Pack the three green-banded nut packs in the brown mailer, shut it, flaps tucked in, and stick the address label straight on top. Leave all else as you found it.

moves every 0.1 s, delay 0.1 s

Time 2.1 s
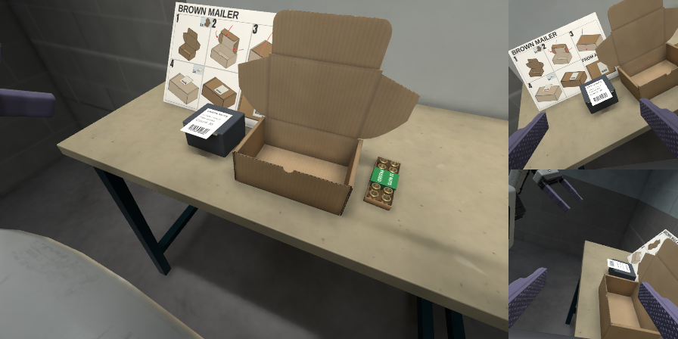C543 R555528286417528548546485588128e618570211 L433529321549548573575520437128e373564253 E531543

hold
E490502
E465506
E432511
E405516
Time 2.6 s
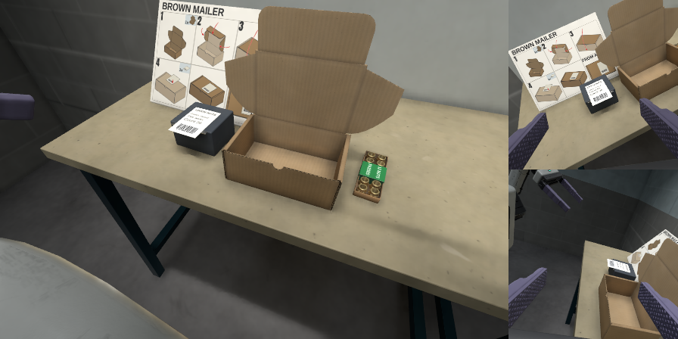C544 R551528291414528541539485591128e619570220 L426529316543548577580520443128e372564243 E527544

E394518
E403517
E431512
hold
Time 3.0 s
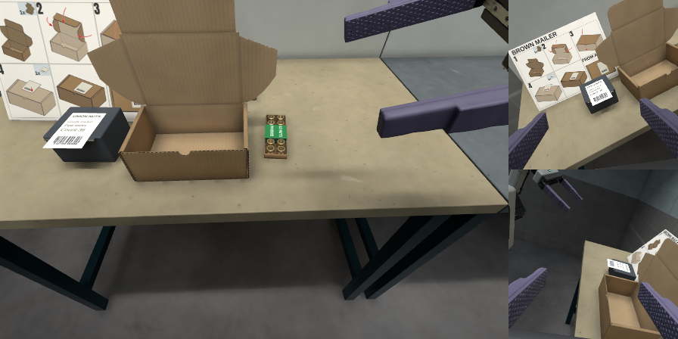C548 R521526307404528501497485599128e613568272 L397527278507548588596520482128e379563189 E502549

hold
hold
hold
hold
hold
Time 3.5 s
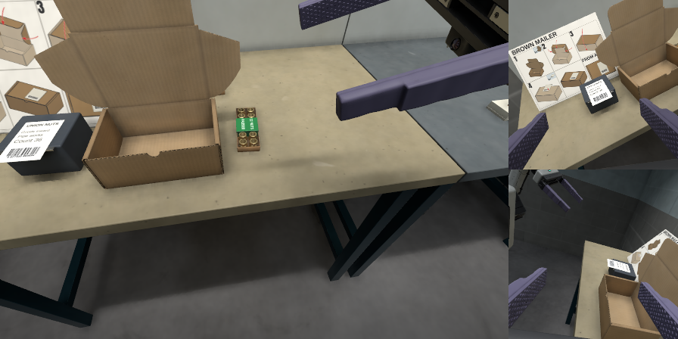C549 R514526309404528493488485598128e609568282 L394527269499548588598520490128e383562179 E497549

R501501501500501499500
R504508503498505494500
R507515506496510489500
R509518508494513486500
R510518509494514484500
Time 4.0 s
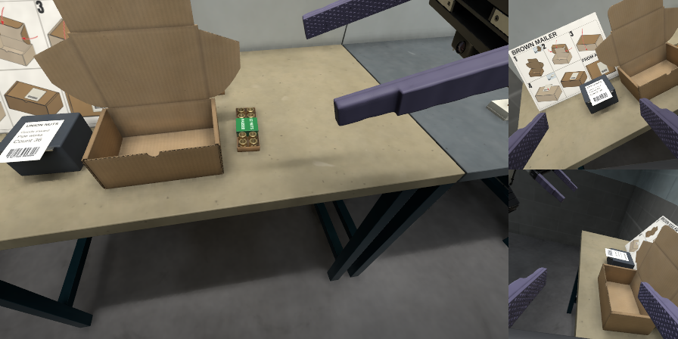C549 R516529310407537499495489599128e612565281 L394527269499548588598520490128e383562179 E497549

R510518509494515483500
R510517508493516483500
R510517508493515482500
R511517508494514483500
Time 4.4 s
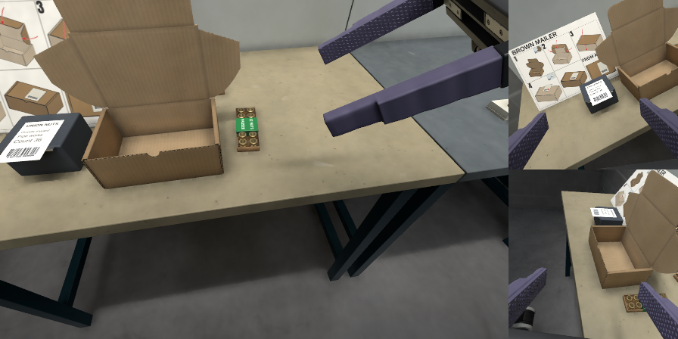C549 R520537314421559514516498599128e616555281 L394527269499548588598520490128e383562179 E497549

R510516507495513485500
R509514506496510488500
R505509504498506493500
R502503501
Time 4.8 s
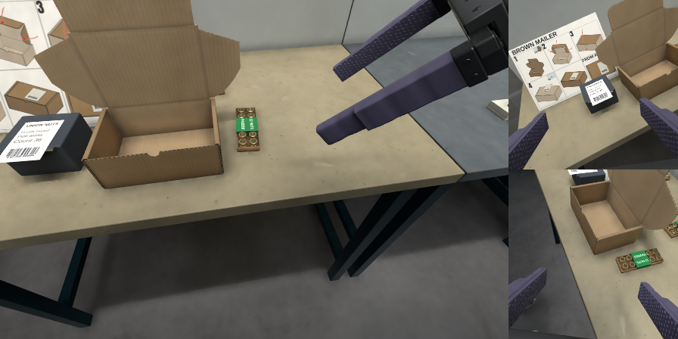C549 R525544317440577522535500594128e615546285 L394527269499548588598520490128e383562179 E497549

hold
hold
hold
R500496500e500498500 L500496500e500496500
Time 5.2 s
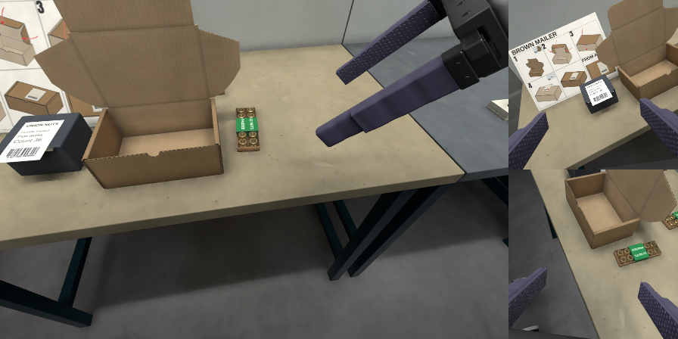C549 R525545318442578523537500593128e615546285 L394527269499548588598520490128e383562179 E497549

R500489500e500491500 L500489500e500489500
R500482500e500483500 L500482500e500482500
R500476500e499478501 L500477500e498477501
R500474500e498476502 L500474500e496474501
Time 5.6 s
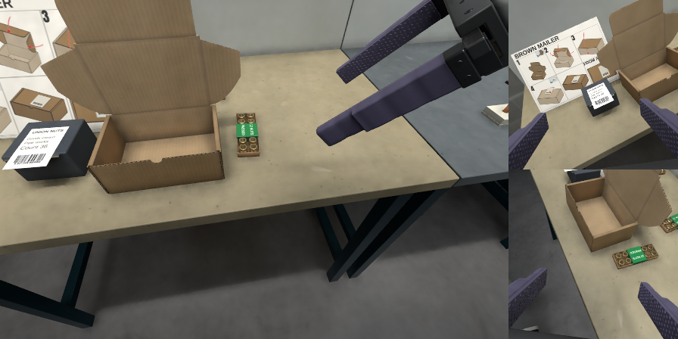C549 R525545318442578523536500593128e614547285 L394527269499548588598520490128e382563179 E497549

R499478500e499479501 L500478500e498478500
R500482500e500482500 L500481500e500482500
R500482500e500482499 L500482500e501482500
R500481500e500481499 L500481500e501481500
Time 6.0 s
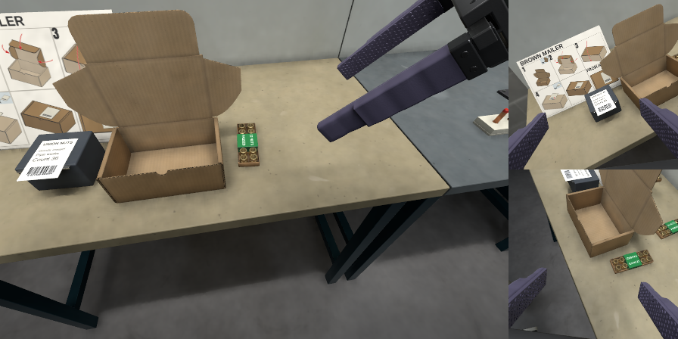C549 R525543318442578523536500593128e614546286 L394525269499548588598519490128e382562180 E497549

R500479500e500479500 L500479500e500479500
R500479500e500480500 L500479500e500479500
R500481500e501480499 L500481500e501481499
R500485500e502483497 L500485500e503485498
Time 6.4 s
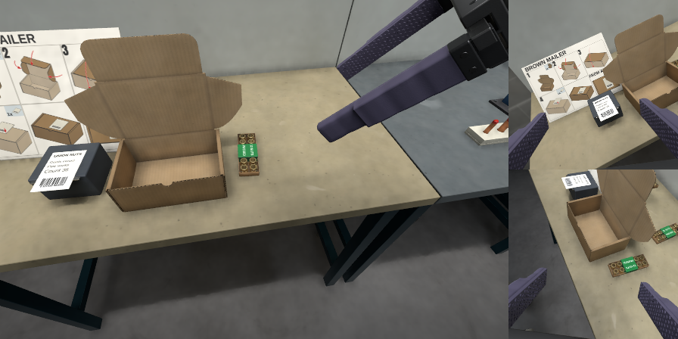C549 R525544318442578523536500593128e614546286 L394526269499548588598520490128e382562180 E497549

R500492500e502490497 L500492500e504492499
hold
hold
hold
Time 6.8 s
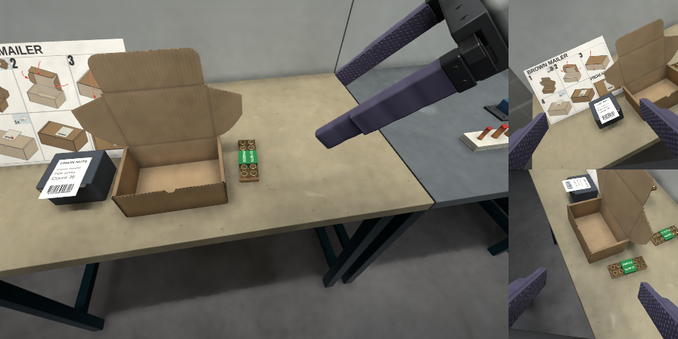C549 R525546318442578523536500593128e615546285 L394528269499548588598520490128e383563179 E497549

hold
hold
B501500503
B503500511
B505500522
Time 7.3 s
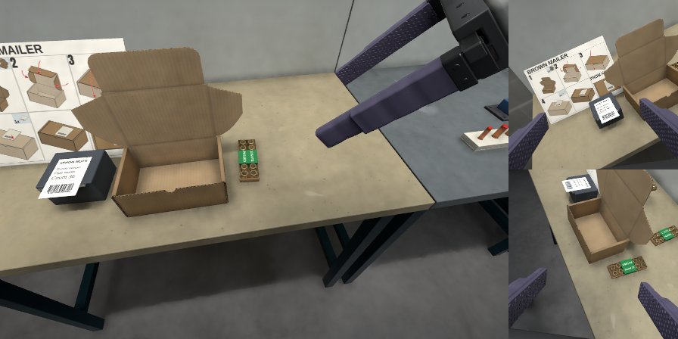C549 R525545318442578523536500593128e615546285 L394527269499548588598520490128e383563179 E497549

B507500533
R499500500 B510500543
L500500499 B512501552
R499500501 B514501560
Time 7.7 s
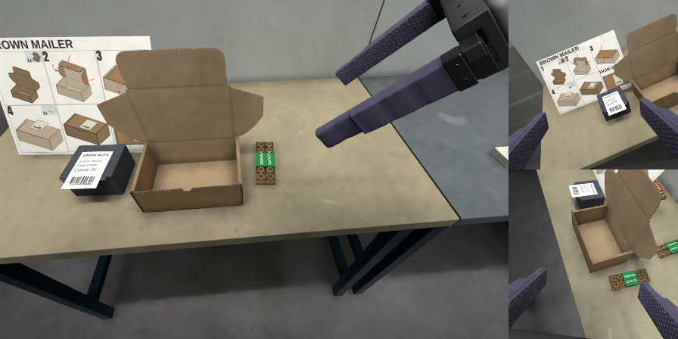C549 R525545318442578523536500593128e614546285 L394527269499548588598520490128e383563179 E497549

R499500501500499500500 L499500500 B516501566
L499500500 B517501571
R500500500 B517501575
B517501577
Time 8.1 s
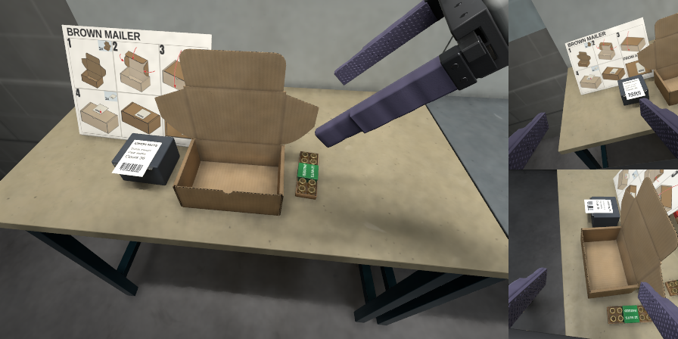C549 R525546318441578522535500593128e614546285 L394527269499548588598520490128e383563179 E497549

B518501577
B518502576
B517502573
B516501569
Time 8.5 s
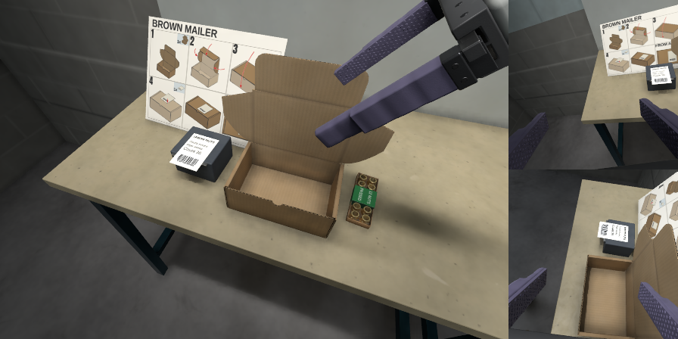C549 R525545318441578522535500593128e614546285 L394527269499548588598520490128e383563179 E497549

B514500563
B513500556
B511501548
B509501539
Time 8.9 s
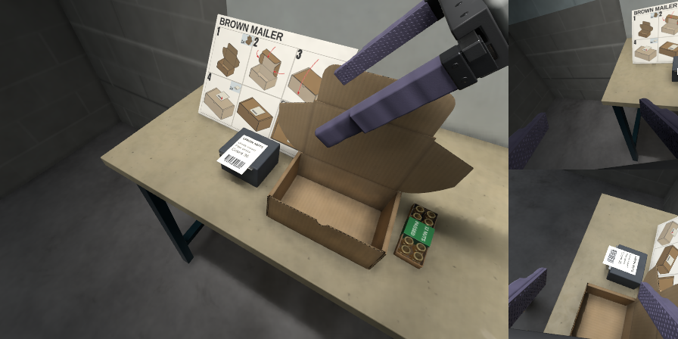C549 R525545318441578522535500593128e614546285 L394527269499548588598520490128e383563179 E497549

L500500500 B506500528
B504500517
R502500499 L502499501 B502500507
R501500500500501500500
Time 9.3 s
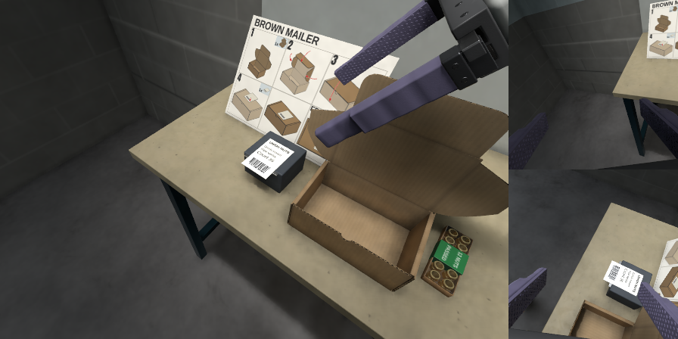C549 R525545318441578522536500593128e614546285 L394527269499548588598520490128e383563179 E497549

hold
hold
hold
hold
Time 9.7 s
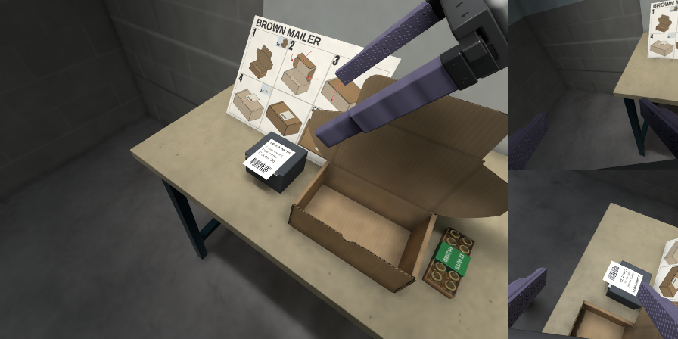C549 R525545318442578523536500593128e614546285 L394527269499548588598520490128e383563179 E497549

R512493507499506500460
R526486514499512500460
R539483519499516500460
R547483523499519500467
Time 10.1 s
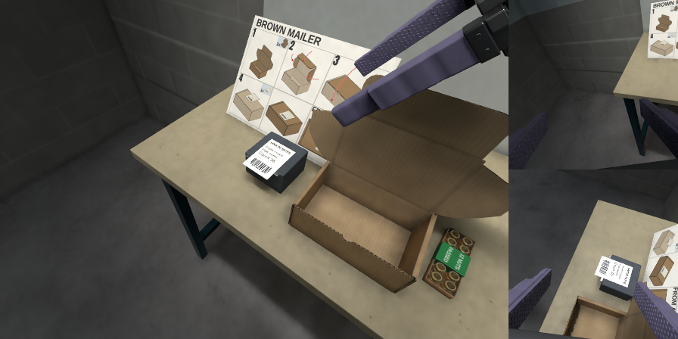C549 R533541322445578529547501588104e617544283 L394527269499548588598520490128e383563179 E497549

R551487526499521500500
R553493526499522499500
R554500525498523499500
R554507524498523499500
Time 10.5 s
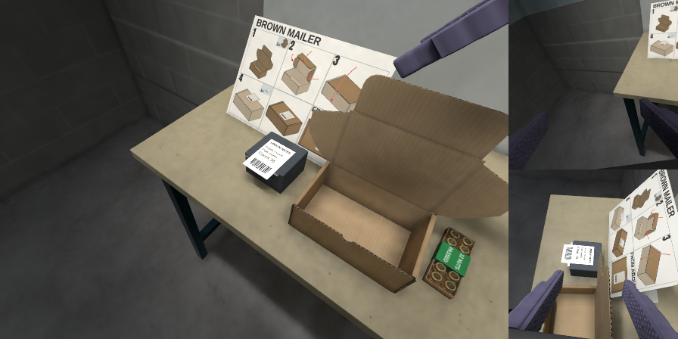C549 R556537333456579543573503569082e624541275 L394527269499548588598520490128e383563179 E497549

R554515523498523499500
R553520521498524498500
R550527518498524498500
R547532516497524499500
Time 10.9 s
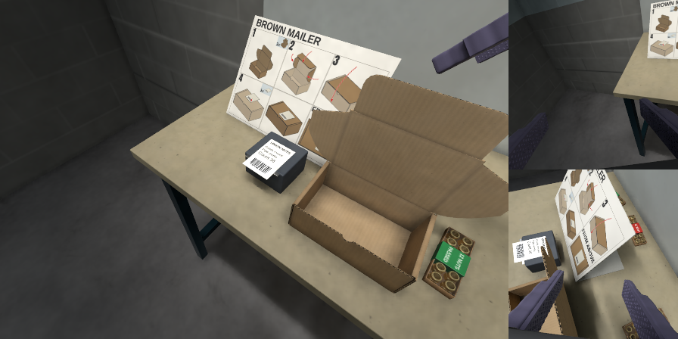C549 R576543342472581552590504543082e629541266 L394527269499548588598520490128e383563179 E497549

R545537512497524499500
R542541510497523499500
R537544507496523499500
R534547505496523499500
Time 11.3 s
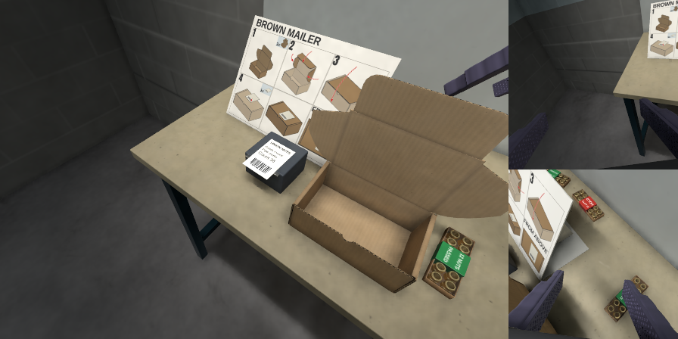C549 R598561348495584553600504503082e633542256 L394527269499548588598520490128e383563179 E497549

R530549503496522499500
R527551500496521500500
R523553499496520500500
R521554499496519500500
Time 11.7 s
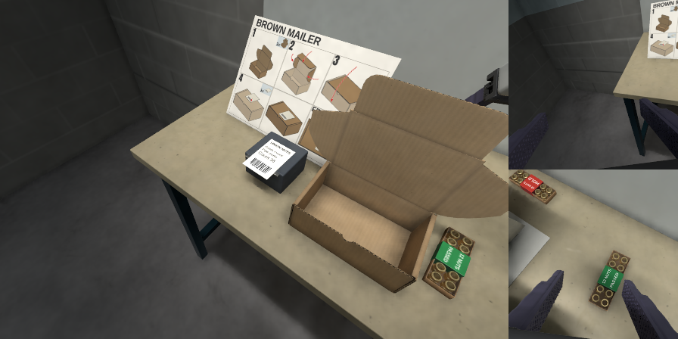C549 R612584349512588546595503470082e634544252 L394527269499548588598520490128e383563179 E497549

R517553501496517500500
R515551503497515500500
R511542505498511499500
R507529505499507499500
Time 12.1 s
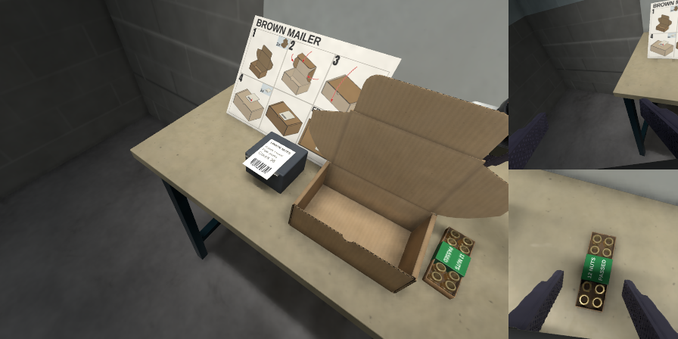C549 R619607349522590537585501447082e633551255 L394527269499548588598520490128e383563179 E497549

R504514503500504500500
hold
R500500500
hold
R500501501
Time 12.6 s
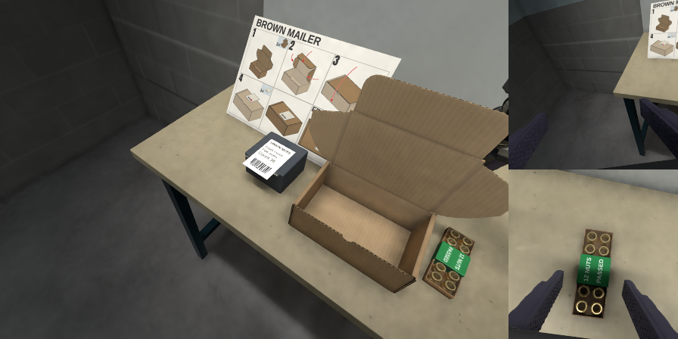C549 R620612351524590536582500443082e631554257 L394527269499548588598520490128e383563179 E497549

R503508504
R505516508
R506519509
R506518508
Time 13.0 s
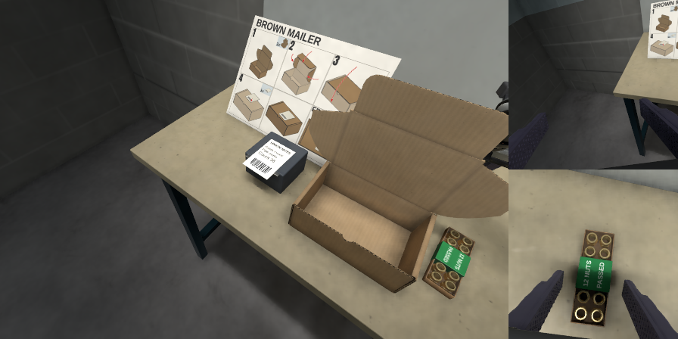C549 R622617353524590535582500443082e630556258 L394527269499548588598520490128e383563179 E497549

R505516507
R504514506500500500460
R503510503500500500460
R501505502500500500460
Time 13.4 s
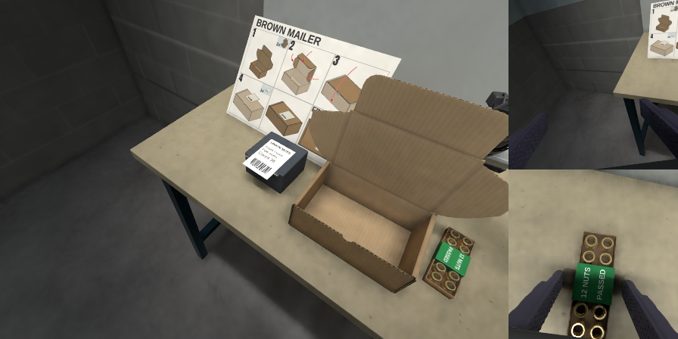C549 R624624356524590535582500443082e629559260 L394527269499548588598520490128e383563179 E497549

hold
R500500500500500499460
R500500500500500500460
R500500500500500500490
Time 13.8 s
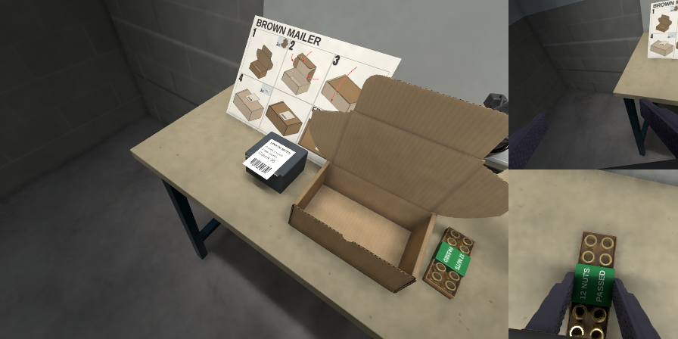C549 R624624356524590535582500443052e628559260 L394527269499548588598520490128e383563179 E497549

R500500500501500499490
R500500500500500500490
R500500500500500500500
hold
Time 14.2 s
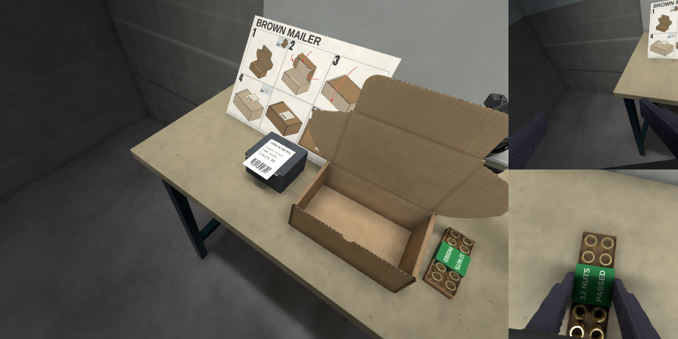C549 R624624356524590535582500443052e628559260 L394527269499548588598520490128e383563179 E497549

hold
R501484501501497500500
R502467502501493500500
R504451502501490501500
R504443502502488501500
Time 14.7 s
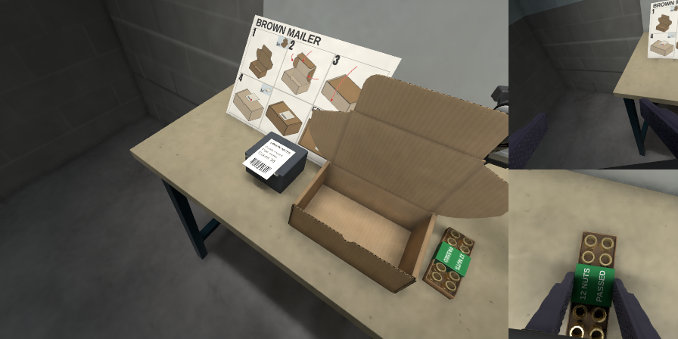C549 R625618356522590537585500447052e629557259 L394527269499548588598520490128e383562179 E497549

R503440500503486502500
R500441498503484502500
R496442494503484502500
R492447491503485503500
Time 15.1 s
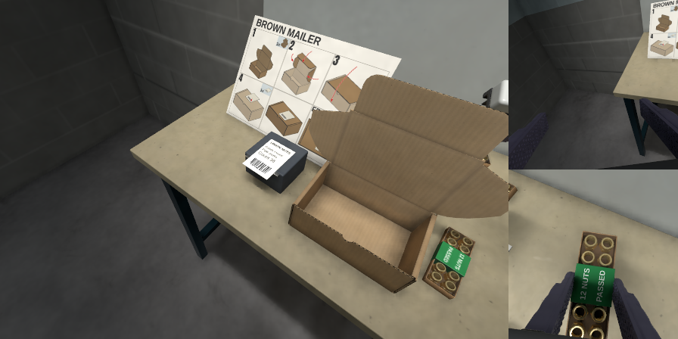C549 R626593356511589543594504467052e633548255 L394527269499548588598520490128e383562179 E497549

R494467494502490502500
R498489498
hold
hold
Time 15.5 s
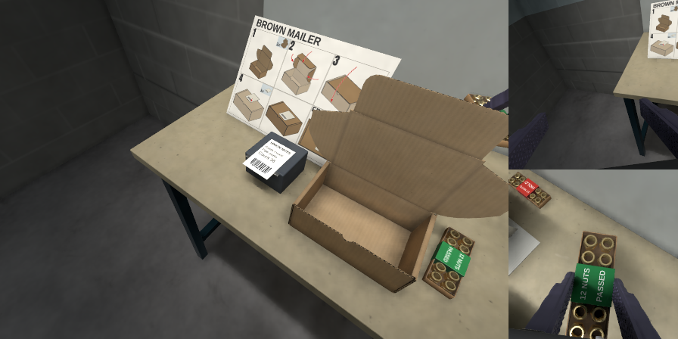C549 R624578354502588547598507482052e634544253 L394527269499548588598520490128e383563179 E497549

R497488500504493501500
R494477499507485502500
R493471497509481502500
R491471497510480502500
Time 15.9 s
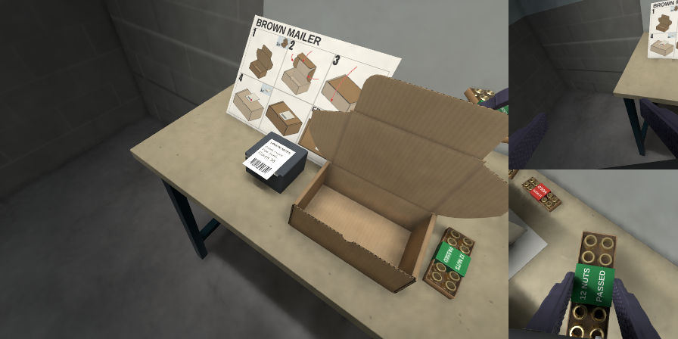C549 R622574354495586551599509493052e635542249 L394527269499548588598520490128e383563179 E497549

R490471497510480502500
R489471496509479502500
R486472494509479502500
R485472492510479501500
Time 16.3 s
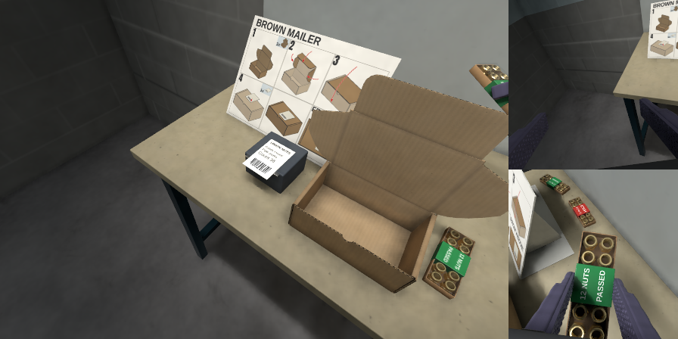C549 R618561352475577558596511526052e637538244 L394527269499548588598520490128e383563179 E497549

R483473490510479501500
R481474489509479502500
R479474488509480502500
R479475488509480502500
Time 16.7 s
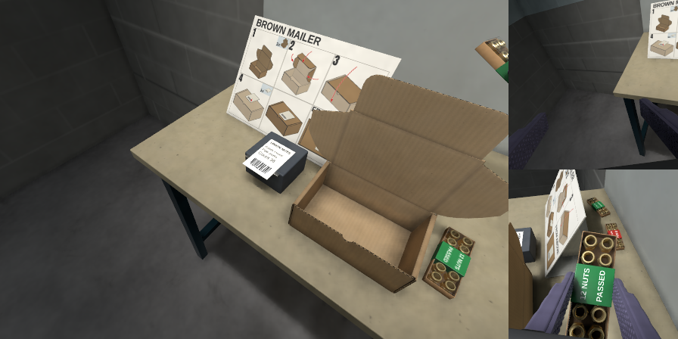C549 R610550348454568557582507557052e637536242 L394527269499548588598520490128e383563179 E497549

R481476488509481502500
R485481490507484502500
R491489494504491501500
hold
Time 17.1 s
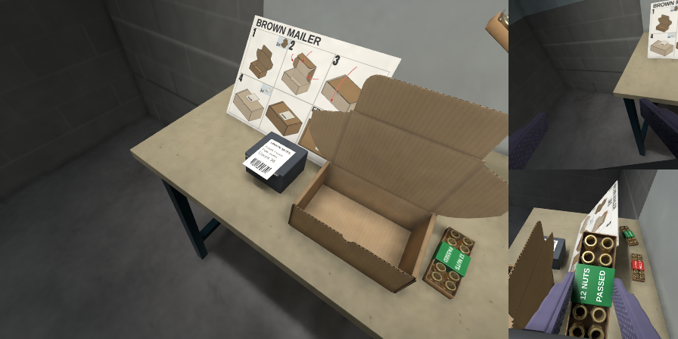C549 R602540343437560550563501578052e637538245 L394527269499548588598520490128e383563179 E497549

hold
hold
R487494498499501498500e501498502
R471489494497501495500e499499507
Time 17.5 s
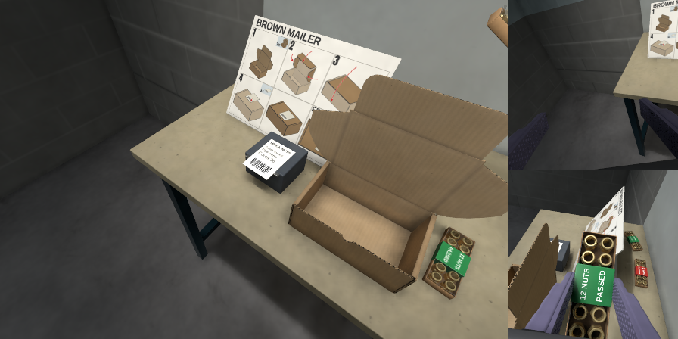C549 R601539343436560549561500579052e636538246 L394527269499548588598520490128e383563179 E497549

R458486487496501494500
R452487482496500494500
R451490478495499495500
R451495475495499495500
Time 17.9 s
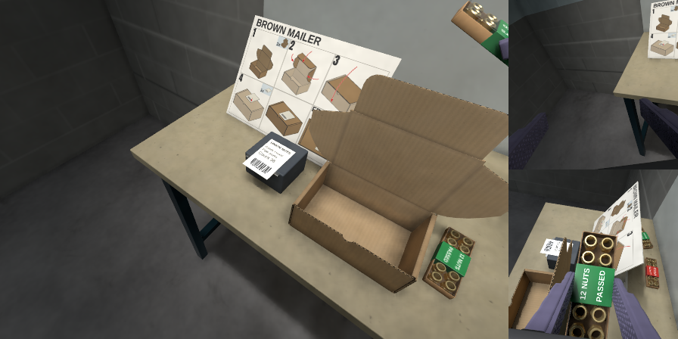C549 R582534336444569546562499578052e635538251 L394527269499548588598520490128e383562179 E497549

R451502473495499495500
R452508472494499495500
R455517472493498494500
R459526472493498494500
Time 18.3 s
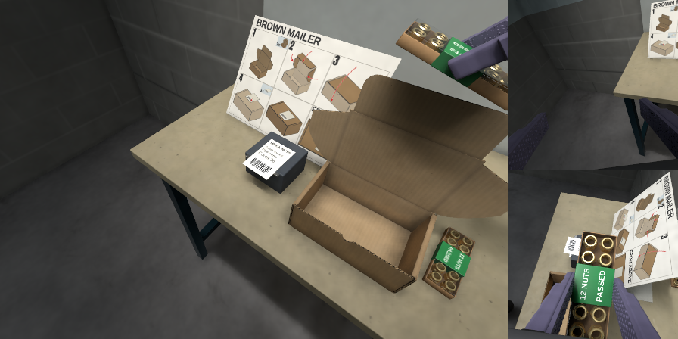C549 R561536325450577539561500579052e632538260 L394527269499548588598520490128e383562179 E497549

R468537475494499495500
R477546479494499495500
R487552484495499495500
R495555489496500496500
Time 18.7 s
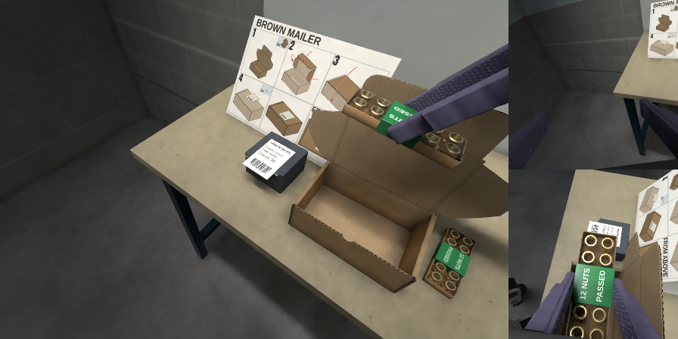C549 R548554315457585531560501580052e630540265 L394527269499548588598520490128e383562179 E497549

R503556492497500496500
R508555495497500496500
R510555498498500497500
R511553500499500497500
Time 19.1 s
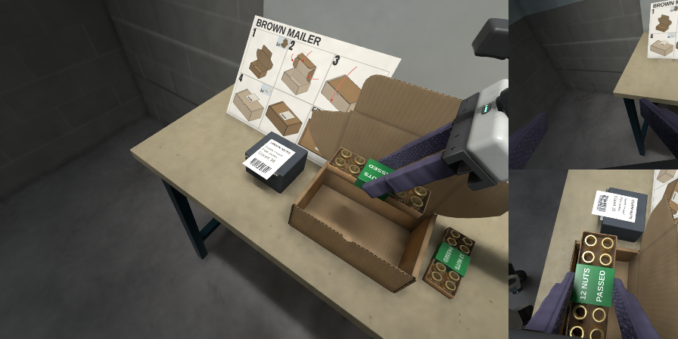C549 R549579312462588527560501580052e633544256 L394527269499548588598520490128e383562179 E497549

R510544501499501497500
R507532501
R504516501500500499500
hold
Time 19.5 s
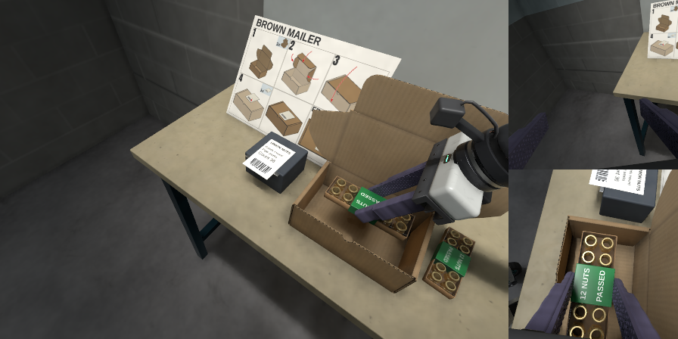C549 R552597312465590526561500579052e635545249 L394527269499548588598520490128e383562179 E497549

hold
hold
R500514500
R500530500
R500539501
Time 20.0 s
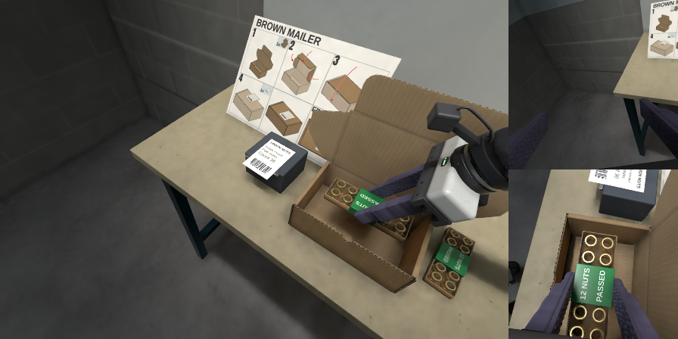C549 R552598312466590527561500579052e635546249 L394527269499548588598520490128e383563179 E497549

R500540501
R499534500e497507503
R500525500
R501518500500501500500
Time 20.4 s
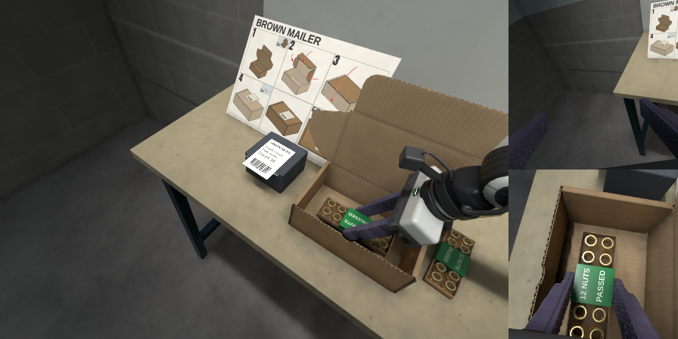C549 R552617312465590526561500579052e635550249 L394527269499548588598520490128e383562179 E497549

R500515499499501499518
R499508500
R500502500500500500500
hold
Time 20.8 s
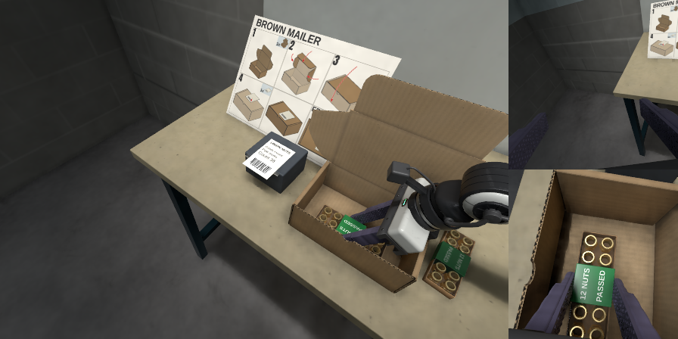C549 R552624313466590526562500579052e634552250 L394527269499548588598520490128e383562179 E497549

hold
hold
hold
hold
R500485499
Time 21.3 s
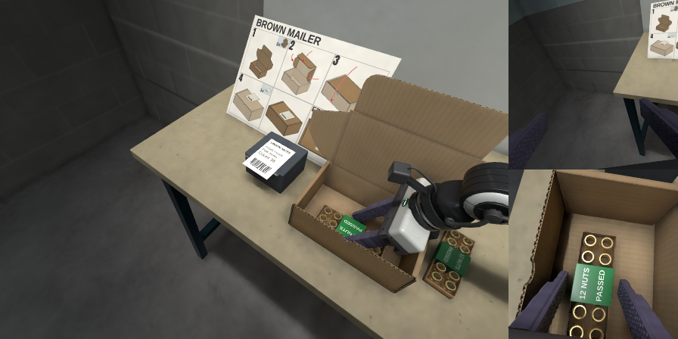C549 R552623313466590526562500579070e634552250 L394527269499548588598520490128e383562179 E497549

R500469500
R500458500
R499452500
R497448499499502501500
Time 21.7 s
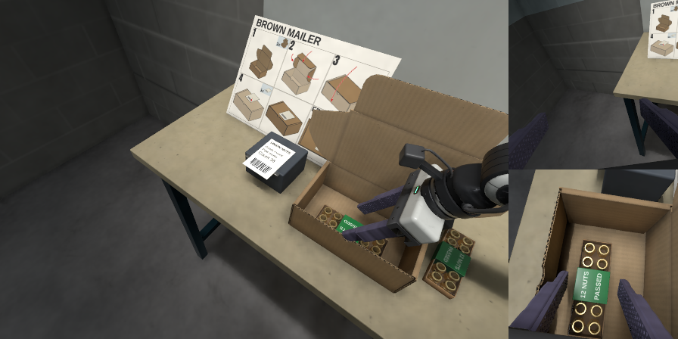C549 R552612313466590527562500579070e635548249 L394527269499548588598520490128e383562179 E497549

R494446498498503501500
R489445496497504502500
R484446495496504503500
R480447494496505503500
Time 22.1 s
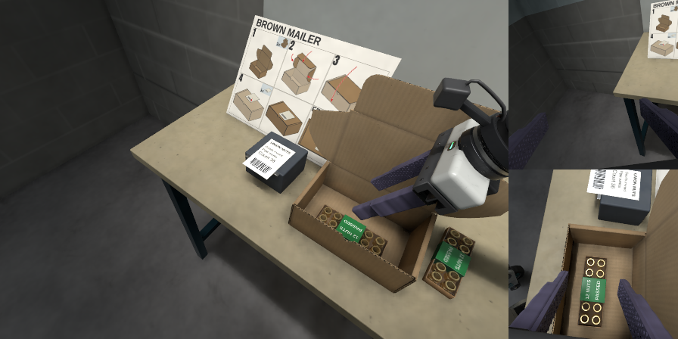C549 R550588312466590526565503576070e634546254 L394527269499548588598520490128e383562179 E497549

R476448495495505503500e480494545
R471450495495506504500e474487548
R467453496495507504500e469486549
R462457498496508505500e464480546
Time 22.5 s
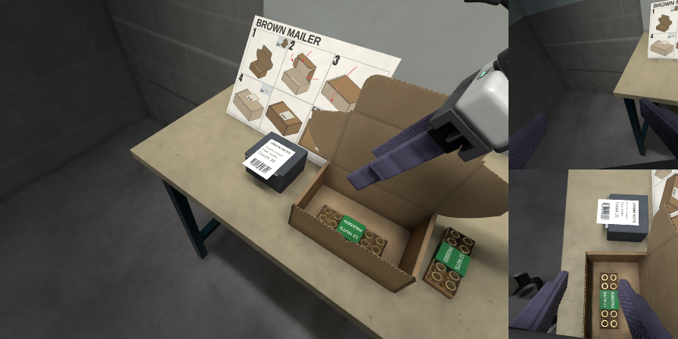C549 R539565309463590523571511570070e625543273 L394527269499548588598520490128e383562179 E497549

R457463501496510505500e464471539 Le501500499
R454475506498514504500e463466532
R453489511500518503500e461472528
R459507516502521501500
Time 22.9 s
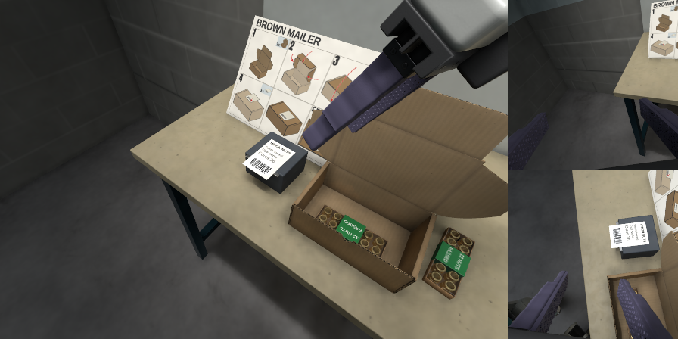C549 R521549310462589525580519557070e609532291 L394527269499548588598520490128e383563179 E497549

R467523519504523499500
R479534519506523497500
R491540517507522495500e475492510
R502540513507522493500e479485506
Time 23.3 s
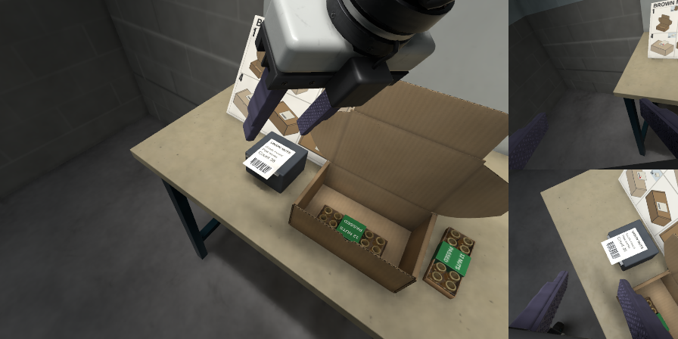C549 R507557317475588540595514527070e592526300 L394527269499548588598520490128e383562179 E497549

R510534507506522492500e479483505
R511519499504519494500e479479502
R508504493502514495500e481476500
R504499493501508497500e488485500
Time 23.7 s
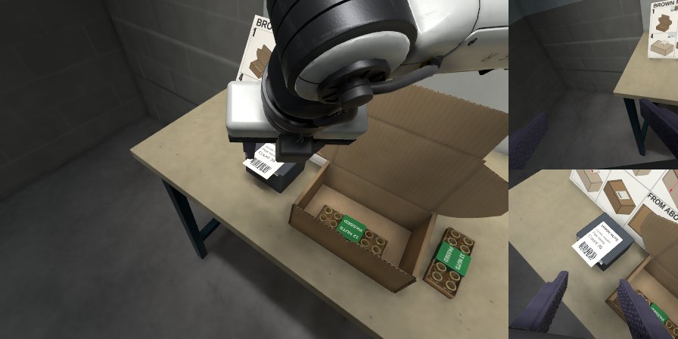C549 R509571320500586552600502496070e583518302 L394527269499548588598520490128e383562179 E497549

R501499497e496495500
Re501500500
hold
hold
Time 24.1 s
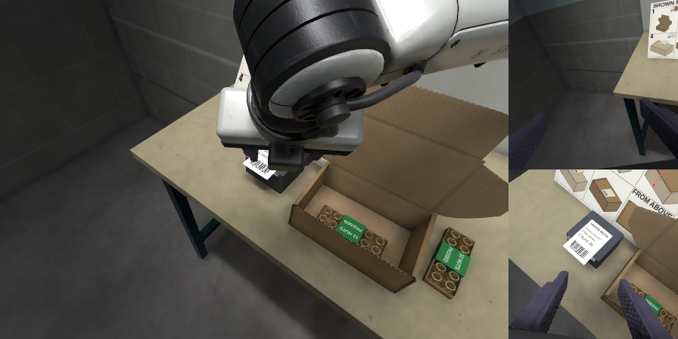C549 R510570318506585552599500489070e579514302 L394527269499548588598520490128e383563179 E497549

B501500505
B503500513
B506500523
B509500532
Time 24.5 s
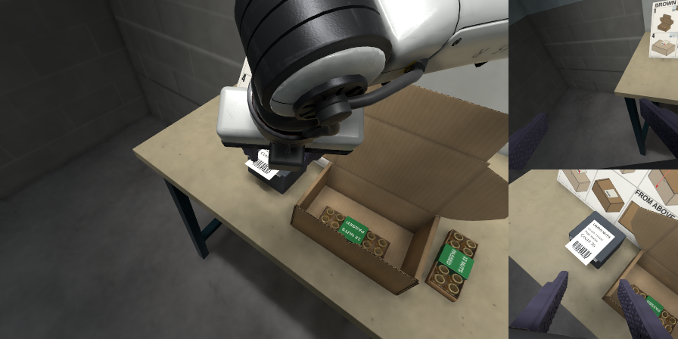C549 R510570319505585552599500490070e579514303 L394527269499548588598520490128e383562179 E497549

B512500540
R499500500 L499500500 B513501548
B515501556
L499500499 B517501562
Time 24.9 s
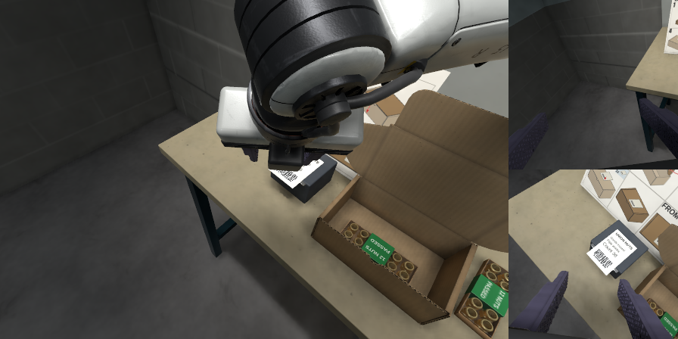C549 R510570318505585552599500490070e579514302 L394527269499548588598520490128e383562179 E497549

B518501567
R500500501 B519501572
R499500500 B521501576
R499500500500499500500 B522502578
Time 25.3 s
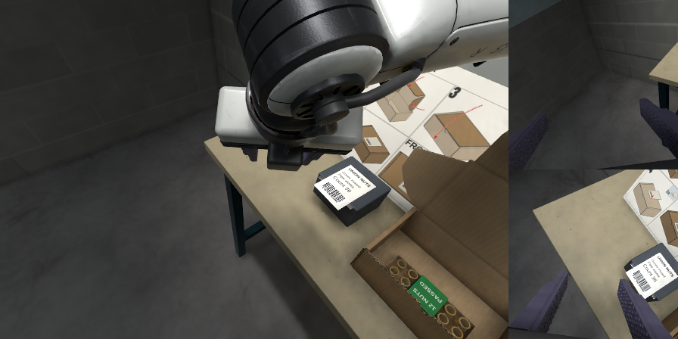C549 R510570319506585552599500489070e579514302 L394527269499548588598520490128e383562179 E497549

L500501500 B522502580
B521502580
B521502579
B521501576
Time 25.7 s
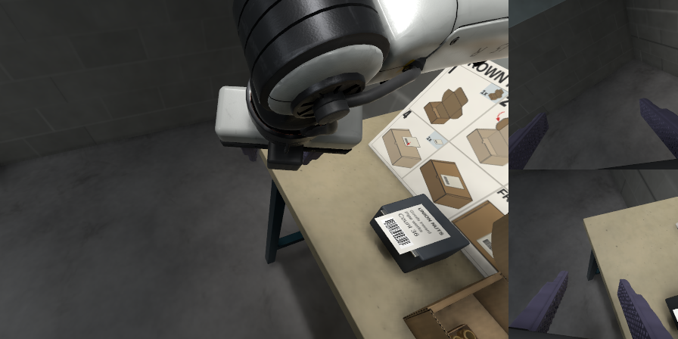C549 R510570319505585552600500490070e579514302 L394527269499548588598520490128e383563179 E497549

B520501573
B518501569
B517501564
B516501558
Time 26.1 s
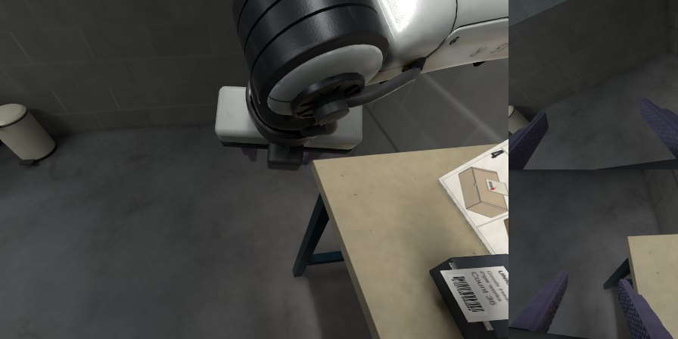C549 R510570319505585552600500490070e579514302 L394527269499548588598520490128e383563179 E497549

L500500501 B514501551
B512501543
B509500535
R501500500 B507500526
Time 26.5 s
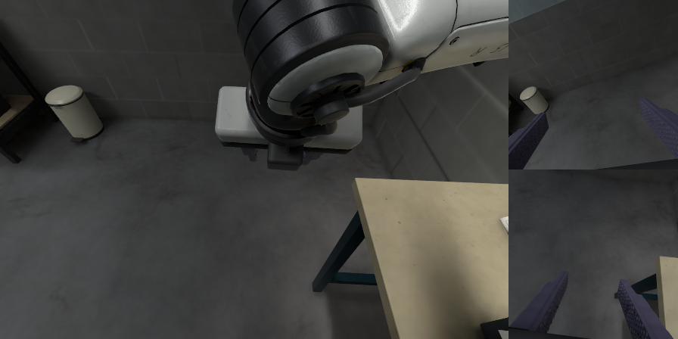C549 R510570319505585552600500490070e579514302 L394527269499548588598520490128e383563179 E497549

L501499500 B504500517
R501500500500501500500 L501500501 B502500508
B506500496
B516500482
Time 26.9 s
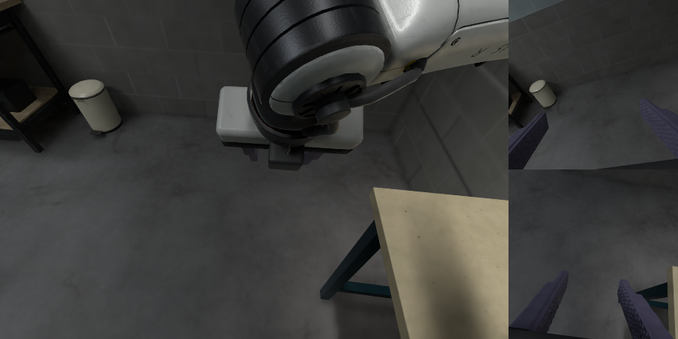C549 R510570319506585552599500490070e579514302 L394527269499548588598520490128e383562179 E497549

B529499467
R501502503 L501500505 B541498454
L501500504 B550498444
B556497436
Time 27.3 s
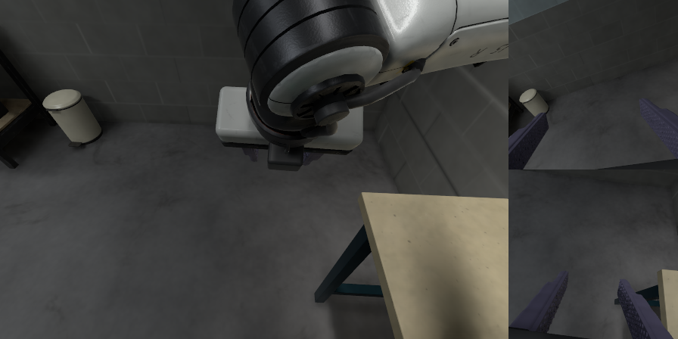C549 R510570319506585552599500489070e579514303 L394527269499548588598519490128e383562179 E497549

R501500500 B561496432
L501500501 B562496430
B560496432
B555496437
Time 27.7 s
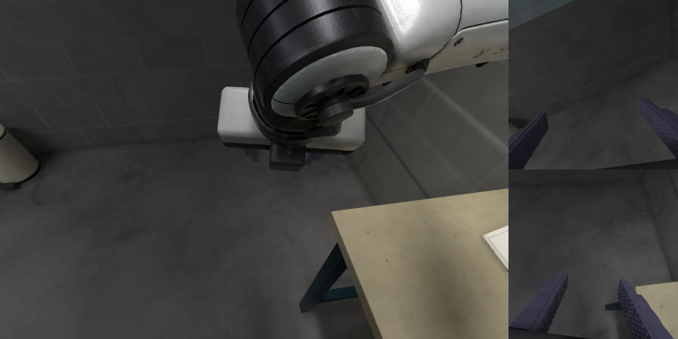C549 R511570318506585552599500489070e582514304 L394527270499548588598519490128e382562186 E497549

B548497446
B538498457
B526499469
R499499498 L500499496 B514500483
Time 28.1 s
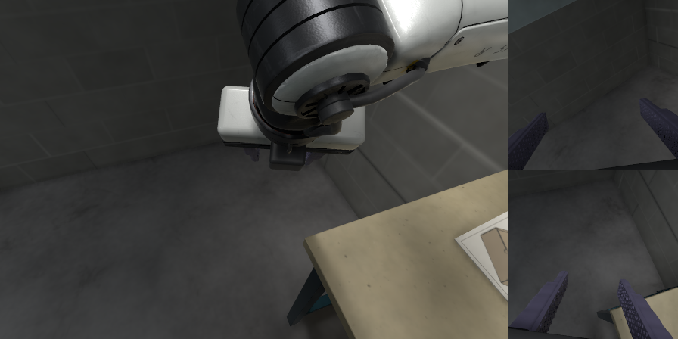C549 R511570318506585552599500489070e580514302 L394527270499548588598519490128e383562178 E497549

R499499498 L499499495 B503500494
B499500496
B499500490
L501500501 B500501483
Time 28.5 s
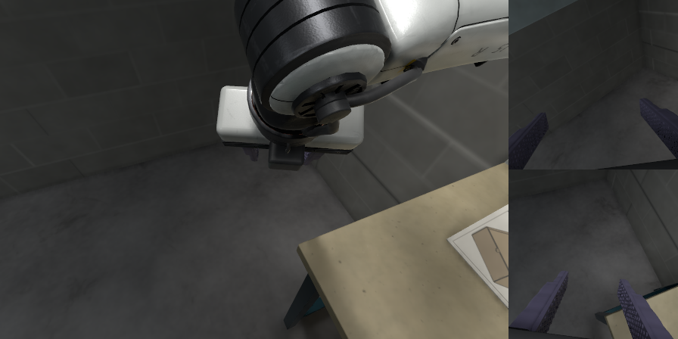C549 R510570319506585552599500489070e579514303 L394527269499548588598520490128e383562179 E497549

B500500477
L500500501 B501500472
B501500467
B500500462
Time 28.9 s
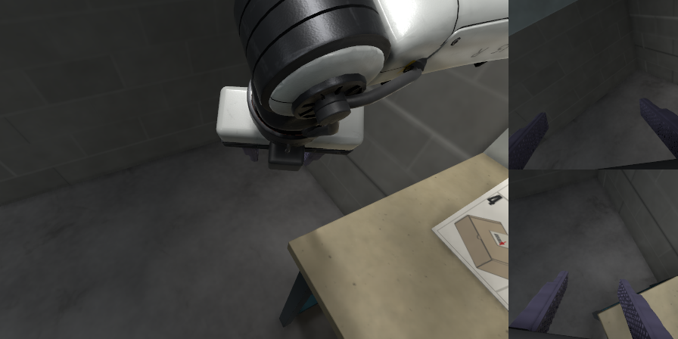C549 R511570319506585552599500489070e579514303 L394527269499548588598519490128e383562179 E497549

B499500456
B499500451
B500500447
B500500443
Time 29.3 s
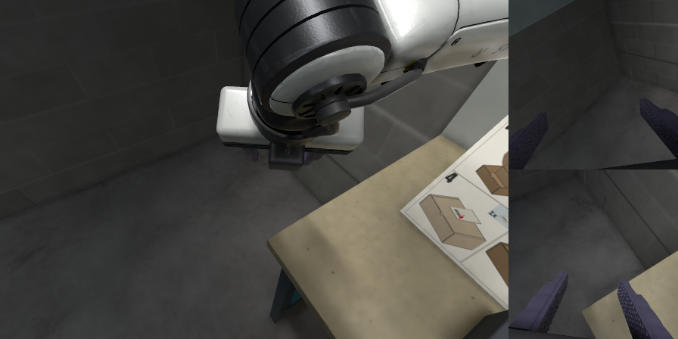C549 R510570319506585552599500489070e579514303 L394527269499548588598520490128e383562179 E497549

R501500500 B500500439
L501500500 B499500435
B499500431
B499500428
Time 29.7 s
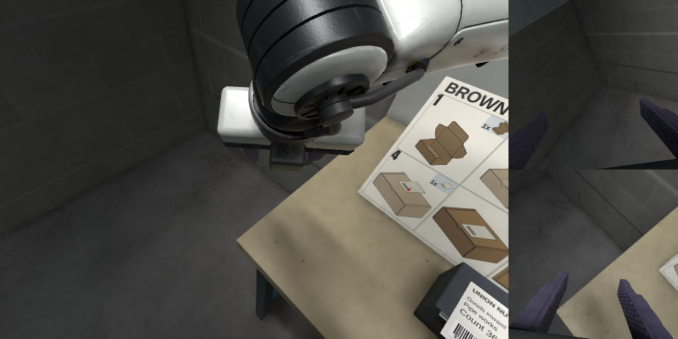C549 R511570318506585552599500489070e580514302 L394527269499548588598519490128e383562179 E497549

B500500425
B500500423
B499500421
B499500419
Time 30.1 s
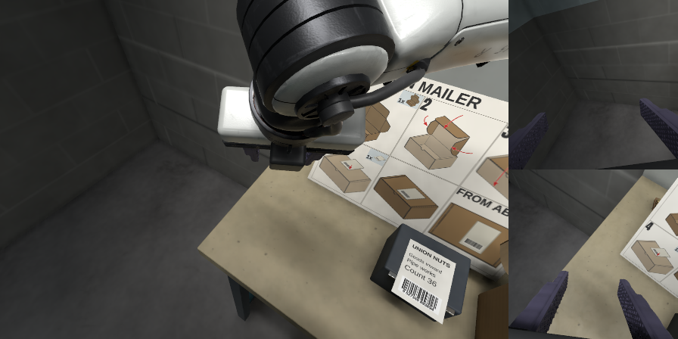C549 R511570318506585552599500489070e580514302 L394527270499548588598519490128e383562179 E497549

B499500417
B499500416
B500500416
B500501416
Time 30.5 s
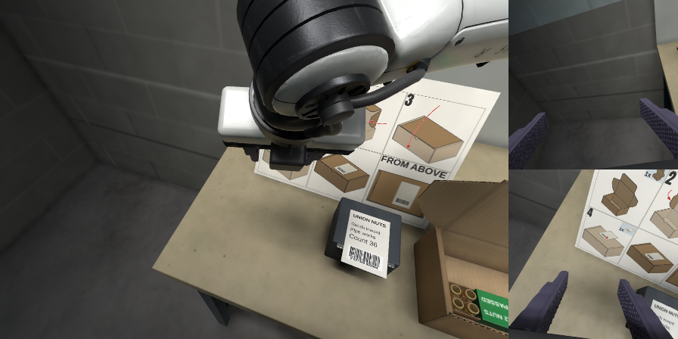C549 R511570318506585552599500489070e580514302 L394527270499548588598519490128e383562179 E497549

B499501416
R500500500 L500500500 B499500417
B499500418
B500500419
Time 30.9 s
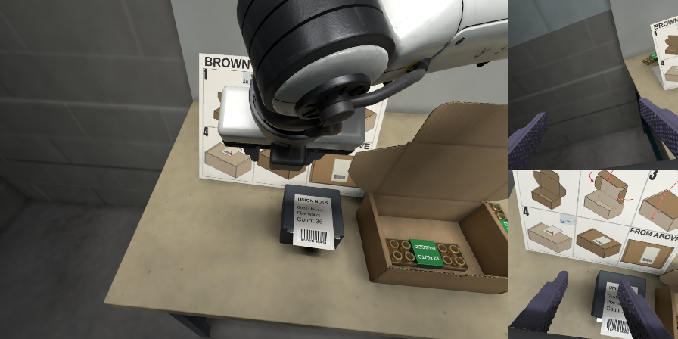C549 R511570318506585552599500489070e580514302 L394527270499548588598519490128e383562179 E497549

B500500420
B499500423
B499500425
B499500428
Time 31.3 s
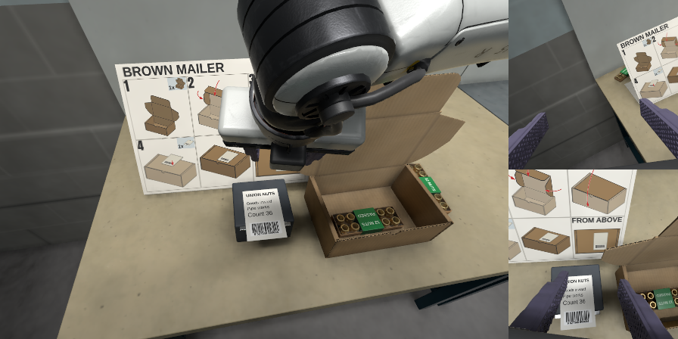C549 R511570318506585552599500489070e580514302 L394527270499548588598519490128e383562179 E497549

B500500431
B500500435
B500500439
B499500443
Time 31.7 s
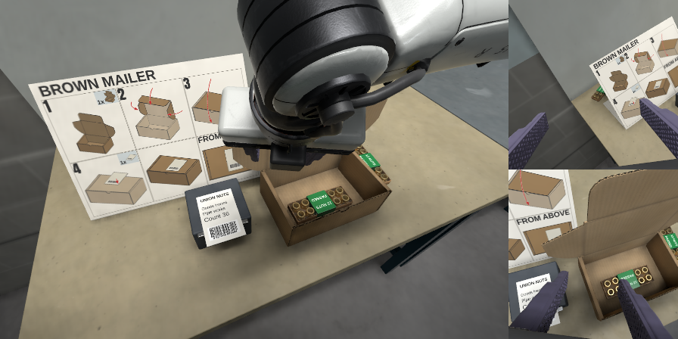C549 R511570318506585552599500489070e580514302 L394527270499548588598519490128e383562179 E497549

B499500447
L499500499 B500500452
R499500500 B500500457
B500500462
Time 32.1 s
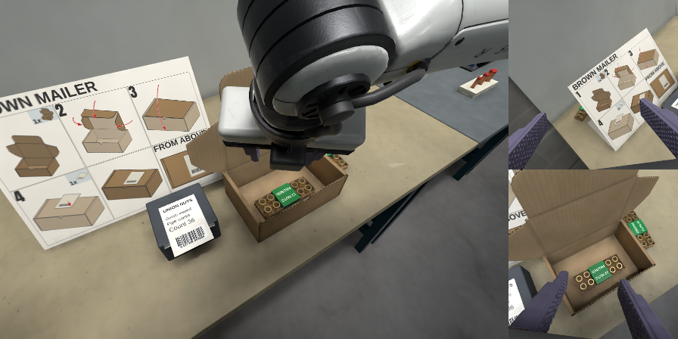C549 R511570318506585552599500489070e580514302 L394527270499548588598520490128e383562179 E497549

B500500467
B500500472
B499500478
L500500499 B499500484
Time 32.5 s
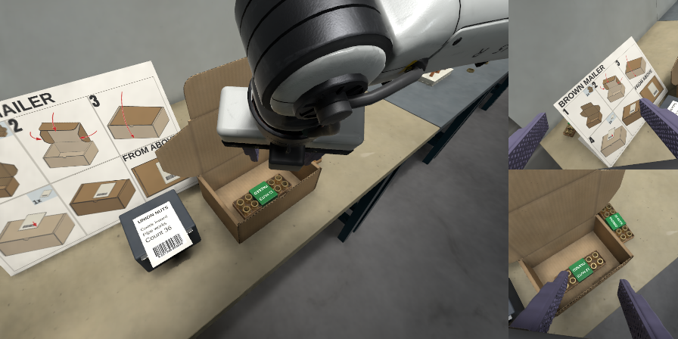C549 R511570318506585552599500489070e579514302 L394527269499548588598520490128e383562179 E497549

R499500500 B500500489
hold
hold
hold
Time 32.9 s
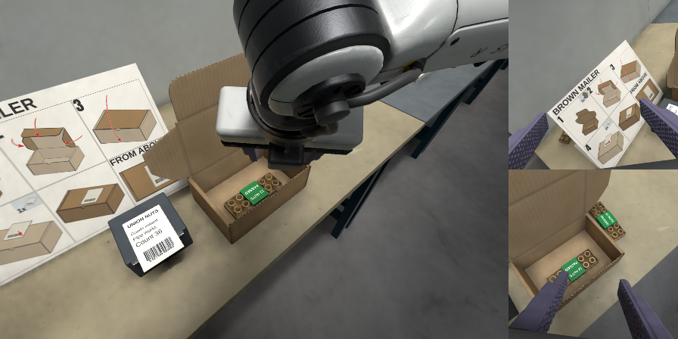C549 R510570319506585552599500489070e579514302 L394527269499548588598520490128e383562179 E497549

hold
hold
R503506513500497500500e510496496
R506513527500494500500e520499494
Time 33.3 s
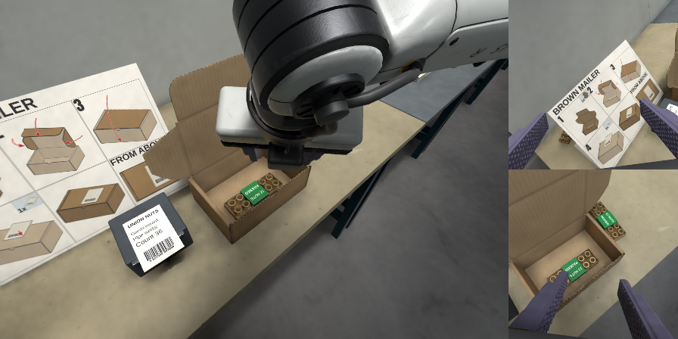C549 R510570319506585552599500489070e579514302 L394527269499548588598520490128e383562179 E497549

R511516538499491500500e530509493
R515518543499488500513
R520521544499486500500
R524524542499486500500
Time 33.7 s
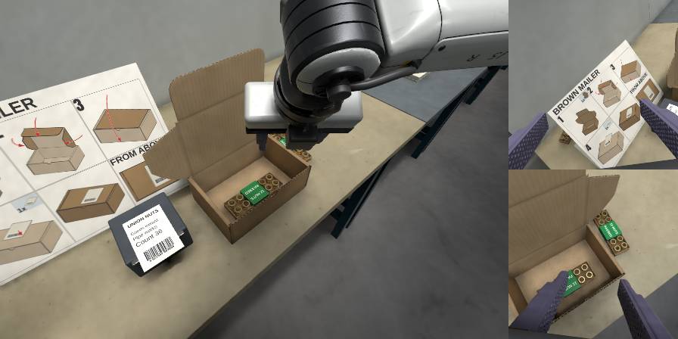C549 R515577334499586551600499502070e590517300 L394527269499548588598520490128e383562179 E497549

R526526540500487500500
R526528540501487500500
R525530540501486501500
R523531539501487501500
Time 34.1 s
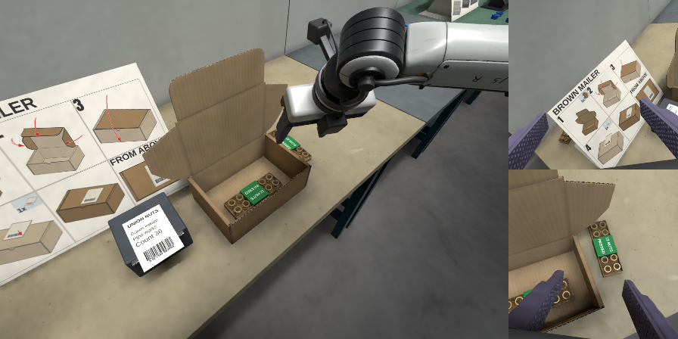C549 R526588352490586549597499523083e604527294 L394527269499548588598520490128e383562179 E497549

R519531539501487500500e508514495
R512529539502487500500
R500525539503487501500
R489521537503487502500
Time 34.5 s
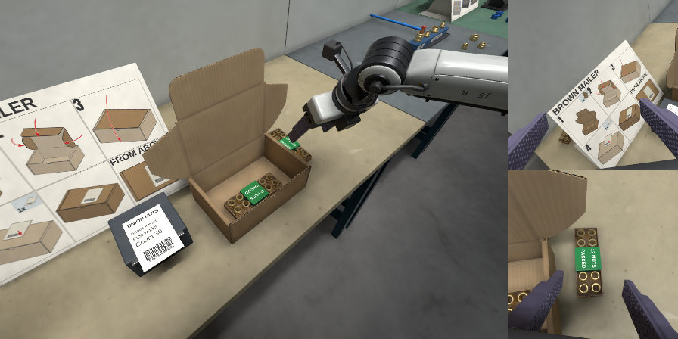C549 R534602369479586547591499542083e607535292 L394527269499548588598520490128e383562179 E497549

R481516528502489503500
R479511516502491502500
R485505507
R494501502501499501500
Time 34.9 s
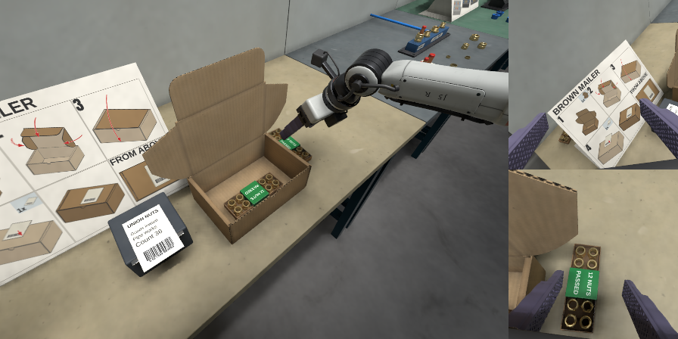C549 R528610381469584545582500557083e599541297 L394527269499548588598520490128e383562179 E497549

hold
hold
hold
hold
R500510500
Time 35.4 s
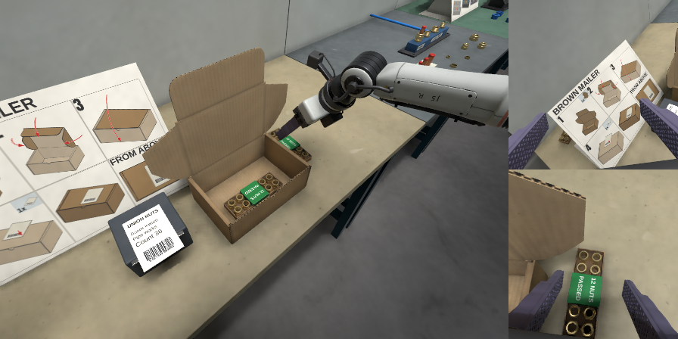C549 R526610382468583545582500557083e599541298 L394527269499548588598520490128e383562179 E497549

R500520500
R499523500
R500521500
R501519499
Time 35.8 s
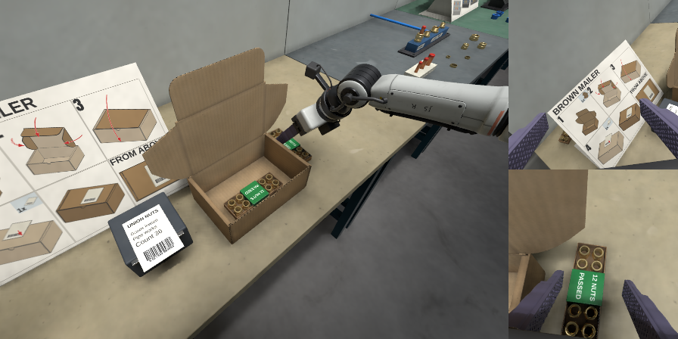C549 R526617382468583545582500558083e598545298 L394527269499548588598520490128e383562179 E497549

R501516499500500500460
R500510500500500500460
R499505501500500500460
hold
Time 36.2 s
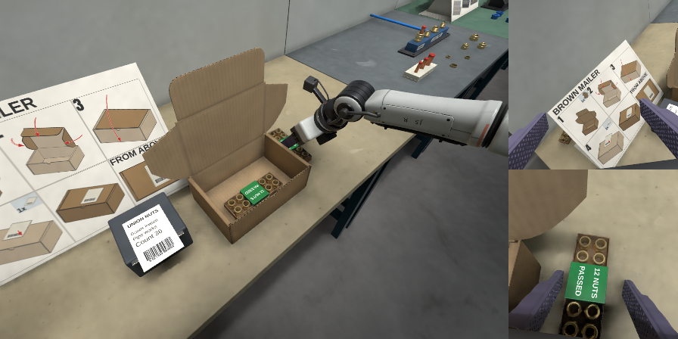C549 R526623382468583545582500557083e597548298 L394527269499548588598520490128e383562179 E497549

hold
R500500500500500500460
R500500500500500500460
R500500500500500500490
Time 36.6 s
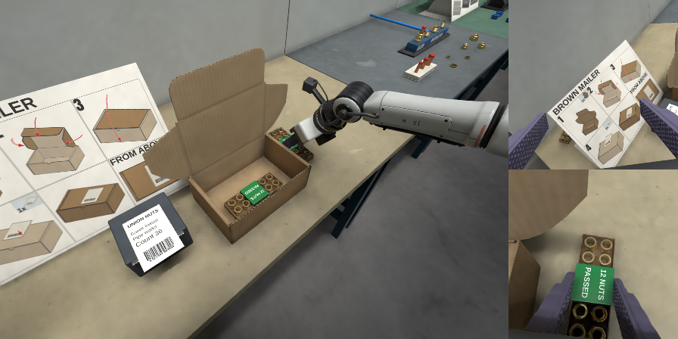C549 R526624382468583545582500557052e597548298 L394527269499548588598520490128e383562179 E497549

R500500500500500500490
R500500500500500500490
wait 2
R506489499500494499500
R512477497500489499500
R517468492501485499500
R520467485502483498500
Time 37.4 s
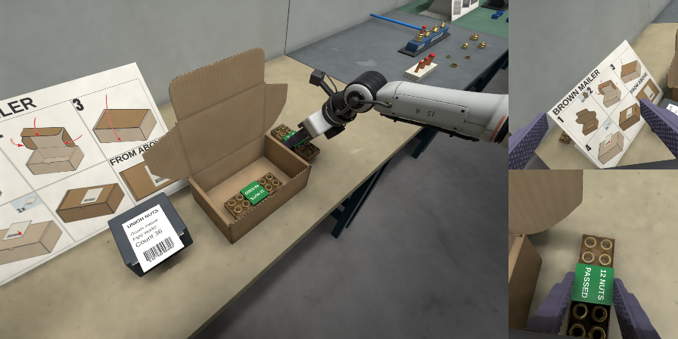C549 R530618381464584541575499566052e599546297 L394527269499548588598520490128e383562179 E497549

R519467479502481498500
R515469474501479498500e523487483
R509472472501479499500e519489485
R503474472501479500500e513492490
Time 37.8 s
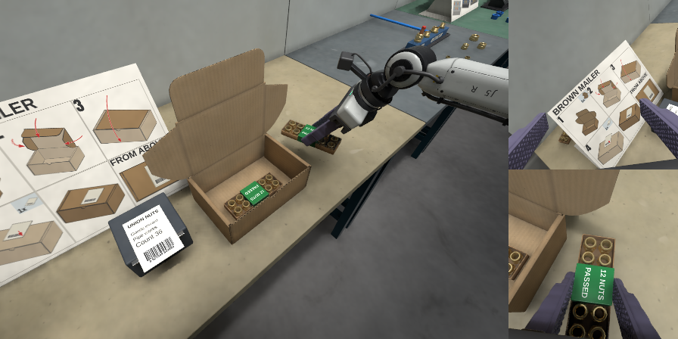C549 R537605371456584531552495585052e610542290 L394528269499548588598519490128e383563179 E497549

R496477471501478500500
R491478472501478500500
R486481473501479500500
R481484474500479500500
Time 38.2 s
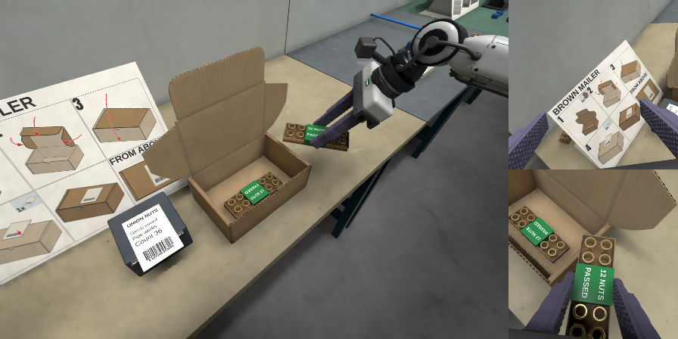C549 R535595358449584517522494597052e614538286 L394527269499548588598520490128e382562179 E497549

R477487475499478501500
R474489477499478501500
R471492478499479501500
R469494480499479501500
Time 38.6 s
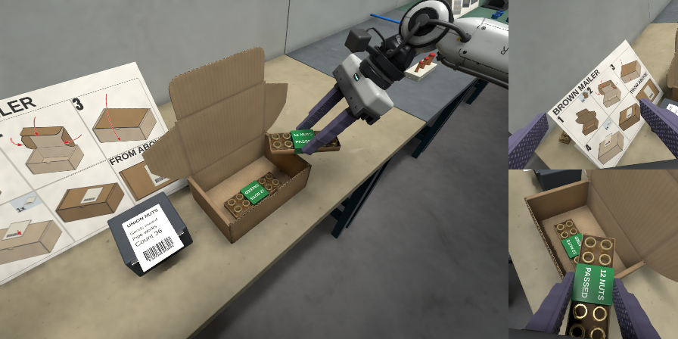C549 R525590348445584498488495599052e610538290 L394527269499548588598520490128e382562179 E497549

R467498482498479500500
R465501484498479500500
R465506487498479500500
R467510490498480500500
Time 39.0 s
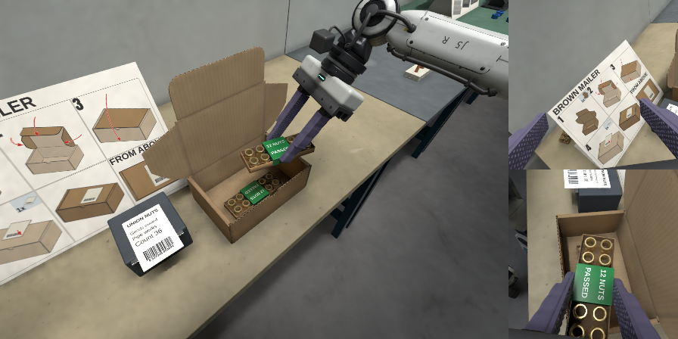C549 R510590340449583478457498590052e597538299 L394527269499548588598520490128e382562179 E497549

R474514493499482499500
R483516495500486499500
R492510498500492500500
hold
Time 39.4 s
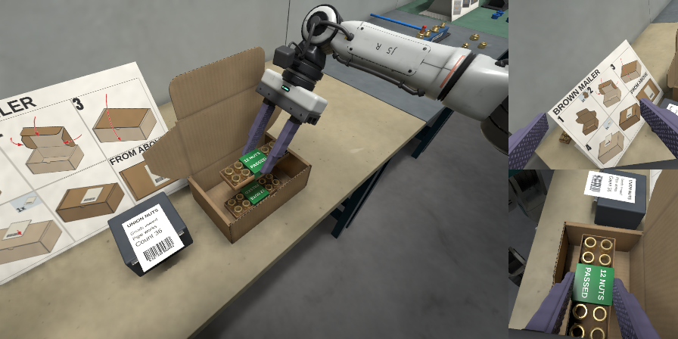C549 R500596337458583465436500576052e580541305 L394527269499548588598520490128e383562179 E497549

R501499500
hold
R500501500
R500512500e498502501
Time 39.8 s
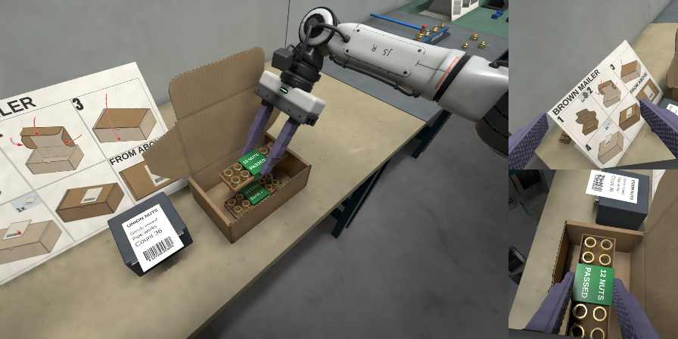C549 R500596337458583464435499576052e579542305 L394527269499548588598520490128e382562179 E497549

R500524499
R500531499
R500533499
R500527499
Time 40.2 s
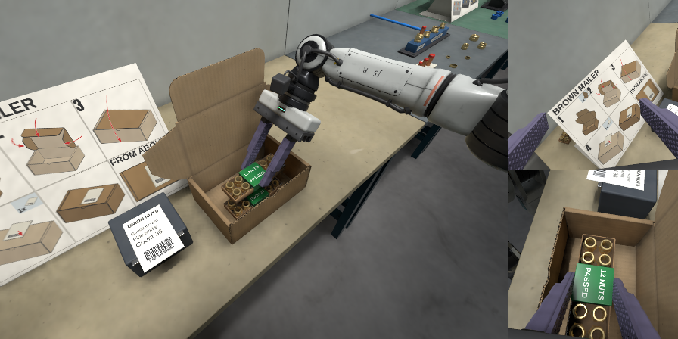C549 R500608337458583464435500576052e578546305 L394527269499548588598520490128e383562179 E497549

R500519500
R500513500
R500512499500500499518
R500507500
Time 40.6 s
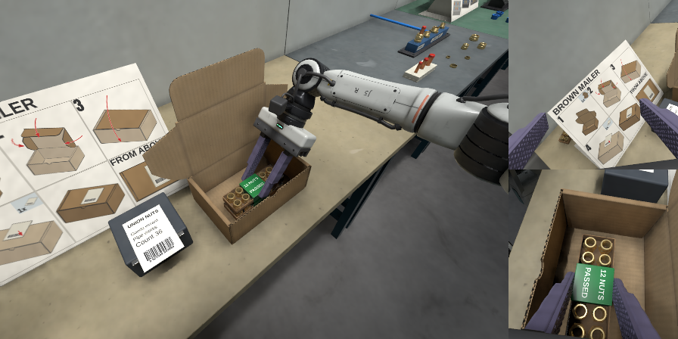C549 R500617337458583464435500576052e577551305 L394527269499548588598520490128e383562179 E497549

hold
hold
hold
hold
R501486500 L492495512499500500460
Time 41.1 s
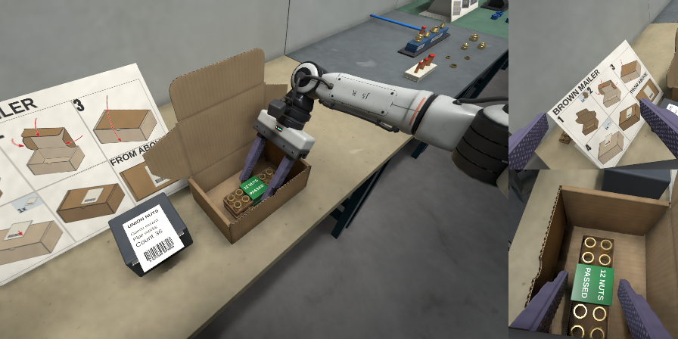C549 R500618337458584464435500576070e577551305 L394527269499548588598520490128e383562179 E497549

R501470500 L483489524498501500460
R502459501500501500500 L477486535497501500460
R506456500500504499500 L473484542496501500500
R524464499501509497500 L471485545495502500475e473467538
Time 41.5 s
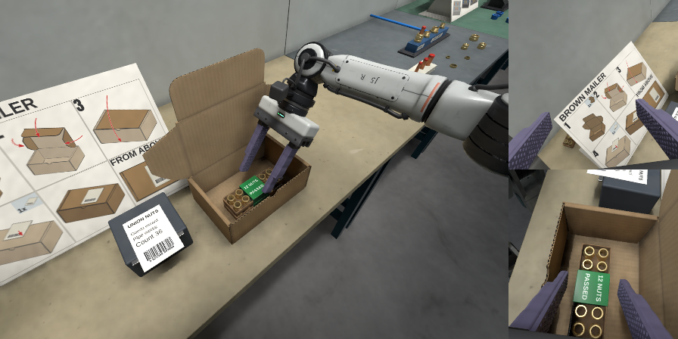C549 R500609337458584465435500576070e579546305 L389524276500550587598519489118e376554183 E497549

R543475498501513496500 L471487546494502500500
R551482497502514496500 L471490547493501500500
R550484497502512496500e546485477 L471494548491501500500
R541487497501508497500 L470500547490502500500
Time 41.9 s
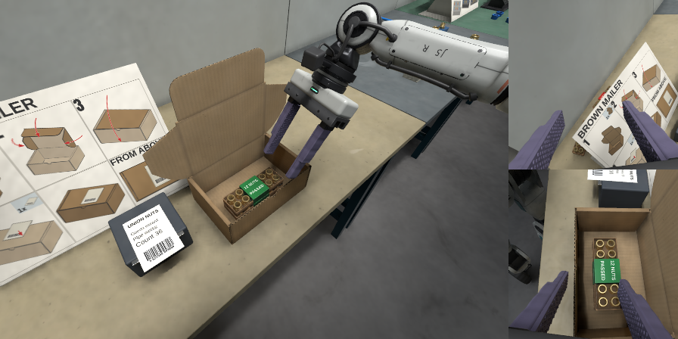C549 R516594336457587475450500587070e597539299 L375518299504559580597516483082e366539202 E497549

R529490498501505499500 L469506546489503500500
R515496499 L469514544489504499500
R505499500 L470522540489504499500
L469531535490504499500
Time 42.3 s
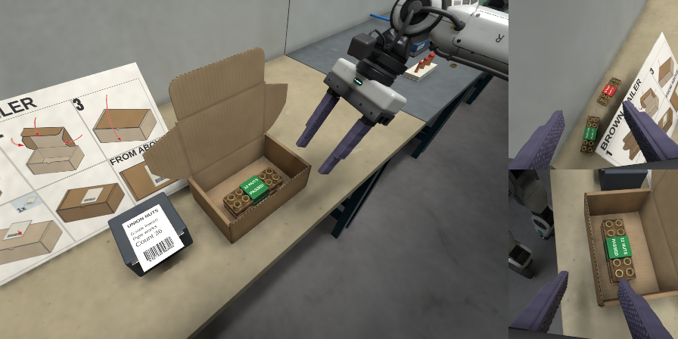C549 R529589335457588481458499591070e608535292 L362520319510572569596511475082e362531227 E497549

L471539529491505499500
L474545521493505499500
L476549516494504499500
L478552510496504499500
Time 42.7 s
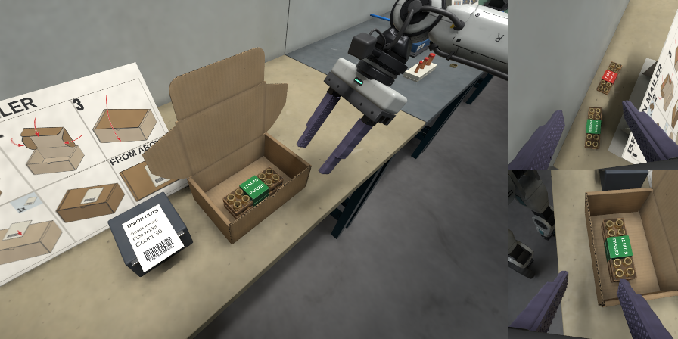C549 R529589335457588481458500591070e607535292 L350537332517581556594504466082e365530242 E497549

L481554507498504498500e500508497
L483555503499504498500
L486555500500504499500
L489556499500504500500
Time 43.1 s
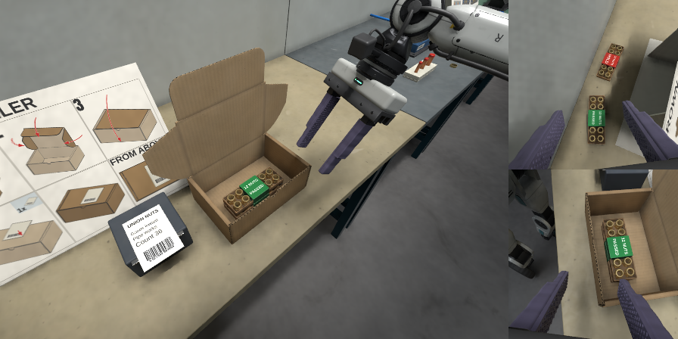C549 R529589335457588481458500591070e607535292 L342561335524583551591499459082e365533243 E497549

L492556498501503500500
L495556498501503500500
L497556497501504500500
L501556497500504501500
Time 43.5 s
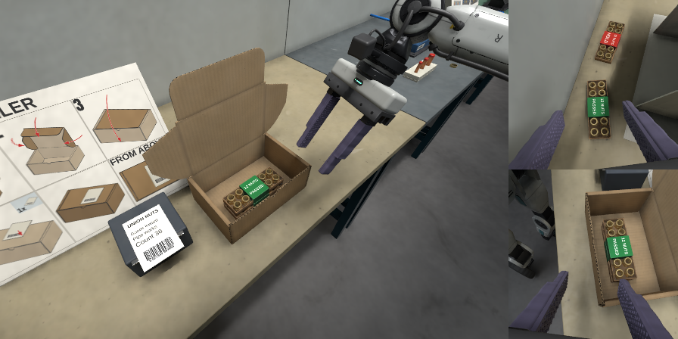C549 R529590335457588481458500591070e607535292 L338586335527582550589499454082e364539241 E497549

L504553499500503502500
L506543502499503501500
L506531503498502501500
L504516503
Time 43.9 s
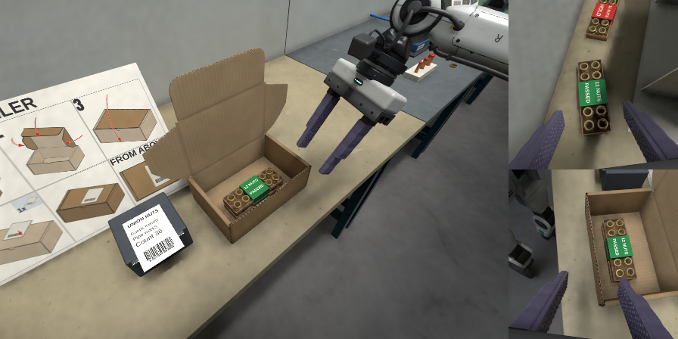C549 R529590335457588481458500591070e607535292 L339608334529583548586500449082e365545242 E497549

hold
R500500499 L500499500500500500500
hold
hold
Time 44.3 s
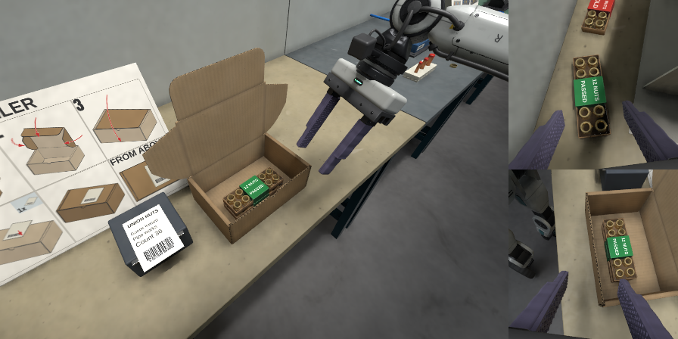C549 R529590335457588481458500591070e607535292 L340613335529583547586500448082e365546243 E497549

L502507505
L504515511
L505519513
L505518511
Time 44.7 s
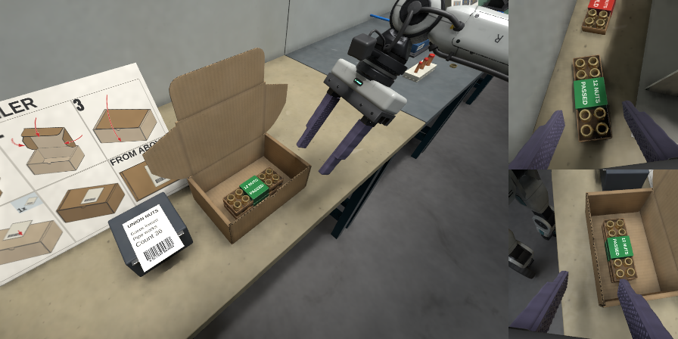C549 R529590335457588481458500591070e607535292 L341615336529583547586500448082e366548246 E497549

L504515509
L504513508500500500460
L503509505500500500460
L501504502500500501460
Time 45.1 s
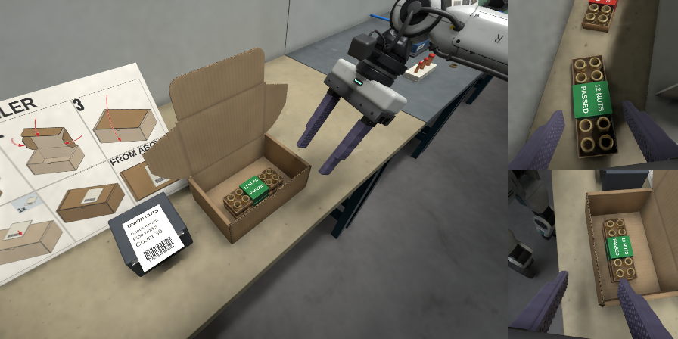C549 R529590335457588481458500591070e608535292 L343623342529583547586500448082e369552252 E497549

L500501501500500501460
L500500500500500500460
L500500500500500500490
L500500500500500500490
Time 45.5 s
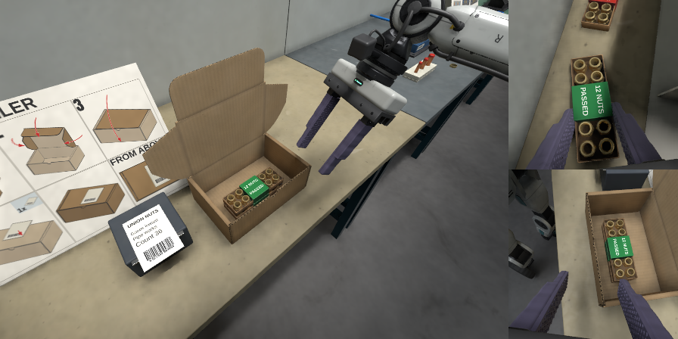C549 R529590335457588481458500591070e607535292 L344624342529583547586500448052e369552252 E497549

L500500500500500500490
hold
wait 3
L496486495
L492470491500501500500
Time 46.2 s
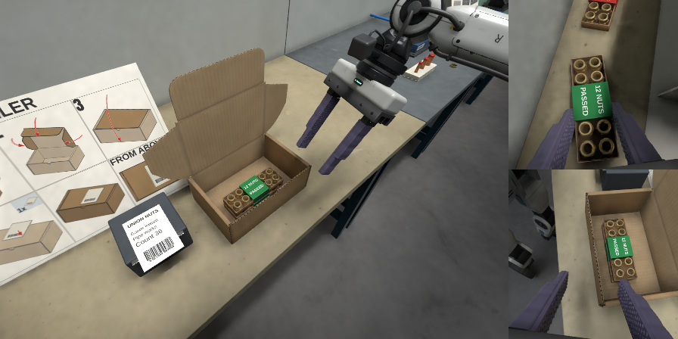C549 R529590335457588480458500591070e608535292 L344623342529584547585500448052e369552252 E497549

L489453490501502500500
L490445492501503499500
L491442495
L495442499501503500500
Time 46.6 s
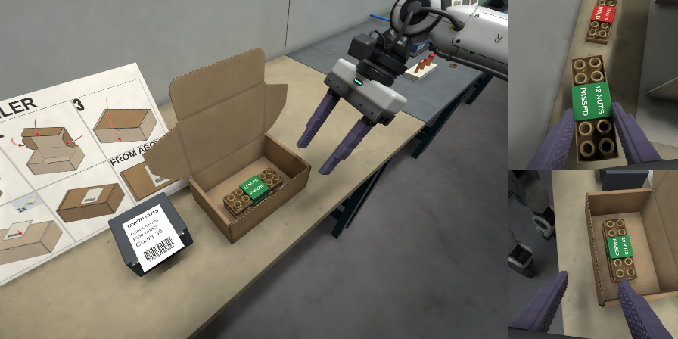C549 R529590335457588480458500591070e608535292 L339603338530584546584500445052e367545249 E497549

L500441500501503500500
L506442501501503499500
L513443499501504499500
L519445497501505499500
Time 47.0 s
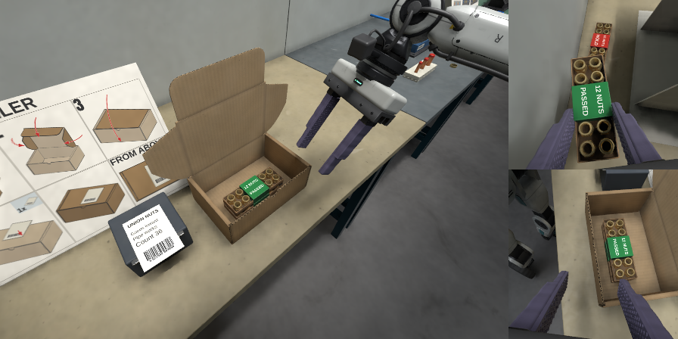C549 R529590335457588480458500591070e608535292 L340578337532583545581500442052e368537252 E497549

L526449494501505499500
L533454491501505499500
L540460487501505499500e493493479
L545466484501505499500
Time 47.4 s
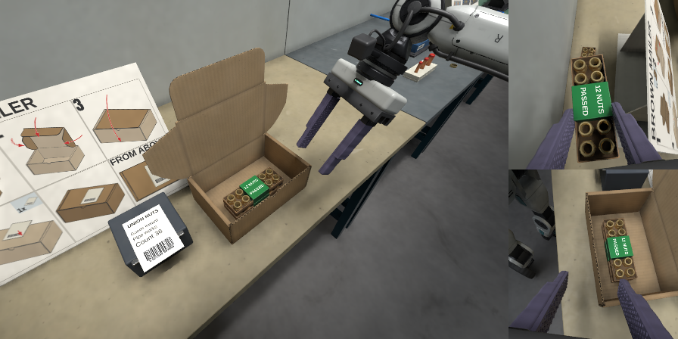C549 R529590335457588480458500591070e608535292 L352556334535583543577500436052e367531249 E497549

L550475482500504499500
L552482481500504498500
L554487481500505498500
L555492481500504498500
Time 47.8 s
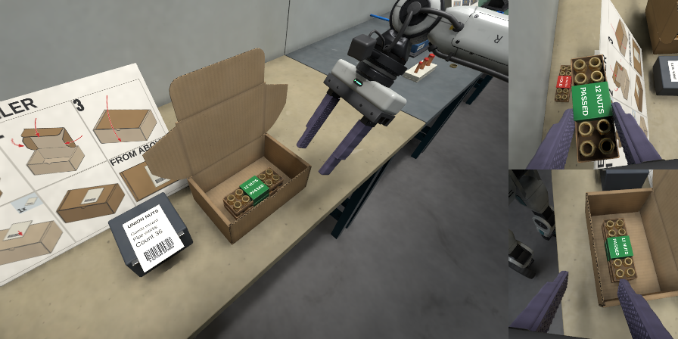C549 R529590335457588480458500591070e608535292 L374547326538583541573501432052e364531238 E497549

L556497482500504498500
L556500482500504498500
L556504484500503499500
L556508485500503499500
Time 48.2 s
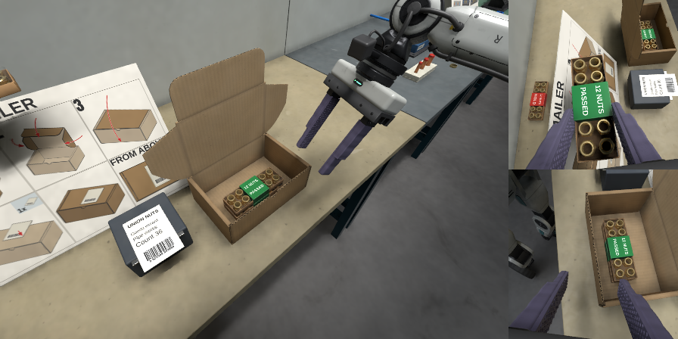C549 R529590335457588480458500591070e608535292 L398546318540583539570500428052e363532231 E497549

L556510487
L556512489500502498500
L556515491499503498500
L556517493
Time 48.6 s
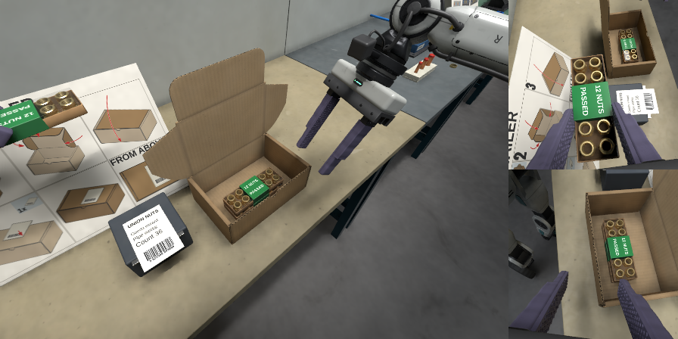C549 R529590335457588480458500591070e608535292 L422552312541583538568500426052e363533230 E497549

L555519496500502499500
L555520498e504498525
L554522501
L553523504500501499500
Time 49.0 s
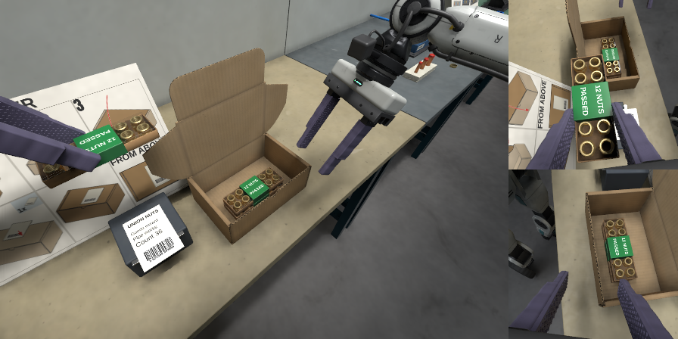C549 R529590335457588481458500591070e608535292 L446560311541583536566500425052e364533239 E497549

L553525507
L551527510
L549528514
L548529517500501499500e529508547
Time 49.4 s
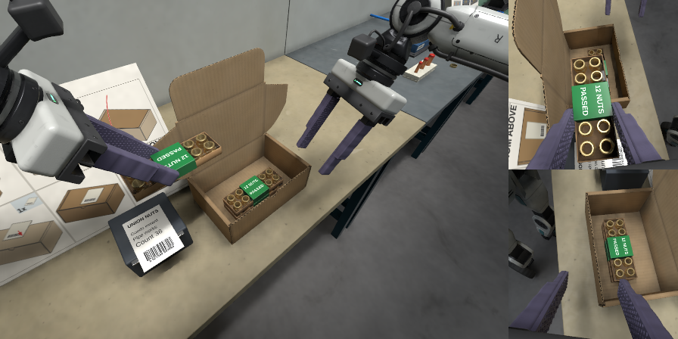C549 R529590335457588481458500591070e607535292 L468572314542584536566500425052e371534259 E497549

Re500500500 L546530521e532510543
L543530525e533513538
L539531529501500499500
L535530531
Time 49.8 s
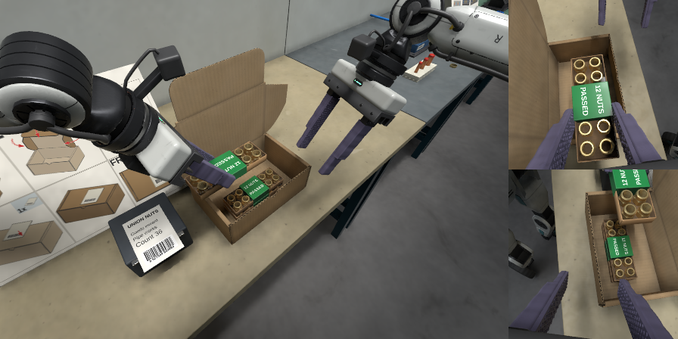C549 R529590335457588481458500591070e607535292 L487586324542584535565499424052e385538279 E497549

L526527527
L518521521
L509512511
hold
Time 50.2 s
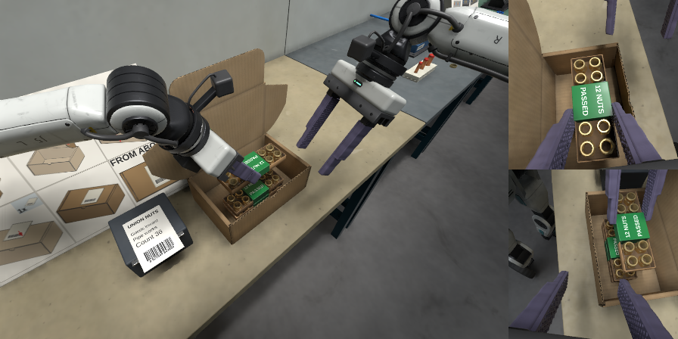C549 R529590335457588480458500591070e608535292 L497597334542584535565499424052e396545288 E497549

hold
hold
L500514500
L500528500
L501530500
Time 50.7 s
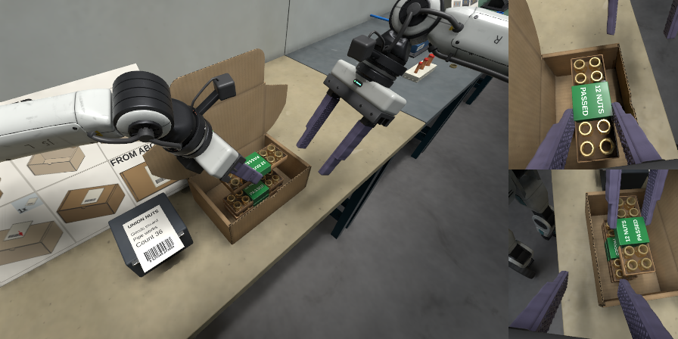C549 R529590335457588481458500591070e607535292 L497599334542583536565500424052e397547288 E497549

L501524500
L500519499
L500515499500500500518
L500508500
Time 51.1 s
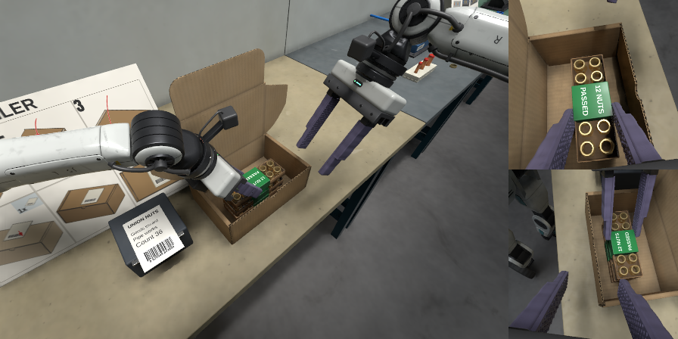C549 R529590335457588480458500591070e607535292 L497611334542583536565499424052e397553287 E497549

hold
hold
hold
L500501500
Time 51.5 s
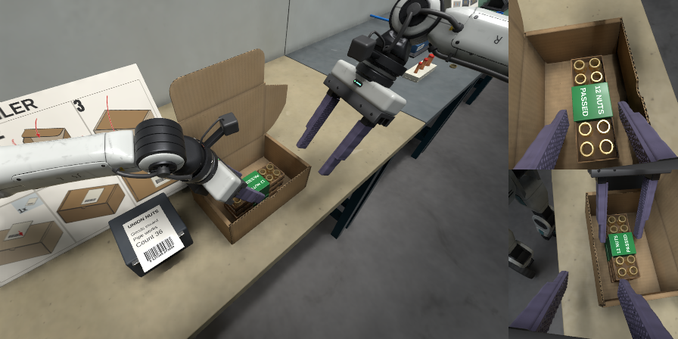C549 R529590335457588481458500591070e608535292 L497613334542583536565500424070e397554287 E497549

Le499496501
hold
hold
L500486500
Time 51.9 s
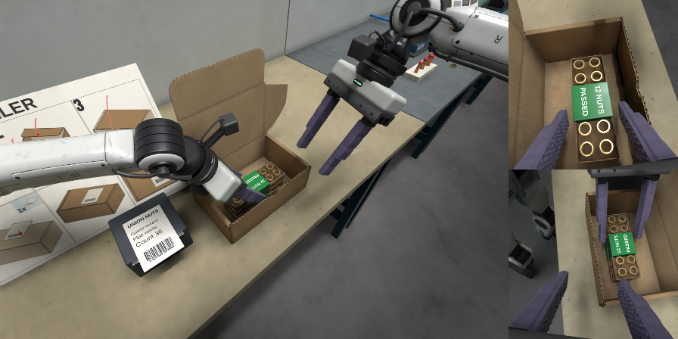C549 R529590335457588481458500591070e608535292 L497613334542583536565500424070e397553287 E497549

L500471500500501501500
L502460497500503502500
L504453492499505504500
L505450488498507505500
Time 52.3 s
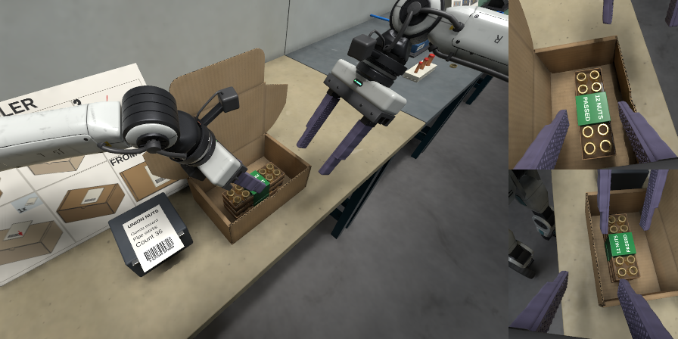C549 R529590335457588481458500591070e608535292 L498600333541584534563501422070e397547288 E497549

L504450487498509505500
L502449489497510504500
L500448490496511503500
L497448493497511503500
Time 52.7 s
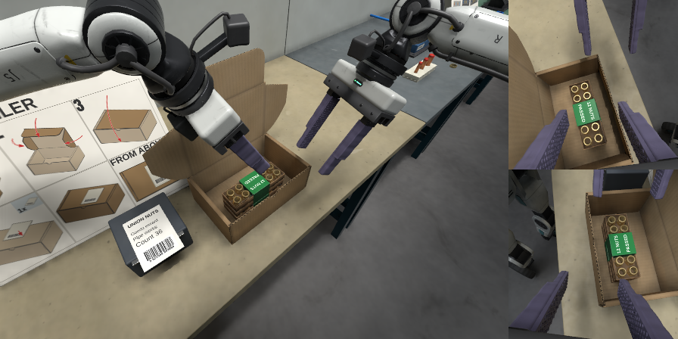C549 R529590335457588480458500591070e608535292 L499577328540588526552502414070e401535291 E497549

L495451495497511502500
L494461497498508501500e504479499
L495472499499505501500
L497486500
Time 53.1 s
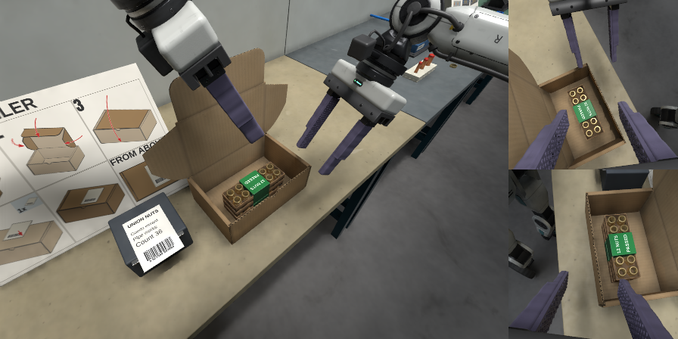C549 R529590335457588480458500591070e607535292 L497557326541590517539500408070e403524291 E497549

L500496500
hold
L500500500
hold
B500500496
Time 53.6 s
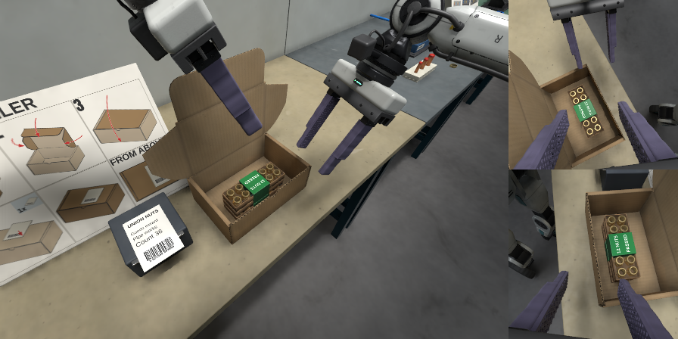C549 R529590335457588481458500591070e608535292 L496555326540590517538500407070e403522291 E497549

B500500490
B501500482
B501500474
R501500500 B501500467
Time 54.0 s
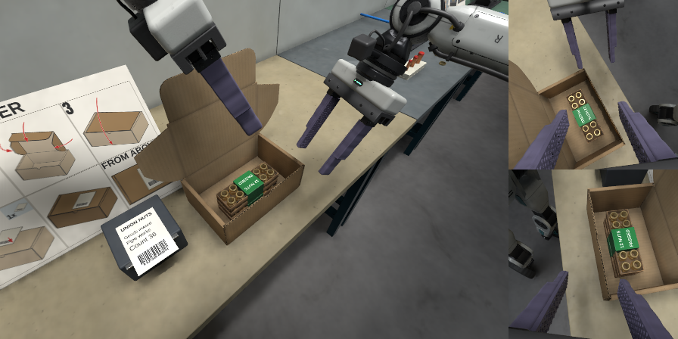C549 R529590335457588481458500591070e607535293 L496555326540590517538500407070e403522290 E497549

L501500500 B501500460
B501500454
L501500500 B501500448
R501500500 L501500500 B501500442
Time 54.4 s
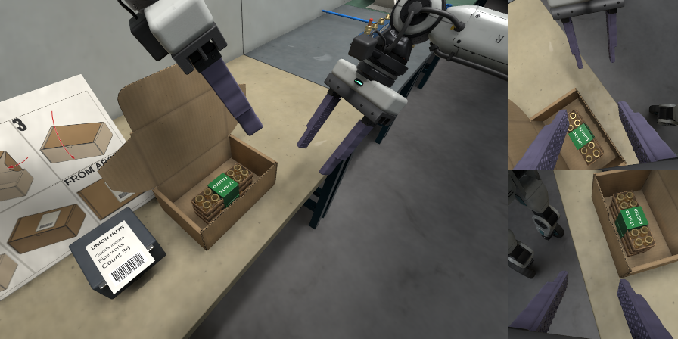C549 R529590335457588481458500591070e606535294 L497555326540590516538500407070e402522289 E497549

B501500437
B502500432
B502500428
B502500425
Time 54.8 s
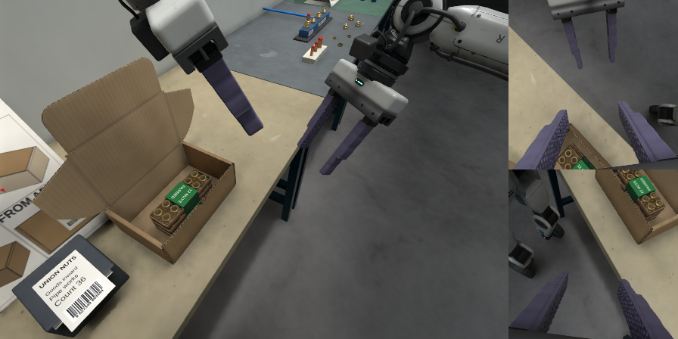C549 R529590335457588481458500591070e606535295 L497555326540590516538500407070e402522289 E497549

B502500422
B502500420
B502499419
B502499418
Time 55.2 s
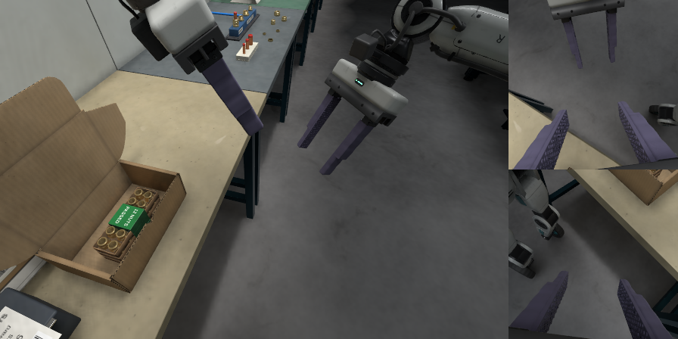C549 R529590335457588481458500591070e605535295 L497555326540590516538500407070e401522288 E497549

L501500500 B502500418
B502500419
B502500421
B502500423
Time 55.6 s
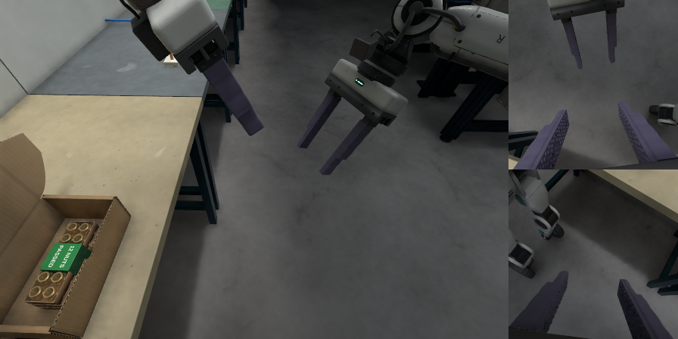C549 R529590335457588481458500591070e606535295 L497555326540590516538500407070e402522288 E497549

B501500425
B501500429
B502500433
B502500438
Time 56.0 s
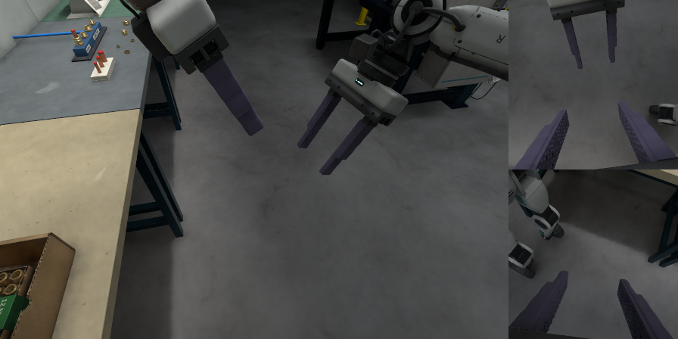C549 R529590335457588481458500591070e606535294 L497555326540590516538500407070e402522289 E497549

L499500500 B501500443
B501500448
B501500454
B501500461
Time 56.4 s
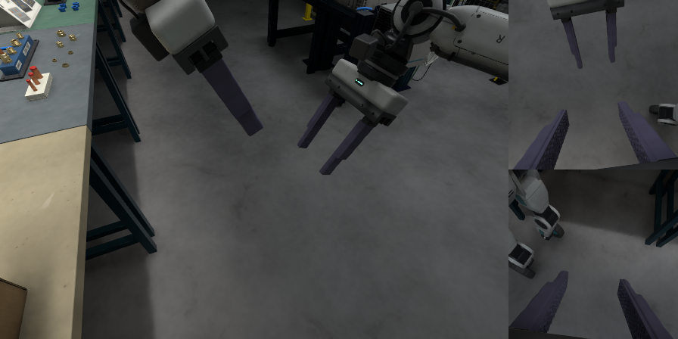C549 R529590335457588481458500591070e606535294 L497555326540590517538500407070e402522290 E497549

B501500469
R499500500 L499500500 B501500476
B500500483
R499500500 L499500500 B500500490
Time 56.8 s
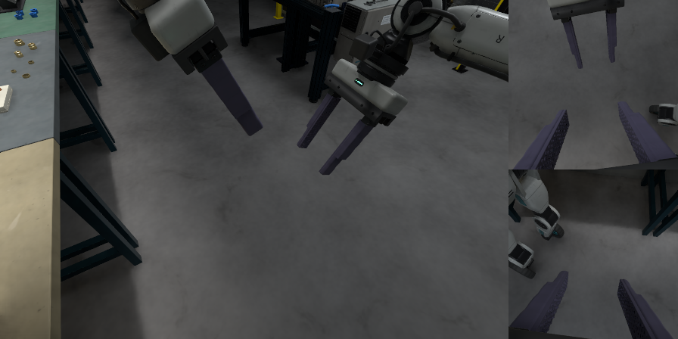C549 R529590335457588481458500591070e607535293 L497555326540590517538500408070e403522291 E497549

R499500500 B502500498
B507500507
B515500517
B524500528
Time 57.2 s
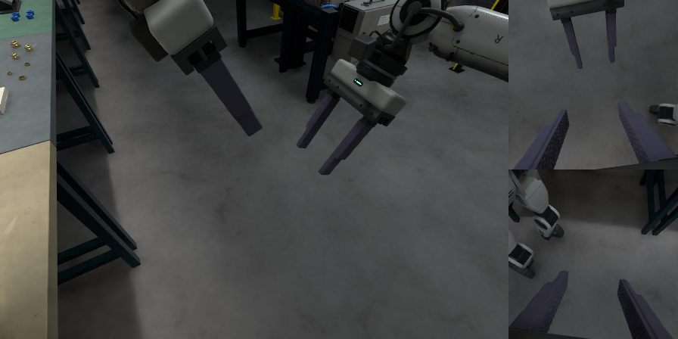C549 R529590335457588481458499591070e608535291 L496555326540590517538500408070e404522292 E497549

R499501502 L499501502 B533501537
B541502545
L498501501 B548502553
B554503561
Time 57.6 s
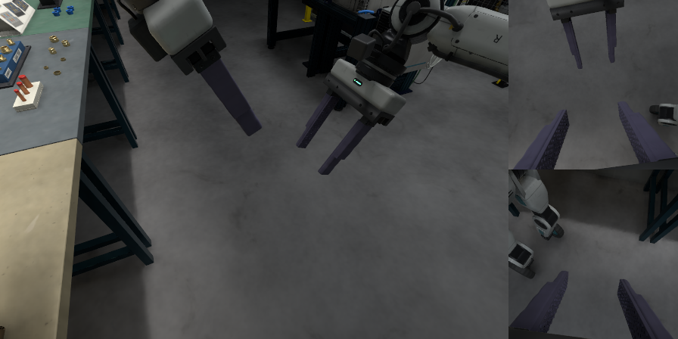C549 R529590335457588481458500591070e609535287 L496555326540590517538500408070e405522291 E497549

R499500500 B559504567
L499500501 B563504571
B565504574
B567505576
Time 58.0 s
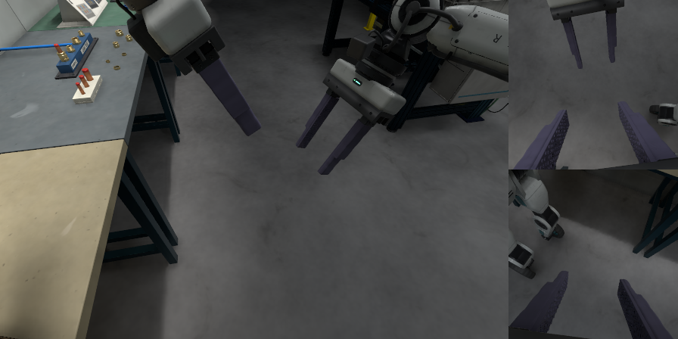C549 R529590335457588480458500591070e609535285 L496555326540590517538500408070e405522290 E497549

R499500500 B568505576
B567505576
B565505574
B562504571
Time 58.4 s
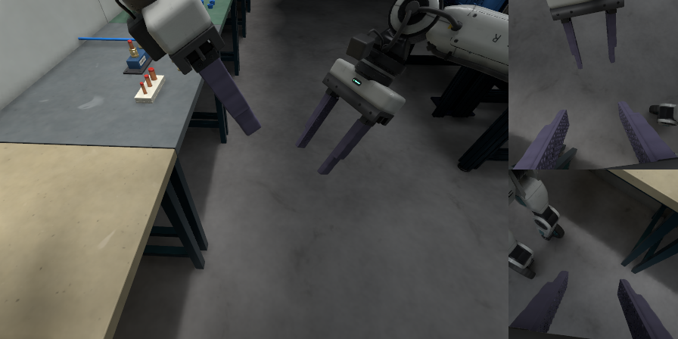C549 R528590335457588480458500591070e609535285 L496555326540590517538500408070e405522290 E497549

B558503566
B553503560
B547503553
B540502545
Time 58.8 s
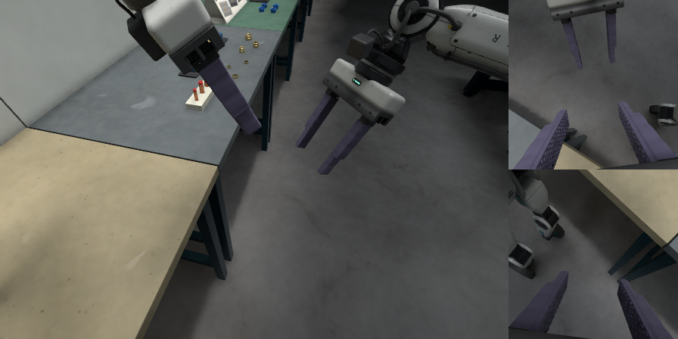C549 R529590335457588480458500591070e609535287 L496555326540590516538500408070e405522290 E497549

R501499499 B532501536
B524500527
B515500517
R501500499 L502499499 B506500508
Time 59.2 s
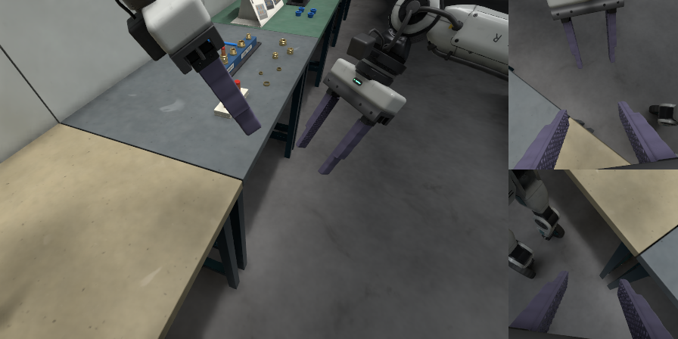C549 R529590335458588480458500591070e608535290 L496555326541590516538500407070e404522291 E497549

B500500505
B496500511
B493500520
L498500500 B491499529
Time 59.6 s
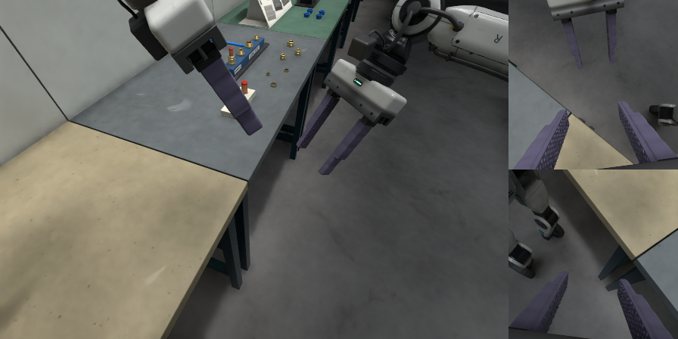C549 R529590335457588480458500591070e608535292 L496555326540590517538500408070e404522293 E497549

L498500499 B489499537
B486499545
R499500500 B483499552
B481499559
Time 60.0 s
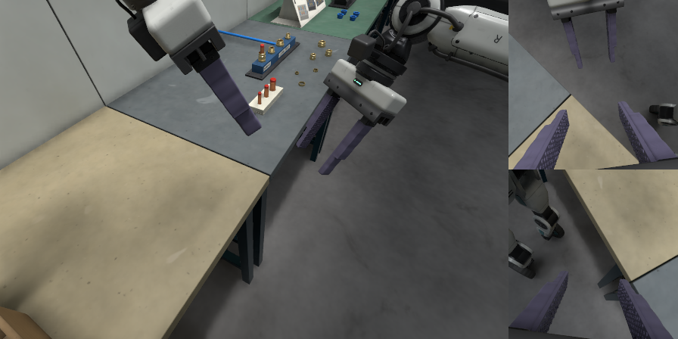C549 R529590335457588480458500591070e609535291 L496555326540590517538500408070e405522294 E497549

B480499565
B478499569
R499500500 B477499573
B476498576
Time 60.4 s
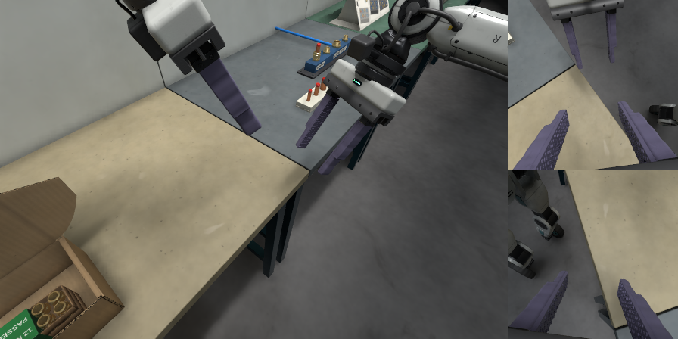C549 R529590335457588480458500591070e609535290 L496555326540590517538500408070e405522295 E497549

L499500500 B475498579
B474498580
B474498580
R500499500 B475498579
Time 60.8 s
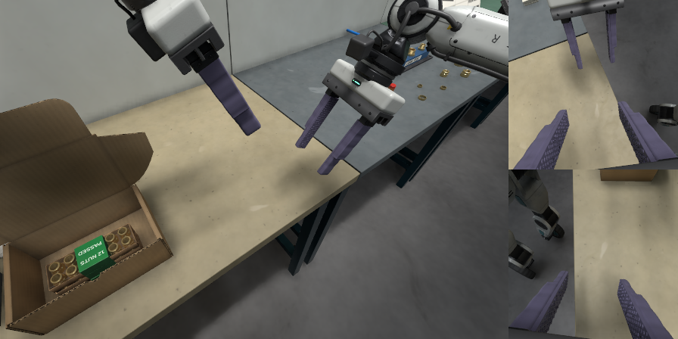C549 R529590335457588480458500591070e609535290 L496555326541590517538500408070e405522296 E497549

B475498578
B476498575
B477499572
B479499567
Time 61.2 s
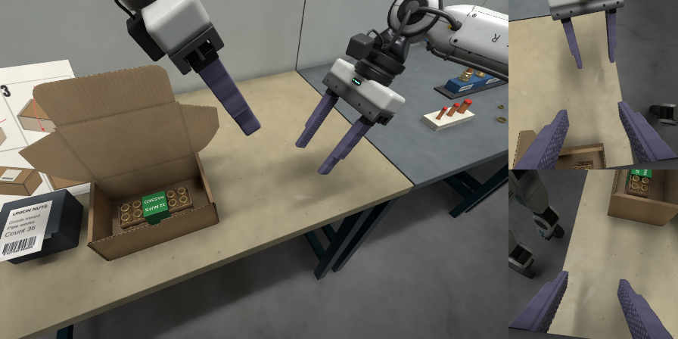C549 R529590335457588480458500591070e609535291 L496555326541590517538500408070e405522295 E497549

B481499562
R501500500 L501500500 B483499556
R501500500500500500500 B484499549
R501500500 B486499541
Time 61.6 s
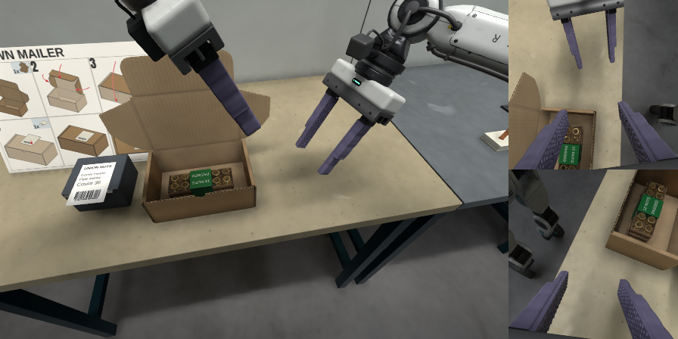C549 R529590335458588480458500591070e609535291 L496555326541590517538500408070e404522294 E497549

L501500500 B489500533
B492500525
B495500517
R501501500 L501500500 B498500508
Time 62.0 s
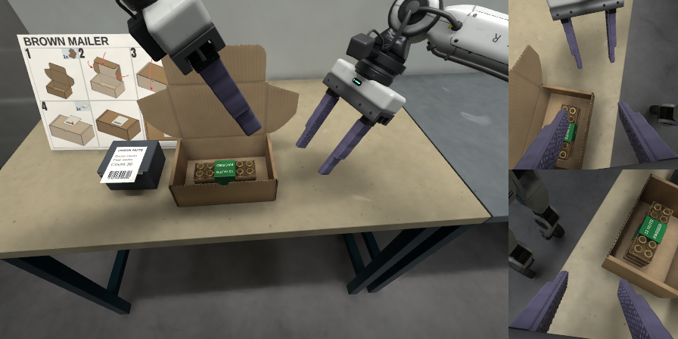C549 R529590335458588480458500591070e608535292 L496555326541590517538500408070e404522292 E497549

hold
hold
hold
L500500500
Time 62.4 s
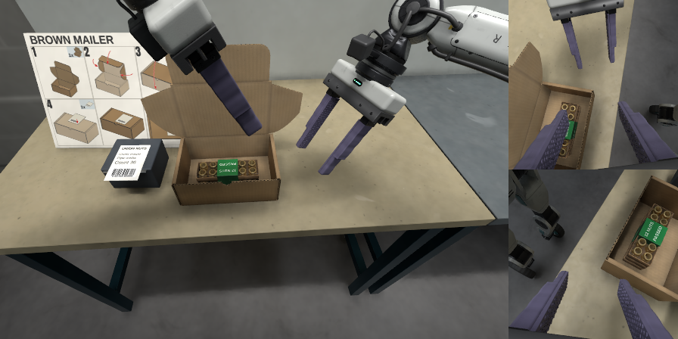C549 R529590335458588480458500591070e607535292 L496555326540590517538500408070e403522291 E497549

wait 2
R502491513500504500466 L487502507500501500466
R505480526501508499500 L474505515500503500500
R506470537502510499500 L463508523499505499500
R508466543502511498500 L457509528498507499500
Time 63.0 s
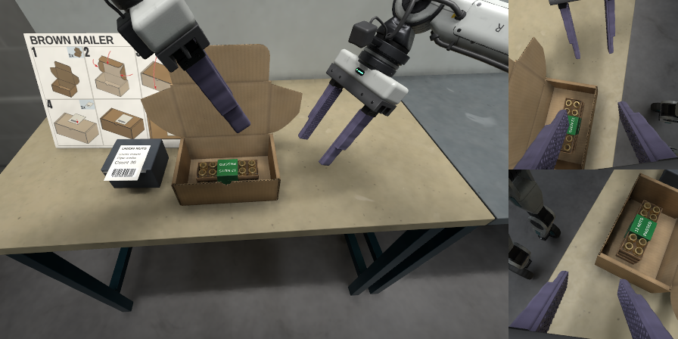C549 R530586341457589483463500593070e605534293 L491556329541590516536500407070e400524290 E497549

R507467546502512497500 L454508530498508499500
R504471546502512496500 L454507531499508500500
R498479543501511496500 L454506532499508501500
R494489538500510496500 L454505533499508503500
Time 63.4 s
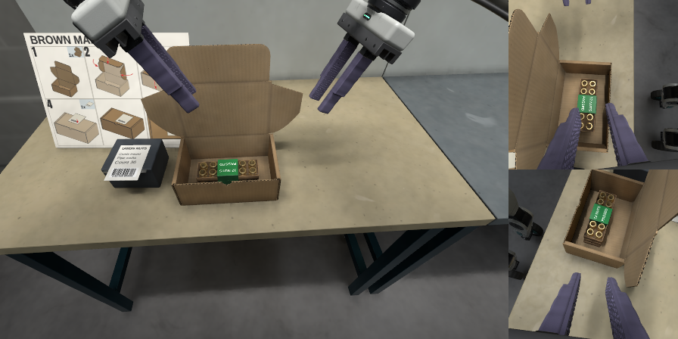C549 R533571360458590492480499598036e594526299 L471560342544590508525497403036e394529287 E497549

R491502529500508496500 L455507534500508504500
R489510520501506497500 L456510534502507504500
R493508511501504498500 L457514533502506504500
L460518530502505504500
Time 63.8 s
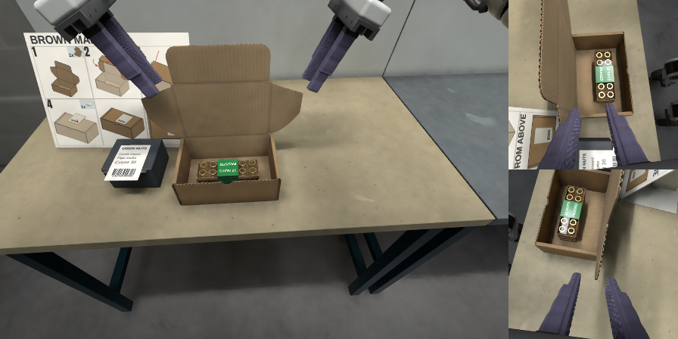C549 R529571373462592497492500600036e578523305 L451563357541591503513497401036e398529289 E497549

L469519524502504504500
L479516516502502503500
L489509509502501502500
hold
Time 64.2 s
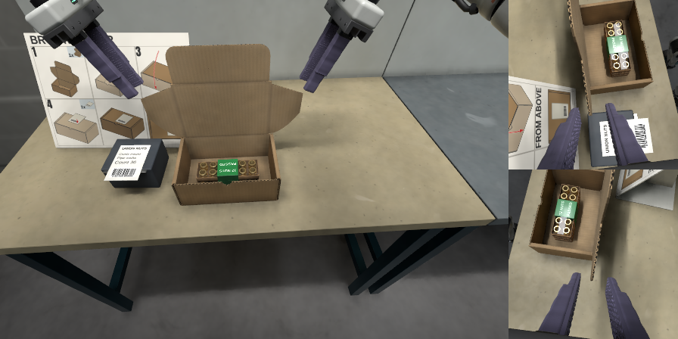C549 R529571374462593498493500600036e576523305 L438570366539592501507498400036e406528293 E497549

hold
hold
hold
L500500500
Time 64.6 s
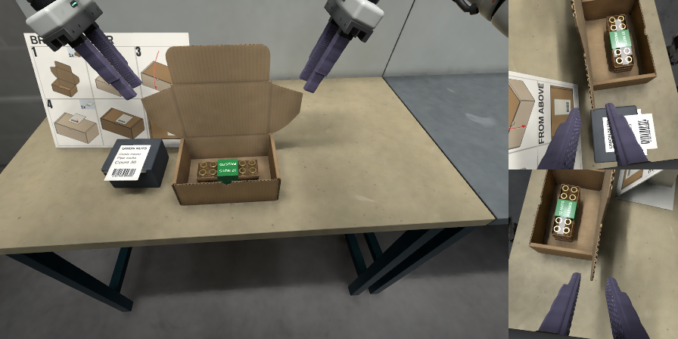C549 R529571374462593498493500600036e576523305 L436571368537593502506500400036e406528294 E497549

R498505500 L502504500
R495513500 L506512501
R493520500 L509519502
R492523500 L510523502
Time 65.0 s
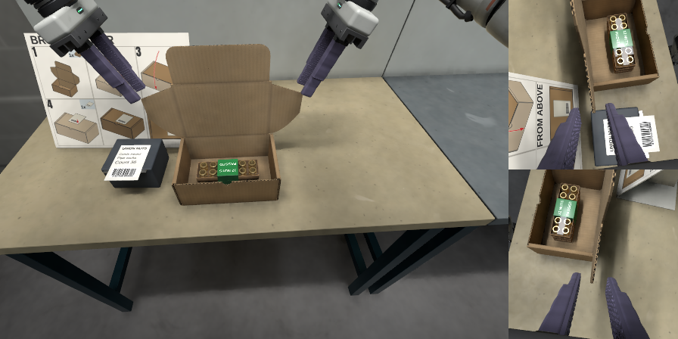C549 R527575374462593498493500600036e577524305 L438575368537593503507500400036e405529294 E497549

R492521499 L509522501
R493518499 L507519500
R495513500500500500464 L505513500500500500464
R497508500 L503508500
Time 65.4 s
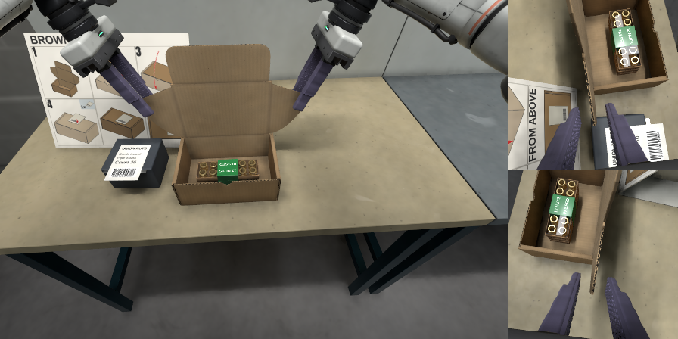C549 R524583374463593498493500600036e577529306 L441583368537593503507500400036e405534294 E497549

R498503500
hold
L500500500
hold
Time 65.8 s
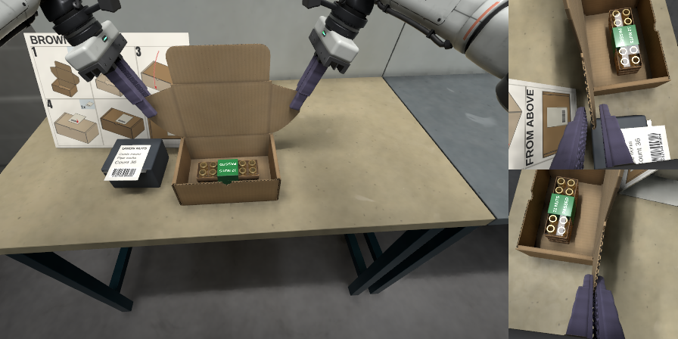C549 R523585374463593498493500600002e577530306 L442585368537593502506500400008e405535294 E497549

hold
hold
hold
R499500497501508500500 L501500497500492500500
R499500493501516500500 L501500493501484500500
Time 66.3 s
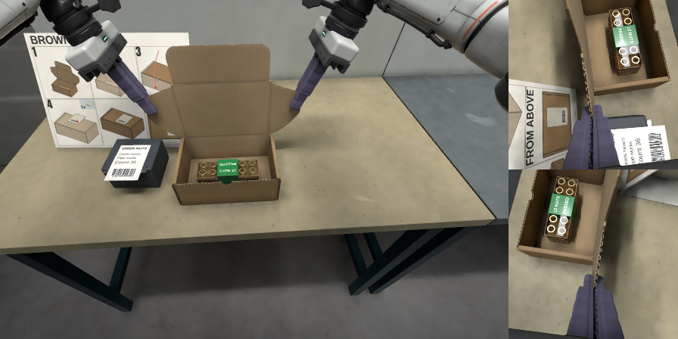C549 R523585373463593498495500600002e576530306 L442585368537593503508500400002e405535294 E497549

R498500490502519500500e534495489 L503500489502481500500
R498500489502520500500 L504501489501480499500
R497500489501521501500 L505501490501480499500
R496500490501521501500 L505501490500479499500
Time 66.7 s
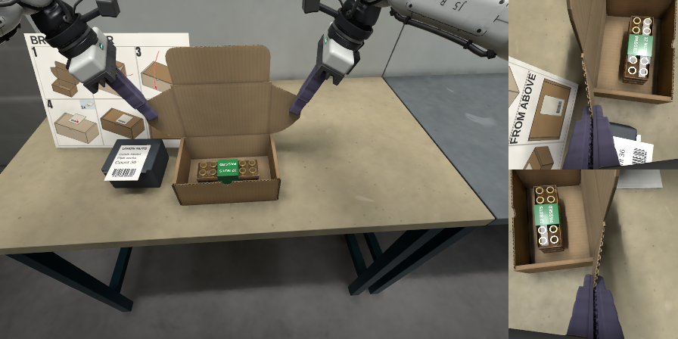C549 R523585369464592511525498597002e591529302 L443585364534593516537503407002e393538286 E497549

R495500490501521501500 L506501490500479499500
R495500491501520501500 L506501491501479499500
R494501491501520501500 L507501492501480499500
R493501492501521501500 L508501492501480499500
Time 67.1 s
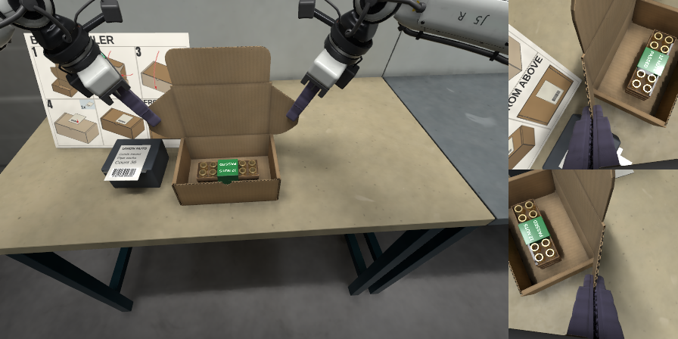C549 R521586364468592524554496584002e598526298 L445585360528592528564504424002e386539280 E497549

R493501492501521501500 L508501493501479498500
R493501493501520501500 L509501493501480498500e498497498
R492501493502520501500 L509501494502480498500e500495500
R492501494502520502500e491491503 L509502494502480498500
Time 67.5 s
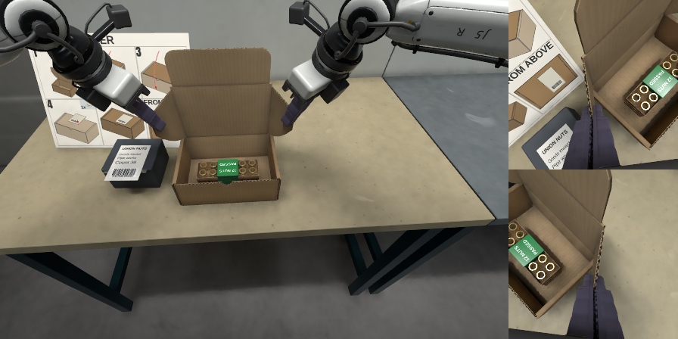C549 R518586360476590535578496563002e599523297 L449586356519590538585504448002e384538278 E497549

R491502494503520502500e489491504 L510502495503480498500
R491502495503520502500e485493506 L510502495503480498500
R491502495503520502500 L510503495504480497500
R491503495504520503500 L510503496504480497500
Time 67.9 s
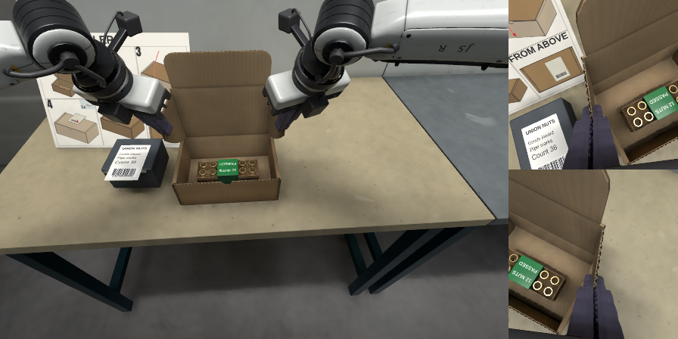C549 R514587357486588546593497536002e594519298 L453587353508588547597504477002e385538280 E497549

R491503495505520503500 L510504496505481497500
R492505495506519503500 L510505496507482497500
R494509493510515504500 L508510494511486497500
R496513491515510503500 L505513491515490498500
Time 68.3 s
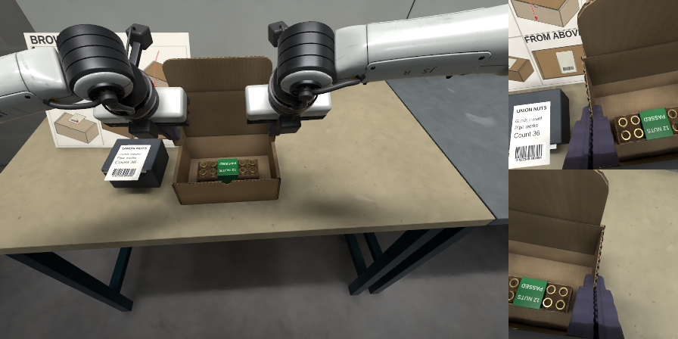C549 R511589355496582557600500507002e587519301 L457588351496582556600500506002e390539284 E497549

R499516491517506502500 L503516490518495499500
R500517492518503502500 L501518491518498500500
R501516492516501501500e488516506 L501516492516499501500e498516496
R501513494513500501518 L501514493513500501500e502495503
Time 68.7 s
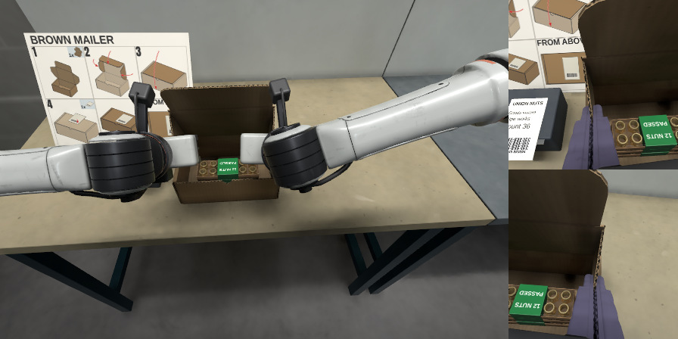C549 R510595351497561579600504501002e582525304 L458595347492562578599497513002e390548282 E497549

R500508496506500500500 L500509496506500500500e502486505
Le500491502
hold
hold
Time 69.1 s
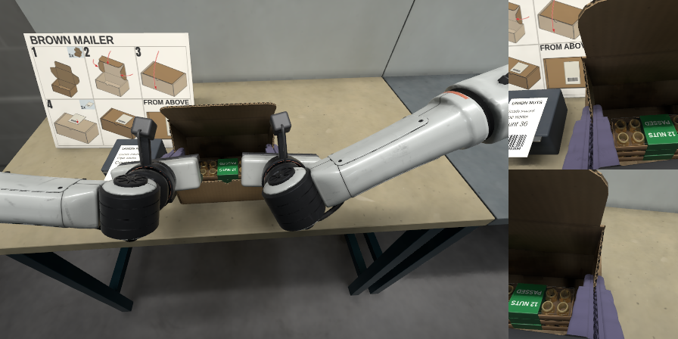C549 R510598350497553585600504501008e579530306 L458597346492553584599496512002e390546283 E497549

hold
hold
hold
R501492489
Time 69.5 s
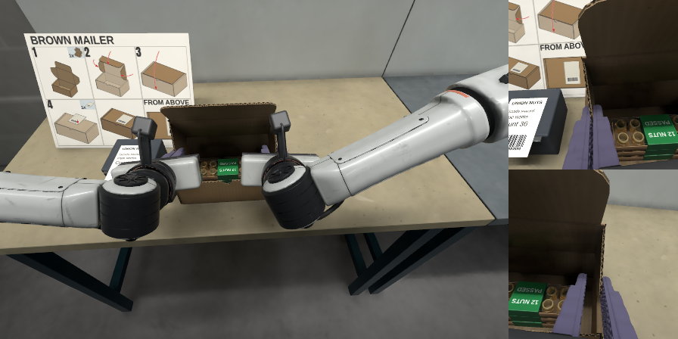C549 R510598349497554584600504501020e579529305 L458597346492553584599496512002e391546283 E497549

R501483479
R502470474499497498500
R502460473498495495500e507469493
R499452475497494492500e504461491
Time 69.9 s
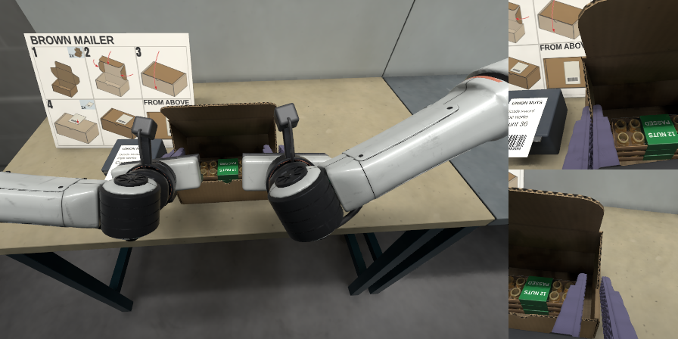C549 R510588340495556583600502504020e580525305 L458597346492553584599496512002e391546283 E497549

R495448478496493490529e503460489
R492446484495491489500e503460485
R488446489494490488500e501462484
R484450496494489488500e500469486
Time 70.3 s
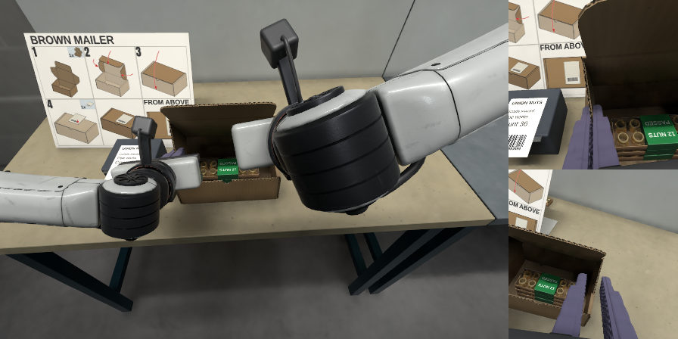C549 R508565332494561579598488517020e582508300 L458597346492553584599496512002e391546283 E497549

R481457501494487490500e500478488
R480464507495485492500
R480469511497483493500
R481476515498481495500
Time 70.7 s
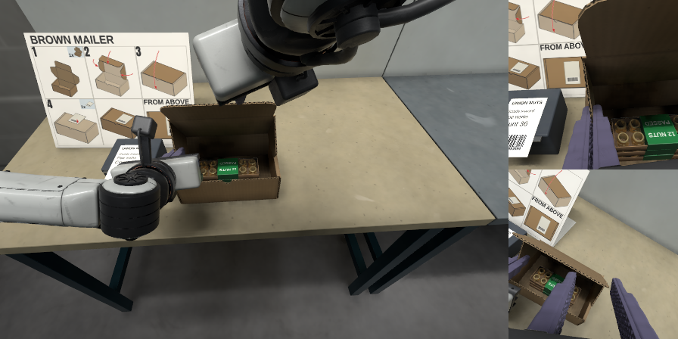C549 R500547333488569571589476538049e582498294 L458597346492553584599496512002e391546283 E497549

R481483517498480497500
R483491519498480498500
R485496519498479499500
R487501519499478501500
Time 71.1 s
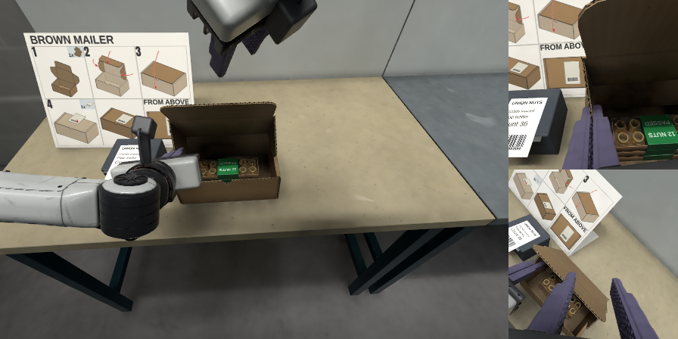C549 R492540340471572563573474564049e585500295 L458597346492553584599496512002e391546283 E497549

R490506519500478502500
R493510518500480502500
R496513516500481502500
R498516513500481502500
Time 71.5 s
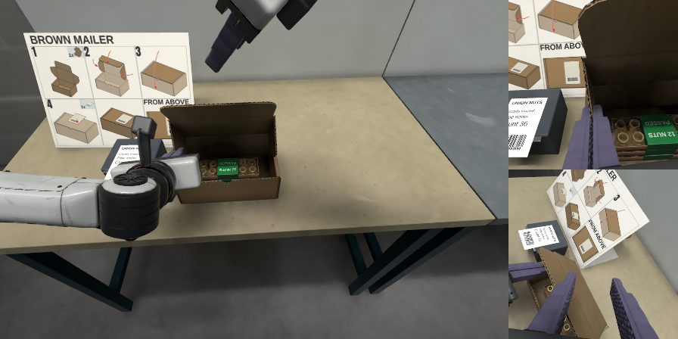C549 R488543348452572549550476584049e591510297 L458597346492553584599496512002e391546283 E497549

R500518512500482502500
R502520511500483502500
R504521509501483501500
R503523504501483501500
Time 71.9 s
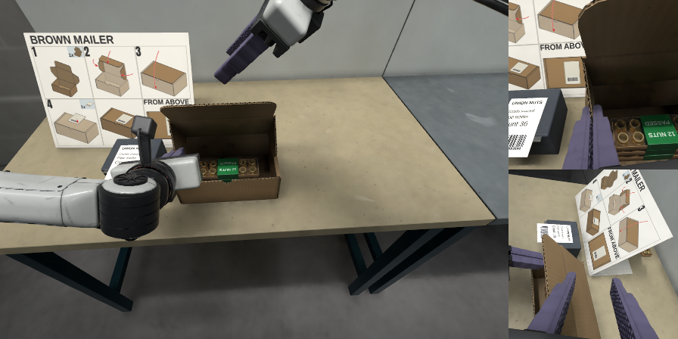C549 R488552353438571534526478594049e595522298 L458597346492553584599496512002e391546283 E497549

R501524498501484500500
R501522490501490499500e506511498
R501519482
R501520481
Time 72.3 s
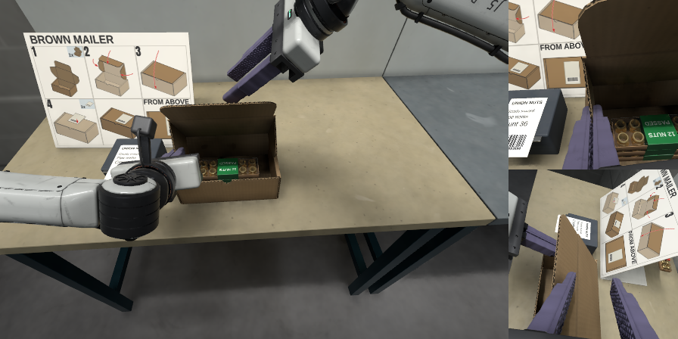C549 R489560352433571523508477597049e597530299 L458597346492553584599496512002e391546283 E497549

R501525483 L500502498498500500516
R500529488
R500528494 L500501499
R500518499
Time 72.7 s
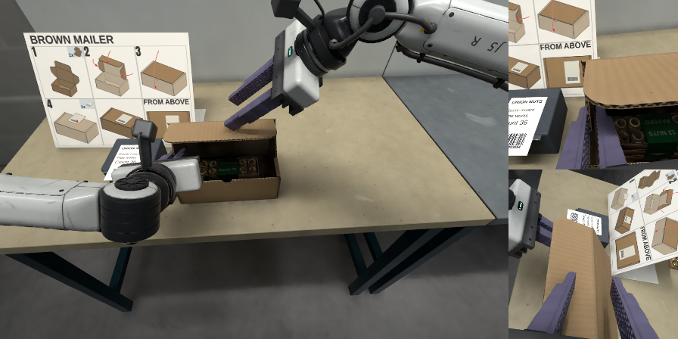C549 R489571345433570523508476597049e601533297 L458598346491553584599496512018e391547284 E497549

hold
hold
hold
hold
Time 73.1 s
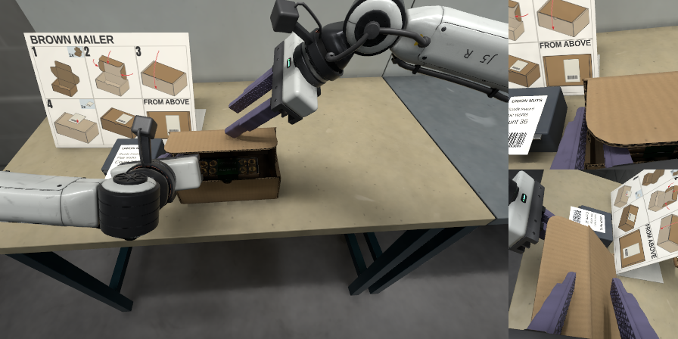C549 R489573345433570522508477597049e601535297 L458597346492554583599496512018e391546284 E497549

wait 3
L500501501
hold
L500501501
hold
hold
L500502497501502500500e501486502
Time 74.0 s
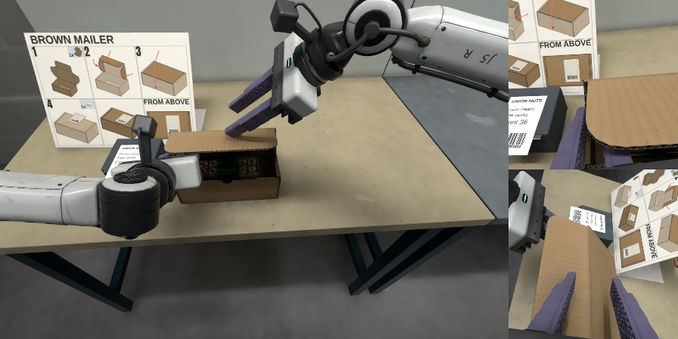C549 R489573345433570522508477597049e601535297 L458597346492555583599496512018e391546284 E497549

L500504494501502501500e503475506
L500504493501502502500e506472508
L499505493500502502500
L499504493500502502500e514468509
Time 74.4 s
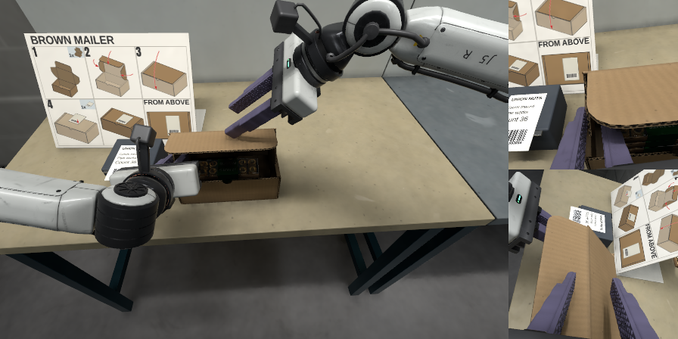C549 R489573345433570522508477597049e601535297 L458599344493553584600498510018e392538286 E497549

L499505493501502502500e521459513
L499504494501502502500e521465510
L498505493500502502500e521471508
L498502496e514481504
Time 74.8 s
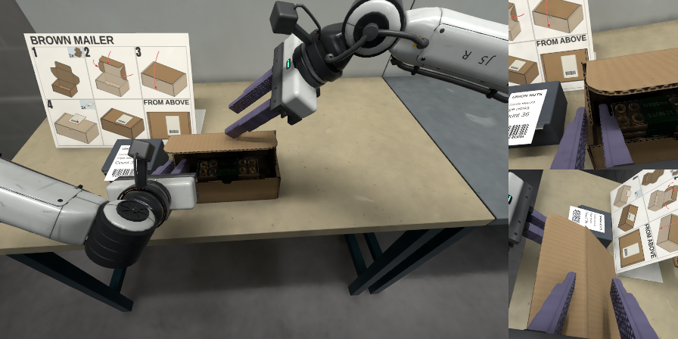C549 R489573345433570523508477597049e601535296 L458601341495552586600500506018e399525289 E497549

Le505493501
hold
L500501500500500500482
L500501500
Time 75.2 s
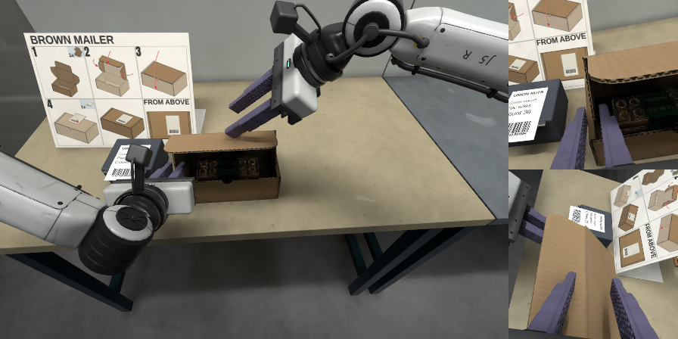C549 R489573345433571523508477597049e601535296 L457601340495552586600501505018e402520290 E497549

hold
hold
hold
hold
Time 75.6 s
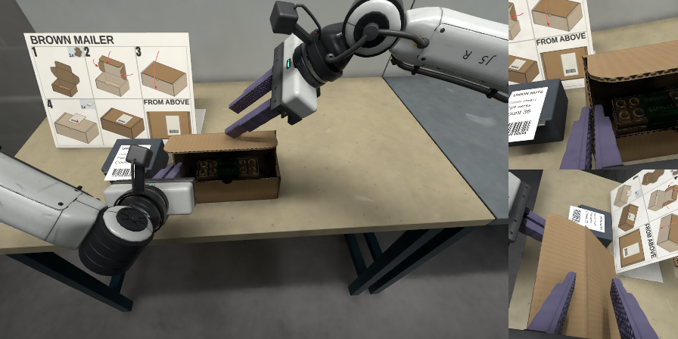C549 R489573345433570523508477597049e601535296 L457601340495551586600501505003e402520291 E497549

hold
hold
R500496502505495498500
R500490501510489496500
R500487495512487496500
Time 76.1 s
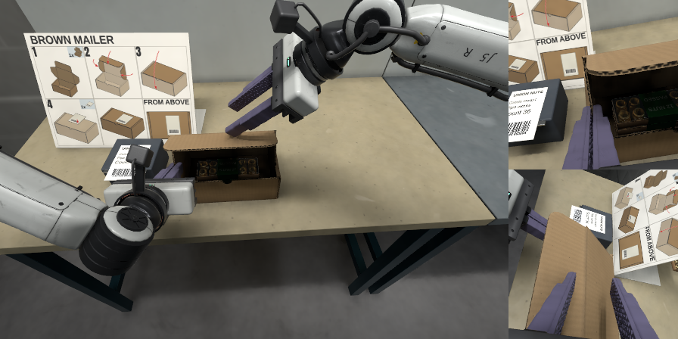C549 R489572345433571522502472596049e601535296 L457601340495551586600502505002e403520290 E497549

R500488489512487496500
R501496487509490497500
R500504487505494498500
R500512489502497499500
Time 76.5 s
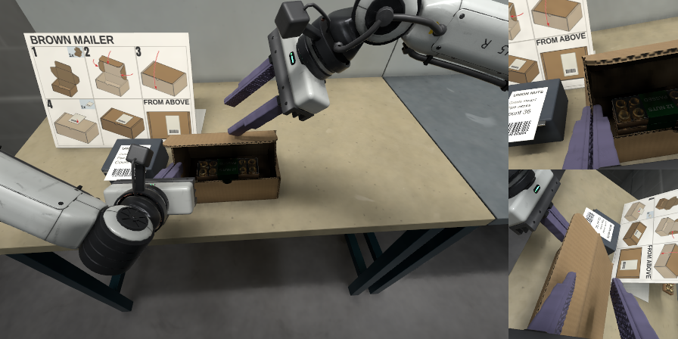C549 R489569340433571522485458589049e602534296 L457601340495552586600502505002e402520290 E497549

R500517492
R500520495500500500500
R500521498
R500521501
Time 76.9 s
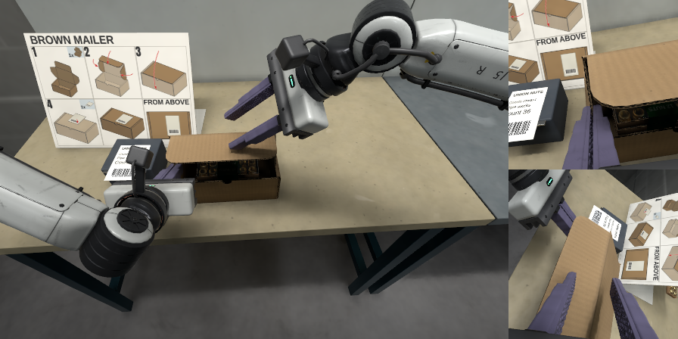C549 R489575338432570523484456588048e604536295 L457601339495551586600502505002e403520291 E497549

R500520504
R500514503
hold
R500505500
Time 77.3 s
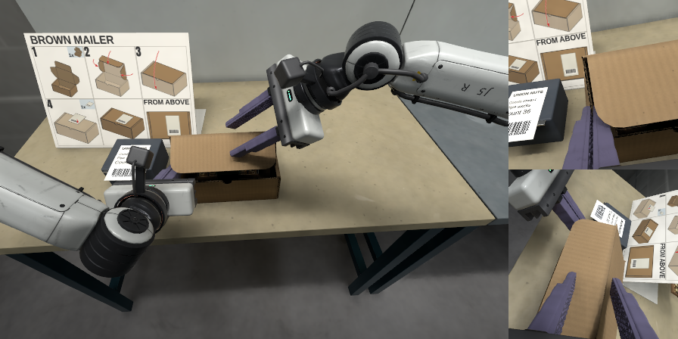C549 R489580339432570522484456588048e604539295 L457602340495551586600502505002e403520291 E497549

hold
L500499501499500500511
hold
hold
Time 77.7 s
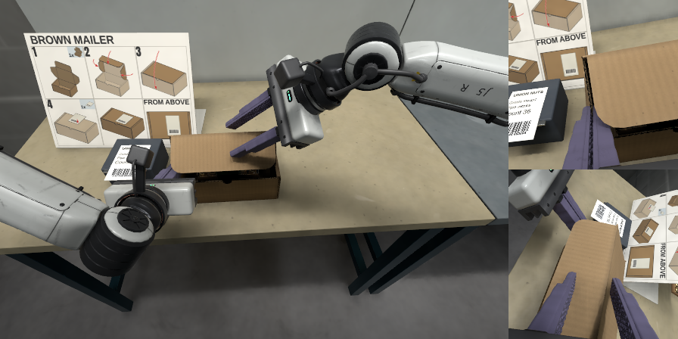C549 R489581339432570522483456588048e604539295 L457601340495551586600502505002e403520291 E497549

hold
L500500500
hold
hold
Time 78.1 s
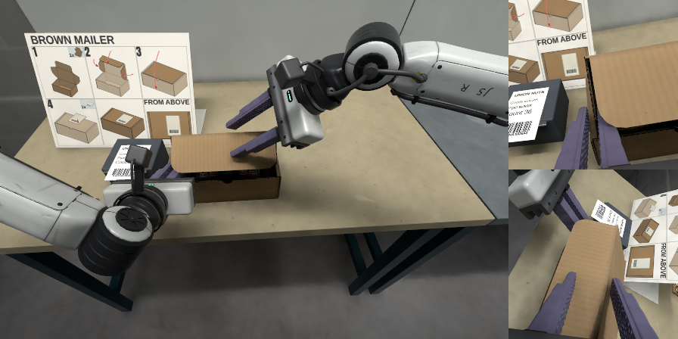C549 R489581339432570522483456588048e604539295 L457601340495551586600502505013e402520290 E497549

hold
L501500498499499500500
L500499485495499501500
L499498472491499501500e500489496
L498498474489498502500
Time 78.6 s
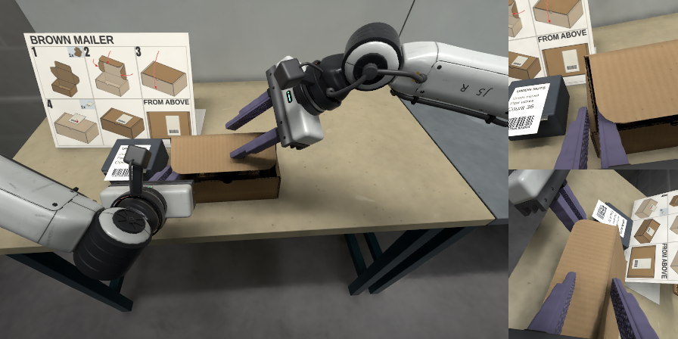C549 R489581339432570522483457588049e604539295 L457601335494555583600503506013e402519290 E497549

L496498485489498502500
R500506503499502500500 L488497491489498502500e481490485
R500511505498503500500e499501501 L479496493489497501500e470497478
R500513507e498502501 L475495494490496501500e468501476
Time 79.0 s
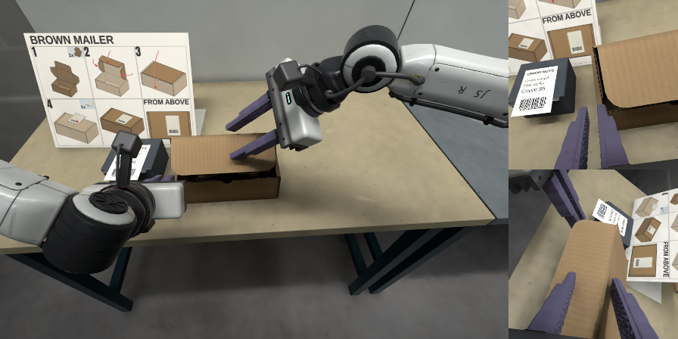C549 R489582339433571522484458589049e604540295 L453599328490567573599507508013e398513286 E497549

R499513509501500500500e497504501 L475495496491496502500e473503478
R499513510502498499500 L484498498494497501500
R500511512503498499500
R500510511503499499500
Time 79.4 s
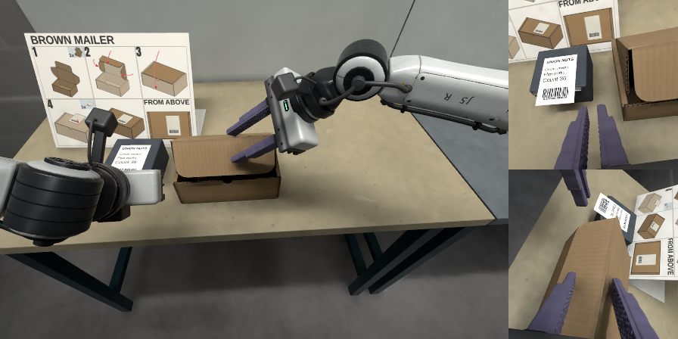C549 R489587342433571521483457589049e603541295 L445597327485575565599509512013e387514277 E497549

R500508509502499499500
R501505507 L500500500
R501503505501500500500
hold
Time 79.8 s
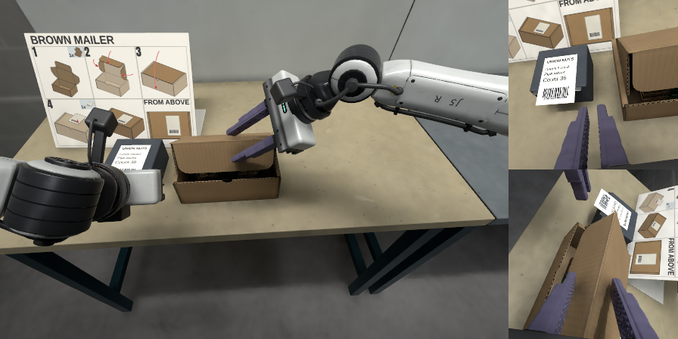C549 R489589344433571521481455587049e602543296 L445597327485575565599509512013e387514277 E497549

hold
R501507500505496498500 L492493512500502501500
R501512497510491496500 L482485524501504501500e479503477
R502516496512488496500 L473480532503506501500e470510467
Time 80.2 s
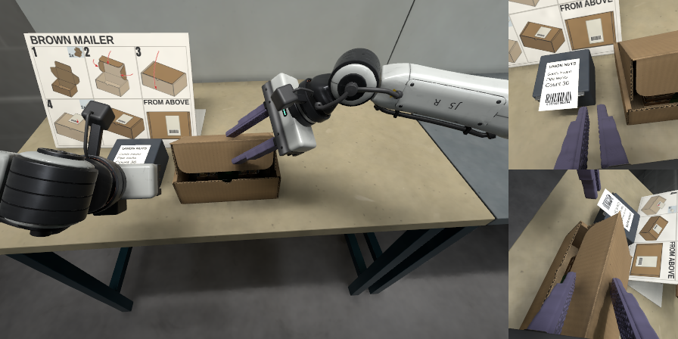C549 R489591343432571521476451584049e602543296 L442595330486574565599510510013e386514276 E497549

R501517495511489496517 L466478537504507502500e469512463
R501515496 L463479536505509502500e471517460
R501511496499501500500 L463482531506511503500
R501507497493507501500 L467488521508514504500
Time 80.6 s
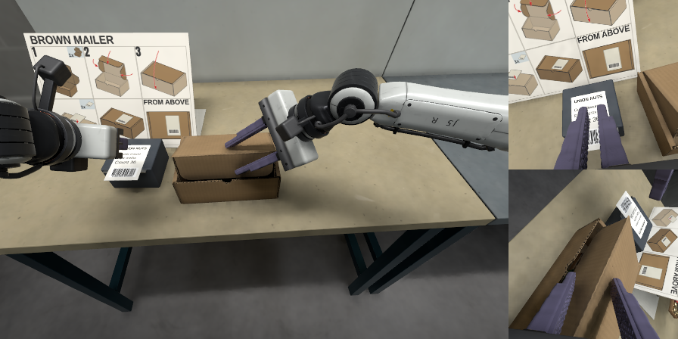C549 R489596341432570522465442574052e603545295 L428586345492570571599512499013e373519260 E497549

R501503498489511503500 L474492513509516506540e480525459
R500500497488512504500 L483497503510518508540
R501500497488512503500 L492502495510520510540
R501501496487513503500 L501504489509521511540
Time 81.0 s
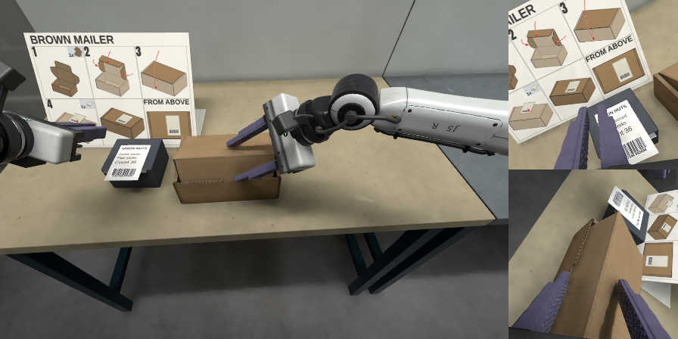C549 R489597339432570522480454586067e604546294 L418583349505560580594523476015e365529243 E497549

R501502496487513504500 L506506485509521511539
R501502497487513504500 L508508484508520511500
R501501496487513503500 L510508484508519511500
R501502496487513503500 L510508485507518510500
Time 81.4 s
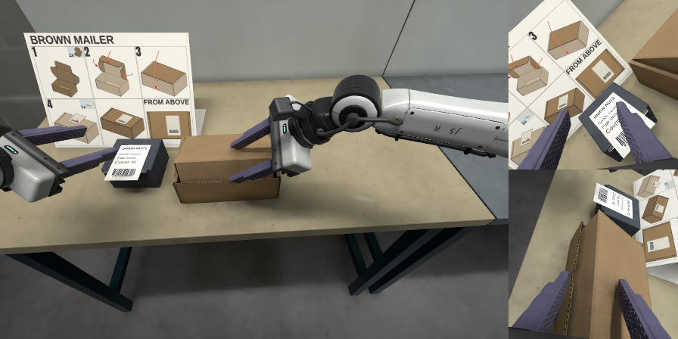C549 R489596338432570522501470595067e604547294 L420586343522551583577543453065e362536229 E497549

R501502496487513504500 L509508486506516509500
R501502496487513504500 L508508488505515508500
R501502497487513504500 L507508489505514508500
R500504497488512504500 L506508490505514508500
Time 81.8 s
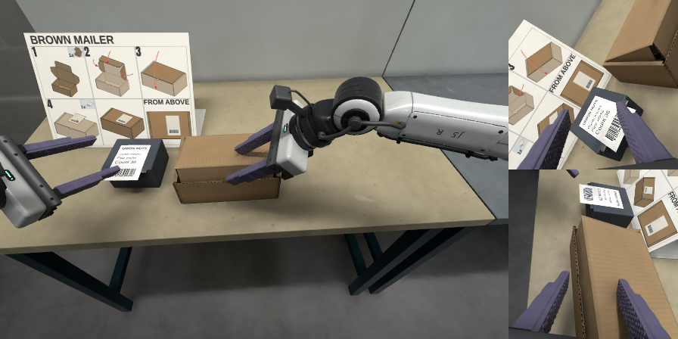C549 R490597337433570523521489597066e605548293 L424589337535547581557557442065e362539221 E497549

R500507496489510503500 L506508490504514507500
R500510496492507502500 L504508492504512506500
R500511497496504501500e501502499 L503507494504510506500
R500511498497503501500 L502506494504510506500
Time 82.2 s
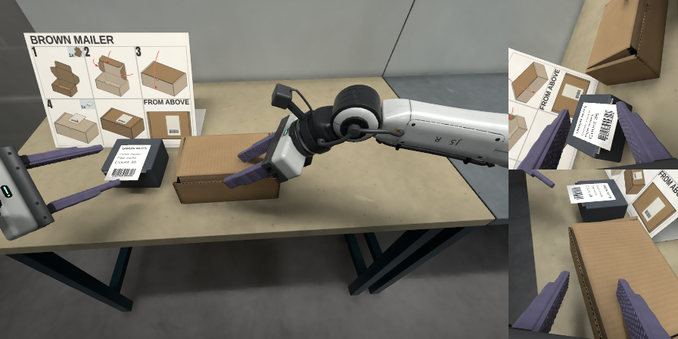C549 R490600335433570522534503594066e605550293 L426593333545546576540566437065e363539218 E497549

R500509499 L501506495503510505500
R500509499 L500506496503509505500
R500508500 L500506496503509505500
R500507500 L500508496503510505500
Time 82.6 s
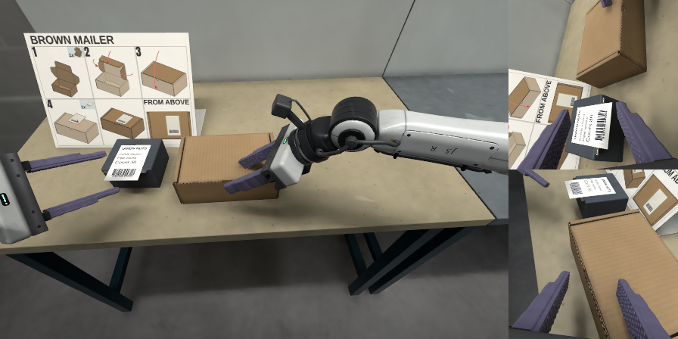C549 R490603335432570522536505593066e605551292 L426596331552546572525572435065e363539217 E497549

R500505499 L498509497504512505500
R500501500499500499500 L497510499504514506500
R501490500 L496509503504513506500
R503479505499500498460 L496507505504510505500
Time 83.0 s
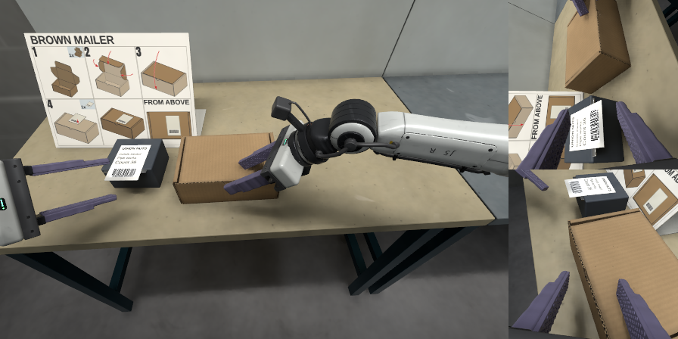C549 R490603335433571522536505593066e605551292 L425599330561547564507577437065e363540219 E497549

R509476518499499496460 L498503503502506502500
R515482530499497493460
R519487538498496491460
R521490541498496490466
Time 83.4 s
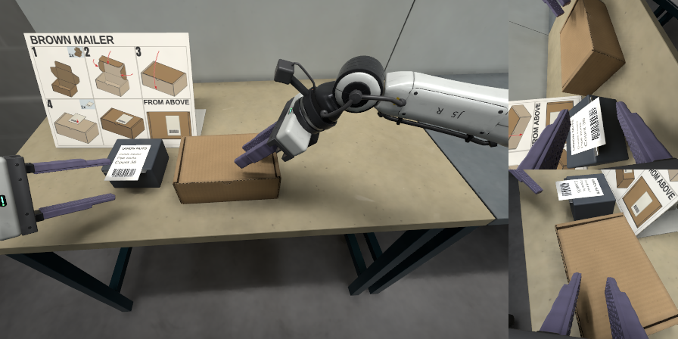C549 R495595344438576519533503594026e603546294 L424601331564547561501579438065e362538224 E497549

R522491542499497490500
R521493539500497490500
R517494532500498492500
R512496522500499494500
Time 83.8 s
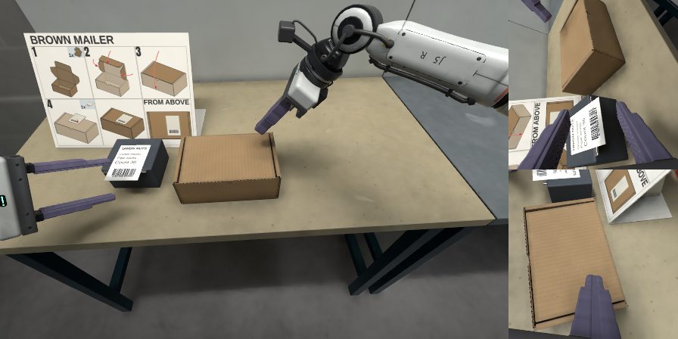C549 R504591361449585514528501596000e594540300 L424601331564547561501579438065e362538224 E497549

R506498511
R502500503500500499500
hold
hold
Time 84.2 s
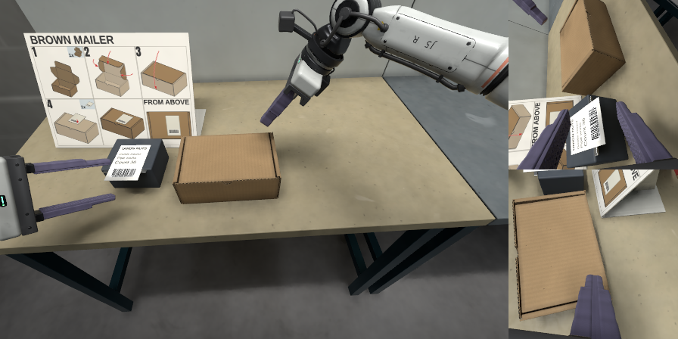C549 R506590366452587513527500596000e590538302 L424601331564547561501579438065e362538224 E497549

R500500501
hold
hold
L501500500
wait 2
L500502511
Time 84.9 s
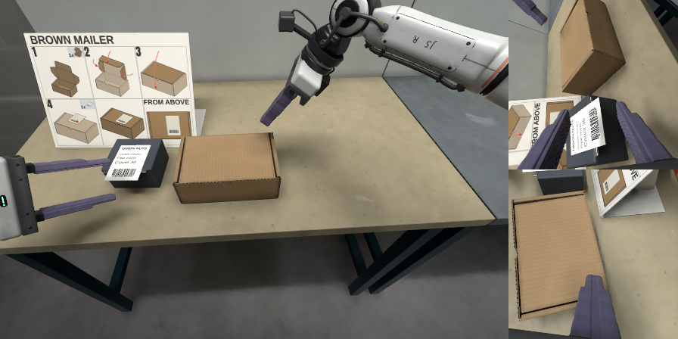C549 R506590366452587514528500596000e590538302 L425601331564547561501579438065e362538224 E497549

L500504522500499500500
L500505524
R500500500e500500499 L500505520500500500460e502500521
L500502513500500501460
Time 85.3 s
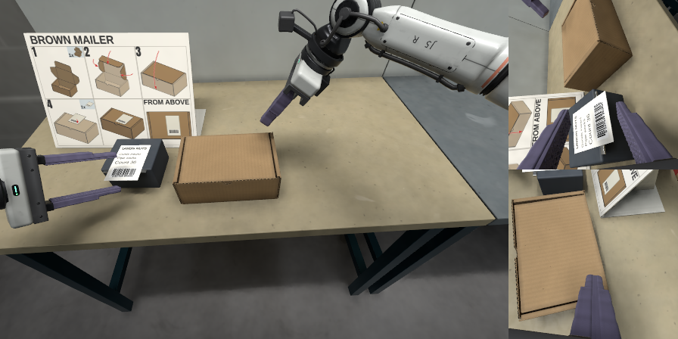C549 R506590366452587514528500596000e590538302 L425602338564547561501579438065e363536232 E497549

L500501506500500501460
L499498504501499500460
L500499506501499500470
L501501501500500500500
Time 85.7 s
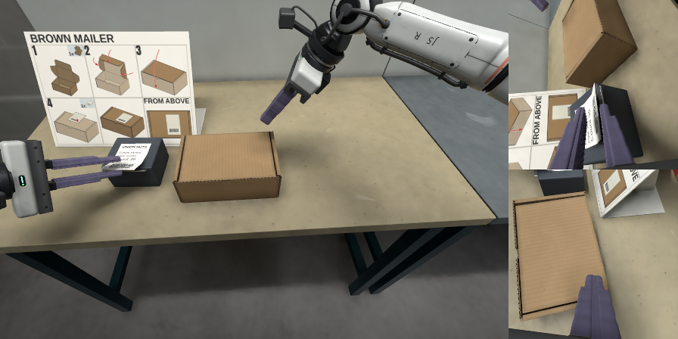C549 R506589366452587514528500596000e590537302 L424602342563547561501579438013e363536236 E497549

L500499500
hold
hold
hold
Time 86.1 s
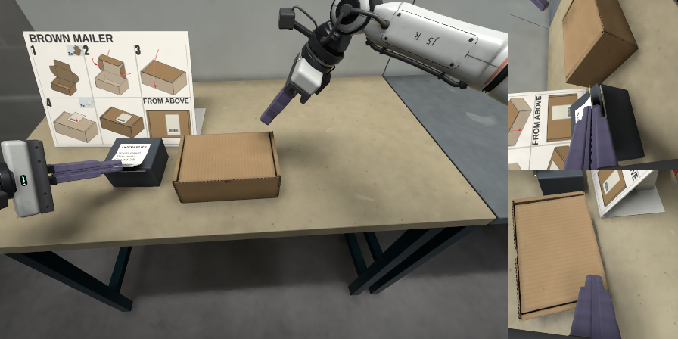C549 R506589366452587514528500596000e590537302 L425602342563548561501579438000e363536236 E497549

L500488500
L500475500
L500469499e497501486
L501469499
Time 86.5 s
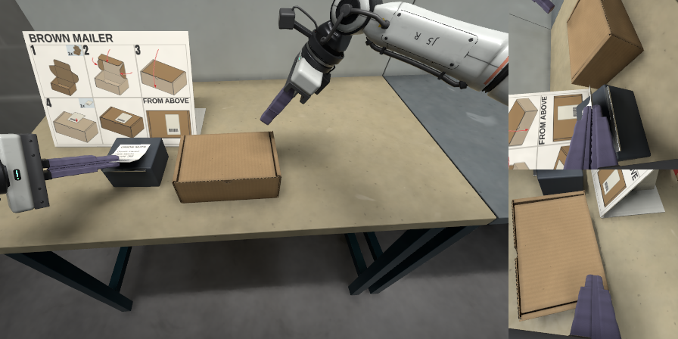C549 R506589366452587514528500596000e590537302 L425597342563547561501579438000e363535234 E497549

L505470499
L512472498
L524479494
L535486491
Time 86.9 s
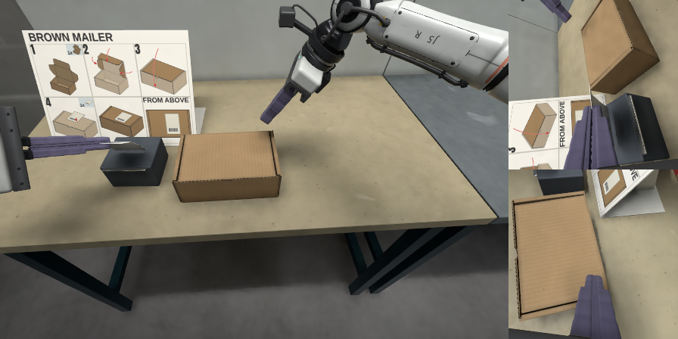C549 R506589366452587514528500596000e590537302 L427583341563548561501579438000e363535230 E497549

L541490491500500499500
L543492492500501499500
L543494496500502498500
L542496500500502498500e504491527
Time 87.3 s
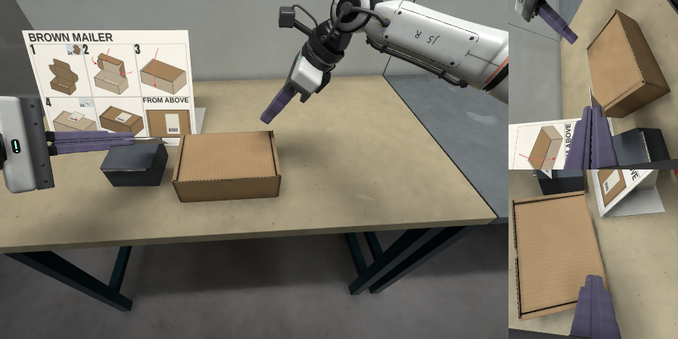C549 R506589366452587514528500596000e590537302 L444578338564547561501579438000e363533233 E497549

L537498504500502499500e505494528
L531499506500502499500
L524500507501501499500
L519500507
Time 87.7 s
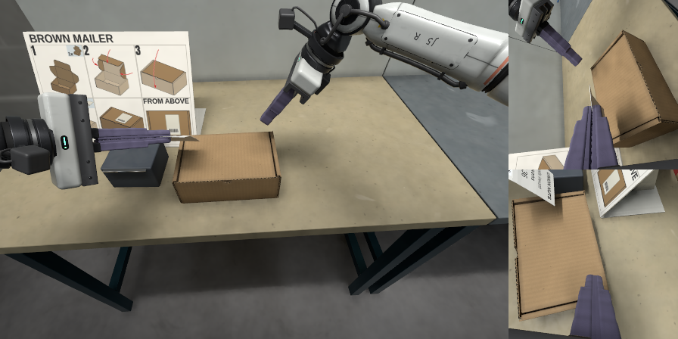C549 R506589366452587514528500596000e590538302 L460577339566546559500579438000e366530246 E497549

L517500507500500499500
L517501508
L519502510500499500500
L523502513500498500500
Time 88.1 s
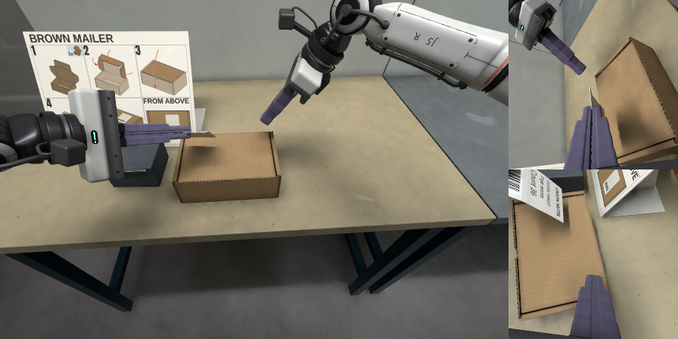C549 R506589366452587514528500596000e590538302 L469578342567545559501579439000e369529254 E497549

L529503515500496501500
L534504515500494502500
L532503510500494501500
L526502504500495501500e520512525
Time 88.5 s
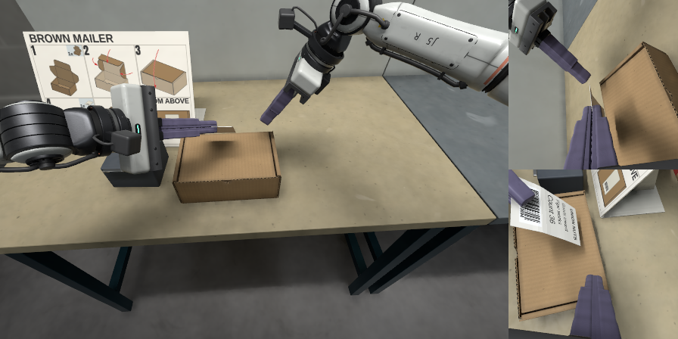C549 R506589366452587514528500596000e590537302 L481579348563547562502579439000e376536268 E497549

L515501501e511503514
L505500500500499500500
hold
hold
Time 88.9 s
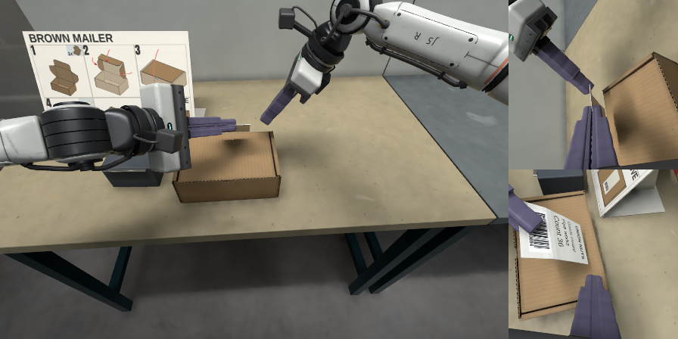C549 R506589366452587514528500596000e590537302 L489580350560547565505579439000e381538274 E497549

L500509503500499500500
L501518505
L501521500500499500500
R498501500 L501520493
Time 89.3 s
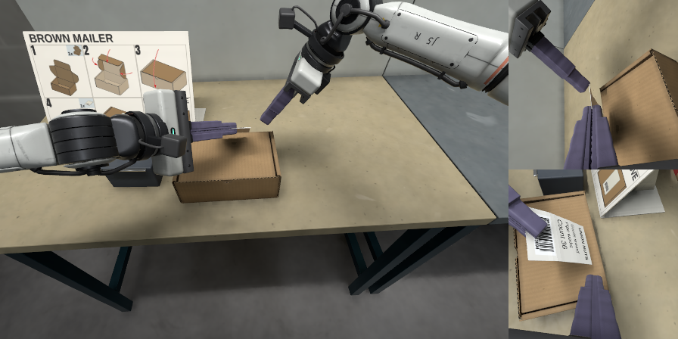C549 R506589366452587514528500596000e590537302 L489584351559547565505579438000e382541275 E497549

R487506498 L501520489
R474513496 L500521489
R467517495 L500521491
R466518495 L500518494e500519494
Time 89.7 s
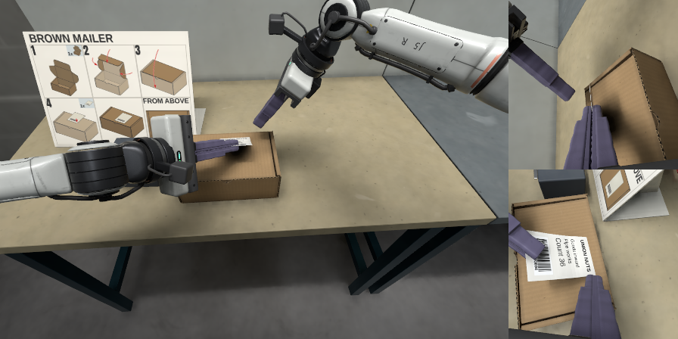C549 R500592365452587513527500596000e586539303 L489593347559547566505579439000e381549274 E497549

R474519496 L500511497
R483519498
R491516499
R497512500 L500500500500500500512
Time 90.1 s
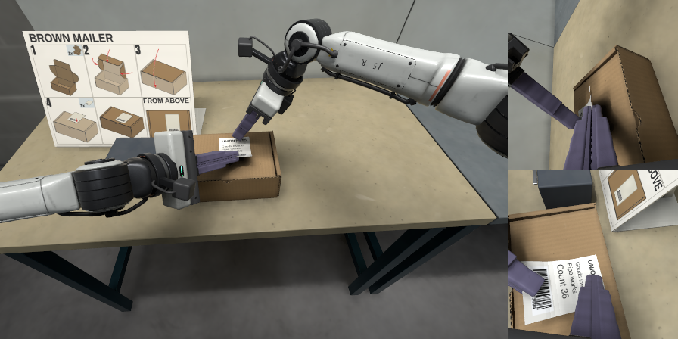C549 R489600363452587513528500596000e579542306 L489598345559547566506579439000e381554272 E497549

R500506500
hold
L501500499
R500504500
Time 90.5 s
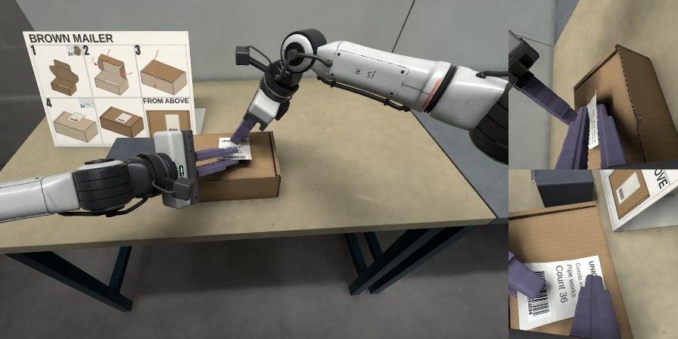C549 R488603363452586514528500596000e578544306 L489598345558547566506579439012e381554272 E497549

hold
hold
hold
hold
L499500502
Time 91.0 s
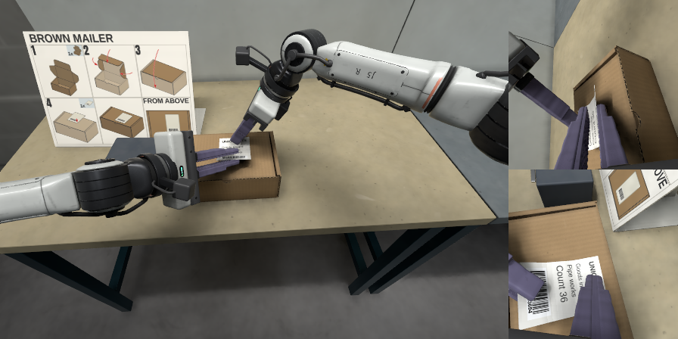C549 R488603363452586514528500596000e578544306 L489598345559547566506579439012e381554272 E497549

hold
L500501501
hold
hold
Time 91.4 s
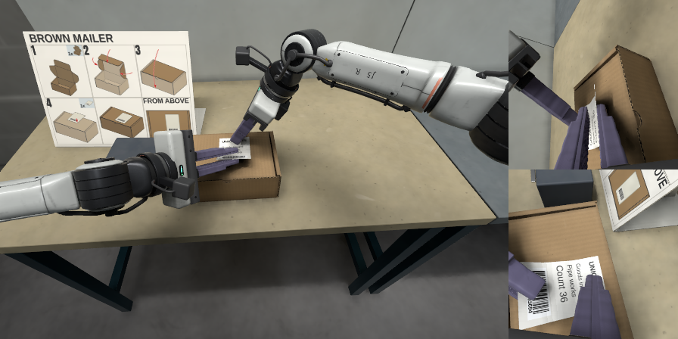C549 R488603363452586514528500596000e578544306 L489598345559547566506579439012e381554272 E497549

L493494493e495500492
L487488486499499500500e487498484
L483485485497498499500e485490483
R500502499 L481486488493496498500e486485485
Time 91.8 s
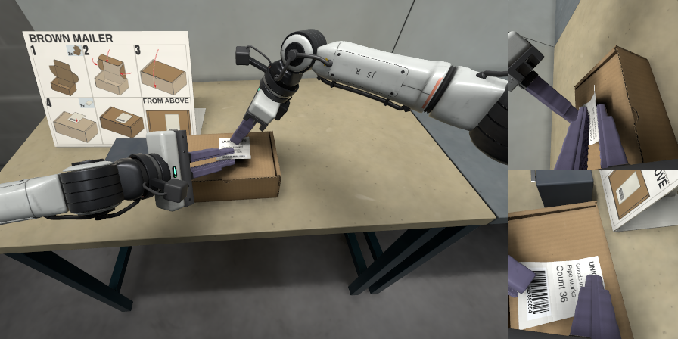C549 R488603363452586514528500596000e578544306 L486595342558547566506579438012e379554269 E497549

R501497491 L480489491487493497500
R501491483 L480493492483491495540
R501492480 L479495491481489495540
R502500479 L478496491481489495540
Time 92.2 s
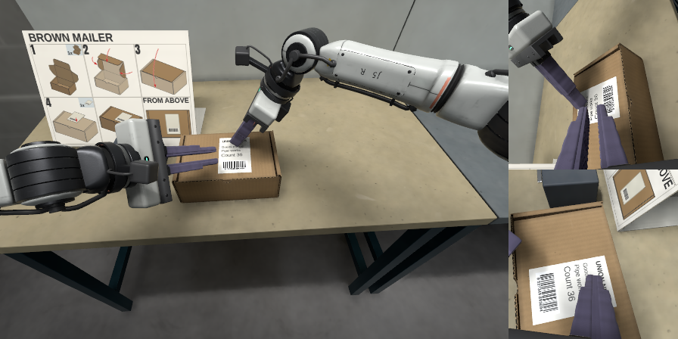C549 R488601359452586514528500596000e581542305 L478590337554556562516566427012e373546263 E497549

R502508486 L478497491481489495540
R501511494 L478497491480489495540
R500508498 L477496489480490495522
R499502498 L475495488480490495500
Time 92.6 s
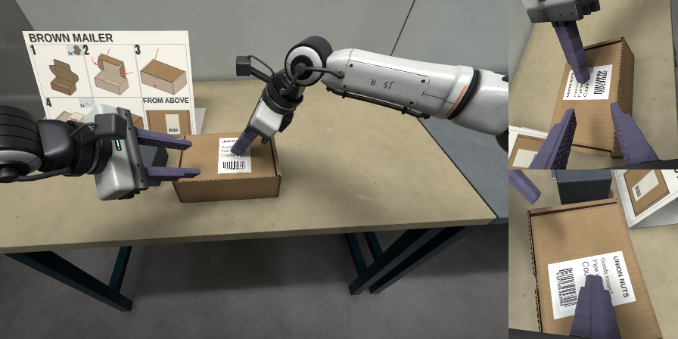C549 R489603353452586514528500596000e585543304 L468588333549569553535540415056e370541259 E497549

R500497491 L473493488480490495500
R501491482 L472491488481491495500
R501492479 L474490489484492495500
R502500480 L479490491489494497500
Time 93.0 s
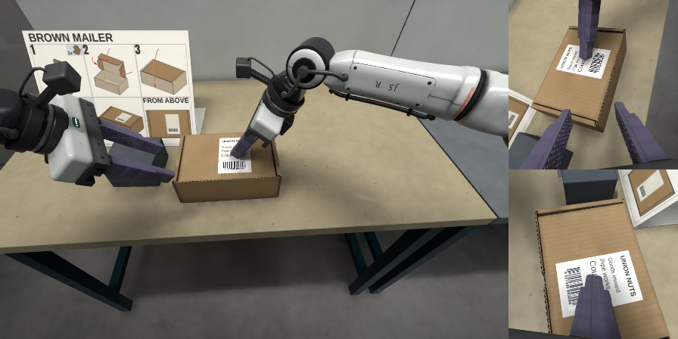C549 R489601349452587514528500596000e587542303 L456585328549579538550511414060e368537252 E497549

R501508486 L488495495494497499500
R500511494 L496499499
R500508498
hold
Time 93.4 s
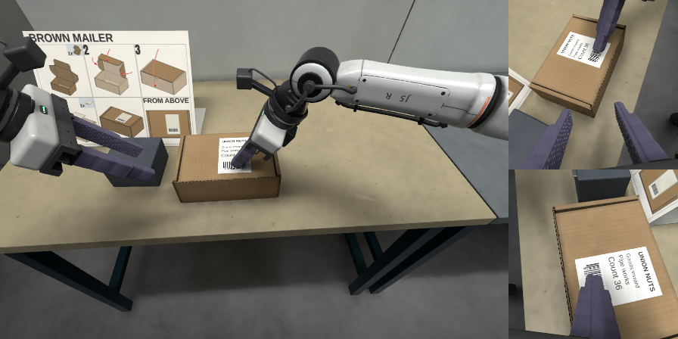C549 R489603343452586514528500596000e590543302 L450582325549581532555500416060e366536249 E497549

hold
R500492499
R503481498500500500540
R515476494501502501540e518485493
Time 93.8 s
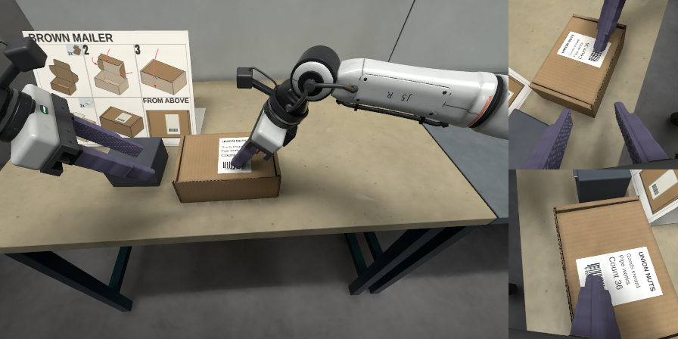C549 R490601343452586514528500596000e590542302 L450582325549581532554500416060e366536249 E497549

R529479489501505502540 Le499497499
R539480485501507504540
R543479483502508505532
R544480482501508504500
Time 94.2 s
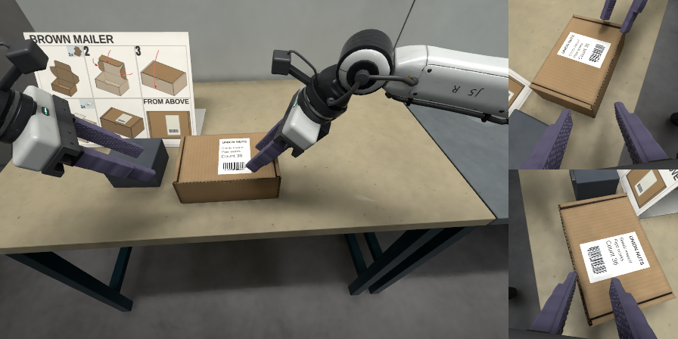C549 R503592338449584520536499593057e603538295 L450583326549581532554500416060e366536249 E497549

R541480483500508503500
R533484487500506502500
R524488491500503502500
R512494496
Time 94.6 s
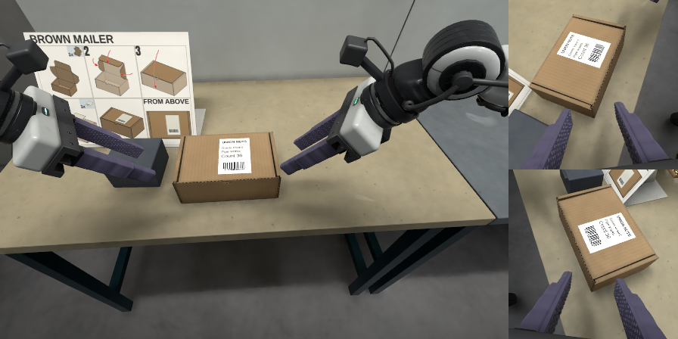C549 R519584331448581527546499589060e620536280 L450583326549581532554500416060e366536249 E497549

R503499499
hold
hold
hold
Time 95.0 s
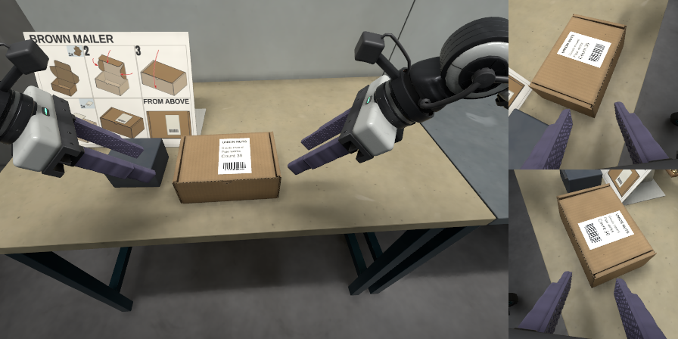C549 R521583330447581527546500589060e623536277 L450583326549581532554500416060e366536249 E497549

hold
hold
hold
hold
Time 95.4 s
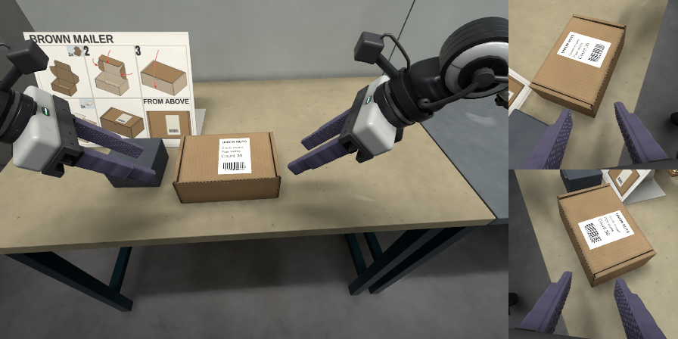C549 R521583330447581527546500589060e623536277 L450583326549581532554500416060e366536249 E497549

hold
hold
hold
hold
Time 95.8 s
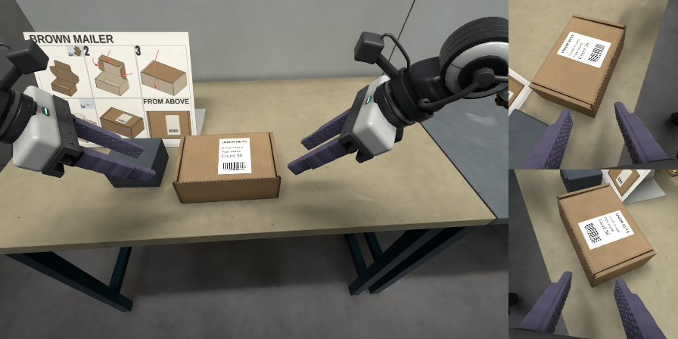C549 R521583330447581527546500589060e623536277 L450583326549581532554500416060e366536249 E497549

done
